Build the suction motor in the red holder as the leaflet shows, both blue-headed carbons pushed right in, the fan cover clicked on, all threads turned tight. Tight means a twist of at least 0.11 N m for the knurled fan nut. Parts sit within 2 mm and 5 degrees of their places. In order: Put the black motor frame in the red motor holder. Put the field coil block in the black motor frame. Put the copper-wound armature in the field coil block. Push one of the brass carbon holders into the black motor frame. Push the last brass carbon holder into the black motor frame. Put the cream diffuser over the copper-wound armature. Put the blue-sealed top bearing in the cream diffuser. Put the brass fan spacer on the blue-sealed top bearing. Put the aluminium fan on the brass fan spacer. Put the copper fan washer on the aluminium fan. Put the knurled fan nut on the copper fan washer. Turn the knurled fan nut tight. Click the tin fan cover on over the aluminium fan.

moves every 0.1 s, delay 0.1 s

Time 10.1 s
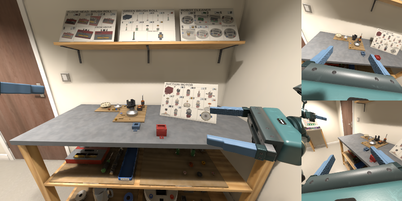C518 R537536308416513552549480585110e622584246 L415514315512526596599502487110e368562251 E510518

hold
R500497500 L500497500
R500490500e500490501 L500490500e500490500
R500482500e500482500 L500482500e500482500
R500476500e500477500 L500476500e500477501
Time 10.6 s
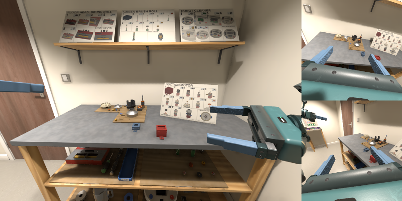C518 R537535308416513552549480585110e622584247 L415513315512526596599502487110e368561251 E510518

R500476500e500477501 L500476500e500476501
R500479500e500478500 L500478500e500478500
R500485500e500483496 L500485500e500484498
R500493500 L500493500
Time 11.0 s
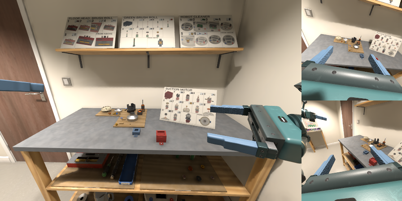C518 R537536308416513552549480585110e622584247 L415514315512526596599502488110e368561251 E510518

L500499500
hold
hold
hold
hold
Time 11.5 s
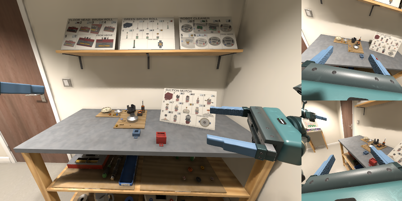C518 R537536308416513552549480585110e622584247 L415514315512526596599502487110e368561251 E510518

B504504501
B511512503
B518520505
B524527506
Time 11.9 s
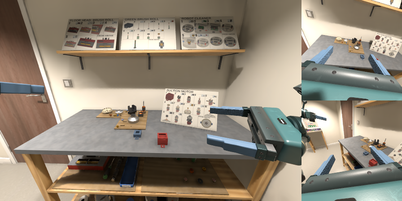C518 R537536308416513552549480585110e622584247 L415514315512526596599502488110e367561251 E510518

B528530507
B529531507
B527530507
B523526506
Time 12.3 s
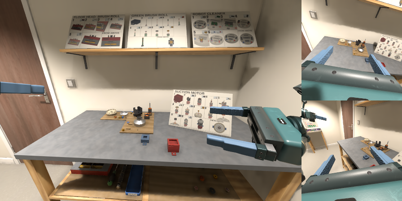C518 R537536308416513552549480585110e624584244 L415514315512526596599502488110e369561249 E510518

B517519505
B510511503
B504504499
B502503493
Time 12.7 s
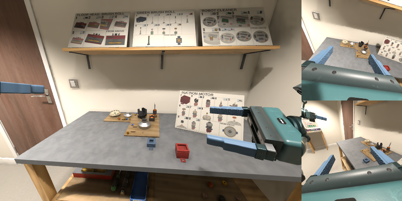C518 R537536308416514552549480585110e622584246 L415514315512526596599502487110e368561251 E510518

B503508486
B507514477
B510520469
B513524461
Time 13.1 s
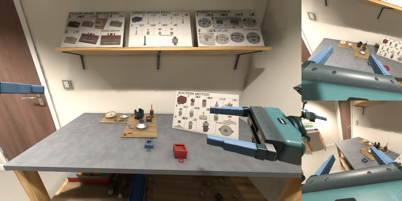C518 R537536308416513552549480585110e622584247 L415514315512526596599502488110e368561251 E510518

B515527455
B517530449
B518533446
B519535442
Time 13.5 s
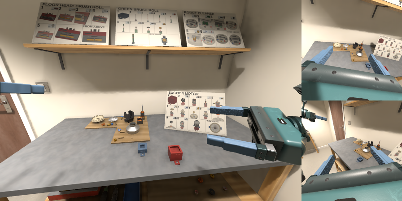C518 R537536308416513552549480585110e622584247 L415514315512526596599502488110e367561251 E510518

B519535441
B520535440
B520535441
B519534443
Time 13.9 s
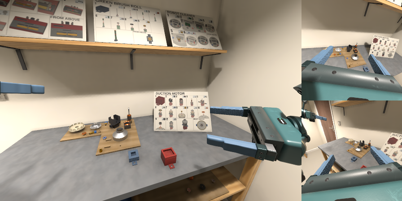C518 R537536308416513552549480585110e622584246 L415514315512526596599502488110e368561251 E510518

B518533446
B516530450
B514526456
B512522463
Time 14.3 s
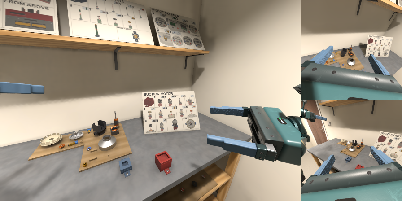C518 R537536308416514552549480585110e622584246 L415514315512526596599502487110e368561251 E510518

B509518470
B507513478
B504508486
hold
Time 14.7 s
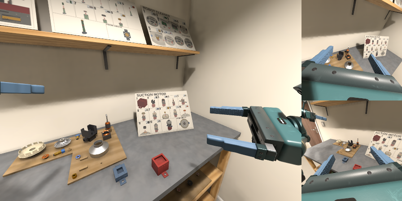C518 R537536308416514552549480585110e622584246 L415514315512526596599502487110e368561251 E510518

hold
hold
hold
hold
E510510
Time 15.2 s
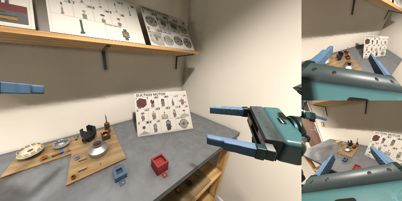C518 R537536308416513552549480585110e622584247 L415514315512526596599502487110e368561251 E510518

E533533
E559560
E574575
E567569
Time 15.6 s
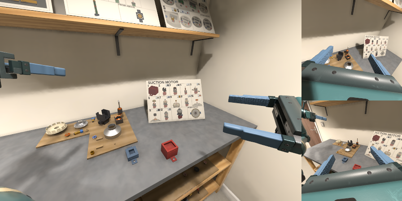C529 R552531299428513568565480573110e624579223 L434509330530526592595502469110e375557276 E521529

E544545
hold
hold
hold
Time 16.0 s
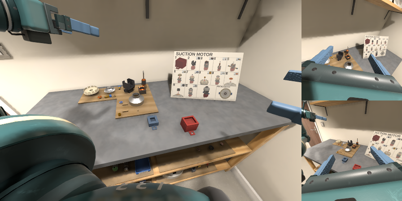C538 R562528292438513578575480563110e622576205 L450506339543526586589502455110e384553295 E530538

hold
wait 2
L501508513500500500468
L502517527
L502524537
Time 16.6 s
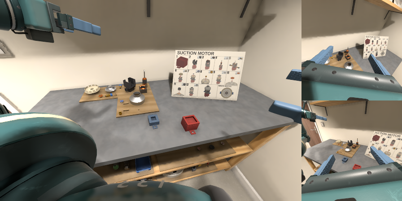C538 R562527291439513578575480563110e622576205 L451508344543526586589502455102e384556294 E530538

L502525540500500499500
L503526542
L503526543500500499500
L503527543
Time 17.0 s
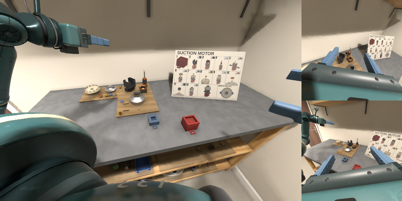C538 R562527291439513578575480563110e622576205 L452517359543527586589501455078e383560292 E530538

L502527542
L502525540500500499500
L502523537e499491502
L502518529e499490503
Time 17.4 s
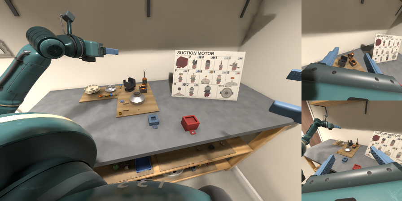C538 R562527291439513578575480563110e622576205 L453530379544527586589500455078e383559291 E530538

L501512519
L501505510
L500501503
hold
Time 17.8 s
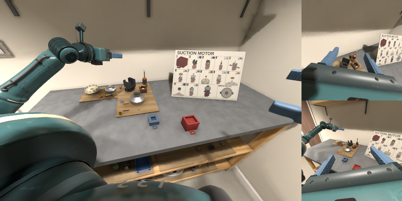C538 R562527291439513578575480563110e622576205 L453535386544526586589500455078e383557292 E530538

hold
hold
L500499501500500499500
L500498502501500498500
L501496503502499498500
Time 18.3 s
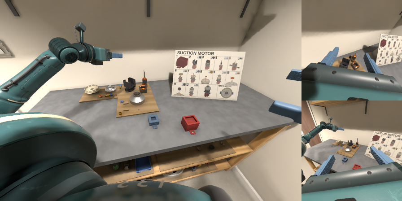C538 R562527291439513578575480563110e622576205 L453535386544526586589500455078e383557292 E530538

L501494505503498497500
L502491507504498496500e502501504
L502489508505498494500e503503505
L503487509506498493500e503502506
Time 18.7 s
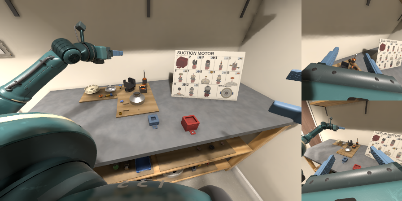C538 R562528291439513578575480563110e622576205 L454532389543519588590497457078e384557293 E530538

L504485510506498492500e504500508
L505482510507499492500e504500508
L507481508509500492500e504501507
L508480507510501491500e505500508
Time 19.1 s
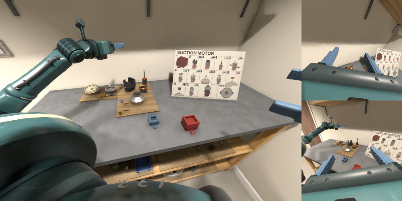C538 R562527291439513578575480563110e622575205 L456523393542503591590490458078e386557297 E530538

L510478506510502490500e506501509
L512476505511503491500e506499510
L514476502511504492500e505498509
L516477499511506493500e505497509
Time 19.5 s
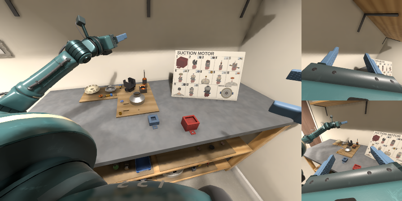C538 R562528291439513578575480563110e622576205 L461515396545485588587486453078e387557300 E530538

L519477497511508493500e505497509
L521479495511510495500e505496509
L523483492510511497500e504494508
L525487489509513499500e503492507
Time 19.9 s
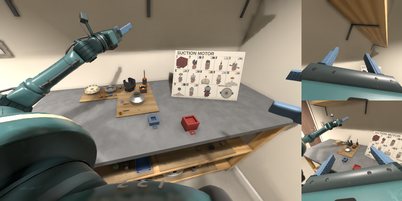C538 R562528291439513578575480563110e622576205 L470505393555466576578488439078e390555305 E530538

L525491488508514501500e504493507
L525497488506514504500e503491506
L525503489504514506500
L523509489502513509500
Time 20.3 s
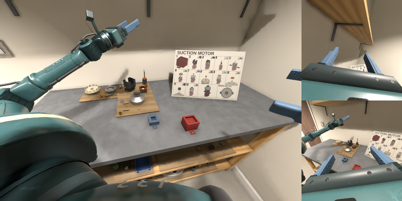C538 R562527291439513578575480563110e622575205 L481502388571463560564498423078e391551308 E530538

L520515491500512511500e500489502
L517521493497511513500e500490502
L512527496495509514500e500492501
L507532499493507515500
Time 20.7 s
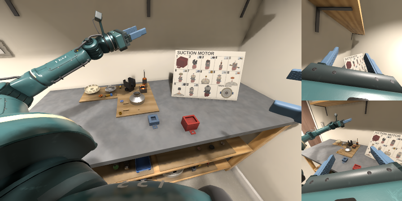C538 R562527291439513578575480563110e622576205 L489511385585479548550506414078e392547309 E530538

L502535503491504516500
L496536506490501517500
L490538508490499517500
Re500500501 L485538510489497516500e497492497
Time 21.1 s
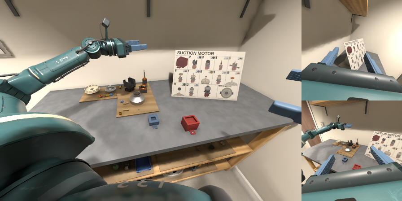C538 R562528291439513578575480563110e622576205 L487527388588507547546505412078e391545308 E530538

L481537511488494516500e497492497
L476536513488492516500e497495496
L474536513488491514500e498498497
L472532512489490512500e498498497
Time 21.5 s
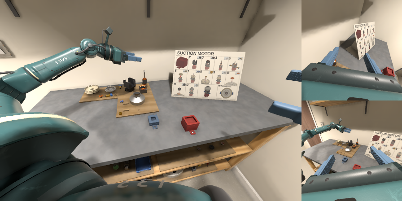C538 R562528291439513578575480563110e622576205 L478543393579534552555501416078e390543307 E530538

L472528511490489512500e498498497
L472525510491489511500
L473522509492490509500
L474519508493490507500
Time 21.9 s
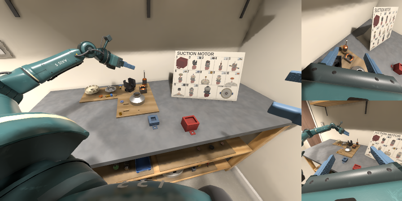C538 R562528291439513578575480563110e622576204 L466554397563553557567499426078e389543306 E530538

L477515506495491506500
L480512505496492505500
L484509504496493504500
L488507503497495504500
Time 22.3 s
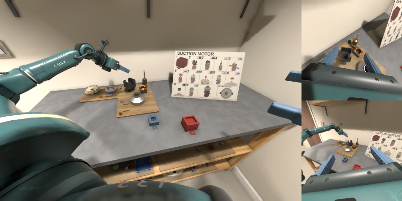C538 R562528291439513578575480563110e622576204 L457560399552561560576499435078e389542305 E530538

L493504502
L497502500499499501500
L499501500
hold
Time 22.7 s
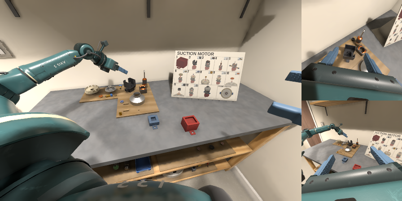C538 R562528291439513578575480563110e622576204 L455561400549563560578500437078e389542305 E530538

hold
hold
L505512505
L509524510
L511532513
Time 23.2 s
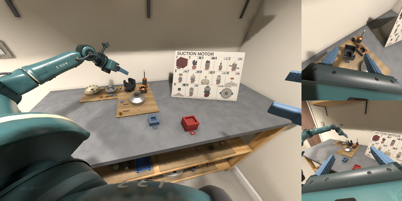C538 R562528291439513578575480563110e622576204 L457566402549563560578500437078e390543307 E530538

L510531513501499499500
L509525510
L505518506
L502509502
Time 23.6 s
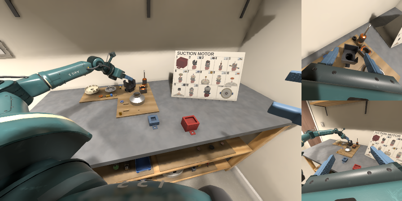C538 R562528291439513578575480563110e622576204 L460577406549562561578500438078e393546310 E530538

hold
hold
hold
L504509506500499500500
L508519511500498500500
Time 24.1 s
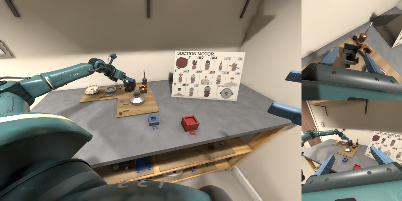C538 R562528291439513578575480563110e622576204 L460578407549562561578500438078e393547311 E530538

L509522513
L508519512500499500500
L507514510500499500500
L506510508
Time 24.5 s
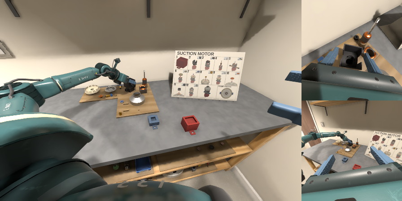C538 R562528291439513578575480563110e622576204 L464587412548562562579500439078e398551315 E530538

L504505505
hold
hold
L500500500500500500460
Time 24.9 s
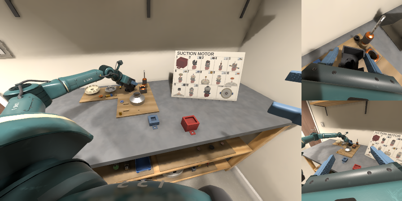C538 R562528291439513578575480563110e622576204 L465589414547563562580500440078e399552316 E530538

L500500500500500500460
L500500500500500500460
L500499500500500500460
L500500500500500500460
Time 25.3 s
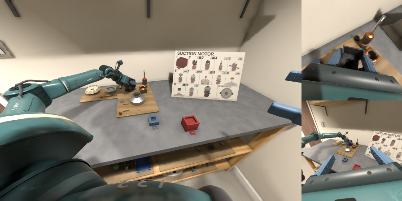C538 R562528291439513578575480563110e622576204 L465589414547563562580500440055e399552316 E530538

L500500500500500500490
L500500500500500500490
L500500500500500500490
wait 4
L501483497
L505468493500502500500
L516466481500505500500
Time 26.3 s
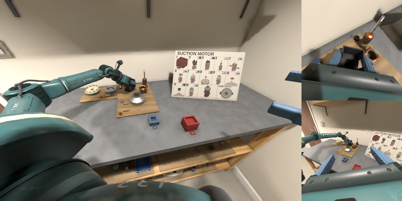C539 R562528291439513578575480563110e622576204 L466584413547562562580500439055e399551316 E530538

L526474468500509500500
L531480462500511501500
L533483459500512500500
L534489458500512500500
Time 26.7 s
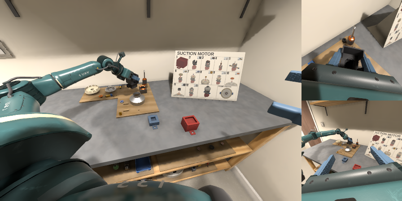C538 R562528291439513578575480563110e622576204 L477573399555563555571501429055e396548314 E530538

L534494457500512500500
L535497457499512500500
L535498457499512500500
L534499457500512500500e503499504
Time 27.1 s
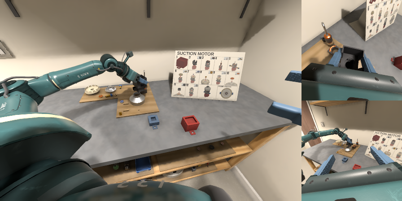C538 R562528291439513578575480563110e622576204 L492571381563563545557500418055e397548314 E530538

L534500457500512499500
L534499457500512499500
L534500457500513500500
L534501457500512500500
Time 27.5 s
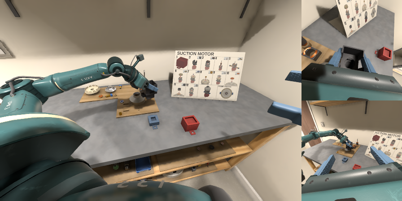C538 R562528291439513578575480563110e622576204 L507570362571562533542501409055e400549318 E530538

L534502457500512500500
L532504459499511500500
L528505463499510500500
L520508473500508500500
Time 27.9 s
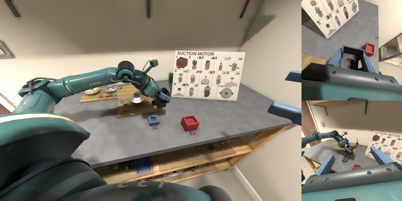C538 R562528291439513578575480563110e622576204 L520572346575563522528500404055e406552322 E530538

L512510484500505500500
L505507493
L501503498
hold
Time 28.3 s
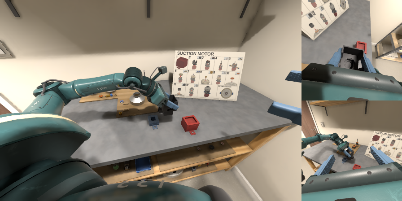C539 R562528291439513578575480563110e622576204 L526575338576563516520500402055e411555325 E530538

L500500500
L502499499
L514499496499500498500e512500507
L527499493498500496500
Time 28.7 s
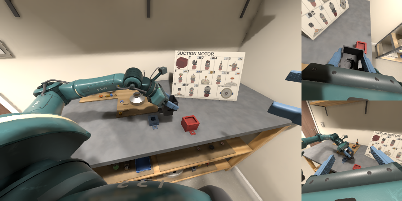C538 R562528291439513578575480563110e622576204 L527575338576563516520500402055e413555326 E530538

L536500491497500495500
L538500490497500495500
L538499489497500495500
L535499491497500496500
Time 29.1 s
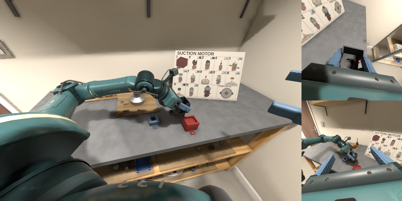C538 R562528291439513578575480563110e622576204 L543575334581558513519494402055e427560332 E530538

L526502493498500497500
L516504495498499497500
L507506498
L502506500
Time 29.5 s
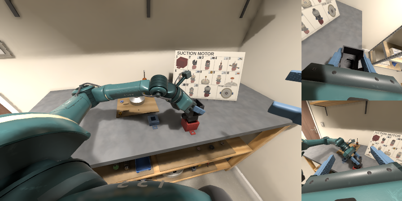C538 R562528291439513578575480563110e622576204 L553576331583554512520490402055e435564333 E530538

L499504501
L497502502
L495501502
L496500503
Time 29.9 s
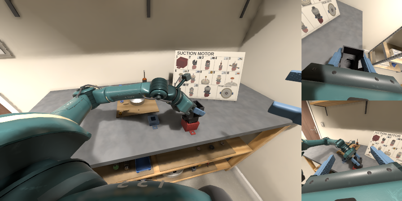C538 R562528291439513578575480563110e622576204 L552578332583554511520490403055e434565333 E530538

L498502503502500502500
L500504502504500505500
L501505501505500506500
L501506501505501506500
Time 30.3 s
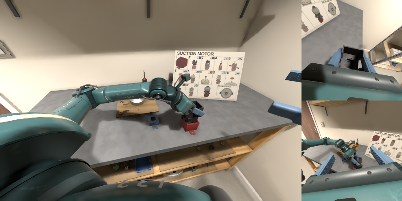C538 R562528291439513578575480563110e622576205 L552578332581557512520492402055e435564333 E530538

L501505501505501506500
L501505501504500505500
hold
L500501502502500502500
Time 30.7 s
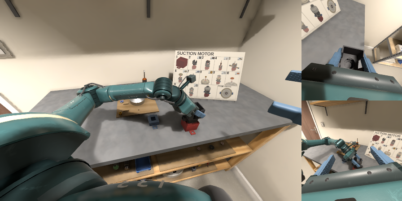C538 R562528291439513578575480563110e622576205 L553580331578561515520498402055e438564334 E530538

hold
hold
L500502502
L501503501502500501500
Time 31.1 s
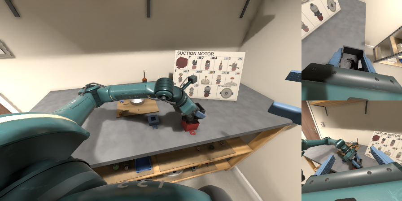C538 R562528291439513578575480563110e622576205 L553580331577562515520499402055e439563334 E530538

hold
L501501501501500501518
hold
hold
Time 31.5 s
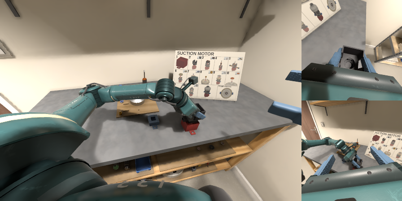C538 R562528291439513578575480563110e622576205 L554581331576563516521500402060e440564334 E530538

hold
hold
hold
L493485498
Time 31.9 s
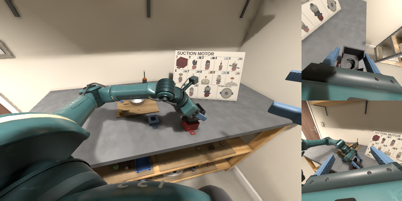C538 R562528291439513578575480563110e622576204 L554581331576563516520501402073e440564334 E530538

L485470498500501500500e489480502
L479469504500505503500
L477478512500509506500
L477489519499513508500
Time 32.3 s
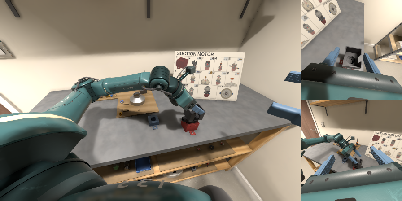C538 R562529291439513578575480563110e622576204 L547571332575565513516501401073e436557335 E530538

L478496523499515509495
L477499525500516509500
L477500525501517509500
L477501525501517509500
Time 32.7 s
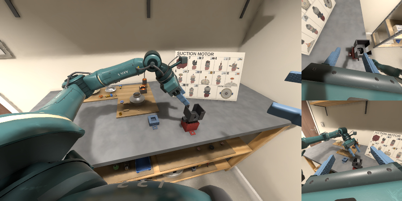C538 R562528291439513578575480563110e621576204 L537569342567574496493501400068e430553334 E530538

L478502525502516509500
L477502526503516509500
L477502526503516509500
L477503526503516509500
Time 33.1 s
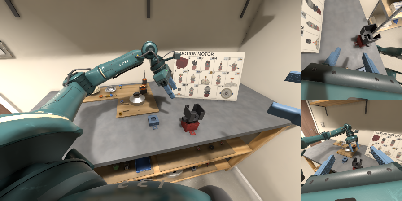C538 R562528291439513578575480563110e622576204 L526570354552583482466501406068e432550335 E530538

L476505527504516509500
L476505527505516509500
L477505527506516508500
L477505528506516508500
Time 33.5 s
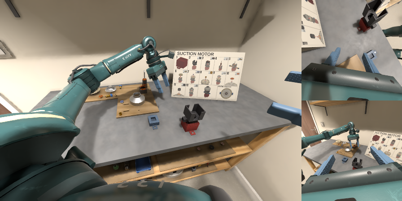C538 R562528291439513578575480563110e622576204 L515572365536590477444501417068e438547337 E530538

L477506528506516508500
L477507528507516507500
L477508528507516507500
L476508529507516507500
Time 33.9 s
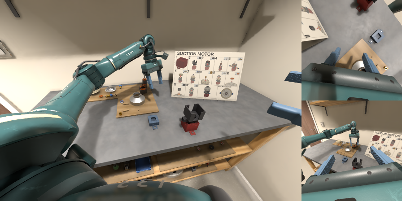C538 R562528291439513578575480563110e621576204 L506574376523595478428501431068e442544338 E530538

L477508530508516506500
L477509529508516505500
L477510530509516505500
L478510530509516504500
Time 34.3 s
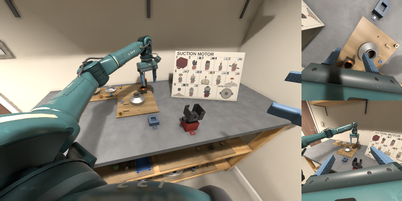C538 R562528291439513578575480563110e622576204 L495578390508599486412501453068e447541338 E530538

L479511530509516504500
L479513529509516504500
L482515526508515503500
L487518518506510502500
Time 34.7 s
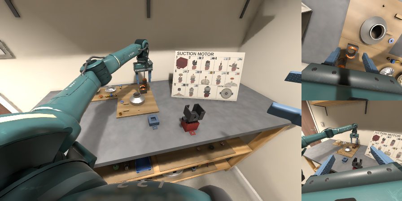C538 R562528291439513578575480563110e622576204 L486584402501600497403500474068e450540338 E530538

L493518510503505501500
L497512504
L500504501501501500500
hold
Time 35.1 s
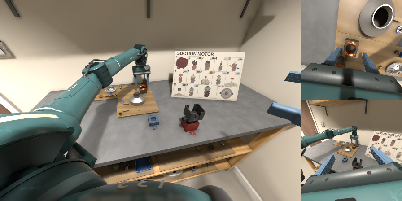C539 R562529291439513578575480563110e621576204 L484589405500600500402500479068e450542338 E530538

hold
L502511499500498500500
L504521498500497500500
L503523499500497500500
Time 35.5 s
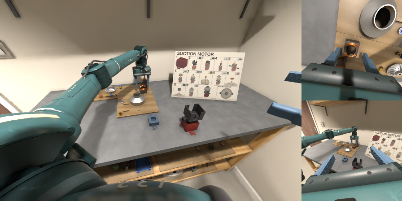C538 R562528291439513578575480563110e621576204 L484592404500600500403500478068e449543338 E530538

L501516500
L501509500
hold
hold
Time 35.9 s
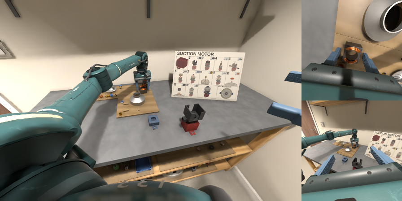C538 R562528291439513578575480563110e622576204 L485598404500600500403500476068e449547338 E530538

L500500500500500500460
L500500500500500500460
L500500500500500500460
L500500500500500500460
L500500500500500500460
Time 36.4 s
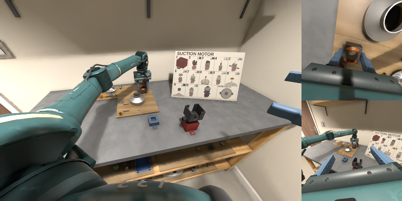C538 R562528291439513578575480563110e622576204 L485598404500600500403500476048e449547338 E530538

L500500500500500500490
L500500500500500500490
L500500500500500500490
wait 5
L500483500
L500465500
L501451500
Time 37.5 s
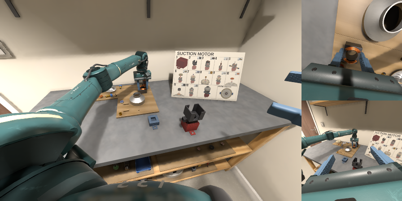C539 R562529291439514578575480563110e622576204 L485593404500600500403500476048e449543338 E530538

L502449498500499500500
L508459489500493500500
L516474479500487500500
L522486472500484500500
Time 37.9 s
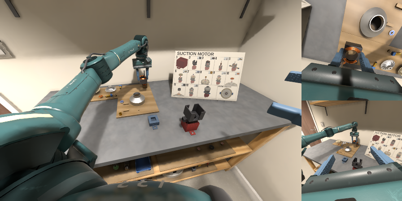C539 R562528291439513578575480563110e621576204 L486576402500600500404500472048e450537338 E530538

L524492470500482500500
L524495469500482500500
L524495470500482500500
L525494470499481499500
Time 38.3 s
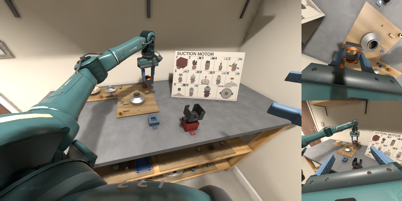C539 R562528291439513578575480563110e622576204 L498572388500600501416500445048e446538338 E530538

L525494470499481499500e501494499
L524494470500482500500e502491499
L523494470500482500500e505490500
L525494469500482500500e506489499
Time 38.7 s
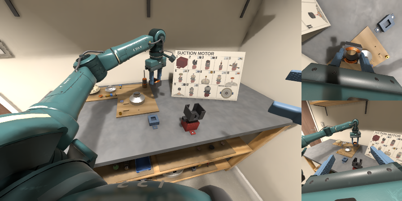C539 R562528291439513578575480563110e622576204 L508569376500600501434500425048e447534338 E530538

L524495470500482500500e510493500
L524494471500481500500e512496500
L524494470500481500500e512494499
L524494470500482500500e513487498
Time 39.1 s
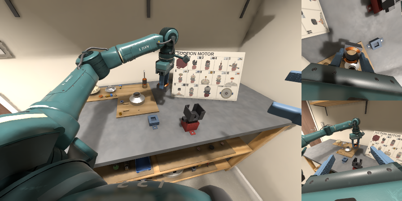C539 R562528291439513578575480563110e622576204 L519568363500600501458500409048e452532337 E530538

L524494470500482500500e513486497
L524494470500481500500e517491498
L524494470500481500500e518492497
L524494471500482499500
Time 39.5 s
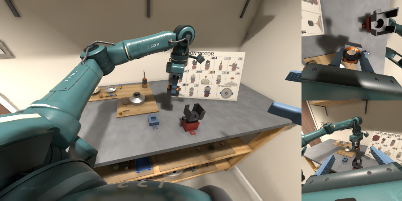C539 R562528291439513578575480563110e622576204 L530566350500600501484500401048e459527336 E530538

L524495471500482499500
L523496472500483500500
L521497473500484500500
L516501480500488500500
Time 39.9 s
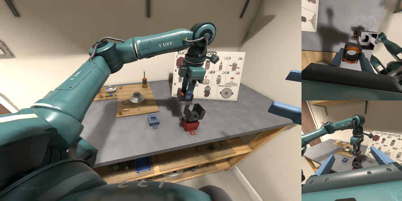C539 R562528291439513578575480563110e622576204 L539564339500600501507501400048e466525335 E530538

L510506488500493500500
L504505496500496500500
L501501499
hold
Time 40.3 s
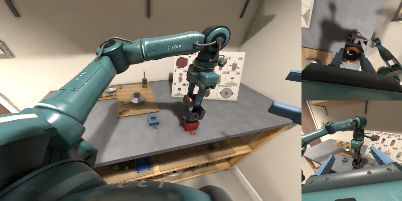C539 R562528291439513578575480563110e622576204 L544566333500600501520501402048e470525334 E530538

hold
L504501494498500498500
L508502488497500496500
L508502488497500496500
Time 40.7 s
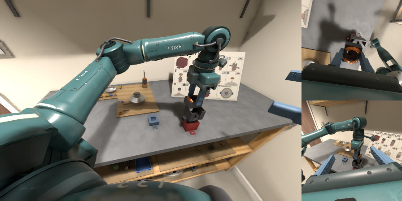C539 R562528291439513578575480563110e622576204 L545566331503600498521498402048e470526334 E530538

L506501491498500497500
L503502495499500498500
L501503498
L498502501
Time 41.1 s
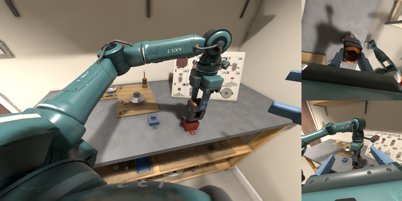C538 R562528291439513578575480563110e622576204 L547568328506600497520495402048e470527335 E530538

L497501503
L496501503
L496501503
hold
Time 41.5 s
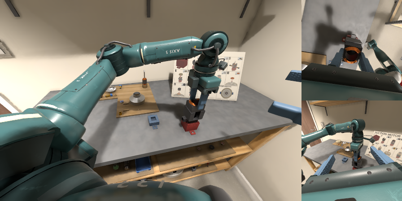C539 R562528291439513578575480563110e622576204 L546569329506600497520495402048e469528335 E530538

L500501500501500502500
L503502498503500504500
L504502497504500505500
L503500497
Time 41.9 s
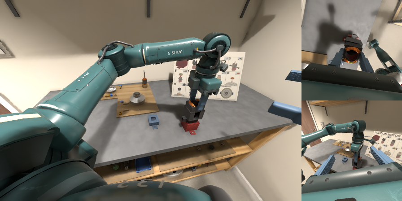C539 R562528291439513578575480563110e622576204 L546570329501600500521500402048e472527334 E530538

hold
hold
L500510500
L500520500
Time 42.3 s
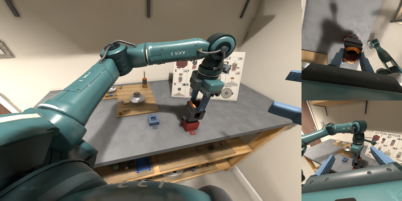C539 R562528291439513578575480563110e622576204 L547570328501600501521500402048e473527334 E530538

L500522500
L500517499
L499510499
L499504500500500500513
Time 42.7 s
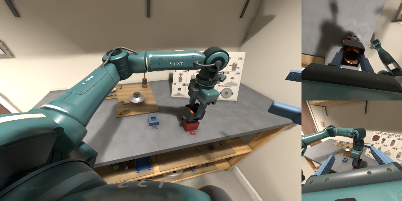C539 R562528291439513578575480563110e622576204 L547579328501600501521500402048e472531335 E530538

hold
hold
hold
hold
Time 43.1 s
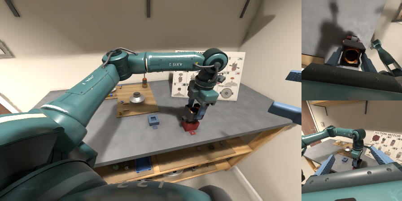C538 R562528291439513578575480563110e622576205 L547580328500600500520500402061e472532335 E530538

hold
L500482500
L499465503
L490465516501496496500
L479476530503491491479
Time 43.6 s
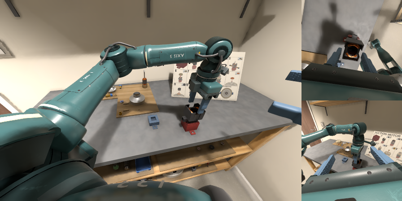C538 R562528291439513578575480563110e621576205 L545569331503600501523500403061e469527335 E530538

L472484540504488488500
L470488543504487487500
L470492544505487488500
L470493544505487488500
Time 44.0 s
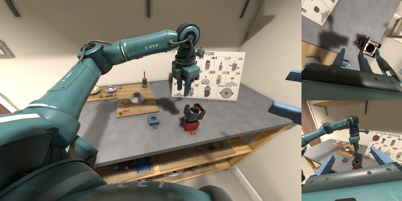C538 R562528291439513578575480563110e622576204 L532563349520597510541501409040e449528337 E530538

L470494545506486488500
L469495546507486488500e459506494
L469497546508487489500e462505492
L468498546508487489500
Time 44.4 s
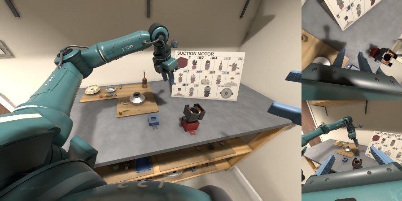C538 R562528291439513578575480563110e622576204 L519561369534591525558501419040e431532335 E530538

L468500545509487489500
L468500546509486490500
L468502546510486491500
L468503546510487491500
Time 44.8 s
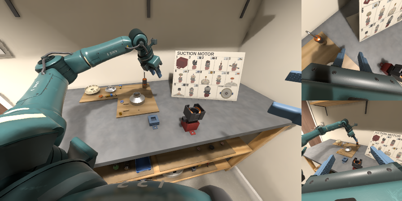C538 R562528291439513578575480563110e622576204 L505561389539581544574501432040e419536330 E530538

L467504546511487491500
L467506546511487491500
L469509545511487492500
L473510541510489494500
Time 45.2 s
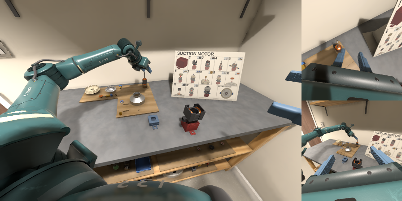C538 R562528291439513578575480563110e622576204 L490564409539567563585500448040e412541327 E530538

L483512532507492496500
L494513521504496498500
L500509509
Le501498502
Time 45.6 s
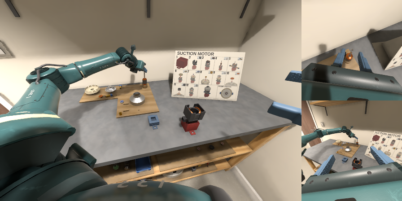C539 R562528291439513578575480563110e622576204 L486569418536561570589500454040e413543327 E530538

L500499500
hold
L501502501
L504507505
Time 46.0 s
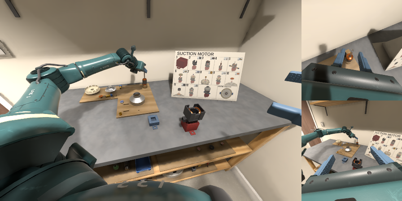C538 R562528291439513578575480563110e622576204 L486569419536561571589500454040e413543327 E530538

L506511510
L506512511
L506510509
L505507508
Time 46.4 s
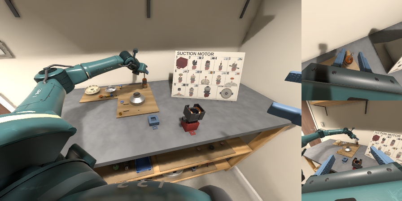C538 R562528291439513578575480563110e622576204 L488574423536561570589500454040e417544330 E530538

L504506507
hold
L500501501
hold
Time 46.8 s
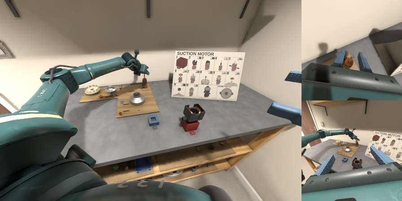C539 R562528291439513578575480563110e622576204 L489575425536561570589500454040e419545331 E530538

L500500500500499499460
hold
L500500500500500500500
hold
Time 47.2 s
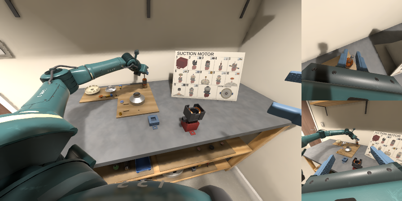C538 R562528291439513578575480563110e622576204 L489575425536561571589500455021e419545331 E530538

hold
hold
hold
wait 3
L501481500
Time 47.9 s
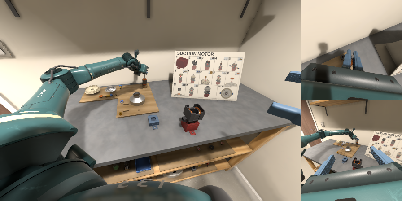C538 R562528291439513578575480563110e622576204 L489575425536561571589500455007e419545331 E530538

L502464498500501500500
L508456486500504500500
L514463471500507500500
L520470460501510500500e489489494
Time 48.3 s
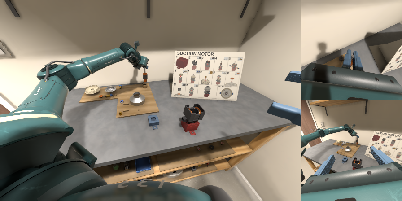C539 R562528291439513578575480563110e622576204 L492560419540562568587500450007e418541330 E530538

L524477453501512500500e486491492
L525482451500513500500
L526483450500514500500
L526484449500514500500
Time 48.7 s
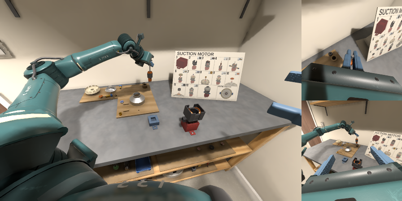C538 R562529291439513578575480563110e622576204 L502553401550561561577500437007e414538328 E530538

L526485449500514500500
L526487449500514500500
L527488448500514499500
L526490448500513500500e503493501
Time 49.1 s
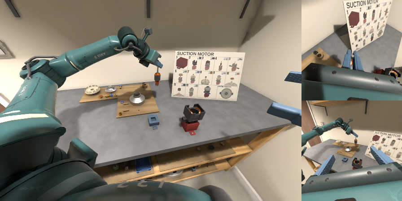C539 R562529291439513578575480563110e621576204 L515546376563561549561500421007e413537327 E530538

L526491448500514500500
L527492447499514500500
L527493447499514500500
L526494447500514500500
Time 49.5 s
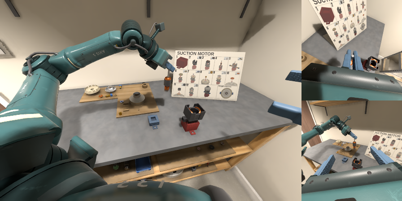C539 R562528291439513578575480563110e622576204 L526542354571561534544500410007e417533329 E530538

L525495448500514500500
L525498448500514500500e518491507
L525499448500514500500
L524500449500513500500
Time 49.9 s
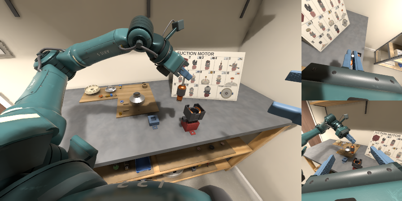C538 R562528291439513578575480563110e622576204 L538541331576561519524501403007e425530332 E530538

L522502453500512500500
L516506465500509499500
L510508479500506499500
L504506491
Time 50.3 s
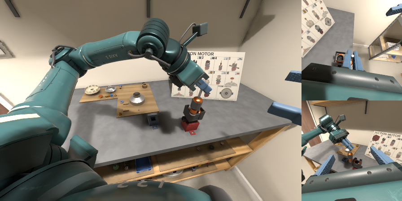C538 R562528291439513578575480563110e622576204 L545544316579561509511501401007e433530335 E530538

hold
hold
hold
L506500513
L512501526
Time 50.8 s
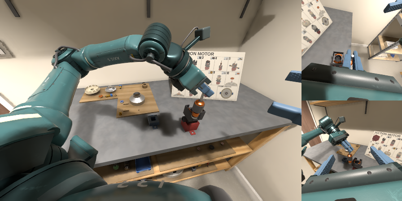C538 R562528291439513578575480563110e622576204 L545544315579561508510501401007e434530335 E530538

L515502532
L513504530
L508515519e503506501
L503527506500500500500
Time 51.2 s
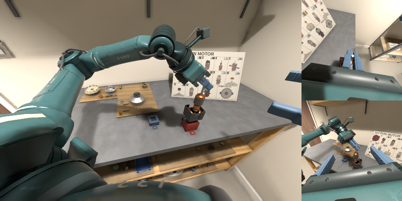C538 R562528291439513578575480563110e622576204 L551547329579561508510500401007e437534336 E530538

L500528500
L499524499
L499518499
L499511500
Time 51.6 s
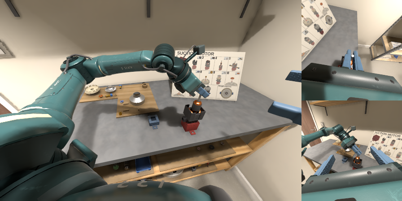C539 R562528291439513578575480563110e622576204 L552558329579561508510501401007e436538336 E530538

L499506500
hold
hold
hold
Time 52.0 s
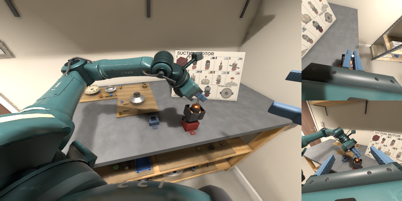C539 R562528291439513578575480563110e622576204 L552560329579561508510501401007e435539336 E530538

L502505500
L503510499
L501509498
L498505496
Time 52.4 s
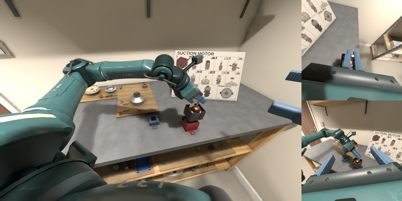C539 R562528291439513578575480563110e622576204 L552564329578562508510501401007e436541336 E530538

L496502498
L496501501
L498500503499500500500
L501500504
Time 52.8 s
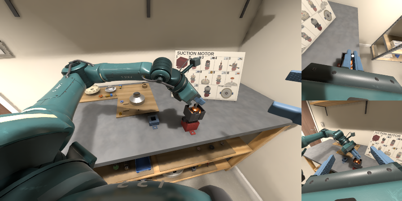C538 R562528291439513578575480563110e622576204 L551564329579561508510500401007e434541336 E530538

L503500503
L503500500
L502499497
L500499496
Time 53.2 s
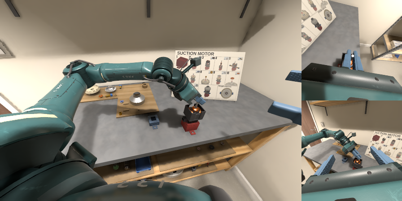C539 R562528291439513578575480563110e622576204 L552565330578562508510500401007e435541336 E530538

L498499497
L497500499
L499502500
L500504501
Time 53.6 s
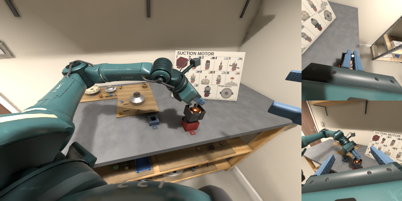C539 R562528291439513578575480563110e622576204 L551565329579561509510501401007e435542336 E530538

hold
hold
L500499500
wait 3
L500500500
hold
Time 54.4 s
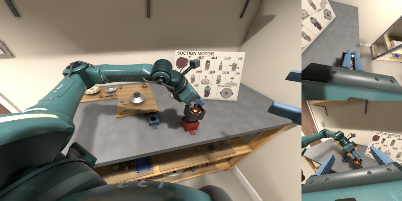C538 R562528291439513578575480563110e622576204 L552566329579561508510500401007e435542336 E530538

L500500500500500500526
hold
hold
L500501500
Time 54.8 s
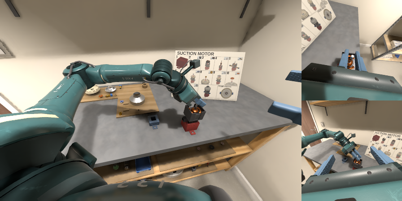C538 R562528291439513578575480563110e622576204 L552566329579561508510500401029e435542336 E530538

hold
hold
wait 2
L491484499e491490498
Re500500500 L481471500500500501505e483483495
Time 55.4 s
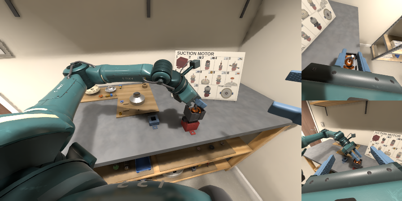C538 R562528291439513578575480563110e622576204 L552566329579561508510500401033e435542336 E530538

L468473508500499504500
L458486517499497508500
L453495525499496511500
L450503528498496512500
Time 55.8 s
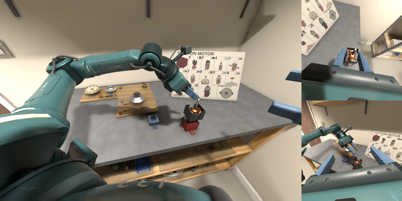C539 R562528291439513578575480563110e622576204 L536556334574567510513500401038e421536332 E530538

L449506529498496512500
L449507529498495513500
L449508529498495513500e478497486
L450510529497495513500
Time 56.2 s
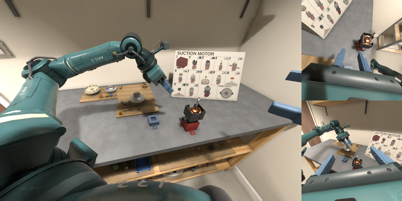C538 R562528291439513578575480563110e622576204 L515558346560579512520500402038e410536325 E530538

L450511528497495512500
L450512527497496512500
L450513528497496512500
L450514528497495512500
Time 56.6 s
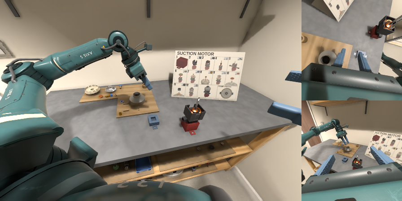C538 R562528291439513578575480563110e622576204 L493563358544589512526500403038e403538320 E530538

L450515528497495513500
L451516527497495512500
L452517526497496512500
L451518526496496512500
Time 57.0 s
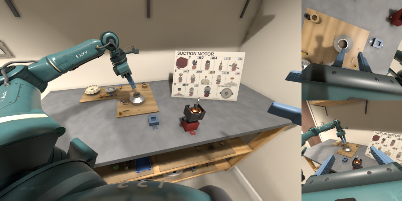C538 R562528291439513578575480563110e622576204 L471570369528596509533500406038e400539318 E530538

L452518526496495511500e500498499
L453519526496495511500
L453519526497496511500
L454521525496496511500
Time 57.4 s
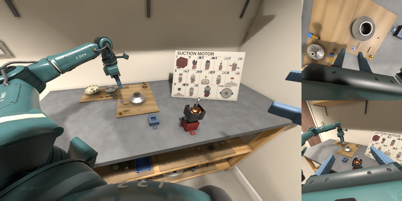C538 R562528291439513578575480563110e622576204 L450578380511599504539499408038e401539319 E530538

L456523524496496510500
L461525521497497509500
L474524514498498507500
L487520507
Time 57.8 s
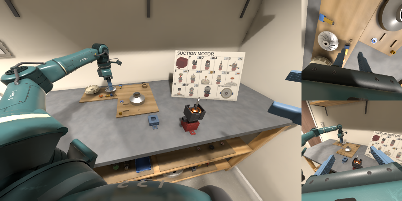C538 R562528291439513578575480563110e622576204 L432588389497600498544500410038e405541322 E530538

L496512503
hold
hold
hold
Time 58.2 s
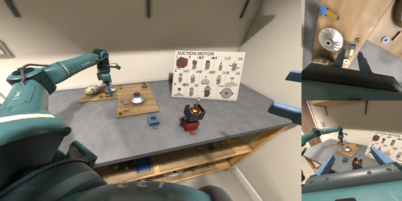C538 R562528291439513578575480563110e622576204 L430592391496600498544500410038e405541322 E530538

hold
L504508501500499500500
L507516502
L506518502
L503515501500499500500
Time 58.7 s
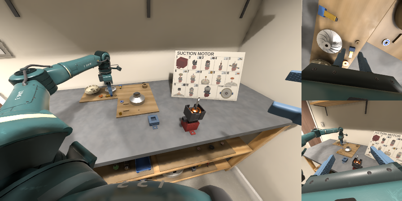C538 R562528291439513578575480563110e622576204 L432596391496600498545500411038e406543323 E530538

L502512500
L501510500
L500506500
hold
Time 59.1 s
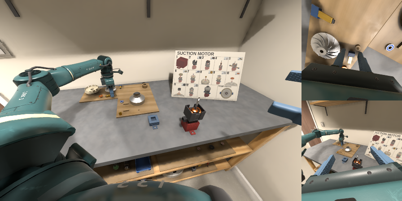C538 R562528291439513578575480563110e622576204 L432601391495600498545500411038e406544323 E530538

hold
L500500500500500500462
hold
hold
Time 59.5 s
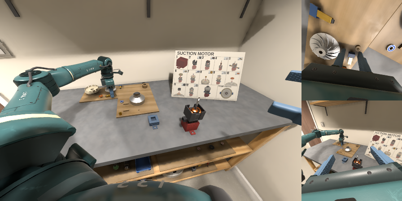C538 R562528291439513578575480563110e622576204 L432602391496600498545500411029e406544323 E530538

hold
hold
hold
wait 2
L504484499
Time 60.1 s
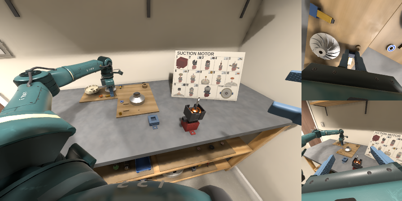C538 R562528291439513578575480563110e622576204 L432602391495600498545500411019e406544323 E530538

L509469496500501500500
L523467490500502500500
L536473484500502500500
L543477481500502501500
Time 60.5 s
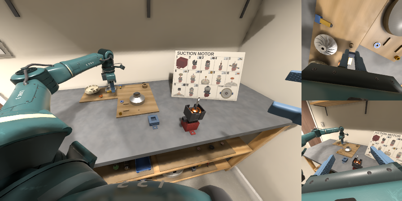C538 R562528291439513578575480563110e622576204 L442589387496600499543501410019e407541323 E530538

L544478480499502500500e510490506
L545479480499503500500
L545480481500503500500
L545481480500502500500
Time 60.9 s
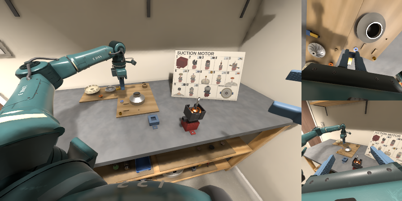C538 R562528291439513578575480563110e622576205 L461580379495600499540501408019e412537327 E530538

L546481480500502500500
L546482480499503500500
L546483480499503500500
L546484480500503499500
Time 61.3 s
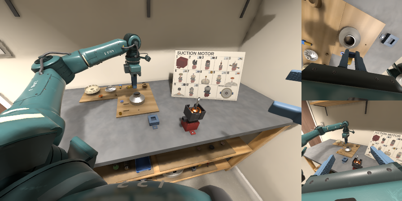C538 R562528291439513578575480563110e622576205 L478573371495600498537500407019e419535331 E530538

L546484480e529487509
L547485480500502500500e531482507
L547487480500503500500e534482506
L547488479500503500500e537485505
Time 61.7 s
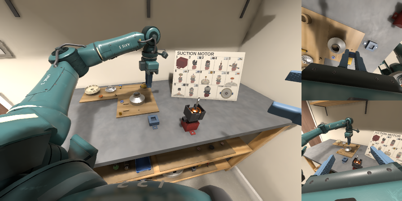C538 R562528291439513578575480563110e622576204 L501566362495600499533501406019e436528335 E530538

L547488479500503500500e537481501
L547489480e539482499
L547489480500502500500e541487498
L548491480500503499500
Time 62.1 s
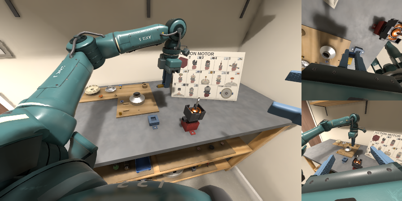C538 R562528291439513578575480563110e622576204 L522561353494600499530501404019e454521335 E530538

L548492480500503499500
L548493479500503500500
L549493479500503500500
L549494479500503499500
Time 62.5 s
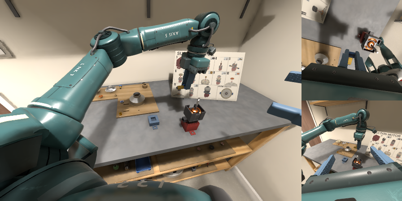C538 R562528291439513578575480563110e622576204 L543557344494600499525500403019e474519331 E530538

L547495480500503499500
L545497480
L543499481501502500500
L532504487501502500500
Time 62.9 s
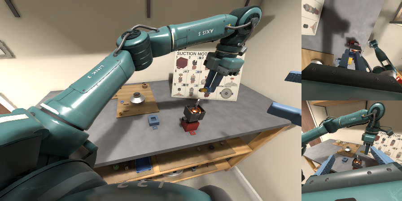C538 R562528291439513578575480563110e622576204 L563556335495600499522500402019e494518321 E530538

L518508493
L507507498
hold
L500500500
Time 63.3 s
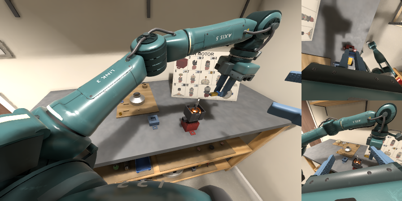C538 R562528291439513578575480563110e622576204 L568558333495600499521501402019e499519318 E530538

hold
L500502500500501499500
L503516499500502498500
L506532499500504496500
L507542499501505495500
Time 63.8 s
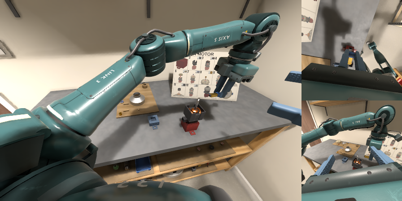C538 R562528291439513578575480563110e622576204 L569563333497600500519500402019e498523321 E530538

L508546499501506494500
L508546499501506494500
L506542498501505495500
L497528497500504497500
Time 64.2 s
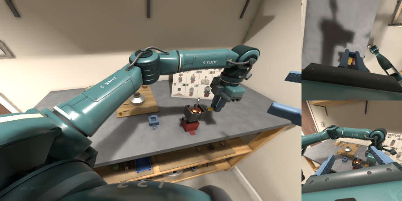C538 R562528291439513578575480563110e622576204 L572583333505600501510501401019e495532325 E530538

L489513497500502498500
L488503498
L492501499
L496501500
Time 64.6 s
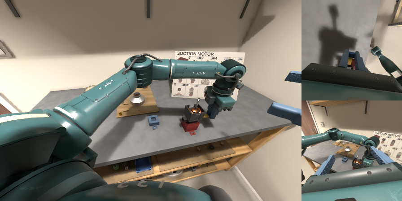C538 R562528291439513578575480563110e622576204 L569588332508600502508501400019e490534328 E530538

L497502501
L497501501
L498500500
L499498498
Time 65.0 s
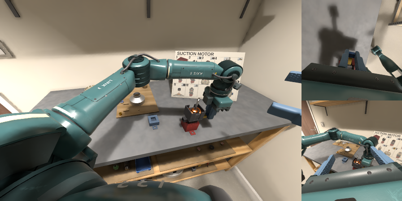C538 R562528291439513578575480563110e622576204 L567589332508600502508501400019e488534329 E530538

L499496496
L499495496
L500496495500499501500
L499498496499496504500
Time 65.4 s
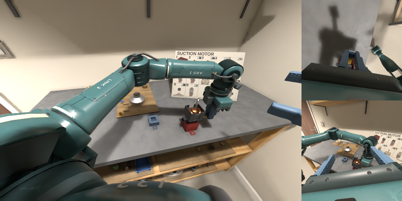C539 R562528291439513578575480563110e621576204 L567588331508600502508502400019e488533329 E530538

L498500498498494507500
L497502499497492509500
L497502500497491508500
L498501499498494505500
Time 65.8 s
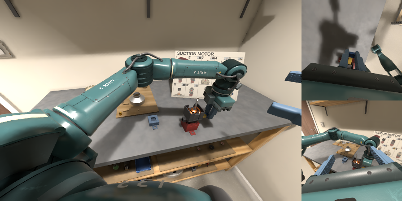C539 R562528291439513578575480563110e621576204 L566588332498600501517501401019e493533326 E530538

hold
hold
L493501497
L486501496
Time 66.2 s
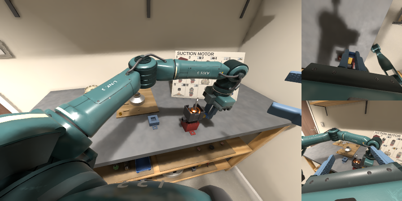C539 R562528291439513578575480563110e621576204 L566589332495600500520501402019e493534326 E530538

L483501496
L485500496
L491500498
hold
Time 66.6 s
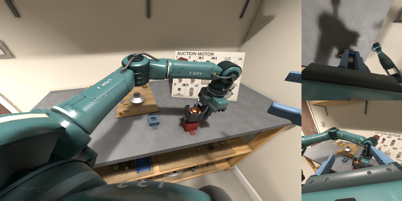C539 R562528291439513578575480563110e621576204 L560589331496600500520501402019e487533329 E530538

hold
hold
L497501498499500502515
hold
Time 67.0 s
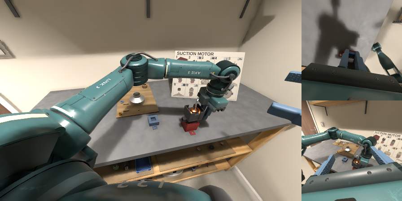C539 R562529291439513578575480563110e621576204 L560589331496600500520500402019e487533330 E530538

hold
L499500500500500500500
L500500500
hold
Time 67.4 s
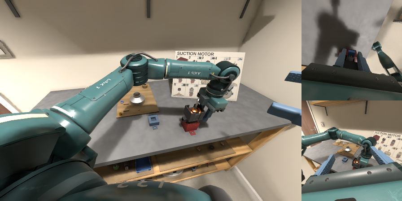C538 R562528291439513578575480563110e622576204 L559589331495600499520500402034e487533330 E530538

hold
hold
L508484502
L514468505500499500504
L504461511501496498500
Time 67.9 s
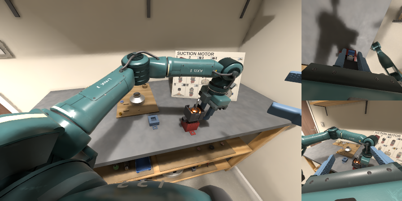C538 R562528291439513578575480563110e622576204 L562583332495600499521500402037e490530327 E530538

L487463517502491495500
L472468524503487493500e461481513
L463476527503485492500e450484515
L459491528503484492500e445494515
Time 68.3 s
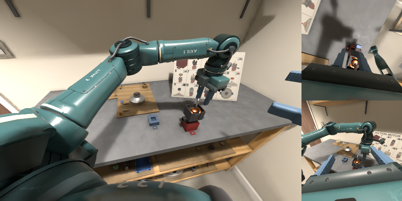C538 R562528291439513578575480563110e622576204 L552569341505600503537501407038e475522332 E530538

L458503529503484492500e444504513
L457510530504484492500
L456512530505483492500
L455511531506483493500
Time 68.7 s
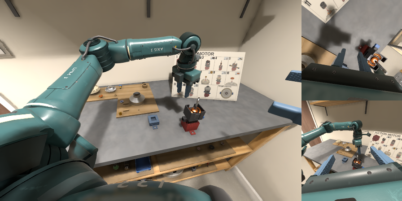C538 R562528291439513578575480563110e622576204 L533572354515598512559500419038e451525336 E530538

L456509531506484493500
L457508531506484493500
L456507531507483494500
L455507531507483495500
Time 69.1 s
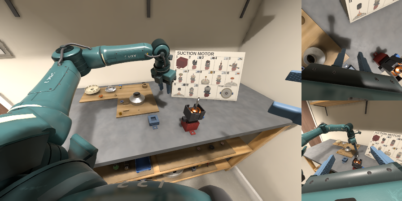C538 R562528291439513578575480563110e622576204 L517575366521595524575500434038e435529335 E530538

L455507531507483495500e462507487
L455507531508483495500e466505486
L455505531509484496500
L454506531509484496500
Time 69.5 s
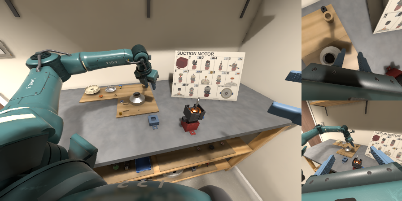C538 R562528291439513578575480563110e622576204 L497578379520590540589500455038e418532330 E530538

L454508531509483497500
L454507532509483497500
L453508532509483498500
L453509531509483499500
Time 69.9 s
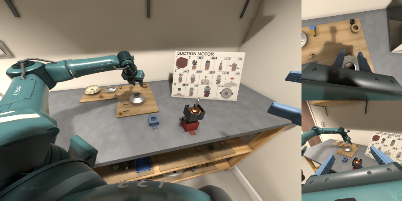C538 R562528291439513578575480563110e622576204 L474581394511582557598500482038e405538322 E530538

L453510531509483499500
L453510530510484499500
L452511530510484500500
L455513530509484501500e499503498
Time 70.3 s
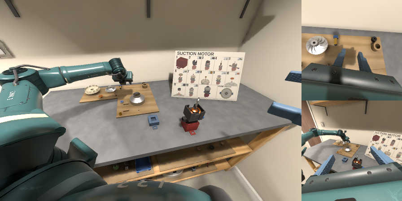C538 R562528291439513578575480563110e622576204 L453586407496573568600500506038e401541319 E530538

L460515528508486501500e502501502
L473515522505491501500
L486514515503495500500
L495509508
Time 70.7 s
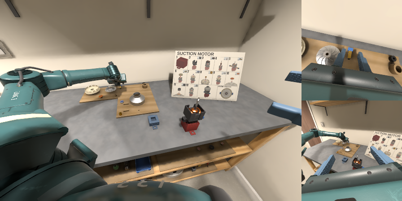C538 R562528291439513578575480563110e622576204 L440592417484567573598500521038e402542320 E530538

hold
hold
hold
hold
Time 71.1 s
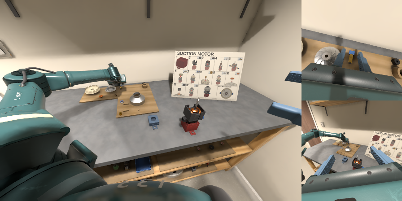C538 R562528291439513578575480563110e622576204 L440593418484567573598500522038e403542320 E530538

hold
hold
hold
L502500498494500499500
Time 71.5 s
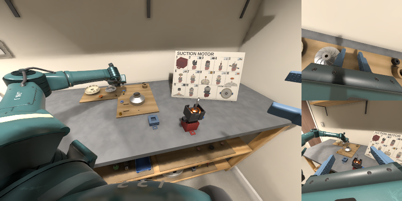C538 R562528291439513578575480563110e622576204 L440593418484567573598500522038e403542320 E530538

L504500495487500498500
L506499492483500497500
L506499491482500496500
L507499491481500496500
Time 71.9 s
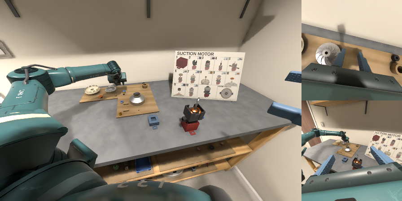C538 R562528291439513578575480563110e622576204 L442593415488582556598500522038e406540323 E530538

L506500490481500496500
L507499490481500496500
L506499490481500496500
L507499490481500496500
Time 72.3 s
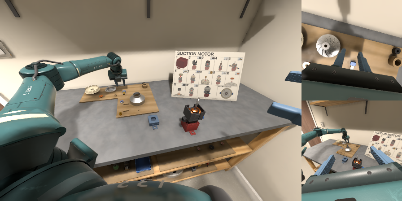C538 R562528291439513578575480563110e622576204 L445593410494595531598500522038e413539328 E530538

L506499490481500496500
L506499491482500497500
L506499492483499497500
L505500493486499497500
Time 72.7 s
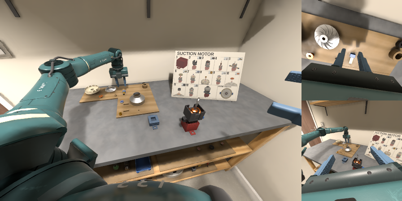C538 R562528291439513578575480563110e622576204 L448592406499600504598500522038e425538333 E530538

L503500495491500498500
L501500497
L501500499499500500500
hold
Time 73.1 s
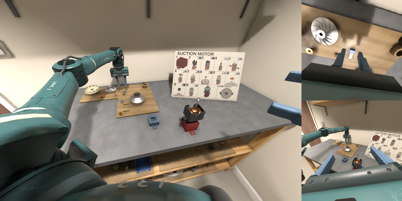C538 R562528291439513578575480563110e622576204 L449592405501600496598500522038e429539335 E530538

hold
L501508498500501500500
L503516496500502500500
L503518496
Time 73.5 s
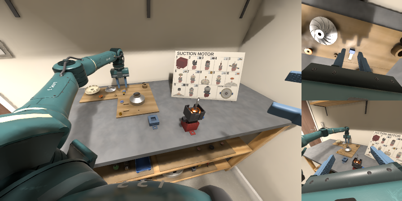C538 R562528291439513578575480563110e622576204 L450596404501600495598500521038e428540334 E530538

L502514497
L501511498
L500510499
L500506500
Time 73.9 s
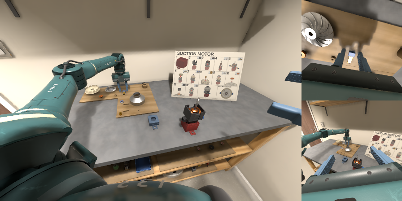C538 R562528291439513578575480563110e622576204 L450601403501600495598500520038e427542334 E530538

L500502500
hold
L500500500500500500462
hold
hold
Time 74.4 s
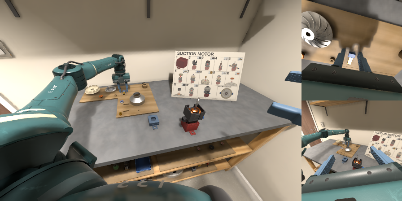C538 R562528291439513578575480563110e622576204 L450602403501600495598500520031e427543334 E530538

hold
hold
hold
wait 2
L501484499500503500500
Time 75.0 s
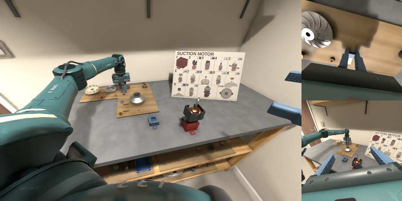C538 R562528291439513578575480563110e622576204 L450602403501600495598500520019e427543334 E530538

L503470497500506500500
L506473493500511500500
L509485490500516500500
L510491489500519500500
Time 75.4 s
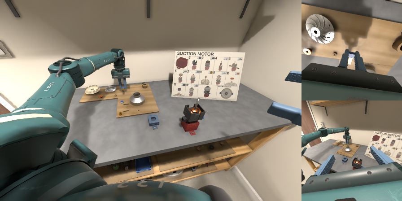C538 R562528291439513578575480563110e622576204 L452592401501600495600500508019e425539333 E530538

L510491489499519500500
L510492488499519500500
L511492488500519500500
L510491489500519500500e496493498
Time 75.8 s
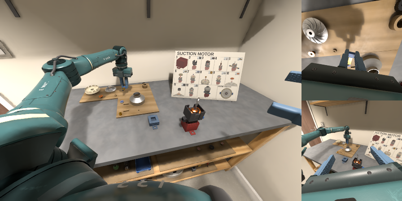C538 R562528291439513578575480563110e622576204 L456589396499600495598500479019e422537332 E530538

L510491489500519500500
L510492489500519500500
L510492488499519500500
L511492489499519500500
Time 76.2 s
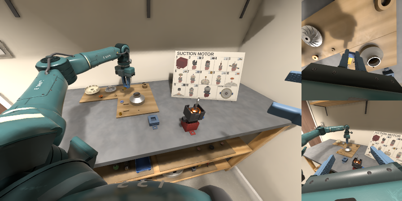C538 R562528291439513578575480563110e622576204 L461585391497600496588500452019e421535331 E530538

L511492489500519500500
L510492489500519500500
L510492488500519500500
L511493489499519500500
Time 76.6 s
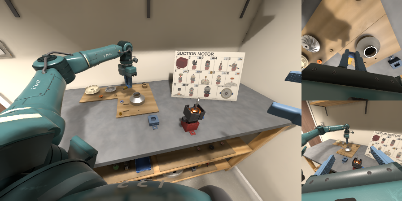C538 R562528291439513578575480563110e622576204 L466582387496600497570501429019e420534331 E530538

L511493489499519500500
L511493489500519500500
L510493489500519499500
L510493489500519499500
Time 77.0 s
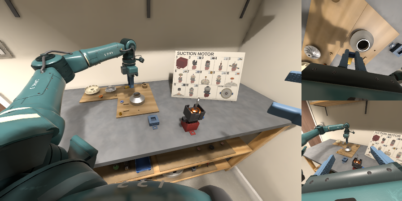C538 R562528291439513578575480563110e622576204 L470579382495600498547501412019e420533331 E530538

L511493489500519500500
L511493489500519500500
L511493488499519500500
L510494489499519500500e502494500
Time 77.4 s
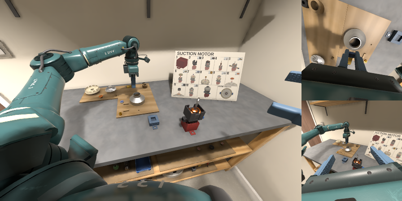C538 R562528291439513578575480563110e622576204 L475575377495600499520500402019e420533331 E530538

L511494489500519500500
L511493489500519500500
L510493489500519500500
L510494489500519500500
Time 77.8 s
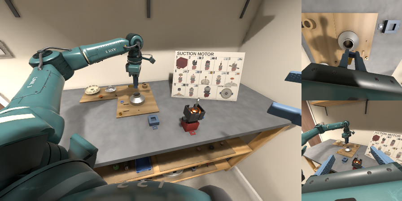C538 R562528291439513578575480563110e622576204 L480573372495600501491500400019e421531331 E530538

L510494489500519500500
L511494489500519500500
L511494489500519500500
L511494489499519500500
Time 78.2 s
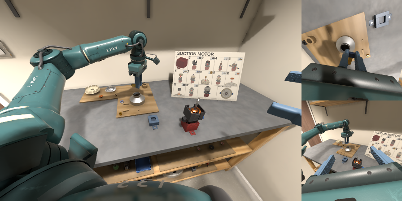C538 R562528291439513578575480563110e622576204 L484570368495600502466501406019e422530331 E530538

L511495489499519500500
L511495489500519500500
L510495489500519500500
L511494488500519500500
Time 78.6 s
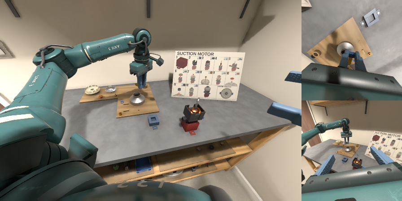C538 R562528291439513578575480563110e622576204 L488568363496600503441500419019e424529332 E530538

L511495489500519500500
L511495489500519500500e506495501
L511495489500519500500e504494500
L511495489500519500500
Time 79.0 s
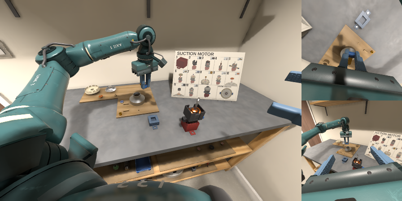C538 R562528291439513578575480563110e622576204 L494565358497600505418500443019e426527332 E530538

L511496489499519500500
L511496489499519500500
L510496489500519500500
L511496488500519500500
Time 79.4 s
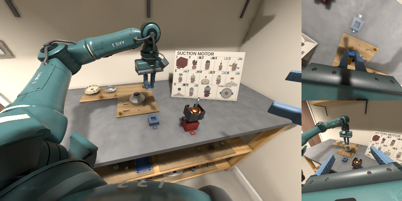C538 R562528291439513578575480563110e622576204 L499563353498600505405500468019e429526333 E530538

L511496488500519500500
L511496489500519500500
L510496490500518500500
L506498493500511500500
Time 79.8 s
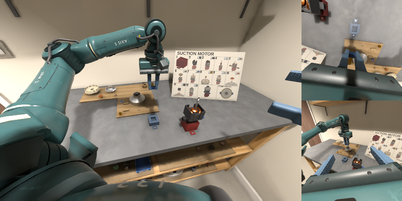C538 R562528291439513578575480563110e622576204 L503561348500600506400500496019e432526334 E530538

L502499498
hold
L500500500
L501500499500501500500
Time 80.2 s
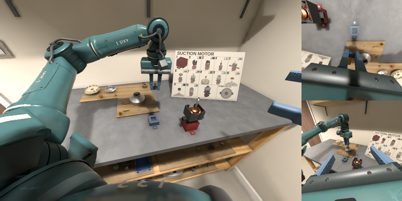C538 R562528291439513578575480563110e622576204 L504561347500600506400500503019e433526334 E530538

L505499495500508500500
L509497491500515500500
L511496489500519500500
L511496489500520500500e508495501
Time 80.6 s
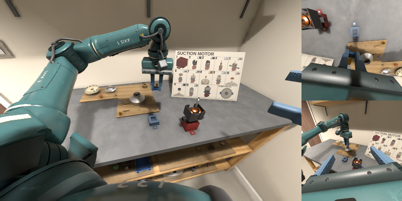C538 R562528291439513578575480563110e622576204 L507560344501600506402500518019e435525334 E530538

L510497489500519500500
L511497488500519500500
L511497488499519500500
L511497489499519500500
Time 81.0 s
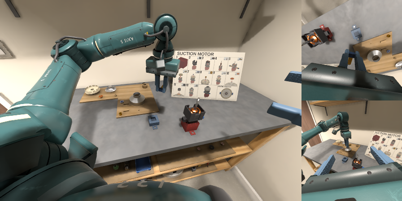C538 R562528291439513578575480563110e622576204 L511559340502600505409500542019e438524335 E530538

L511497489500519500500
L510497489500519500500
L511498488500519500500
L511498488500519500500
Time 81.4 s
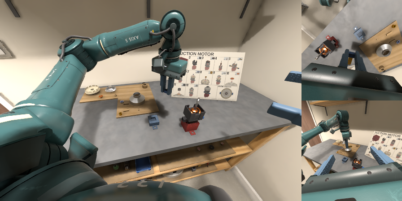C538 R562528291439513578575480563110e622576204 L516558334504600504428500569019e443524336 E530538

L511498488500519500500
L510497489500519500500
L511497489500519500500
L511498489500518500500e511495499
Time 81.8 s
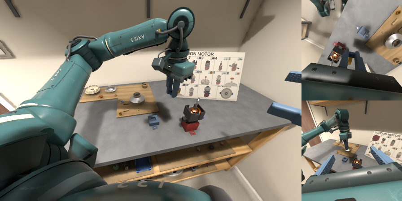C538 R562528291439513578575480563110e622576204 L521557329505600503451500587019e448524336 E530538

L510499489500518500500e510496499
L509499490500517500500
L507503492499513500500
L505507495499508500500
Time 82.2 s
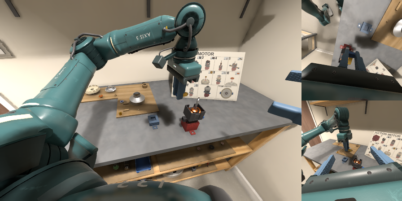C538 R562528291439513578575480563110e622576204 L525556325505600502472499596019e452523336 E530538

L502506498500504500500
hold
L500501500
hold
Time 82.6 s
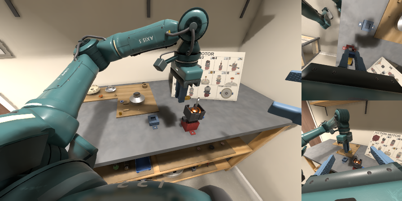C538 R562528291439513578575480563110e622576204 L526558324505600501480500598019e453524336 E530538

L499503500
L497516499500498502500
L494531498499496504500
L492542497499494505500
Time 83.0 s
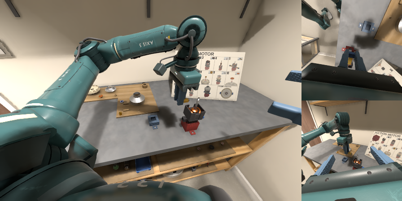C538 R562528291439513578575480563110e622576204 L525563324503600501478499597019e453526336 E530538

L492545497499494505500
L492546497499494505500
L494542497499495504500
L502528499499497503500
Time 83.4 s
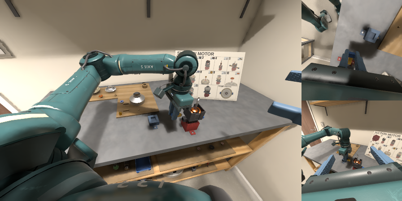C538 R562528291439513578575480563110e622576204 L522585322495600499468499595019e452536338 E530538

L510512502e512502500
L511504502500499501500
L508502502
L505501503
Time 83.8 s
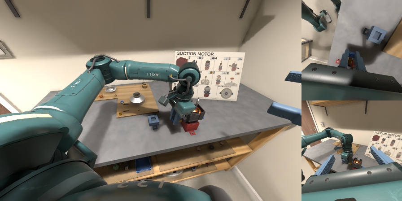C538 R562528291439513578575480563110e622576204 L526588323493600499467499594019e456537338 E530538

L503501503500500499500
hold
L501500500
L502498498
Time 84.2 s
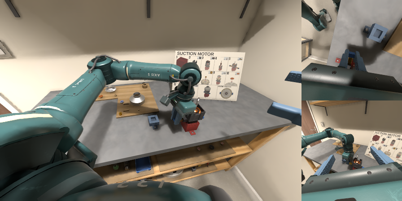C538 R562528291439513578575480563110e622576204 L527589324493600499467499594019e457537338 E530538

L502496497
L502496497
L502496497500501499500
L502498499501504496500
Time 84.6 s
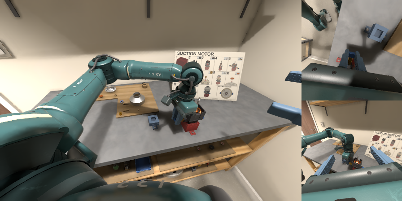C539 R562528291439513578575480563110e622576204 L527588323493600499467499594019e457537338 E530538

L502500500501507493500
L502502502501509492500
L503503502501509492500
L502502501501506495500
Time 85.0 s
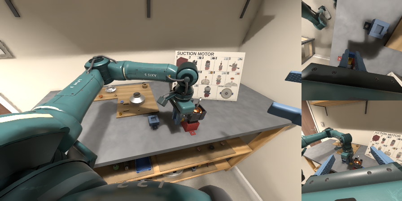C539 R562528291439513578575480563110e622576204 L528588324503600502477499597019e453538338 E530538

L501501500
hold
hold
L507500501
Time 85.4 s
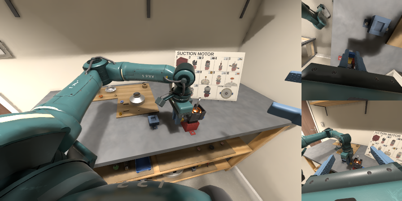C539 R562528291439513578575480563110e622576204 L528589324505600502478499598019e452539338 E530538

L514501503
L516501504
L514500504500500499500
L508500502500500499500
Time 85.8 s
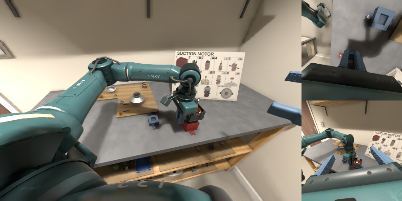C538 R562528291439513578575480563110e622576204 L533589326504600502479499598019e457539338 E530538

L504500501
hold
hold
L504500501500500499515
hold
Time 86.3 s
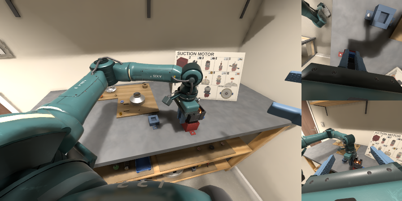C538 R562528291439513578575480563110e622576204 L534589326504600501479500598019e458539338 E530538

hold
hold
hold
hold
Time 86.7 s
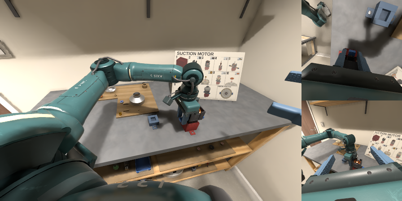C538 R562528291439513578575480563110e622576204 L535589326505600501479500598034e458539338 E530538

hold
hold
L488486498500500500540
L476475497500498500540
L471478502500491502540
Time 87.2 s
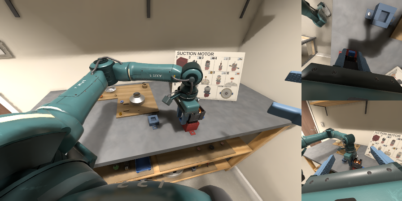C539 R562528291439513578575480563110e621576204 L531585326505600501479500598041e453537338 E530538

L471488508498485504540
L472493512498482504540
L472495513498481504540
L473496512498481504538
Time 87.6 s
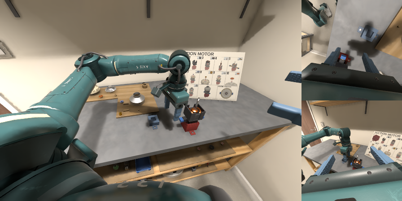C539 R562528291439513578575480563110e621576204 L520580328501600500461500592072e446535338 E530538

L474496512498481504500e478494496
L474496512497481504500e479494495
L473496512497481504500e478498495
L473497512497481504500e478501495
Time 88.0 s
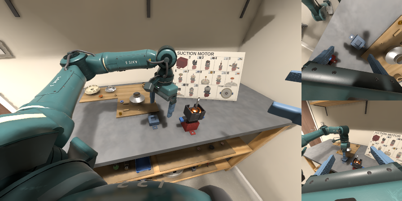C538 R562528291439513578575480563110e622576205 L507578334496600495434501575110e434533336 E530538

L474497512497481503500
L474497512497482503500
L474497512497482503500
L474498511496481502500
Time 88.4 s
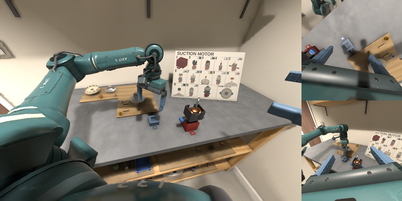C538 R562528291439513578575480563110e622576204 L496577339494599489415500553110e425534333 E530538

L474498511496481502500
L475498512496481502500
L475498512496481502500
L475499511496482501500
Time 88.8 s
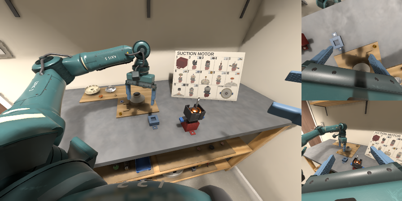C538 R562528291439513578575480563110e622576204 L485576344495598481404501527110e417536329 E530538

L475500511496482501500
L475500512496481501500
L476499512496481500500
L476499512496482500500
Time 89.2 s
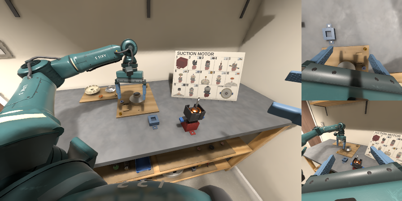C538 R562528291439513578575480563110e622576204 L474576349501597474400501499110e409537325 E530538

L476500512495482500500
L476500512495481499500
L476501512496481499500
L476501512497481499500
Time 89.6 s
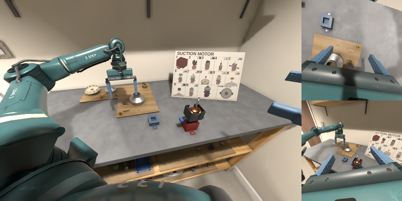C538 R562528291439513578575480563110e622576204 L464576354509595469403501475110e405538322 E530538

L477501512497482499500
L476501513496482498500
L476501513496481498500
L476502514497481497500
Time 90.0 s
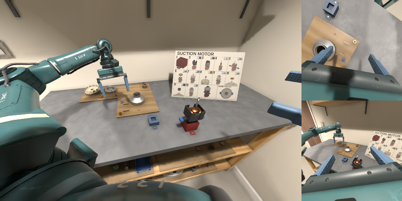C538 R562528291439513578575480563110e622576204 L453576360521592468416501446110e398540316 E530538

L477502514497481497500
L476503513497481497500
L477503513497482497500
L476503514497481497500
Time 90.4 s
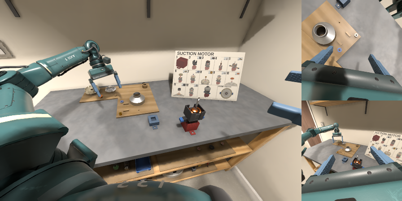C538 R562528291439513578575480563110e622576204 L442577365534590472435501424110e395541312 E530538

L477503514498481497500
L476503515498481497500
L476503515499482496500
L476504515499482496500
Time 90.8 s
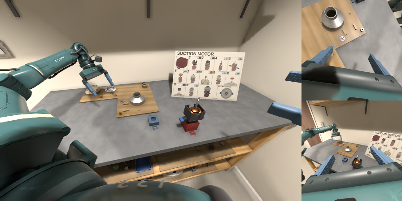C538 R562528291439513578575480563110e622576204 L432578372546586480459500409110e392542310 E530538

L476505515499481496500
L476505515499481496500
L475504515499481496500
L476504516500481496500
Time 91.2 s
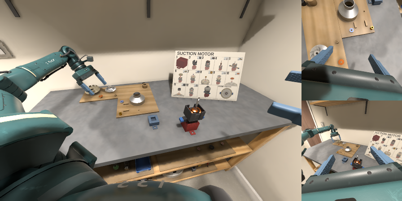C538 R562528291439513578575480563110e622576204 L421580378555583493486501401110e390542307 E530538

L476505516500481496500
L475506516500482496500
L474506516501482496500
L475506516501481496500
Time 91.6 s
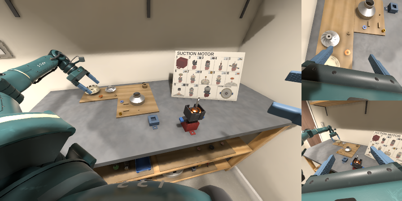C538 R562528291439513578575480563110e622576204 L410583385561579509514500401110e390543306 E530538

L476506515501482496500
L485504509501489498500
hold
L500500500
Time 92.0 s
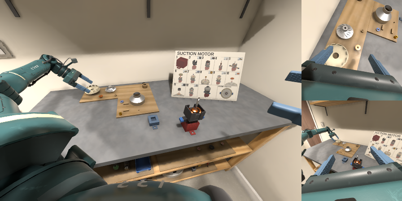C539 R562528291439513578575480563110e622576204 L402584390561576522534500406110e389543305 E530538

L500500500500500500500
hold
L499501501500499500500
L490503507501492498500
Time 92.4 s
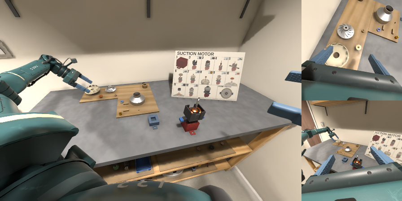C538 R562528291439513578575480563110e622576204 L402584390561576523534501406110e389543305 E530538

L480506513501485497500
L475508516502482496500
L478510516502483496500
L487513513501488498500
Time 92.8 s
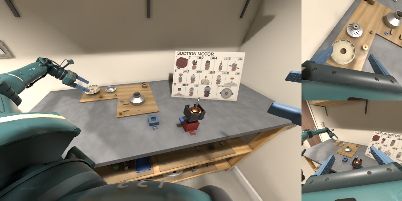C538 R562528291439513578575480563110e622576204 L394587395558573537553500415110e389544305 E530538

L496514510501493499500
L500510507
hold
hold
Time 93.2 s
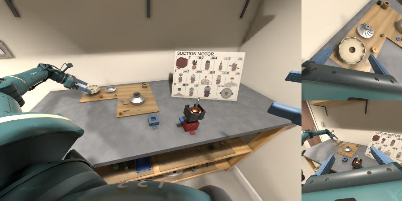C538 R562528291439513578575480563110e622576204 L392592399556571543561500421110e390544307 E530538

hold
L506508502
L511517505
L513518507
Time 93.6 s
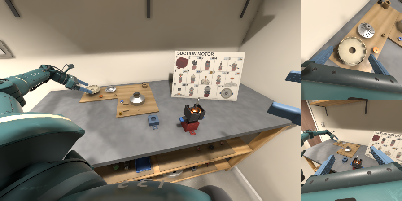C538 R562528291439513578575480563110e622576204 L393594400556571543561500421110e390545307 E530538

L510513506
L505506504
L501502501
hold
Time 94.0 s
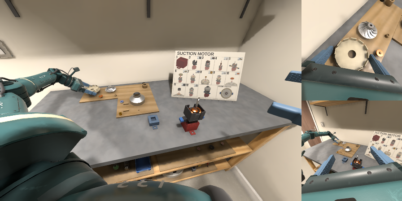C538 R562528291439513578575480563110e622576204 L396599402556571543561500420110e392546309 E530538

L500500500500500500460
L500500500500500500460
L500500500500500500460
L500500500500500500460
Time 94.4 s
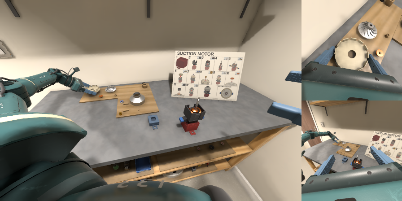C538 R562528291439513578575480563110e622576204 L396599402556571543561500421096e392546309 E530538

L500500500500500500490
L500500500500500500490
L500500500500500500490
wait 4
L505483500
L512467500
L527466498
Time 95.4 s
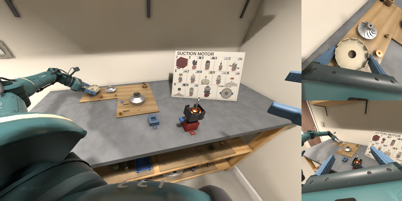C539 R562528291439513578575480563110e622576204 L398594402556571543561500421096e390544307 E530538

L543473497
L551477496
L552478494
L551479492
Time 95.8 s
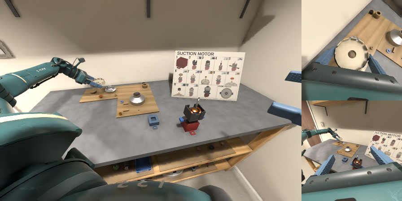C538 R562528291439513578575480563110e622576204 L416583401555571543561501421096e387542302 E530538

L552480491
L551481489500500500500
L551481487
L551482485
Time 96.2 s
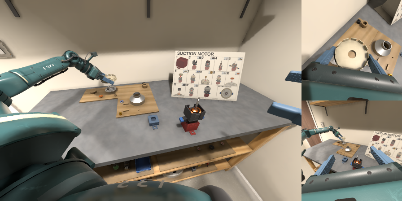C539 R562528291439513578575480563110e622576204 L439574396555572543561501421096e387542302 E530538

L551483483
L550484481
L548484479
L549485477
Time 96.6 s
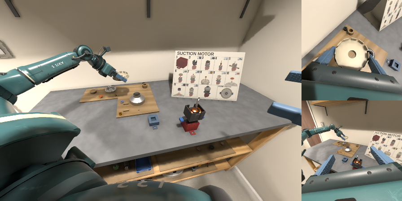C538 R562528291439513578575480563110e622576204 L461567389555571543561501421096e389542305 E530538

L547487475
Re500500500 L547488472e511496514
L546489470
L545489469
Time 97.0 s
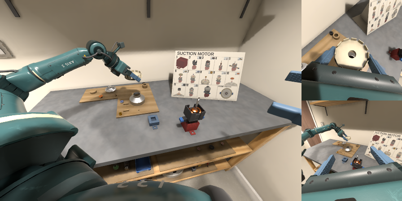C538 R562528291439513578575480563110e622576204 L481561378555571543561501421096e394541311 E530538

L544492467
L542492465
L542493462
L540495461
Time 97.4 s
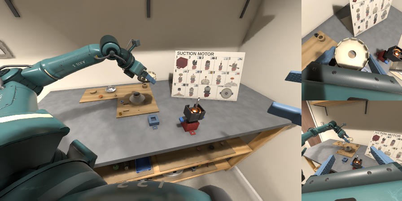C538 R562528291439513578575480563110e622576204 L498558365555571543561500421096e400540318 E530538

L538496461e530492521
L535496461e532490520
L532498462e533489518
L524504471
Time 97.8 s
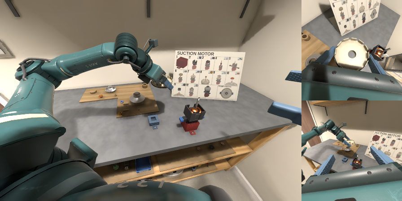C538 R562528291439513578575480563110e622576204 L517555346556571543561500421096e416536329 E530538

L514508483
L506506493
L502502498
hold
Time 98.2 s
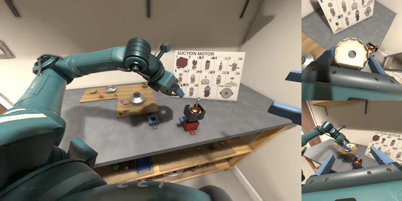C538 R562528291439513578575480563110e622576204 L522557340556571543561500421096e420535331 E530538

hold
L515501494499500501500
L531501487
L541501483498500502500
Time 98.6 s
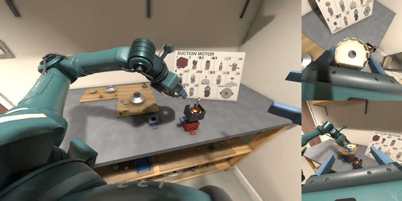C538 R562528291439513578575480563110e622576204 L529558337555572542561500421096e428534334 E530538

L542501482
L540503483498500501500e548491507
L535508485
L521519491499500500500
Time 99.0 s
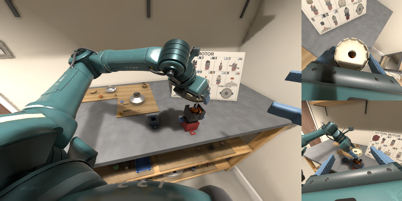C538 R562528291439513578575480563110e621576204 L546560330553574540561499421096e449531337 E530538

L506529496
L500529500
L499523500
L500516499
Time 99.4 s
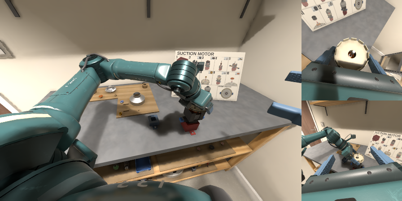C538 R562528291439513578575480563110e622576204 L548571329553575540561498421096e451537338 E530538

L500511500
L499506500
L499503500
hold
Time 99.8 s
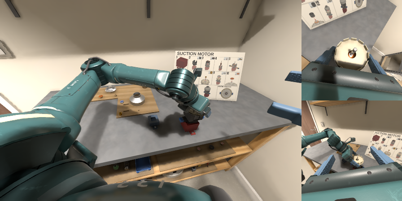C538 R562528291439513578575480563110e622576204 L548573329554574540561499421096e450539338 E530538

hold
L500502501
L500501502
L501501503
L502501504
L503501504
L503501504
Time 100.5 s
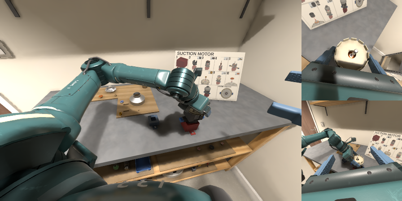C538 R562528291439513578575480563110e622576204 L548574330553575539561498421096e451539338 E530538

hold
L501502502501500499500
L499503500503500498500
L498504498504500497500
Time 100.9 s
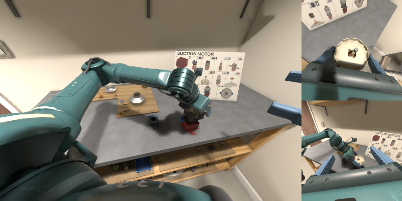C538 R562528291439513578575480563110e622576204 L549574331554574540561499421096e450540338 E530538

L498503498
hold
hold
hold
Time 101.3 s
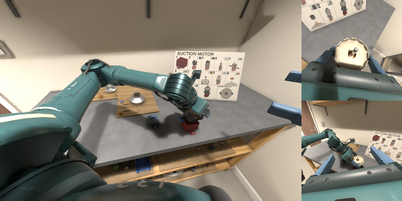C538 R562528291439513578575480563110e622576204 L548575330556571543561500421096e450540338 E530538

L500502500500500500514
hold
hold
hold
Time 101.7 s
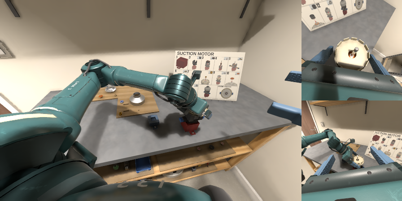C538 R562528291439513578575480563110e622576204 L548575330556571543561500421110e450541338 E530538

hold
hold
L496483497
L490466494500499500500e495477498
L482461497500496501500
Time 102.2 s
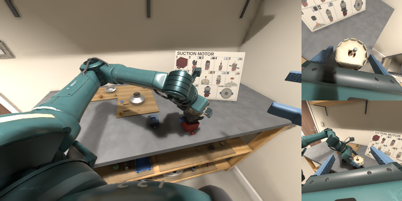C539 R562528291439513578575480563110e622576204 L546568329556571543561500421110e449536338 E530538

L474465503500493501500
L463478513500488501500
L454494520500483501460
L451507524499481500460
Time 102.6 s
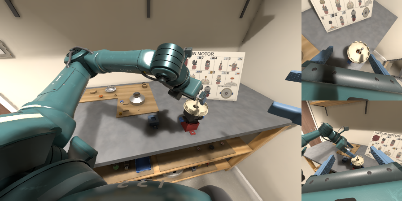C538 R562528291439513578575480563110e622576204 L531558333547572551574500432108e438531336 E530538

L451515524499481500460
L451520524499481501460e463510490
L452522523499482501460e464509487
L451522523499482501460e464509484
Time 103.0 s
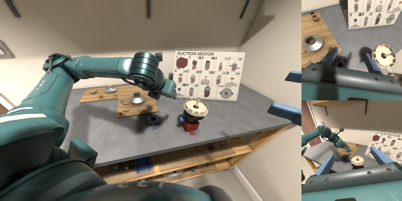C538 R562528291439513578575480563110e622576204 L513565342533573560588500452077e426535333 E530538

L450520523499481501468
L451517523499481501500
L451517523499481501500
L450518523499481500500
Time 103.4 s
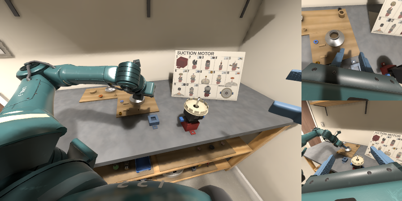C538 R562528291439513578575480563110e622576205 L488574353512574566598500482040e407540324 E530538

L450519523499481500500
L450519522499481500500
L451520521499481501500
L456522521500483500500
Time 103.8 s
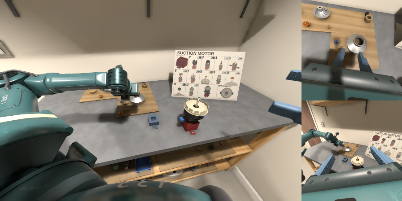C538 R562528291439513578575480563110e622576205 L466582363493575566599500510040e396543314 E530538

L462524520500485500500
L474522515499490500500
L487518510
L495510506500499500500
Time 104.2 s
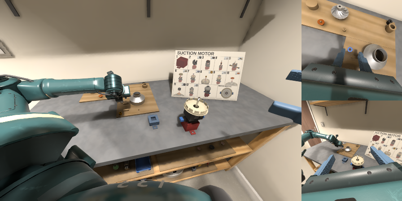C538 R562528291439513578575480563110e622576205 L455591370484576563597500525040e393544310 E530538

hold
hold
L501500499
L500502500
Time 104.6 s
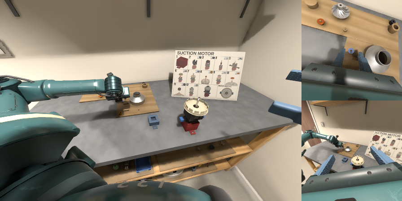C538 R562528291439513578575480563110e622576205 L454592370484576563597500525040e393544310 E530538

L499510505
L497517511
L497517512e502499504
L498512510
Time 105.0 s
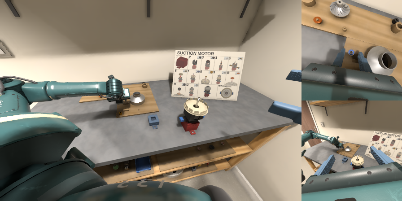C539 R562528291439513578575480563110e622576204 L453598374483576563597500525040e394545311 E530538

L499506505
L499503501
hold
hold
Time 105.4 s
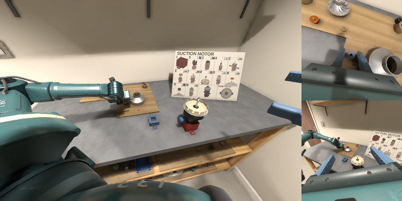C538 R562528291439513578575480563110e622576204 L453600375484576563597500525040e394545312 E530538

L500500500500500500460
hold
hold
hold
hold
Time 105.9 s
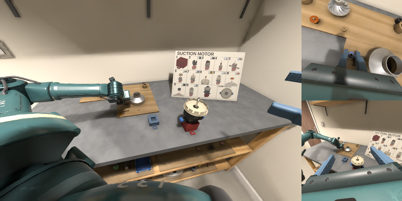C538 R562528291439513578575480563110e622576204 L453600375484576563597500525021e394545312 E530538

hold
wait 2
L503483499500501500500
L509468496500504500500
L521466489500510500500
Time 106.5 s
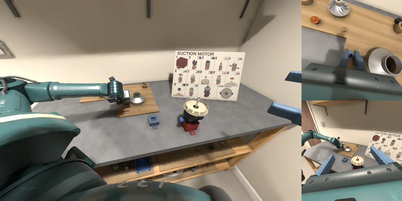C539 R562528291439513578575480563110e622576204 L454595375485576564597500524020e393544311 E530538

L533470483500516500500
L539474481500518501500
L540476480500518500500
L540477480500519500500
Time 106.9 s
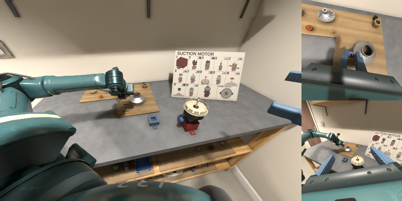C538 R562528291439513578575480563110e622576204 L468583368499576565600500501020e396543314 E530538

L539478480500519500500
L539478480500519500500e514492512
L540479479500519500500e516491514
L540480479500519500500e516490514
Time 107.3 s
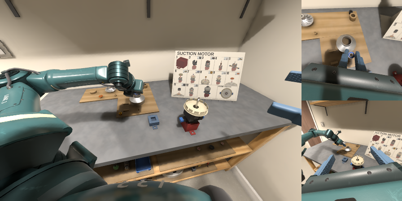C538 R562528291439513578575480563110e622576204 L485573359517575563596500473020e402540320 E530538

L539482479500518500500
L539483478500518499500
L539484478500519499500
L539484478500519500500
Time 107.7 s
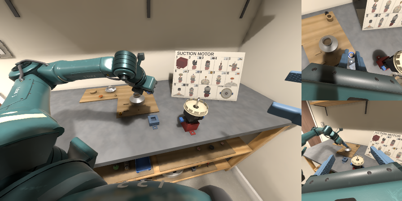C538 R562528291439513578575480563110e622576204 L502565349534575556585500448020e411536326 E530538

L539485478500519500500
L540486478499519500500
L539487478499519500500e526490511
L538488477500519500500e526491510
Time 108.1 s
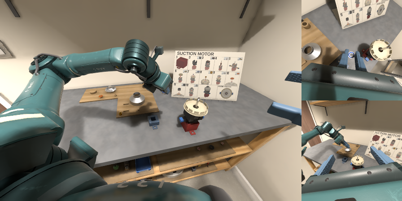C538 R562528291439513578575480563110e622576204 L520559340548576544567500426020e423533332 E530538

L537489477500518499500e526494509
L537491478500518499500e528495508
L534492480500517500500
L525498485500512500500
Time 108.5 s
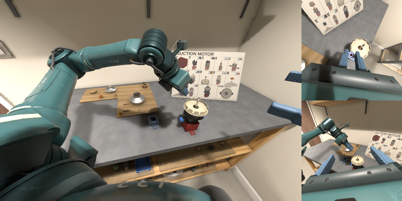C538 R562528291439513578575480563110e622576204 L534555331558576531547500412020e432531335 E530538

L515505490500508499500
L506506496
L502502499
hold
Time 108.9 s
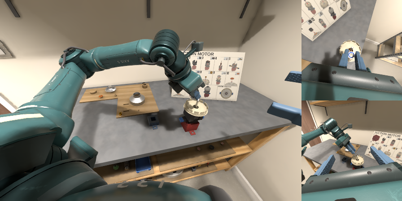C539 R562528291439513578575480563110e622576204 L541555327561575524536500407020e438531336 E530538

hold
L508500504
L517501507
L517503506
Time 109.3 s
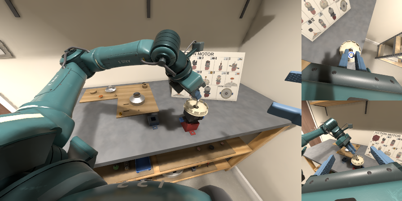C538 R562528291439513578575480563110e622576204 L544555328561575524536500407020e442531337 E530538

L512504505
L506505503500500500500
L502506501
L500506500
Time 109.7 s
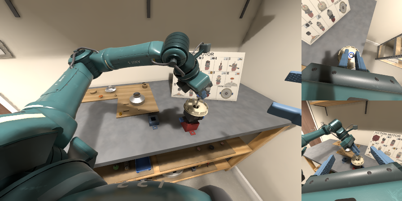C538 R562528291439513578575480563110e622576204 L549557330561576524536500407020e445532337 E530538

L499507499
hold
hold
hold
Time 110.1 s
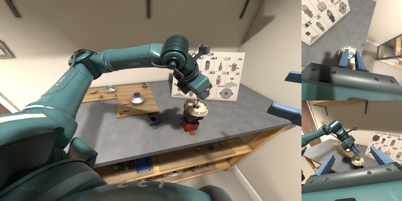C538 R562528291439513578575480563110e622576204 L549557329562574524536500407020e444533337 E530538

L499502501
L499497501
L501497500
L501498500
L500504500
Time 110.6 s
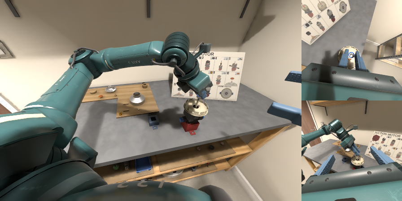C538 R562528291439513578575480563110e622576204 L549557329561576524536500407020e445532337 E530538

L500508500
L500506500
hold
hold
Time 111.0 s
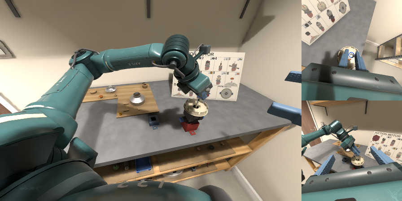C538 R562528291439513578575480563110e622576204 L549557330562575524536500407020e445533337 E530538

hold
L500501500
L500497501
L501496501
L500498500
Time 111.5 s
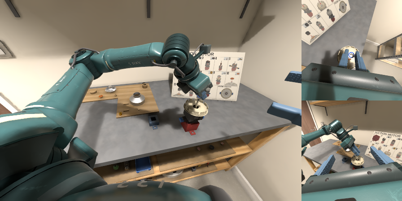C539 R562528291439513578575480563110e622576204 L549557330561576524536500407020e445532337 E530538

L500504499
L500508500
L500506500
hold
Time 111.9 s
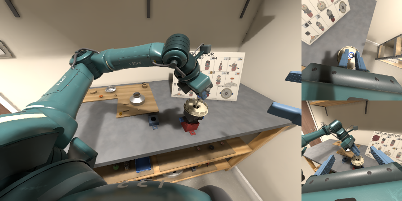C538 R562528291439513578575480563110e622576204 L549557330562575524536500407020e445533337 E530538

hold
L500501501
L500497501e500493499
L500496501e500494499
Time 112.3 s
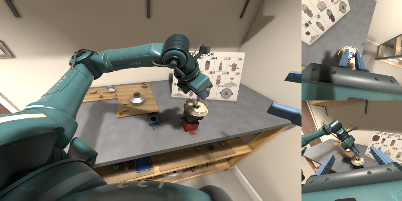C539 R562528291439513578575480563110e622576204 L549557330561575524536500407020e445531337 E530538

L500498500
L500505500
L500508500
L500506500
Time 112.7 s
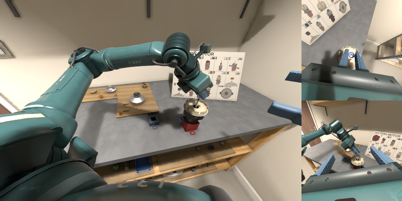C538 R562528291439513578575480563110e622576204 L549557330562575524536500407020e445532337 E530538

hold
hold
L500501500
L499497500
L499496500
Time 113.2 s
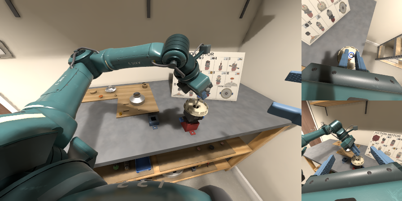C538 R562528291439513578575480563110e622576204 L549557329561575524536500407020e445531337 E530538

L498498500
L498504500
L499508500
L500507500
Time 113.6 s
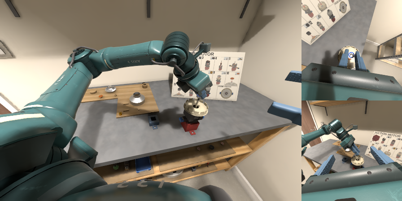C538 R562528291439513578575480563110e622576204 L548557329561575524536500407020e444532337 E530538

hold
hold
L500501500
L500497500
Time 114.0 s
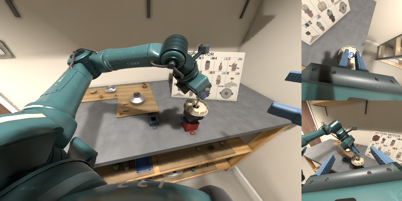C538 R562528291439513578575480563110e622576204 L548557329562575524536500407020e444532337 E530538

L501496500
L501499499
L501504499
L500508499
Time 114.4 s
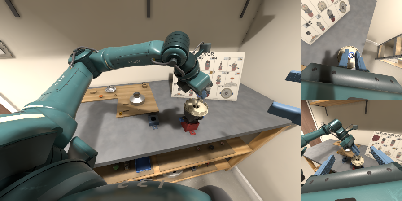C538 R562528291439513578575480563110e622576204 L548557329561576524536500407020e445532337 E530538

L500506500
hold
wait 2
L500503500
L500506500
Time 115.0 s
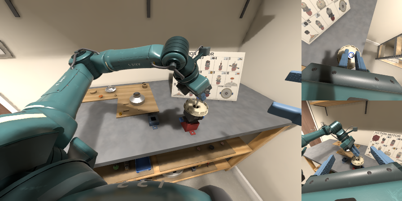C538 R562528291439513578575480563110e622576204 L548559329561575524536500407020e444533337 E530538

L500507500
L500506500
L500504500
hold
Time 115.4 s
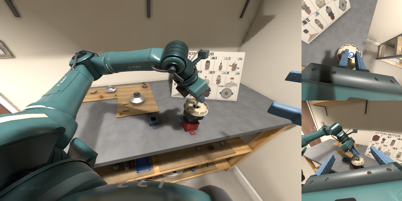C538 R562528291439513578575480563110e622576204 L548562329561576524536500407020e444534337 E530538

hold
hold
L500509500
L500519500
L500521501
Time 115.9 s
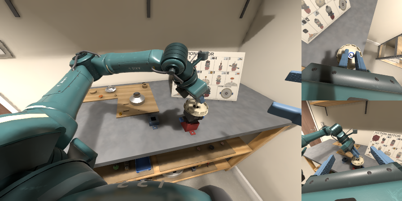C538 R562528291439513578575480563110e622576204 L548563329561576524536500407020e444535338 E530538

L500517501
L500509501
L500503501500500500518
hold
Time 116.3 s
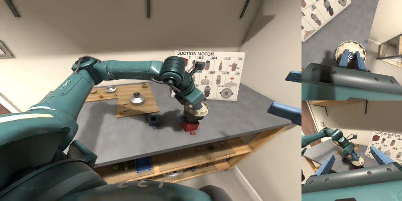C538 R562528291439513578575480563110e622576204 L549570330562575524536500407020e443538338 E530538

hold
hold
hold
hold
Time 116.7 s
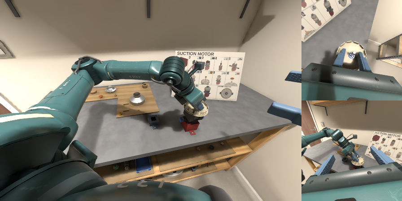C538 R562528291439513578575480563110e622576204 L548570330562575524536500407038e443538338 E530538

L494487498e494490499
L486473496e489483497
L474471498500502500500e475486494
L463482503500504501497
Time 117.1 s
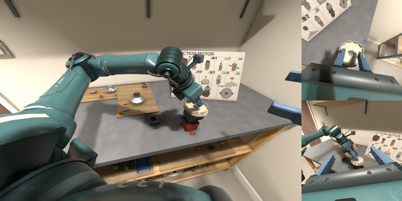C538 R562528291439513578575480563110e621576204 L542561329562575523535500406038e437534336 E530538

L454494508500505501500
L450503510500506501500
L450509510499507501500
L450511510499507501500
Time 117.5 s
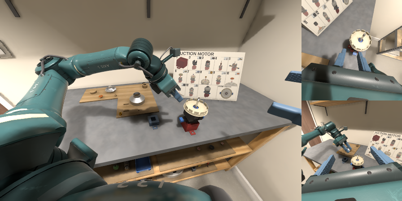C538 R562528291439513578575480563110e622576204 L522561332562576518526500404035e415538328 E530538

L450511510499507501500
L451512510500506501500
L452514510500506501500
L452516510500507501500
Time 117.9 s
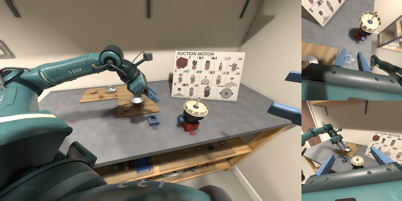C538 R562528291439513578575480563110e622576204 L500567337563577511517500401035e394541312 E530538

L452517510500507501500
L452518510500506501500
L452519510500506501500
L453520510500506501500e484501471
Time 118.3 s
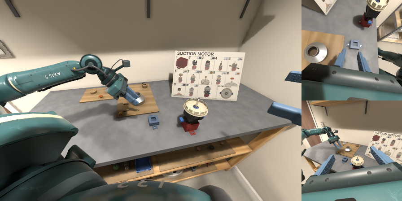C538 R562528291439513578575480563110e622576204 L479574341563577506508501400035e383541295 E530538

L454521510500506501500
L454522510500506501500
L457524509500506501500
L463525508500506501500
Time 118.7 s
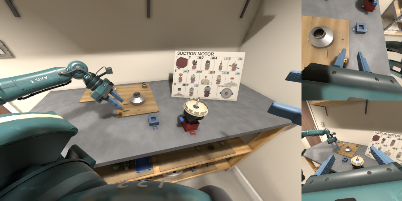C538 R562528291439513578575480563110e622576204 L459584345563578500499501400035e379541286 E530538

L479523506
L492520503500502500500
L500512501
hold
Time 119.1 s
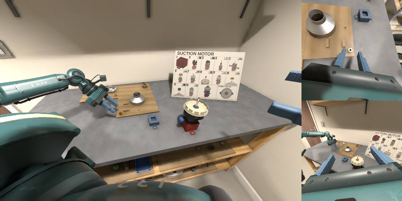C538 R562528291439513578575480563110e622576204 L453592347563578497495500400035e379541285 E530538

hold
L500499500
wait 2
L507509501
L513517501
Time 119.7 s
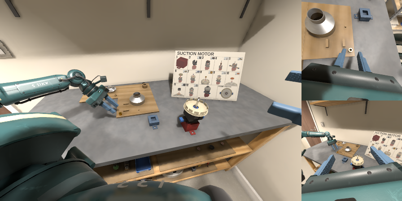C538 R562528291439513578575480563110e622576204 L453592347563578498495501400035e379541286 E530538

L514517501
L510513500
L505507500
L502503500
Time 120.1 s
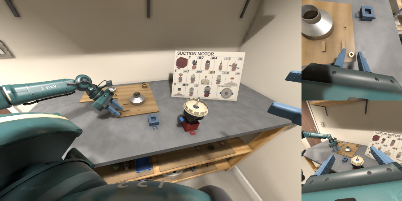C538 R562528291439513578575480563110e622576204 L458599347562578497495500400035e380541290 E530538

hold
L500500500500500500465
hold
hold
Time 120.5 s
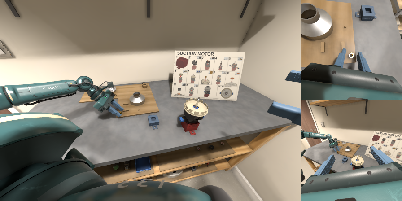C538 R562528291439513578575480563110e622576204 L459599347562578497495501400030e381541290 E530538

hold
hold
hold
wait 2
L503484499500499500500
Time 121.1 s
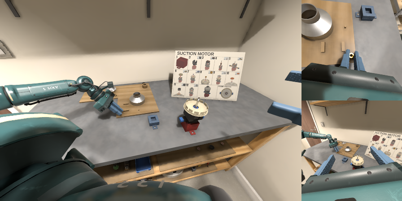C538 R562528291439513578575480563110e622576204 L459599347562578497495501400014e381541290 E530538

L508468497500498501500
L522464494500495501500
L535469491500492500500
L542472489500491500500
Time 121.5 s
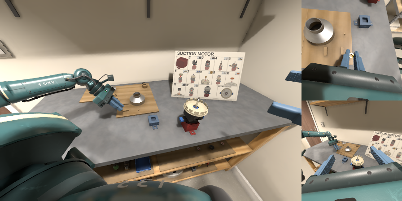C538 R562528291439513578575480563110e622576204 L466587346562579501501500400014e381541291 E530538

L544472489500490499500
L545473489500489499500
L544474488500489500500
L545475488500490500500
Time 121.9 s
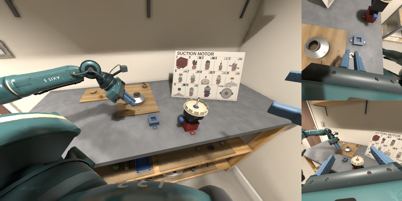C538 R562528291439513578575480563110e622576204 L485575341561578510516501401014e387542302 E530538

Re500499500 L545476488500489500500e530497541
L545477489500489500500
L546478489500489499500
L547480488500489499500
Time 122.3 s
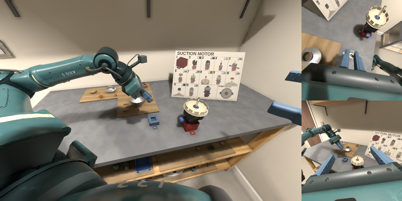C538 R562528291439513578575480563110e622576204 L504565336559578520531501405014e402539320 E530538

L547481488500488500500
L548482488500488500500
L548483488500489499500e562476523
L546485488500489499500e561477516
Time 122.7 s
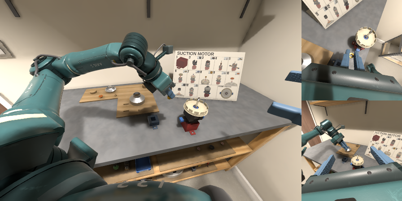C538 R562528291439513578575480563110e622576204 L523558331555578528545501411014e422534331 E530538

L542489488500490500500e558481510
L531497491500493500500e541489505
L520503495500495499500
L509503498
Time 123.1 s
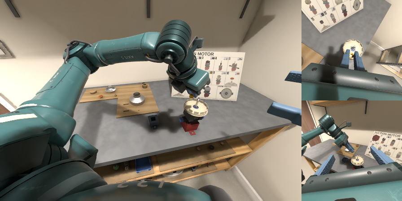C538 R562528291439513578575480563110e621576204 L541554326551578536558501418014e447526336 E530538

hold
hold
hold
L507501505
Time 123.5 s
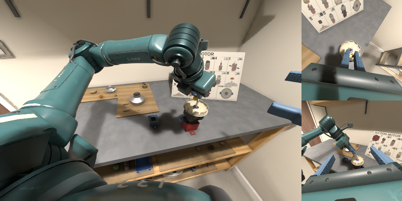C538 R562528291439513578575480563110e622576204 L543554326551578537559500419014e448526336 E530538

L515501510
L515503510
L510504507
L504505503
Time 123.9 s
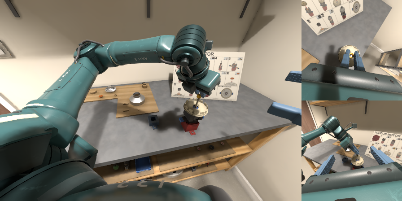C538 R562528291439513578575480563110e622576204 L548555329551578537559500419014e452527337 E530538

L501506501
L500507500
L500506500
hold
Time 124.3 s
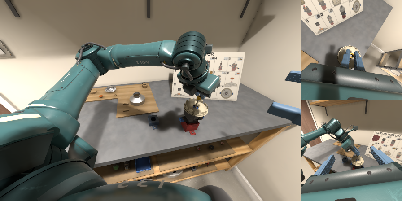C538 R562528291439513578575480563110e622576204 L548558330551578537559500419014e452528337 E530538

L500501500
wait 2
L500502500
L500504500
L500506500
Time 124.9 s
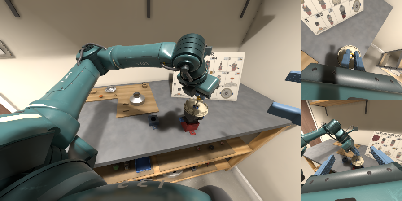C538 R562528291439513578575480563110e622576204 L548559330551578537559500419014e452529337 E530538

L500506500
L500504500
hold
hold
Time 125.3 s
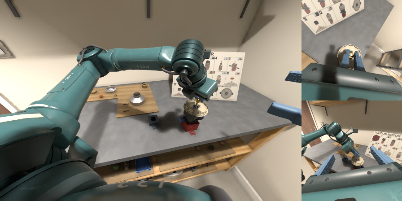C538 R562528291439513578575480563110e622576204 L548561330551578537559500419014e452530337 E530538

L500509500
L500518500
L500521500
L500517499
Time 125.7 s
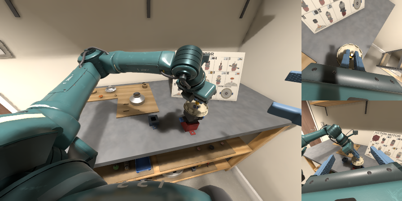C538 R562528291439513578575480563110e622576204 L548566330551578537559500419014e452533338 E530538

L500509499
hold
hold
L500501500500500501518
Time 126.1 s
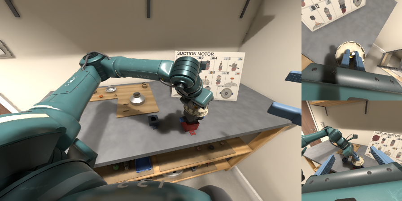C538 R562528291439513578575480563110e622576204 L549569330551578537559500419014e452534338 E530538

hold
hold
hold
hold
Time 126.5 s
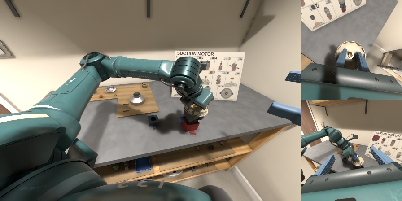C538 R562528291439513578575480563110e622576204 L548569329550578537559501419032e452534338 E530538

hold
L494484497
L487470495500499500512e490480497
L475471504500494499500e480483496
L465482517500488499500e470492496
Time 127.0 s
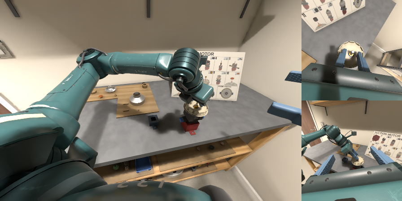C538 R562528291439513578575480563110e622576204 L545561328550578538560501420042e447529337 E530538

L458493527500484500500
L456498531501481500500
L456501531501481499500
L455502532501481499500
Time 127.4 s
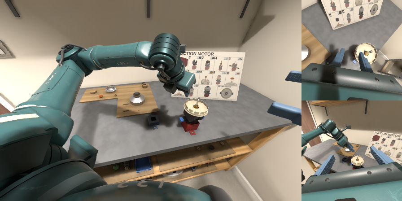C538 R562528291439513578575480563110e622576204 L526558340540577550578500437044e432530334 E530538

L455504532501481500500
L456504531501481500500e470505489
L455505531501481500500e471503487
L455505531502481500500
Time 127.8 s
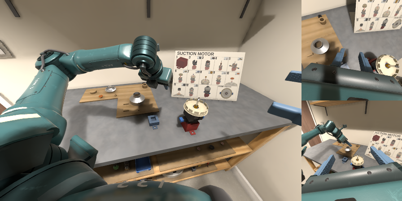C538 R562528291439513578575480563110e622576204 L507559353526576560592499461044e418532330 E530538

L454508531501481500500
L455509531501481500500
L455509531501481500500
L454510530501481501500
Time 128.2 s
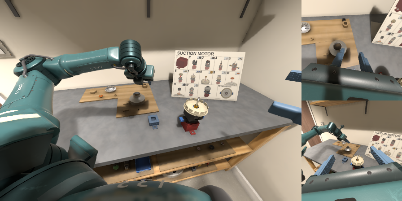C538 R562528291439513578575480563110e622576204 L487563367508575566599499489044e408536324 E530538

L454512530501481501500
L454512530502481500500
L454513530502481500500e488502490
L455514529501481500500
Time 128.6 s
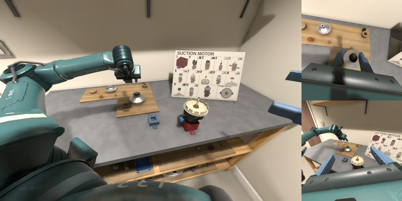C538 R562528291439513578575480563110e622576204 L467568380489574566599500517044e402539320 E530538

L455515529501481500500
L455517528501482501500
L455518528502482501500
L456518528502482501500
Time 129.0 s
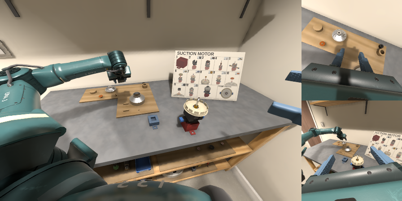C538 R562528291439513578575480563110e622576204 L447575392470573562590500544044e400541318 E530538

L459520527501483501500
L464521524501485500500
L475519518501491500500
L486515512500496500500
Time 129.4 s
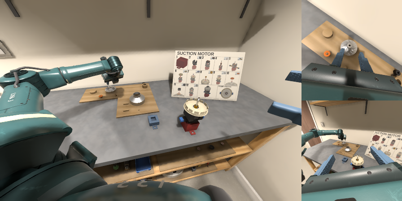C539 R562528291439513578575480563110e622576204 L430584403456572554577500564044e402543320 E530538

L495509506
hold
L500500500
hold
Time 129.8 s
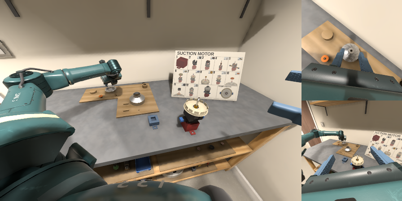C538 R562528291439513578575480563110e622576204 L427587405455572553576500565044e402543320 E530538

L499501501
L496509505
L492516510
L492517511
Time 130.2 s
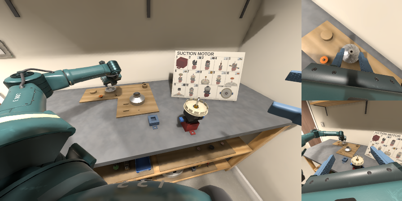C538 R562528291439513578575480563110e622576204 L425590407455572553576500565044e403544321 E530538

L493513509
L496507504
hold
hold
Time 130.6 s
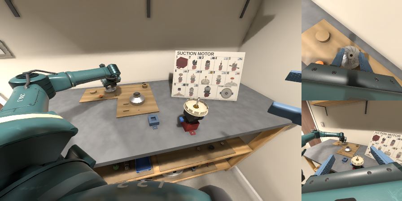C538 R562528291439513578575480563110e622576204 L423594410455572553576500565044e404545321 E530538

L500500500500500500460
L500500500500500500460
L500500500500500500462
hold
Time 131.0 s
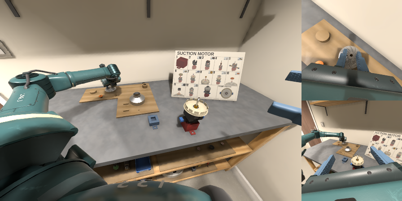C538 R562528291439513578575480563110e622576204 L423594410455572553576500565021e404545321 E530538

hold
hold
hold
hold
L500483500
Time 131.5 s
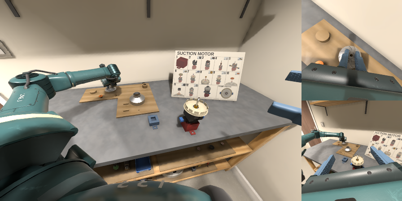C538 R562528291439513578575480563110e622576204 L423594410455572553576500565020e404545321 E530538

L503467498500501500500e497490498
L517463490501507500500e493490495
L530469481501513501500e492493492
L538474476500516501500e491496491
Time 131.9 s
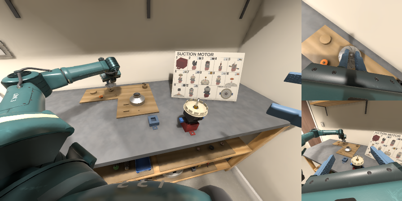C538 R562529291439513578575480563110e621577204 L430581405460571558582500557020e401542319 E530538

L541476474499517500500e493495493
L543479473499518500500
L542480473500518500500
L543481473500519500500
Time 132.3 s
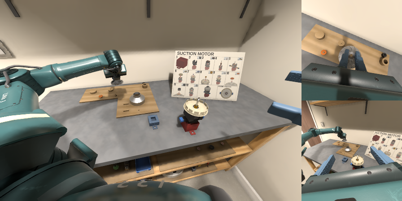C538 R562528291439513578575480563110e622576204 L446572396474572565593500537020e399540317 E530538

L543481473500519500500
L543482473500518500500
L543484473499518500500
L543485472499519500500
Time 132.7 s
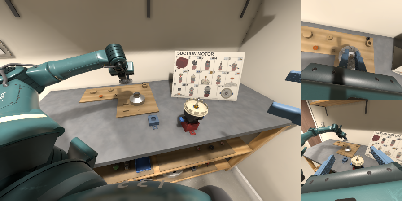C538 R562528291439513578575480563110e622576204 L467563382495572570600500507020e401539318 E530538

L543485472500519500500e509492507
L543486472500518500500e510489508
L543487472500518500500
L543489471500518500500
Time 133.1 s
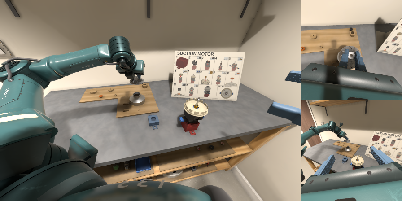C538 R562528291439513578575480563110e622576204 L486557370514572568598501479020e406535322 E530538

L542489471500518499500
L542490471499518499500
L542491470499519500500
L542492470500519500500
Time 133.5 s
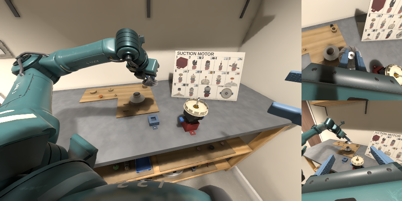C538 R562528291439513578575480563110e622576204 L504552357532572562588500453020e414532327 E530538

L542493471500518500500e523490511
L542494471500518500500e525489510
L542495470500518500500
L539496471500517499500
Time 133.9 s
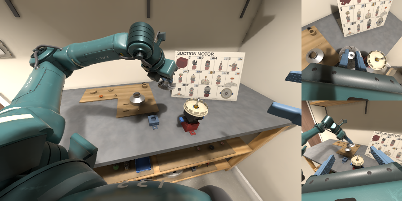C538 R562528291439513578575480563110e622576204 L522550345547572551573501431020e425528332 E530538

L536498474500516499500
L527503480500512500500
L516507488500507500500
L507506495500504500500
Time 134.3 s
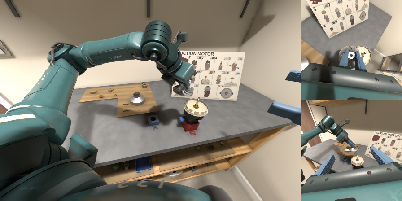C538 R562528291439513578575480563110e622576204 L534551336556572542559501420020e434528335 E530538

hold
L500500500
hold
L501500499
L510500495
L520500491
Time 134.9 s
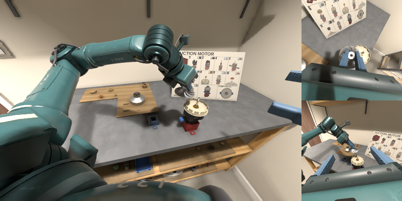C538 R562528291439513578575480563110e622576204 L536551335556572541558501419020e436528335 E530538

L526500489e529493504
L526500489e529491502
L520501491
L512504495
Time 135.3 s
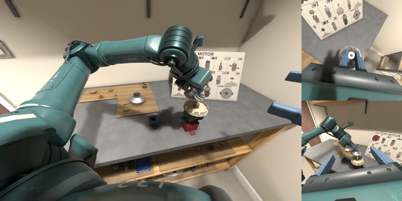C538 R562528291439513578575480563110e622576204 L545552331556572541558501419020e446526336 E530538

L506506497
L502506499
L500506500
L499506500
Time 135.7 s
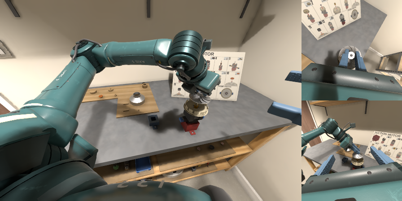C538 R562528291439513578575480563110e622576204 L549554330556572541558501419020e449526337 E530538

hold
hold
hold
L500502500
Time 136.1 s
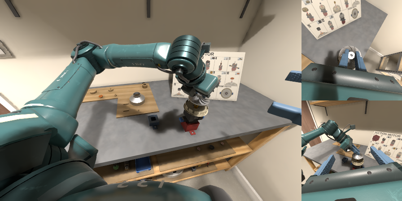C538 R562528291439513578575480563110e622576204 L548555330556572541558501419020e449527337 E530538

L500504500
L500506500
L500506500
L500504500
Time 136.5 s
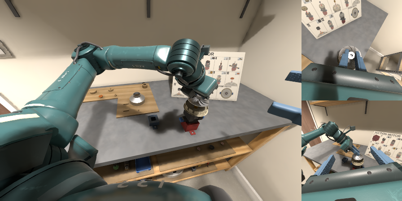C538 R562528291439513578575480563110e622576204 L548557330556572541558501419020e449528337 E530538

hold
hold
L500506500
L500512500
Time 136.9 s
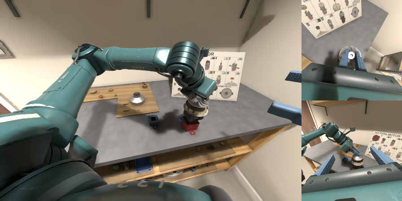C538 R562528291439513578575480563110e622576204 L548558330556572541558501419020e449528337 E530538

L500513500
L500510500
hold
L500501500499500500518
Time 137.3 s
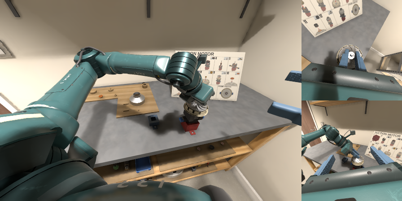C538 R562528291439513578575480563110e622576204 L549563330556572541558501419020e449531337 E530538

hold
hold
hold
hold
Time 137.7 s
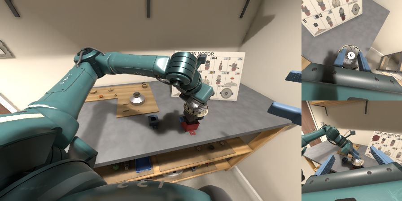C538 R562528291439513578575480563110e622576204 L549563330556572540558500419038e449531337 E530538

hold
L490486495501499500507
L479474493501497500500
L467480503500491500500e476486495
L458493516499485500500
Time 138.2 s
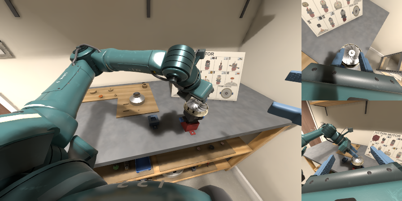C538 R562528291439513578575480563110e622576204 L542556328555571543561501421045e443527336 E530538

L454501523500481500500
L452504524500480500500
L452505523500480501500
L453506522500481501500
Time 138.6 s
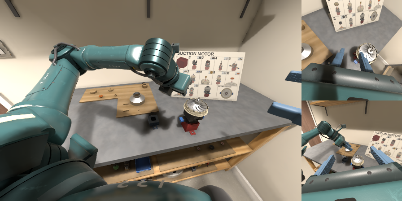C538 R562528291439513578575480563110e622576204 L525556336544572555578500438045e432528334 E530538

L454507523500481501500e470505489
L453508523499480500500e469505487
L453508522499480500500
L452509522500480501500
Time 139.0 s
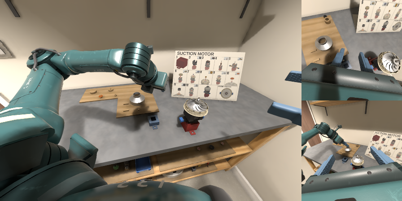C538 R562528291439513578575480563110e622576204 L502560347524572565594499466045e415532328 E530538

L452510522500480501500
L453511521500481500500
L453512521500481500500
L452513521500480500500
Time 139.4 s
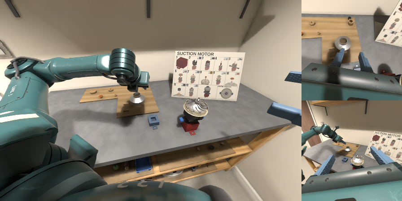C538 R562528291439513578575480563110e622576204 L481565356504573569600499494045e403537321 E530538

L453514521500480500500
L453515520499481500500
L452516520499481501500
L453516520500481500500
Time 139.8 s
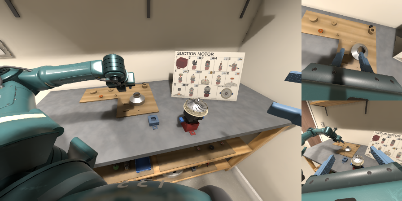C538 R562528291439513578575480563110e622576204 L460571365484573566597499524045e395541313 E530538

L454518520500480500500
L453519519500480500500
L453520519500481500500
L454521519500481500500
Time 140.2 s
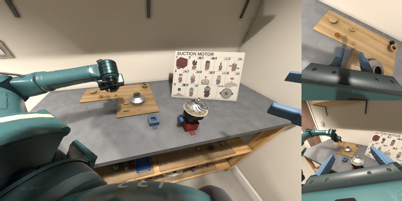C538 R562528291439513578575480563110e622576204 L439579374466574558586499551045e391542308 E530538

L456522519500482500500
L461523518500485500500
L470521514500489500500
L482517509500494500500
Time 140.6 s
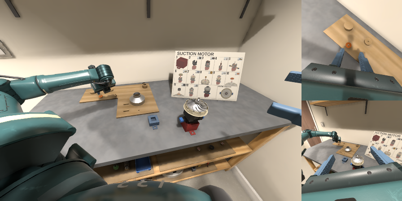C538 R562528291439513578575480563110e622576204 L421589382452574548571500571045e390543307 E530538

L493509505
hold
L501500500
hold
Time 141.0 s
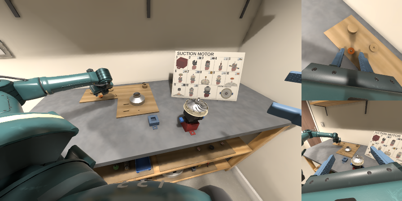C538 R562528291439513578575480563110e622576204 L418592384451574546568500573045e390544307 E530538

hold
hold
L495509504
L490517508
L489518509
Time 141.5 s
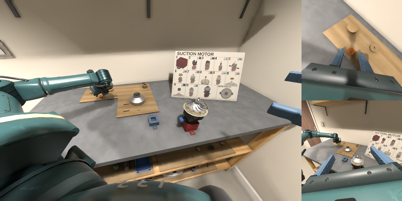C538 R562528291439513578575480563110e622576204 L416596385451574546569500573045e390544307 E530538

L493513507
L496506504
hold
L500500500
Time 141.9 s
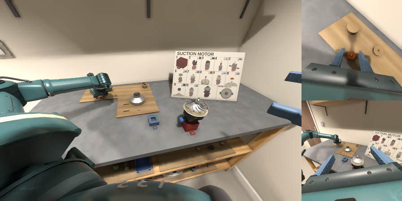C538 R562528291439513578575480563110e622576204 L414599387451574546569500573045e391544308 E530538

L500500500500500500460
L500500500500500500460
L500500500500500500461
hold
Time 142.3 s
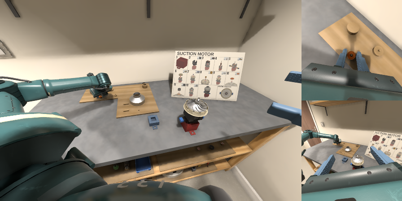C538 R562528291439513578575480563110e622576204 L414599387451574547569500573026e391544308 E530538

hold
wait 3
L502483499500501500500
L507467497500503500500
L522464490500509500500
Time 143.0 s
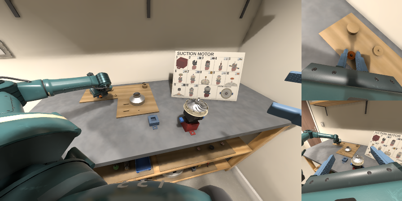C539 R562528291439513578575480563110e622576204 L414594387452574547570500572025e390544306 E530538

L537471483500515500500
L545475480500518500500
L547476479500518500500
L548478479500518500500
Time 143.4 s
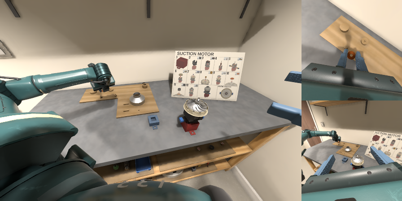C538 R562528291439513578575480563110e622576204 L428583381461574555582500558025e389543306 E530538

L549479478500519500500
L548481478500519500500
L549481478500520500500
L548482478499519500500
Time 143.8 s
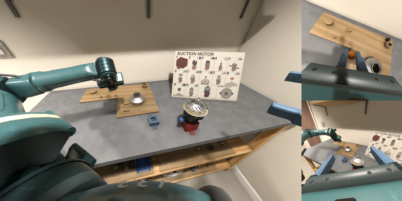C538 R562528291439513578575480563110e622576204 L451573370480573565596500529025e393542310 E530538

L549483478499519500500e517493517
L549484478500519500500e519491519
L548485477500519500500e521491519
L548487477500519500500
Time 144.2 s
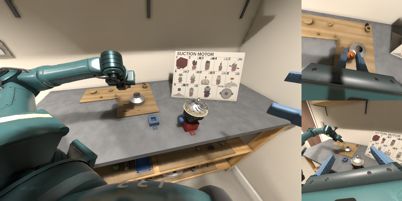C538 R562529291439513578575480563110e622576204 L473565361499574568600500501025e401539319 E530538

L548487477500519500500
L549488476500519500500
L549489476500520500500
L548490476500519499500
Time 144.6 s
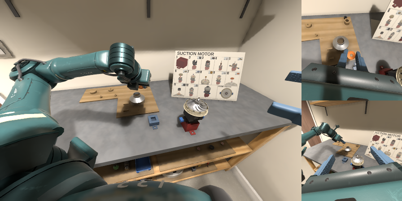C538 R562528291439513578575480563110e622576204 L494560350518573566596501473025e414535328 E530538

L547491476499519499500e530489514
L548491476499519500500
L548492475500519500500
L548494475500519500500
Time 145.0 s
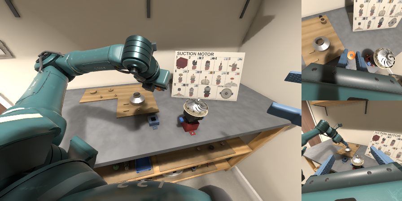C538 R562529291439513578575480563110e622576204 L515556340536574557585501447025e428532334 E530538

L547495475500519499500
L545496476500519499500
L542498478500517500500e532495504
L531503483500513500500
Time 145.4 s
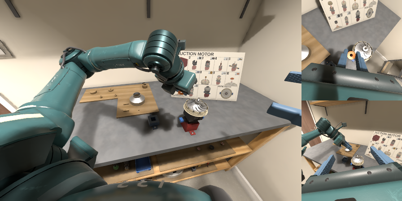C538 R562529291439513578575480563110e622576204 L535554329550574545566501425025e444530337 E530538

L519507489500508499500
L508506495
L502502499500501500500
L500500500
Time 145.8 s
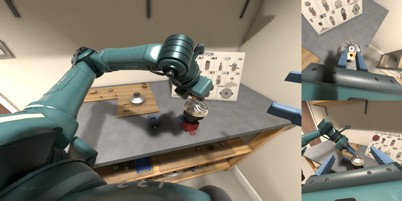C539 R562528291439513578575480563110e622576204 L542556325555573540559500419025e447531337 E530538

hold
L501500501
L508501506
L515502512
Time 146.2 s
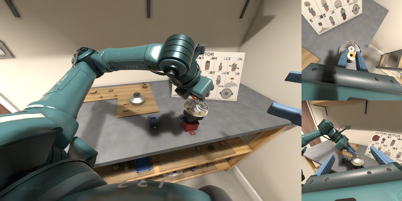C538 R562528291439513578575480563110e622576204 L543556326555574540558501419025e448531337 E530538

L514504511
L510506507
L505506504500500499500
L501507501
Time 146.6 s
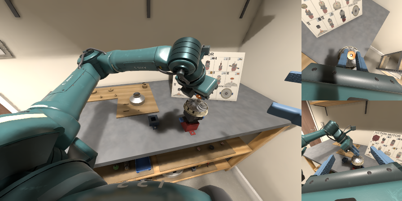C538 R562529291439513578575480563110e622576204 L548558330555574540558500419025e451533338 E530538

L499507500
L500506500
hold
L500501500
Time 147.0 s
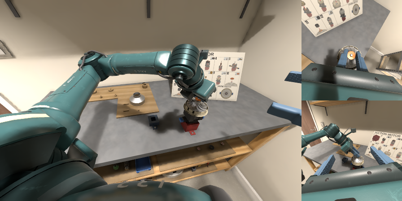C538 R562528291439513578575480563110e622576204 L548560330555574540559500419025e451534338 E530538

hold
hold
L500502500
L500504500
L500505500
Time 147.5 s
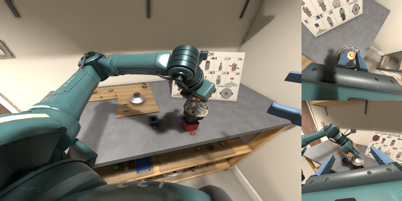C538 R562528291439513578575480563110e622576204 L548561330555574540559500419025e451535338 E530538

L500505500
hold
hold
hold
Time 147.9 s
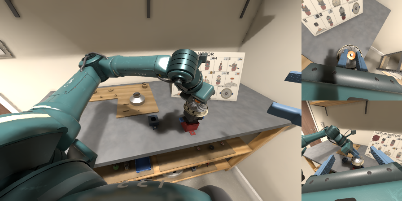C538 R562529291439513578575480563110e622576204 L548563330555574540558500419025e451535338 E530538

L500500500500500500518
hold
hold
hold
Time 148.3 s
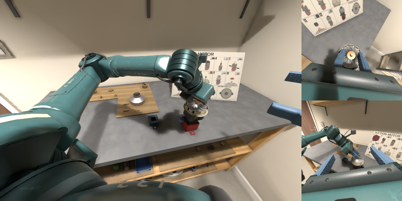C538 R562529291439513578575480563110e622576204 L548563330555573540558500419043e451535338 E530538

hold
hold
L493486496
L484473496500498500500
L477479514500492501500
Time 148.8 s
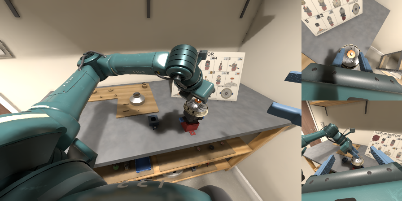C538 R562528291439513578575480563110e622576204 L545557329555573540559500420043e449533338 E530538

L474494535500486501500
L472503547499483500500e474502497
L472507549499482500500e476504497
L473509549500482501500e482504497
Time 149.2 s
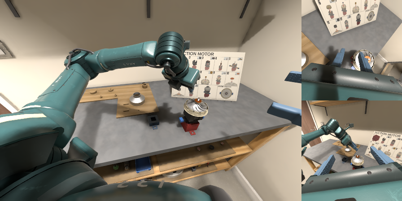C538 R562528291439513578575480563110e622576204 L533556346544574551576499436043e439533336 E530538

L474512548500482501500
L473512548500482500500
L472513547500482500500
L473514547500482500500
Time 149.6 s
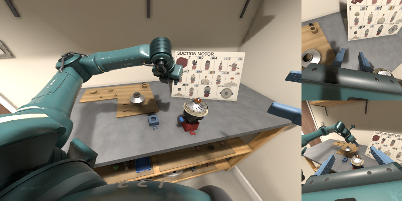C538 R562528291439513578575480563110e622576204 L521562367528575560591500458043e433536335 E530538

L474514546500483500500
L473516546500483500500
L473517546500483500500e499504500
L473518545499483500500
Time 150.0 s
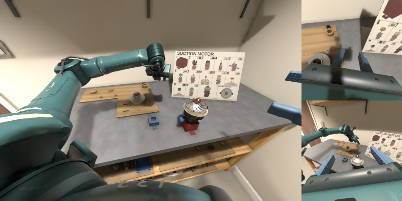C538 R562528291439513578575480563110e622576204 L509569387512575565598500483043e431539335 E530538

L474518545500483500500
L474520544500483500500
L475522543500483500500
L475522543500483500500
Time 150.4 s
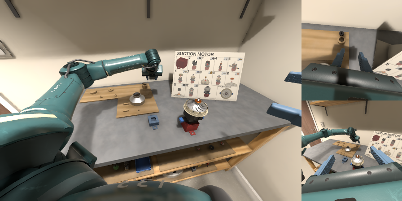C538 R562529291439513578575480563110e622576204 L498578406495576565600500508043e434542336 E530538

L476523542500484500500
L478524540500486500500
L481524535500488500500
L486521526500492500500
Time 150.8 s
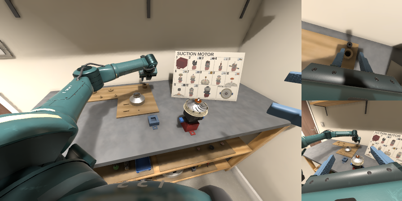C538 R562529291439513578575480563110e622576204 L487588423481577561595500530043e444546338 E530538

L494517516500496500500
L498509507
hold
hold
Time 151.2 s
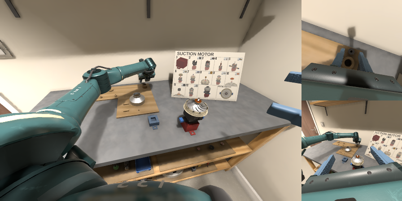C538 R562529291439513578575480563110e622576204 L485593428478577560594500534043e447548338 E530538

L501500500
L501502501
L499509505
L498517508
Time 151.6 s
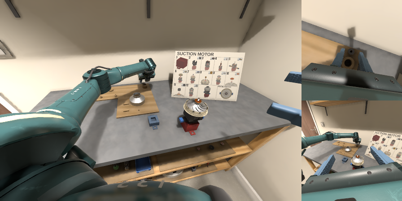C538 R562529291439513578575480563110e622576204 L485594429478577561594500533043e448549338 E530538

L497518509
L498514509
L498507505
hold
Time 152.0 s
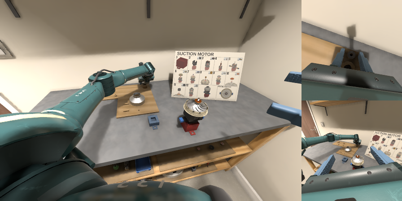C538 R562529291439513578575480563110e622576204 L484600432478577560594500533043e452552338 E530538

hold
L500500500500500500460
L500500501500500500460
L500500500500500500463
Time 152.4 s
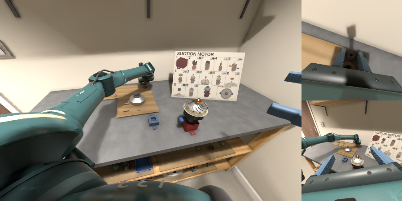C538 R562529291439513578575480563110e622576204 L484600432478577561594500533028e452552338 E530538

hold
L500500500
hold
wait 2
L501483499
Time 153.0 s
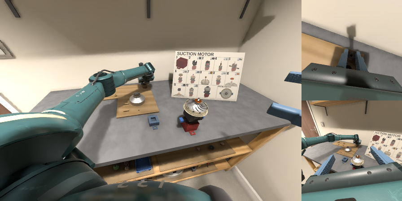C538 R562529291439513578575480563110e622576204 L484600432478577561594500533023e452552338 E530538

L503467496500502500500
L511463483500508500500
L520470469500514500500
L524476462500517500500e468487497
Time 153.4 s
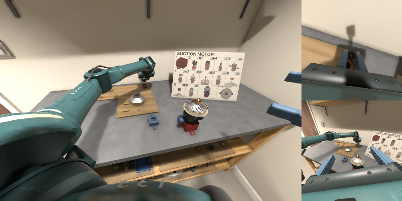C538 R562529291439513578575480563110e621576204 L488588427483576562597500526023e443546338 E530538

L526478460500518500500
L527479458499518500500
L527479458499518500500
L527479459500518500500
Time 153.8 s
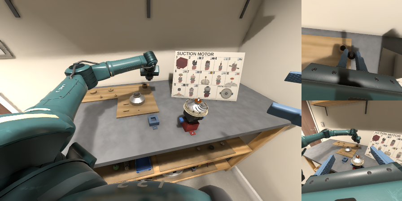C538 R562529291439513578575480563110e622576204 L499578410500576565600500499023e433542336 E530538

L527480458500519500500
L527481458499519500500
L527481458499519500500
L528482457500519500500
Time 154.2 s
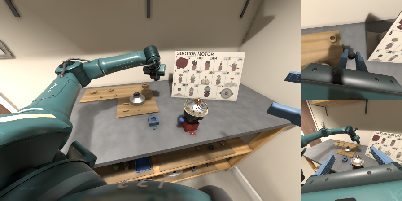C538 R562529291439513578575480563110e622576204 L511569392518576562596500472023e430539335 E530538

L528483456500519500500
L527484457499518500500e502490500
L527485457499518500500
L527486457500519500500
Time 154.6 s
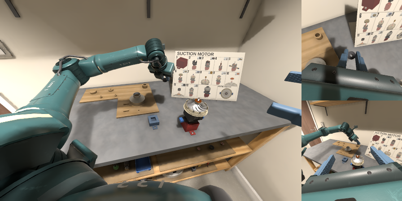C538 R562528291439513578575480563110e622576204 L522562373534576555585500447023e431536335 E530538

L526487457500519500500
L526488457500519500500
L526489457499518500500
L526490457499518500500
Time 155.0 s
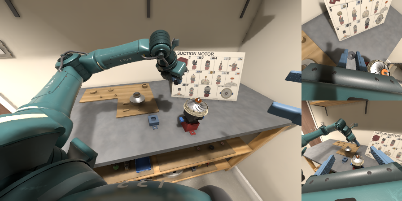C538 R562528291439513578575480563110e622576204 L534556354548576543566500425023e436534336 E530538

L525492457500518500500
L524493458500518500500
L522495462500516500500e517495502
L517500472500512500500e514496501
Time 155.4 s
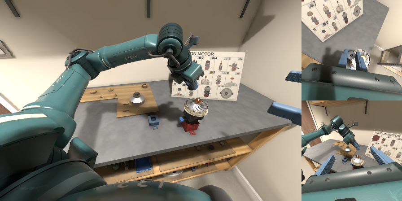C538 R562528291439513578575480563110e622576204 L544553338556577531547501412023e442533337 E530538

L510505482500508500500
L504505492
hold
L500500500
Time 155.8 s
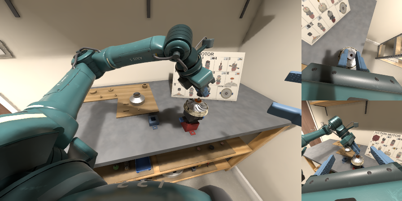C538 R562528291439513578575480563110e622576204 L549554329560577523536501407023e447532337 E530538

hold
L500501500
L500504500
L500507501
L500508501
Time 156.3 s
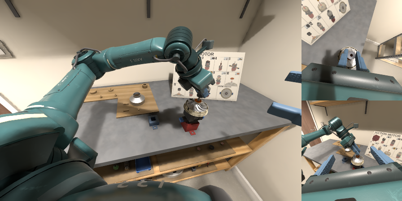C538 R562528291439513578575480563110e622576204 L549556329560576524536501407023e446533337 E530538

L500508500
L500508500
L500507500
L500505500
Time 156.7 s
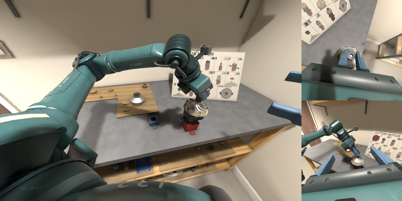C538 R562528291439513578575480563110e622576204 L549559329560577524536501407023e446535338 E530538

hold
hold
L500501500
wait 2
L500501500500500500518
hold
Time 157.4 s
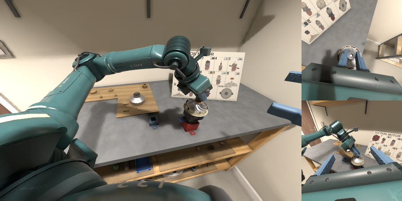C538 R562528291439513578575480563110e622576204 L549559329560576524536501407025e446535338 E530538

hold
hold
hold
hold
L500495500498499504500
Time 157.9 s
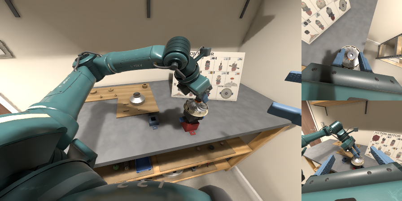C538 R562528291439513578575480563110e622576204 L549559329560576524536501407041e446535338 E530538

L500492500496497508500
L500494501494495511500
L499499501493495513500
L498501501493494514500
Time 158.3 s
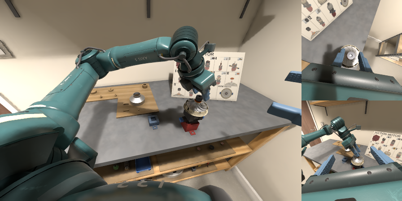C538 R562528291439513578575480563110e622576204 L549557330551583521540499408041e451531338 E530538

L498501500493494514500
L499501500493494514500
L499501500492494514500
L499500499492494514500
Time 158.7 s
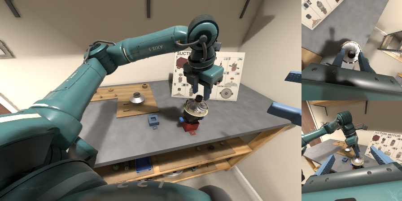C538 R562528291439513578575480563110e622576204 L548558330528595514549498413041e463526336 E530538

L498500499493495514500
L498500499494495513500
L499500500494495512500
L499500500495496509500e516492494
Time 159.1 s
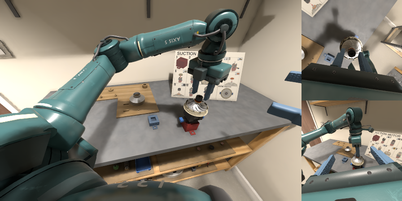C538 R562528291439513578575480563110e622576204 L547558329510599505555499416041e470524334 E530538

L500500500497497506500
L499500500499499503500
hold
L500500500
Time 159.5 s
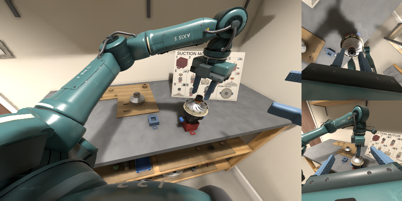C538 R562528291439513578575480563110e622576204 L547557329500600500558500419041e474522332 E530538

hold
L500500500500496500500e499494499
L500500500500480500500e497484496
L500500500500462500500
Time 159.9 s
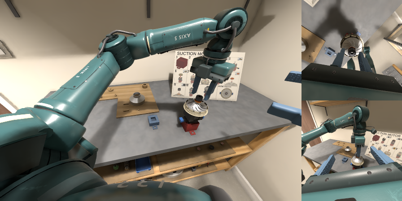C539 R562529291439513578575480563110e622576204 L547558329500600500563500422041e474521332 E530538

L500500500500454500500
L500500501500452500500
L500500500500452500500
L500500500500452500500
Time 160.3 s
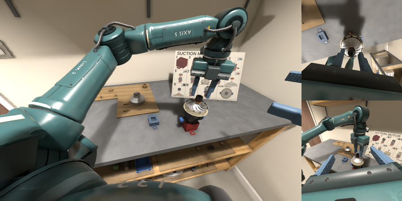C538 R562528291439513578575480563110e622576204 L547557329500600500598500480041e473516331 E530538

L500500500501453500500
L500500500501452500500
L500500500500452500500
L500500500500452500500
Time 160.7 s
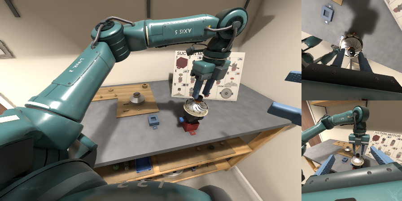C538 R562528291439513578575480563110e622576204 L547558329500600500583500556041e473513329 E530538

L500500500500452500500
L500500500500456500500
L500500500500472500500
hold
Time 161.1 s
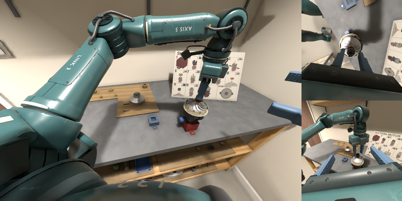C538 R562528291439513578575480563110e622576204 L547557329500600500536500593041e472510328 E530538

hold
L500500500500500500500
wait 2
L499505499
L499509498500500500460
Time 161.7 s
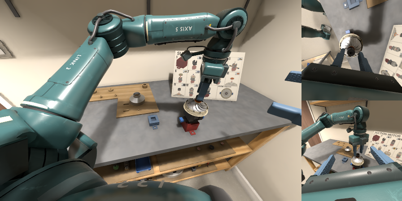C538 R562528291439513578575480563110e622576204 L547558329500600500535500594041e472511329 E530538

L499507498
hold
hold
L500500500
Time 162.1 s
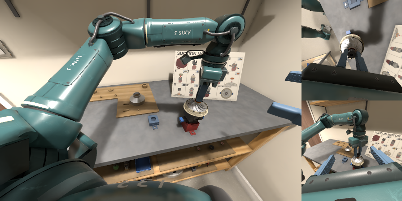C538 R562528291439513578575480563110e622576204 L547560328500600500535500594024e472511329 E530538

hold
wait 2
L500502500500508500500
L500503500500518500500
L500503500500533500500e500504502
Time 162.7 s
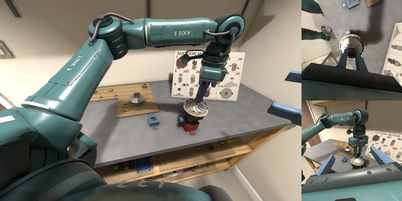C538 R562528291439513578575480563110e622576204 L547560328500600500542500591024e472511329 E530538

L500503500500547500500
L500503500499554500500
L500503500499555500500
L500503500499555500500
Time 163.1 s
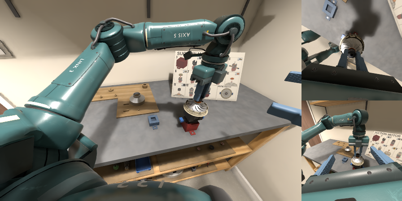C538 R562529291439513578575480563110e622576204 L547560328500600501590500544024e472514330 E530538

L500503500499555500500
L500503500500555500500
L500503500500554500500
L500503500499555501500
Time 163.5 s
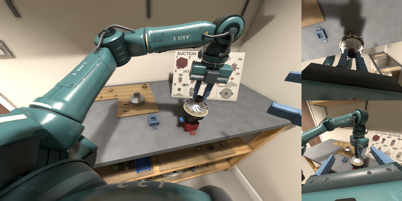C538 R562529291439513578575480563110e622576204 L547560328500600501594500466024e473518331 E530538

L500503500499554501500
L499503500499555500500
L499503500499555500500e499505502
L500503500499554500500
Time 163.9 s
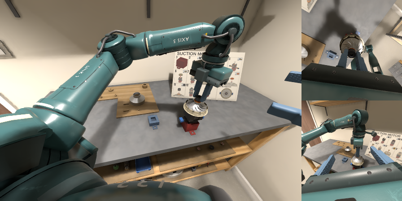C538 R562529291439513578575480563110e622576204 L547561329501600501532500405024e473521332 E530538

L500503499500555501500
L500503499500555501500
L499503500499554501500
L499503500499555501500e500504501
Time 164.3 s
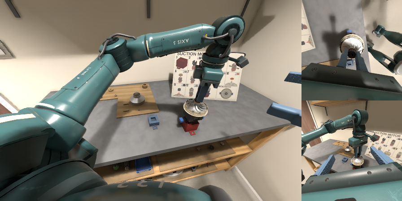C538 R562529291439513578575480563110e622576204 L547561328501600501454501411024e474524333 E530538

L499503500499555501500e499496499
L499503500499555501500
L499503500499554501500
L499503500499555501500
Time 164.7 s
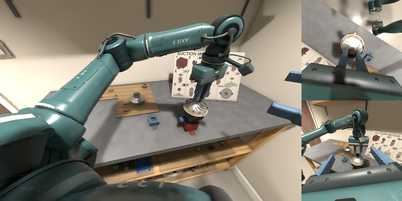C538 R562528291439513578575480563110e622576204 L547561328501600501404501473024e474523333 E530538

L499503500500554501500e501501500
L499503500500555501500e499494499
L499503500500554501500
L499503500500554501500
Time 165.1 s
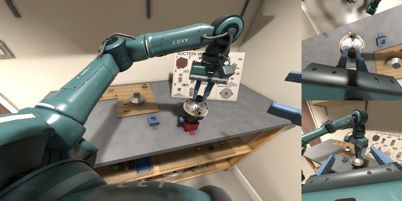C538 R562529291439513578575480563110e622576204 L547561328501600500414501550024e473523333 E530538

L499503501500554502500
L500503501500554502500
L499502501500551501500e501502500
L499502500500532501500
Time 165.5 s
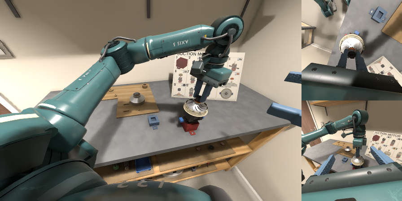C538 R562529291439513578575480563110e622576204 L547561328500600500465500594024e474525333 E530538

L499502500501512501500
hold
L500502501500501500500
hold
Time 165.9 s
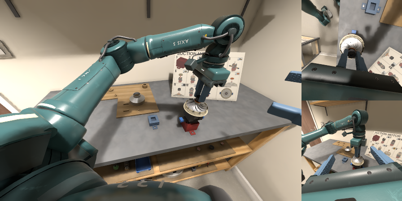C538 R562528291439513578575480563110e622576204 L547561328501600500485500599024e474525333 E530538

hold
L500501500
L500499500501500501511
hold
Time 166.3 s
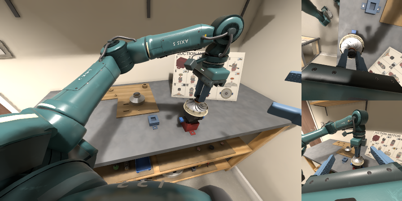C538 R562528291439513578575480563110e622576204 L547561328500600500485500599025e474524333 E530538

L500499501500500500500
hold
L500500500500496500500
L500500499500477500500
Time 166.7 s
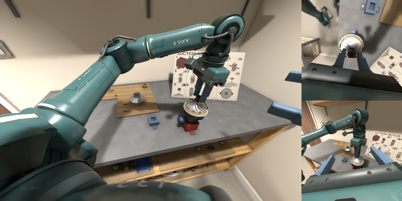C538 R562528291439513578575480563110e622576204 L547560328500600500483500598035e474524333 E530538

L500500500500456500500
L500500500500446500500
L500500500501444500500
L500500500501445500500
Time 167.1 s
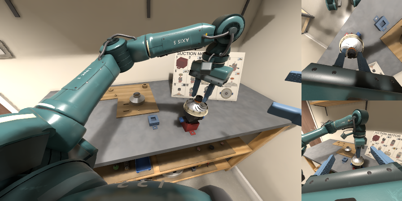C538 R562528291439513578575480563110e622576204 L547560328500600501421500562035e474523332 E530538

L500500500500445500500
L500500500500444499500e497493499
L500500500500444499500
L499500500500444500500
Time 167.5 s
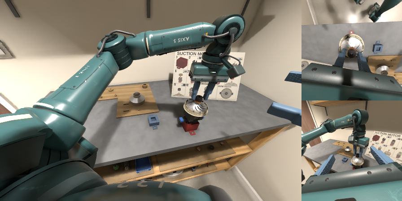C539 R562529291439513578575480563110e622576204 L547560328500600501400500494035e473521332 E530538

L500501500500445500500
L500500500500444500500
L500500500500445500500e498490497
L500500500501445500500
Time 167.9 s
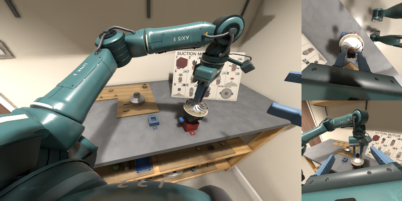C538 R562529291439513578575480563110e622576204 L547561328500600500445500416035e473517331 E530538

L500500500501445500500
L500500500500444500500
L500500500500444500500
L500500500500445500500
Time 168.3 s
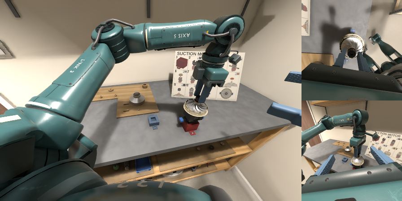C538 R562529291439513578575480563110e622576204 L547561328500600500524500403035e472514330 E530538

L500500500501445500500e499489495
L500500500501444500500
L500500500500445500500
L500500500500445500500
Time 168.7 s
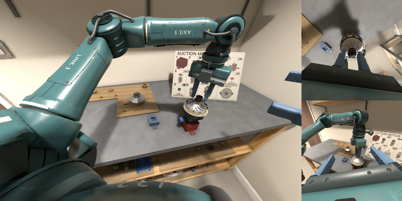C538 R562528291439513578575480563110e622576204 L547560328500600500588500452035e472509328 E530538

L500500500501444500500
L500500500501444500500
L499500500500445500500e500487493
L499501500500445500500
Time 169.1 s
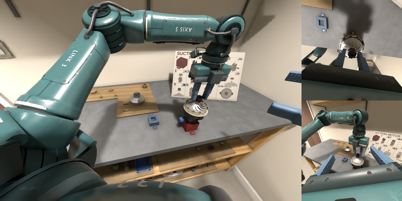C538 R562528291439513578575480563110e622576204 L547560328500600500595500532035e472505326 E530538

L500500500500444500500
L500500500500444500500
L500500500501449500500
L500500500501468501500
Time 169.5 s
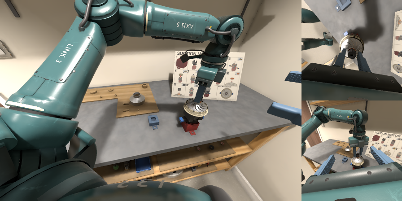C538 R562528291439513578575480563110e622576204 L547560328500600501542499591035e472500322 E530538

L500500500
L500500500499498500500
L500500500500500500465
hold
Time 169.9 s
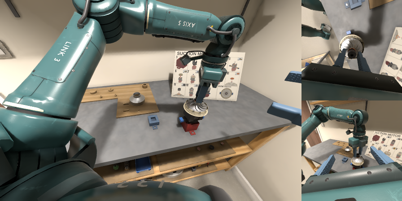C538 R562528291439513578575480563110e622576204 L547560328500600500532500595035e473499322 E530538

hold
hold
hold
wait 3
L500502500499508499500
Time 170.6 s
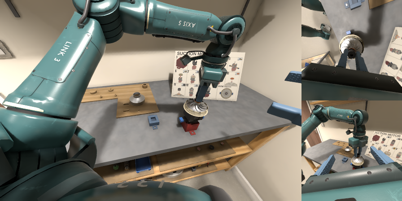C538 R562528291439513578575480563110e622576204 L547560328500600501532499595024e473499322 E530538

L500503500499518499500
L500503500500533500500
L500503500500546500500
L500503500499552500500
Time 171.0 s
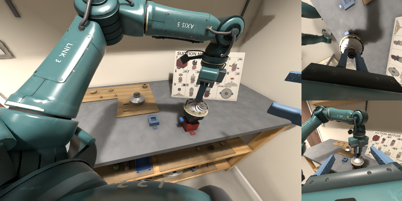C538 R562528291439513578575480563110e622576204 L547561329500600501563499577024e472502324 E530538

L500503500499554500500
L500503499499554501500e500510506
L500503499499554501500
L499503499499554501500
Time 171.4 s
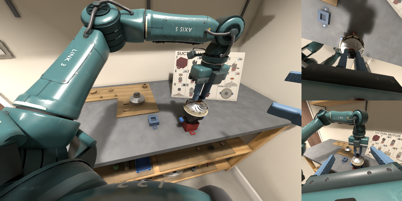C538 R562529291439513578575480563110e622576204 L547561329500600501600500510024e472507327 E530538

L499503500499554500500
L499503500499554501500
L499503499499554501500
L499503499499554501500
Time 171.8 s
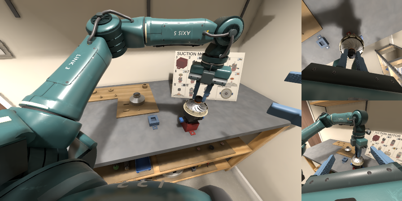C538 R562529291439513578575480563110e622576204 L547561329501600501583500444024e472511329 E530538

L499503500499554501500e501506502
L499503500499554501500
L499503500500554501500
L499502500499554501500
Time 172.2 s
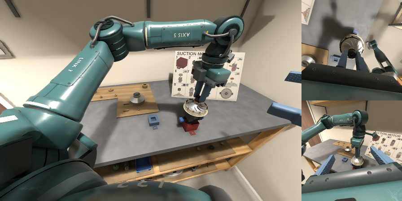C538 R562528291439513578575480563110e622576204 L547561328501600501508501400024e472514330 E530538

L499502500499555501500
L499502500499554501500
L499502500500554501500
L499502500500554501500
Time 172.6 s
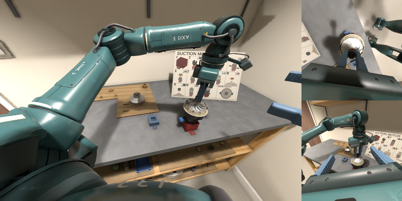C538 R562528291439513578575480563110e622576204 L547561328501600501434501425024e473518332 E530538

L499502500499554501500
L499502501499554501500e502504501
L499502500500553501500
L499502500500553501500
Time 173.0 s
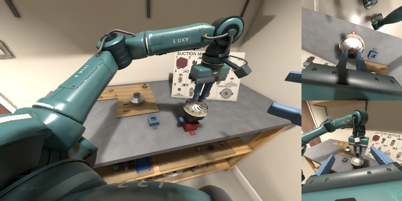C538 R562528291439513578575480563110e622576204 L547561328501600500400501494024e473521332 E530538

L499502501500554501500
L499502501500554501500
L499502501500554501500
L500502501500555501500
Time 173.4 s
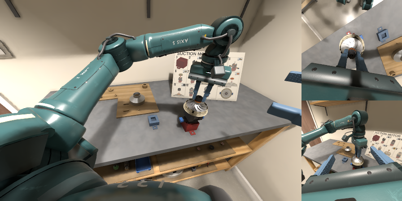C538 R562528291439513578575480563110e622576204 L547561328501600500426501567024e473524333 E530538

L500502501500550501500
L500502500501532501500
hold
hold
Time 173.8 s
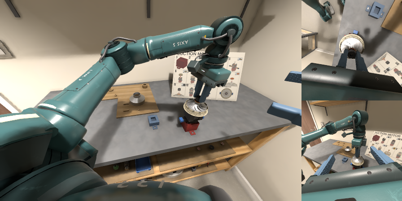C538 R562528291439513578575480563110e622576204 L547561328501600500473500596024e474525333 E530538

hold
L499500501
L499499501500501500511
hold
L500499500
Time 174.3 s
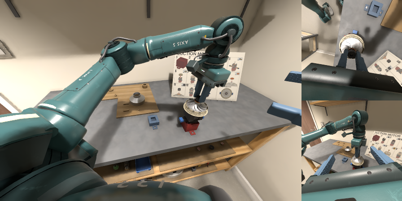C538 R562528291439513578575480563110e622576204 L547561328501600500475500597031e474525333 E530538

hold
L500500500500496501500
L500500500500477501500
L500500500500456500500e498494499
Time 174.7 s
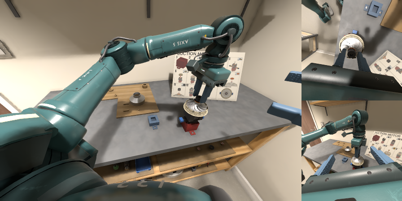C538 R562528291439513578575480563110e622576204 L547561328500600500469500595035e474525333 E530538

L500500500500446500500
L500500500501444500500
L500500500501444500500
L500500500500444499500
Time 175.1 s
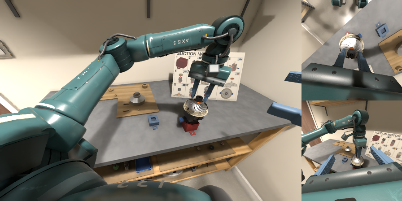C538 R562529291439513578575480563110e622576204 L547561328500600501411499545035e474522332 E530538

L500500500500444499500e498491498
L500500500500444500500
L500500500500445500500
L500500500500445500500
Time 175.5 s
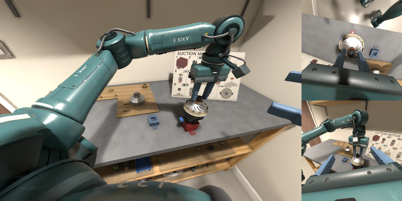C538 R562528291439513578575480563110e622576204 L547561328500600500406500465035e473519332 E530538

L499500500500444500500
L500500500501444500500
L500500500501445500500
L500500500500444500500e499490497
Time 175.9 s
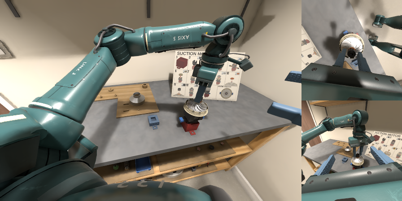C538 R562528291439513578575480563110e622576204 L547561328500600500453500412035e473517331 E530538

L500500500500444500500
L500500500501444500500
L500500500501445500500
L500500500500444500500
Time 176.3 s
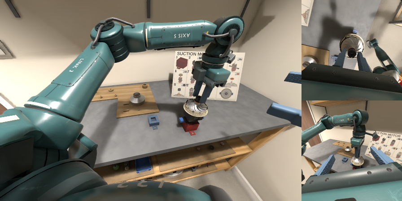C538 R562529291439513578575480563110e621576204 L547561328500600501543501410035e472512329 E530538

L500500500500444500500
L500500500501444500500e499488494
L500500500501445500500
L500500499500445500500
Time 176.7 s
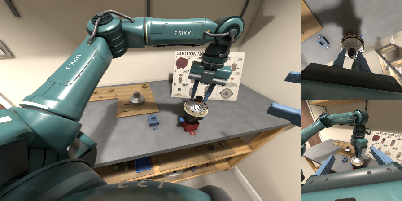C538 R562529291439513578575480563110e622576204 L547561328500600501596500472035e472508327 E530538

L500500500500445500500
L500500500501444500500
L500500500501444500500
L500500500500445500500e501487491
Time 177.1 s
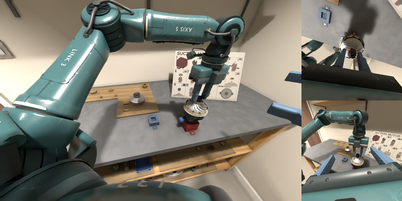C538 R562528291439513578575480563110e622576204 L547561328500600501586500551035e472504325 E530538

L499500500500444500500
L500500500500448500500
L500500500500468500500
hold
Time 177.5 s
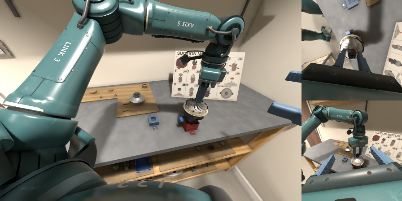C538 R562528291439513578575480563110e622576204 L547560328500600500526500596035e472499322 E530538

hold
L500500500500500500465
hold
hold
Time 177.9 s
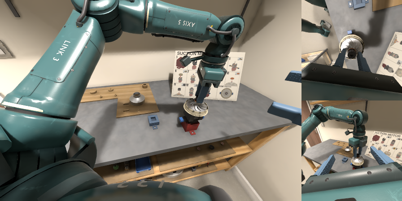C538 R562528291439513578575480563110e622576204 L547560328500600500522500598028e472499321 E530538

hold
hold
hold
L500502500500508500500
L500503500500518500500
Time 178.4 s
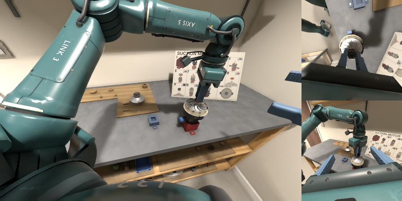C538 R562528291439513578575480563110e622576204 L547560328500600500523500597024e472499322 E530538

L500504500500533500500
L500504500500547500500
L500504500499554500500
L500503500499556500500
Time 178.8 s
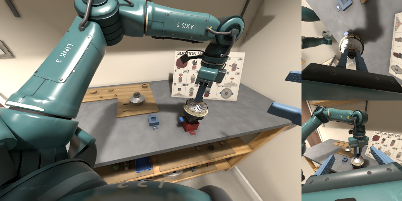C538 R562528291439513578575480563110e622576204 L547561329500600501570499571024e472503325 E530538

L500503500499555500500
L500503499499555500500
L500503499499554501500e501509505
L500503500500555501500
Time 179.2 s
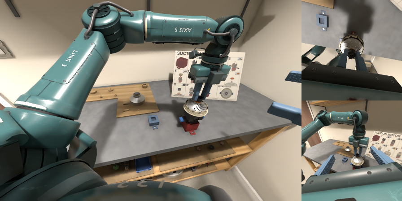C538 R562528291439513578575480563110e622576204 L547561329500600500600500498024e472508327 E530538

L500503500499555500500
L499503500499555500500
L499503499499555500500
L500503499500555501500
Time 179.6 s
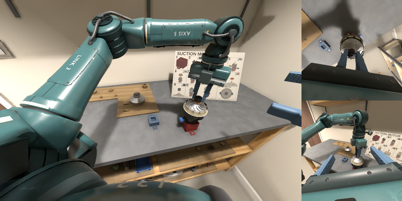C538 R562529291439513578575480563110e622576204 L547561329501600501575500434024e472511329 E530538

L500503500499555501500
L499503500499555501500e500508503
L499503500499555500500
L499503500499555500500
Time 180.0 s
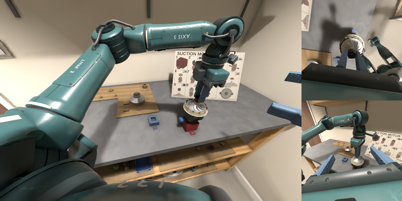C538 R562529291439513578575480563110e622576204 L547561328500600501494501400024e472516331 E530538

L500503500499555501500
L500503500499555501500
L499503500500555501500
L499502500500555501500e500504501
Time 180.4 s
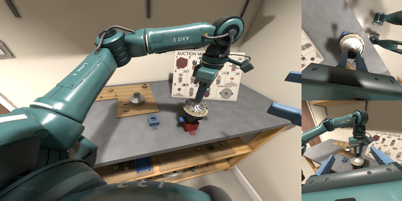C538 R562528291439513578575480563110e622576204 L547561328500600501424501435024e473519332 E530538

L499502500499555501500
L499502500499555501500
L499502500500555501500
L499502501500554501500
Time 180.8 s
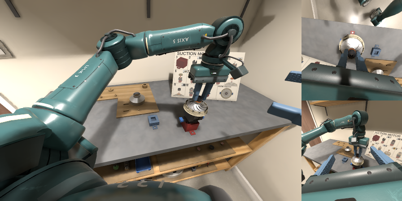C538 R562528291439513578575480563110e622576204 L547561328501600500400501501024e473521332 E530538

L500502501500555501500
L500502501500555501500
L500502500500555501500
L500502500500551501500
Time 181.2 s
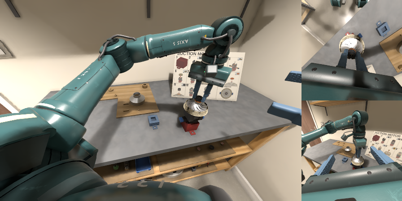C538 R562528291439513578575480563110e622576204 L547561328500600500432500573024e474524333 E530538

L500502501500533500500
L500502501500512500500
hold
L500502500
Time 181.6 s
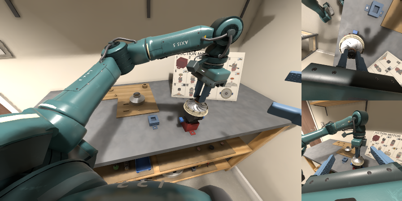C538 R562528291439513578575480563110e622576204 L547561328500600500474500597024e474526333 E530538

hold
L500501500
L500499500500500500511
Le499495499
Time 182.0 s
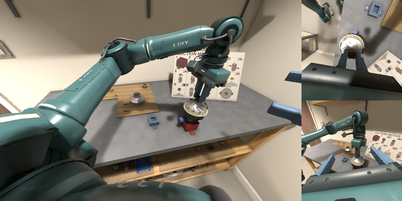C538 R562528291439513578575480563110e622576204 L547561328500600500474500597025e474525333 E530538

hold
hold
L500498501500499500500
L500492501501492500500
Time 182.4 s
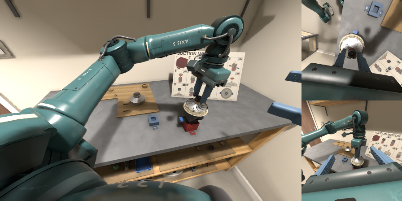C538 R562528291439513578575480563110e622576204 L547561328500600500474500597035e474524333 E530538

L500487500501483500500
L500491499500469500500e499484496
L500497499500456500500e497483496
L500500500500449500500
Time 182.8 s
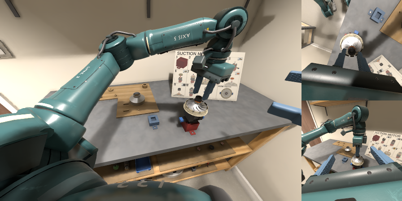C538 R562529291439513578575480563110e622576204 L547557328500600501442500582035e474519331 E530538

L500501500500449500465
L500500501500448500500
L500500500500448500500e498491497
L500500500500449500500
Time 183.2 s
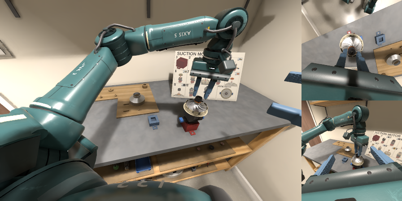C538 R562529291439513578575480563110e622576204 L547558328500600500404500528024e473517331 E530538

L500500500500448500500
L500500500501449500500
L500500500501449500500
L500500500500448500500
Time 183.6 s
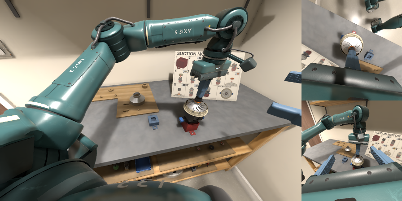C538 R562529291439513578575480563110e622576204 L547557328500600501416500445000e473513329 E530538

L500500500500448500500e498490496
L500500500501449500500
L499500499501449500500
L499501500500448500500
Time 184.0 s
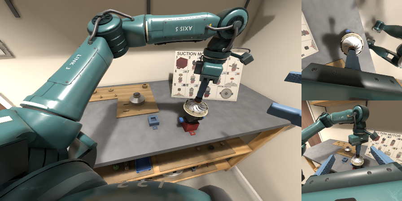C538 R562529291439513578575480563110e622576204 L547558328500600500478500402000e472509328 E530538

L500500501500448500500
L501500500501449500500e499488493
L500500499501449500500
L499500500501449500500
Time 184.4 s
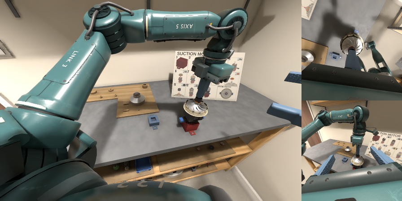C538 R562529291439513578575480563110e622576204 L547558328500600500553500415000e472504325 E530538

L499500500500449500500
L500500500500449500500
L500500500501449500500
L500500500501448500500e502487490
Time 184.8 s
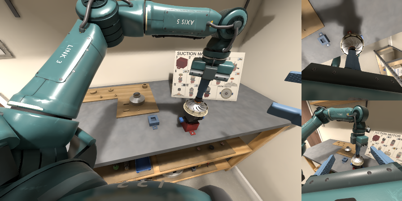C538 R562529291439513578575480563110e622576204 L547557328500600500597500475000e472500323 E530538

L500501500500452500500
L500505500500470500500
L500510500500489500500
L500508500
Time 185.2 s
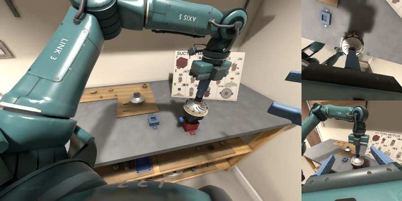C538 R562528291439513578575480563110e622576204 L547558328500600500596500529000e472497321 E530538

hold
hold
L500511500500508501500
L500515500500519501500
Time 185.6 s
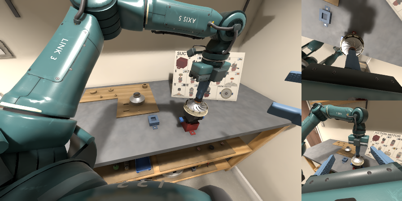C538 R562528291439513578575480563110e622576204 L547558329501600501596499527000e472498321 E530538

L499516500499534501500
L499516501498547501500
L500516501499554501500
L500516501499555501500e500515510
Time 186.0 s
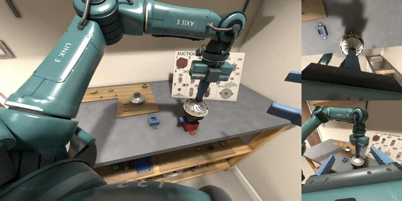C538 R562528291439513578575480563110e622576204 L547559329501600501594499467000e472502324 E530538

L500516500499556501500e501514509
L500516500499555501500
L500515501499556501500
L500515501498556501500
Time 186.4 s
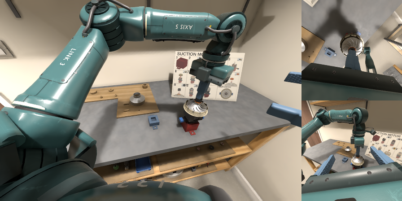C538 R562529291439513578575480563110e622576204 L547559329501600502542501409000e472506327 E530538

L500515501498555501500
L500515500499555501500
L499515500499556501500e501513506
L499515501499556502500
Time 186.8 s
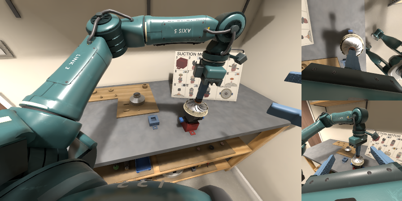C538 R562529291439513578575480563110e622576204 L547559329501600501464502407000e472510329 E530538

L499515501499555502500
L499515501499552502500
L499515501499534502500
hold
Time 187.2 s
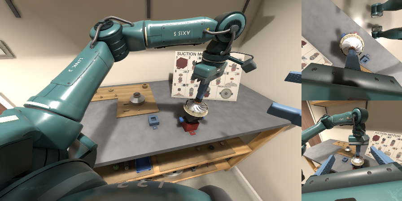C538 R562528291439513578575480563110e622576204 L547559329501600501414502449000e472514330 E530538

hold
hold
L499520501499509502500
L499524501499520502500
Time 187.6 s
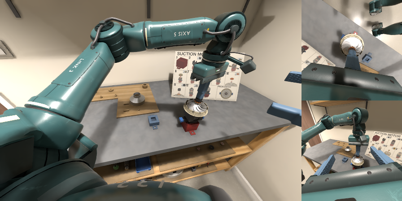C538 R562528291439513578575480563110e622576205 L547559329501600501411502454000e473514331 E530538

L498525501499536502500
L498525502499550502500e500516506
L499525502499556502500e500515505
L499525502499554503500
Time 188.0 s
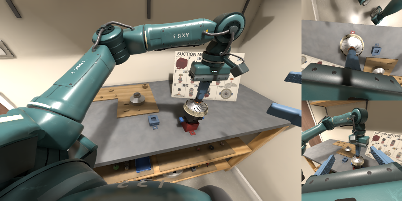C538 R562529291439513578575480563110e622576205 L547559329502600501400502506000e473516332 E530538

L499525502499535503500
hold
L499524502499504502500
hold
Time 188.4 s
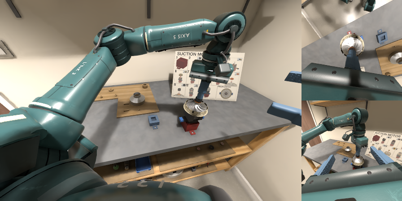C538 R562528291439513578575480563110e622576205 L547559328502600501410501544000e473517332 E530538

L499522503
L499507503
L497493503498500502540
L489488507497494502540
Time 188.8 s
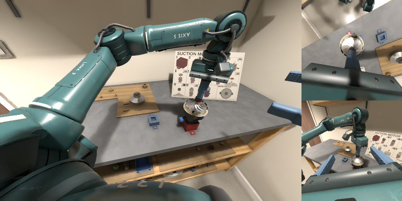C539 R562528291439513578575480563110e622576204 L546558328500600500410500544002e473517331 E530538

L481489510495487501540
L477497512494484501540
L476502512493483502540
L476503512493483502537
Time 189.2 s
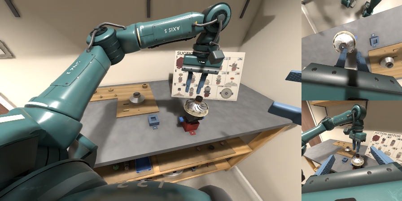C539 R562528291439513578575480563110e622576204 L539555332499600493404501526034e467517332 E530538

L477503512493483502500
L477504512493483501500
L477504512493483500500e475504503
L478504512493483500500
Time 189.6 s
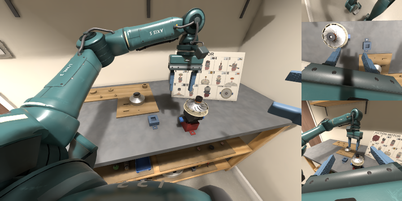C539 R562528291439513578575480563110e622576204 L527557338502598480400501497066e455520335 E530538

L478505512493483500500
L479506512493483499500
L478506512493483498500
L478506513494483498500
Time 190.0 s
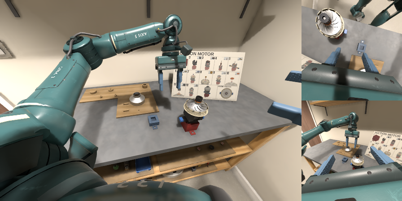C538 R562528291439513578575480563110e622576204 L518559344510595471404501472066e444524335 E530538

L479506513494483498500
L480506513494483497500
L479507513494483497500
L479507513494483497500
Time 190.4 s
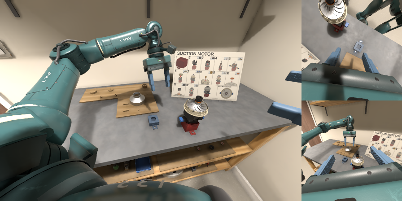C538 R562528291439513578575480563110e622576204 L509562349521592467415501448066e432528334 E530538

L479507513494483496500
L480508513495483496500
L479509514495483495500
L480509515495483495500e473507488
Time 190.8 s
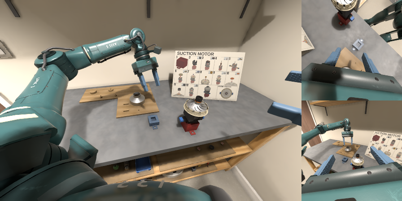C538 R562528291439513578575480563110e622576204 L500565355536587467431501428066e420533331 E530538

L480509515496483495500
L480509515496483494500
L479510515496483494500
L479510515497483494500
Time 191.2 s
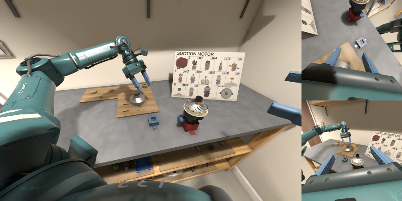C538 R562528291439513578575480563110e622576204 L490569362551581472452501413066e409536325 E530538

L480510515497483494500
L480510516497483494500
L479511517498483493500
L479511517499483493500
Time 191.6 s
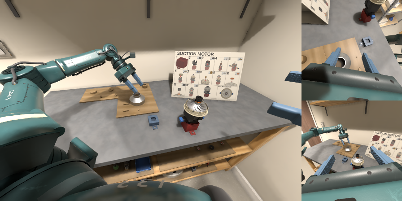C538 R562528291439513578575480563110e622576204 L481574369564575484475501403066e400540318 E530538

L479512516499483493500
L481513515499484494500
L483514515499485494500
L492515511500489496500
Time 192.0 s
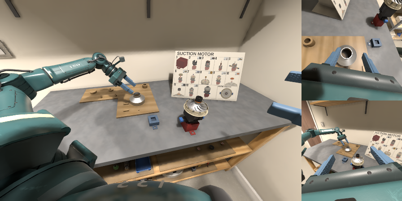C538 R562528291439513578575480563110e622576204 L473579375573568500499500400066e394542312 E530538

L500516506500494498500
L504510502500498499500
L502504501
hold
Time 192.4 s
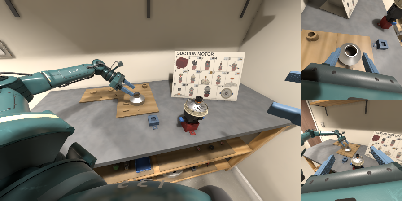C538 R562528291439513578575480563110e622576204 L473584377575566504505500400066e393543311 E530538

hold
L507508501
L513516501
L515517500
L512512500
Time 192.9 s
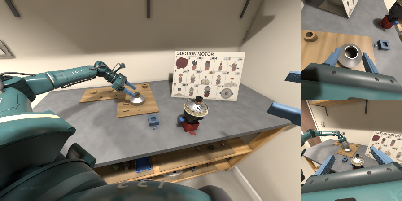C538 R562528291439513578575480563110e622576204 L477588377575566504505500400066e395544313 E530538

L506506500
hold
hold
L500500500500499500460
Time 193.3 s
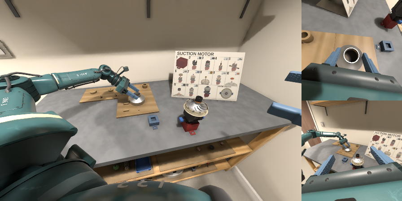C538 R562528291439513578575480563110e622576204 L479590377575566504505500400066e396544314 E530538

L500500500500499500460
L500500500500500500460
hold
hold
hold
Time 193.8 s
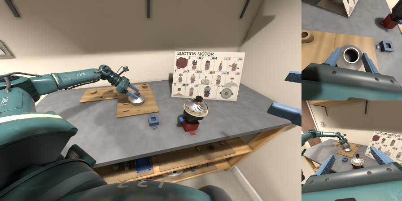C538 R562528291439513578575480563110e622576204 L479590377575566504505500400066e396544314 E530538

L500500500500500500460
L500500500500500500460
L500500500500500500490
L500500500500500500490
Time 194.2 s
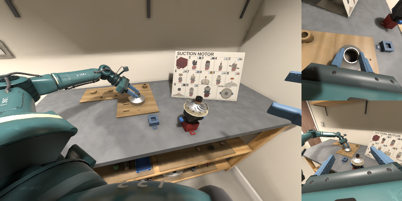C538 R562528291439513578575480563110e622576204 L479590377575566504505500400044e396544314 E530538

L500500500500500500490
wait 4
L502484499
L507468496
L518464487500502500500
L529468478500503500500
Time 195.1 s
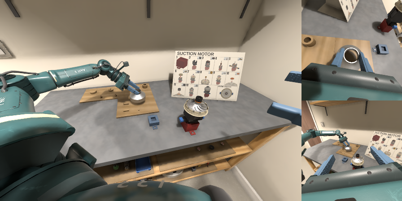C538 R562528291439513578575480563110e622576204 L482581376575566504505501400044e396543314 E530538

L535471474500503500500e506492505
L537471473500504500500e509491508
L538473473500504500500e512490511
L537475473500503500500
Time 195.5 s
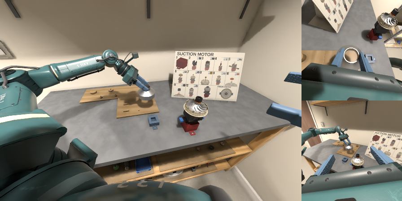C538 R562529291439513578575480563110e622576204 L499568364575567500499501400044e399539317 E530538

L537474473500503499500
L537474473500504499500
L538475473500504500500
L538475472500503500500
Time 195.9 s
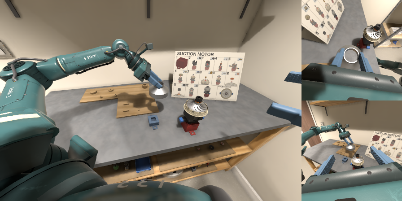C539 R562529291439513578575480563110e622576204 L515557352575566496494501400044e407535323 E530538

L537475473500503500500e526482514
L538475473500504500500e528480513
L539478472500504500500e532482513
L540483472500503499500e533482511
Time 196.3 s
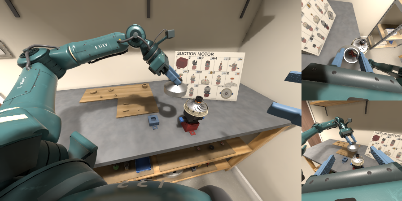C538 R562528291439513578575480563110e622576204 L532546340574567492489500401044e420527329 E530538

L539490472500503499500
L536499474500503500500
L527511480500503500500
L515521489
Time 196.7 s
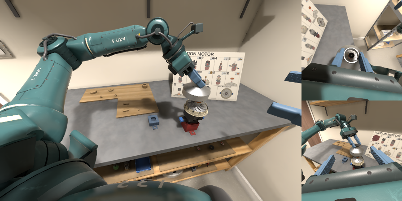C538 R562528291439513578575480563110e622576204 L546544330574567489485501401044e431522332 E530538

L505523495
L501520498
L500512500
hold
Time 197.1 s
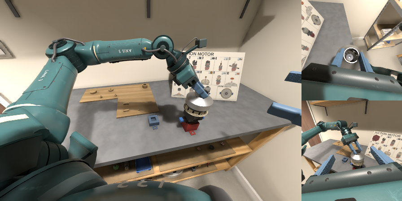C538 R562528291439513578575480563110e622576204 L549554328574566489484501401044e434525334 E530538

hold
hold
L500502501
L500504502
L500508502
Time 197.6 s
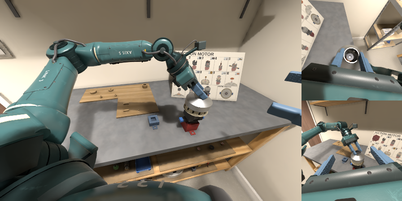C538 R562528291439513578575480563110e622576204 L549555328574567489484501401044e434526334 E530538

L500509500
L500506499
hold
hold
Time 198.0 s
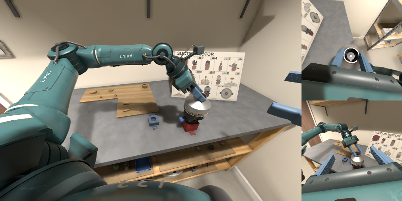C538 R562528291439513578575480563110e622576204 L549557328574567489484501401044e434527334 E530538

L500501500
L500503500
L500506500
L500508500
hold
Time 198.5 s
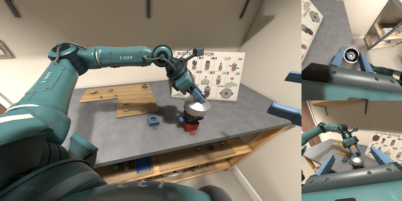C538 R562528291439513578575480563110e622576204 L549560328574567489484501401044e434528335 E530538

hold
hold
L500506500
L500512500
L499517500
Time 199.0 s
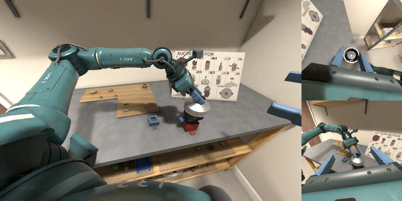C538 R562528291439513578575480563110e622576204 L549560329575566489484501401044e433529335 E530538

L499521500499500502500
L500524500
L500526500
L499527500
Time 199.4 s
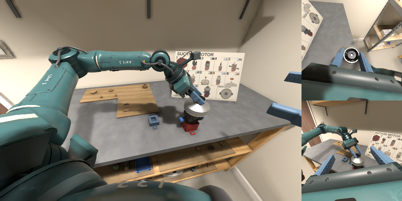C538 R562529291439513578575480563110e622576204 L549561329577563488484502401044e432531335 E530538

hold
hold
L500518500e506496501
L500509500
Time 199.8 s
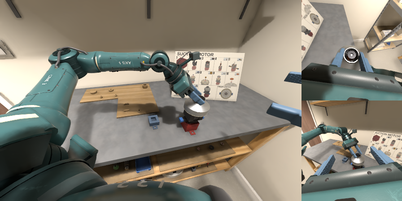C538 R562529291439513578575480563110e622576205 L549561329577562489484502401044e432530335 E530538

L500505500
L500503500
L499502500
hold
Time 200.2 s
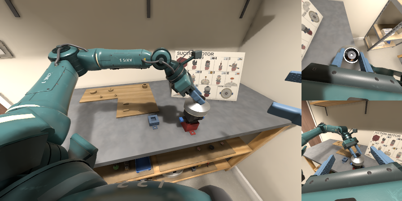C538 R562528291439513578575480563110e622576204 L549560329575565488484500401044e433528335 E530538

hold
L499502500500500501518
hold
hold
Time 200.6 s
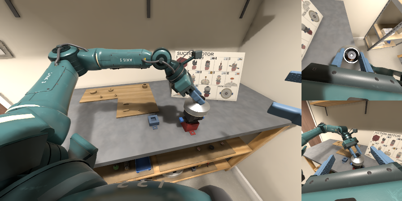C538 R562528291439513578575480563110e622576204 L549561329574566488484500401054e433528334 E530538

hold
hold
hold
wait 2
L492486501
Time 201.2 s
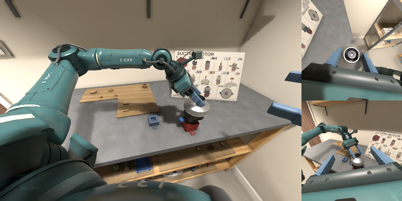C538 R562528291439513578575480563110e622576204 L549561329574566488484500401062e433528334 E530538

L482472503
L474462504
L471460505
L471460505
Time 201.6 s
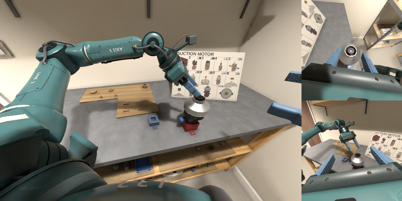C538 R562528291439513578575480563110e622576204 L539546330574566488484500401062e425526331 E530538

L472463505
L479472504e487492492
L485481503
L493491501
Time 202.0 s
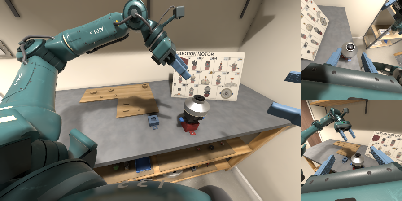C538 R562529291439513578575480563110e622576204 L529534332574566488484500401062e419523328 E530538

hold
hold
hold
hold
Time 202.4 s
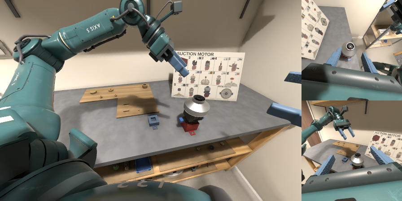C538 R562529291439513578575480563110e622576204 L529533332574566488484500401062e418523328 E530538

hold
hold
hold
hold
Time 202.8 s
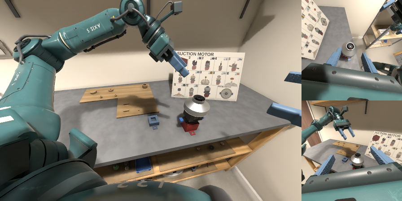C538 R562529291439513578575480563110e622576204 L529533332574566488484500401062e418523328 E530538

hold
hold
hold
hold
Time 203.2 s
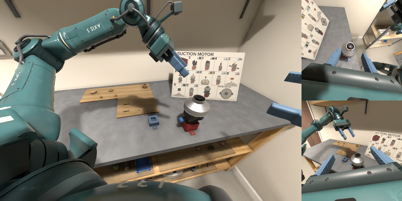C538 R562529291439513578575480563110e622576204 L529533332574566488484500401062e418523328 E530538

done
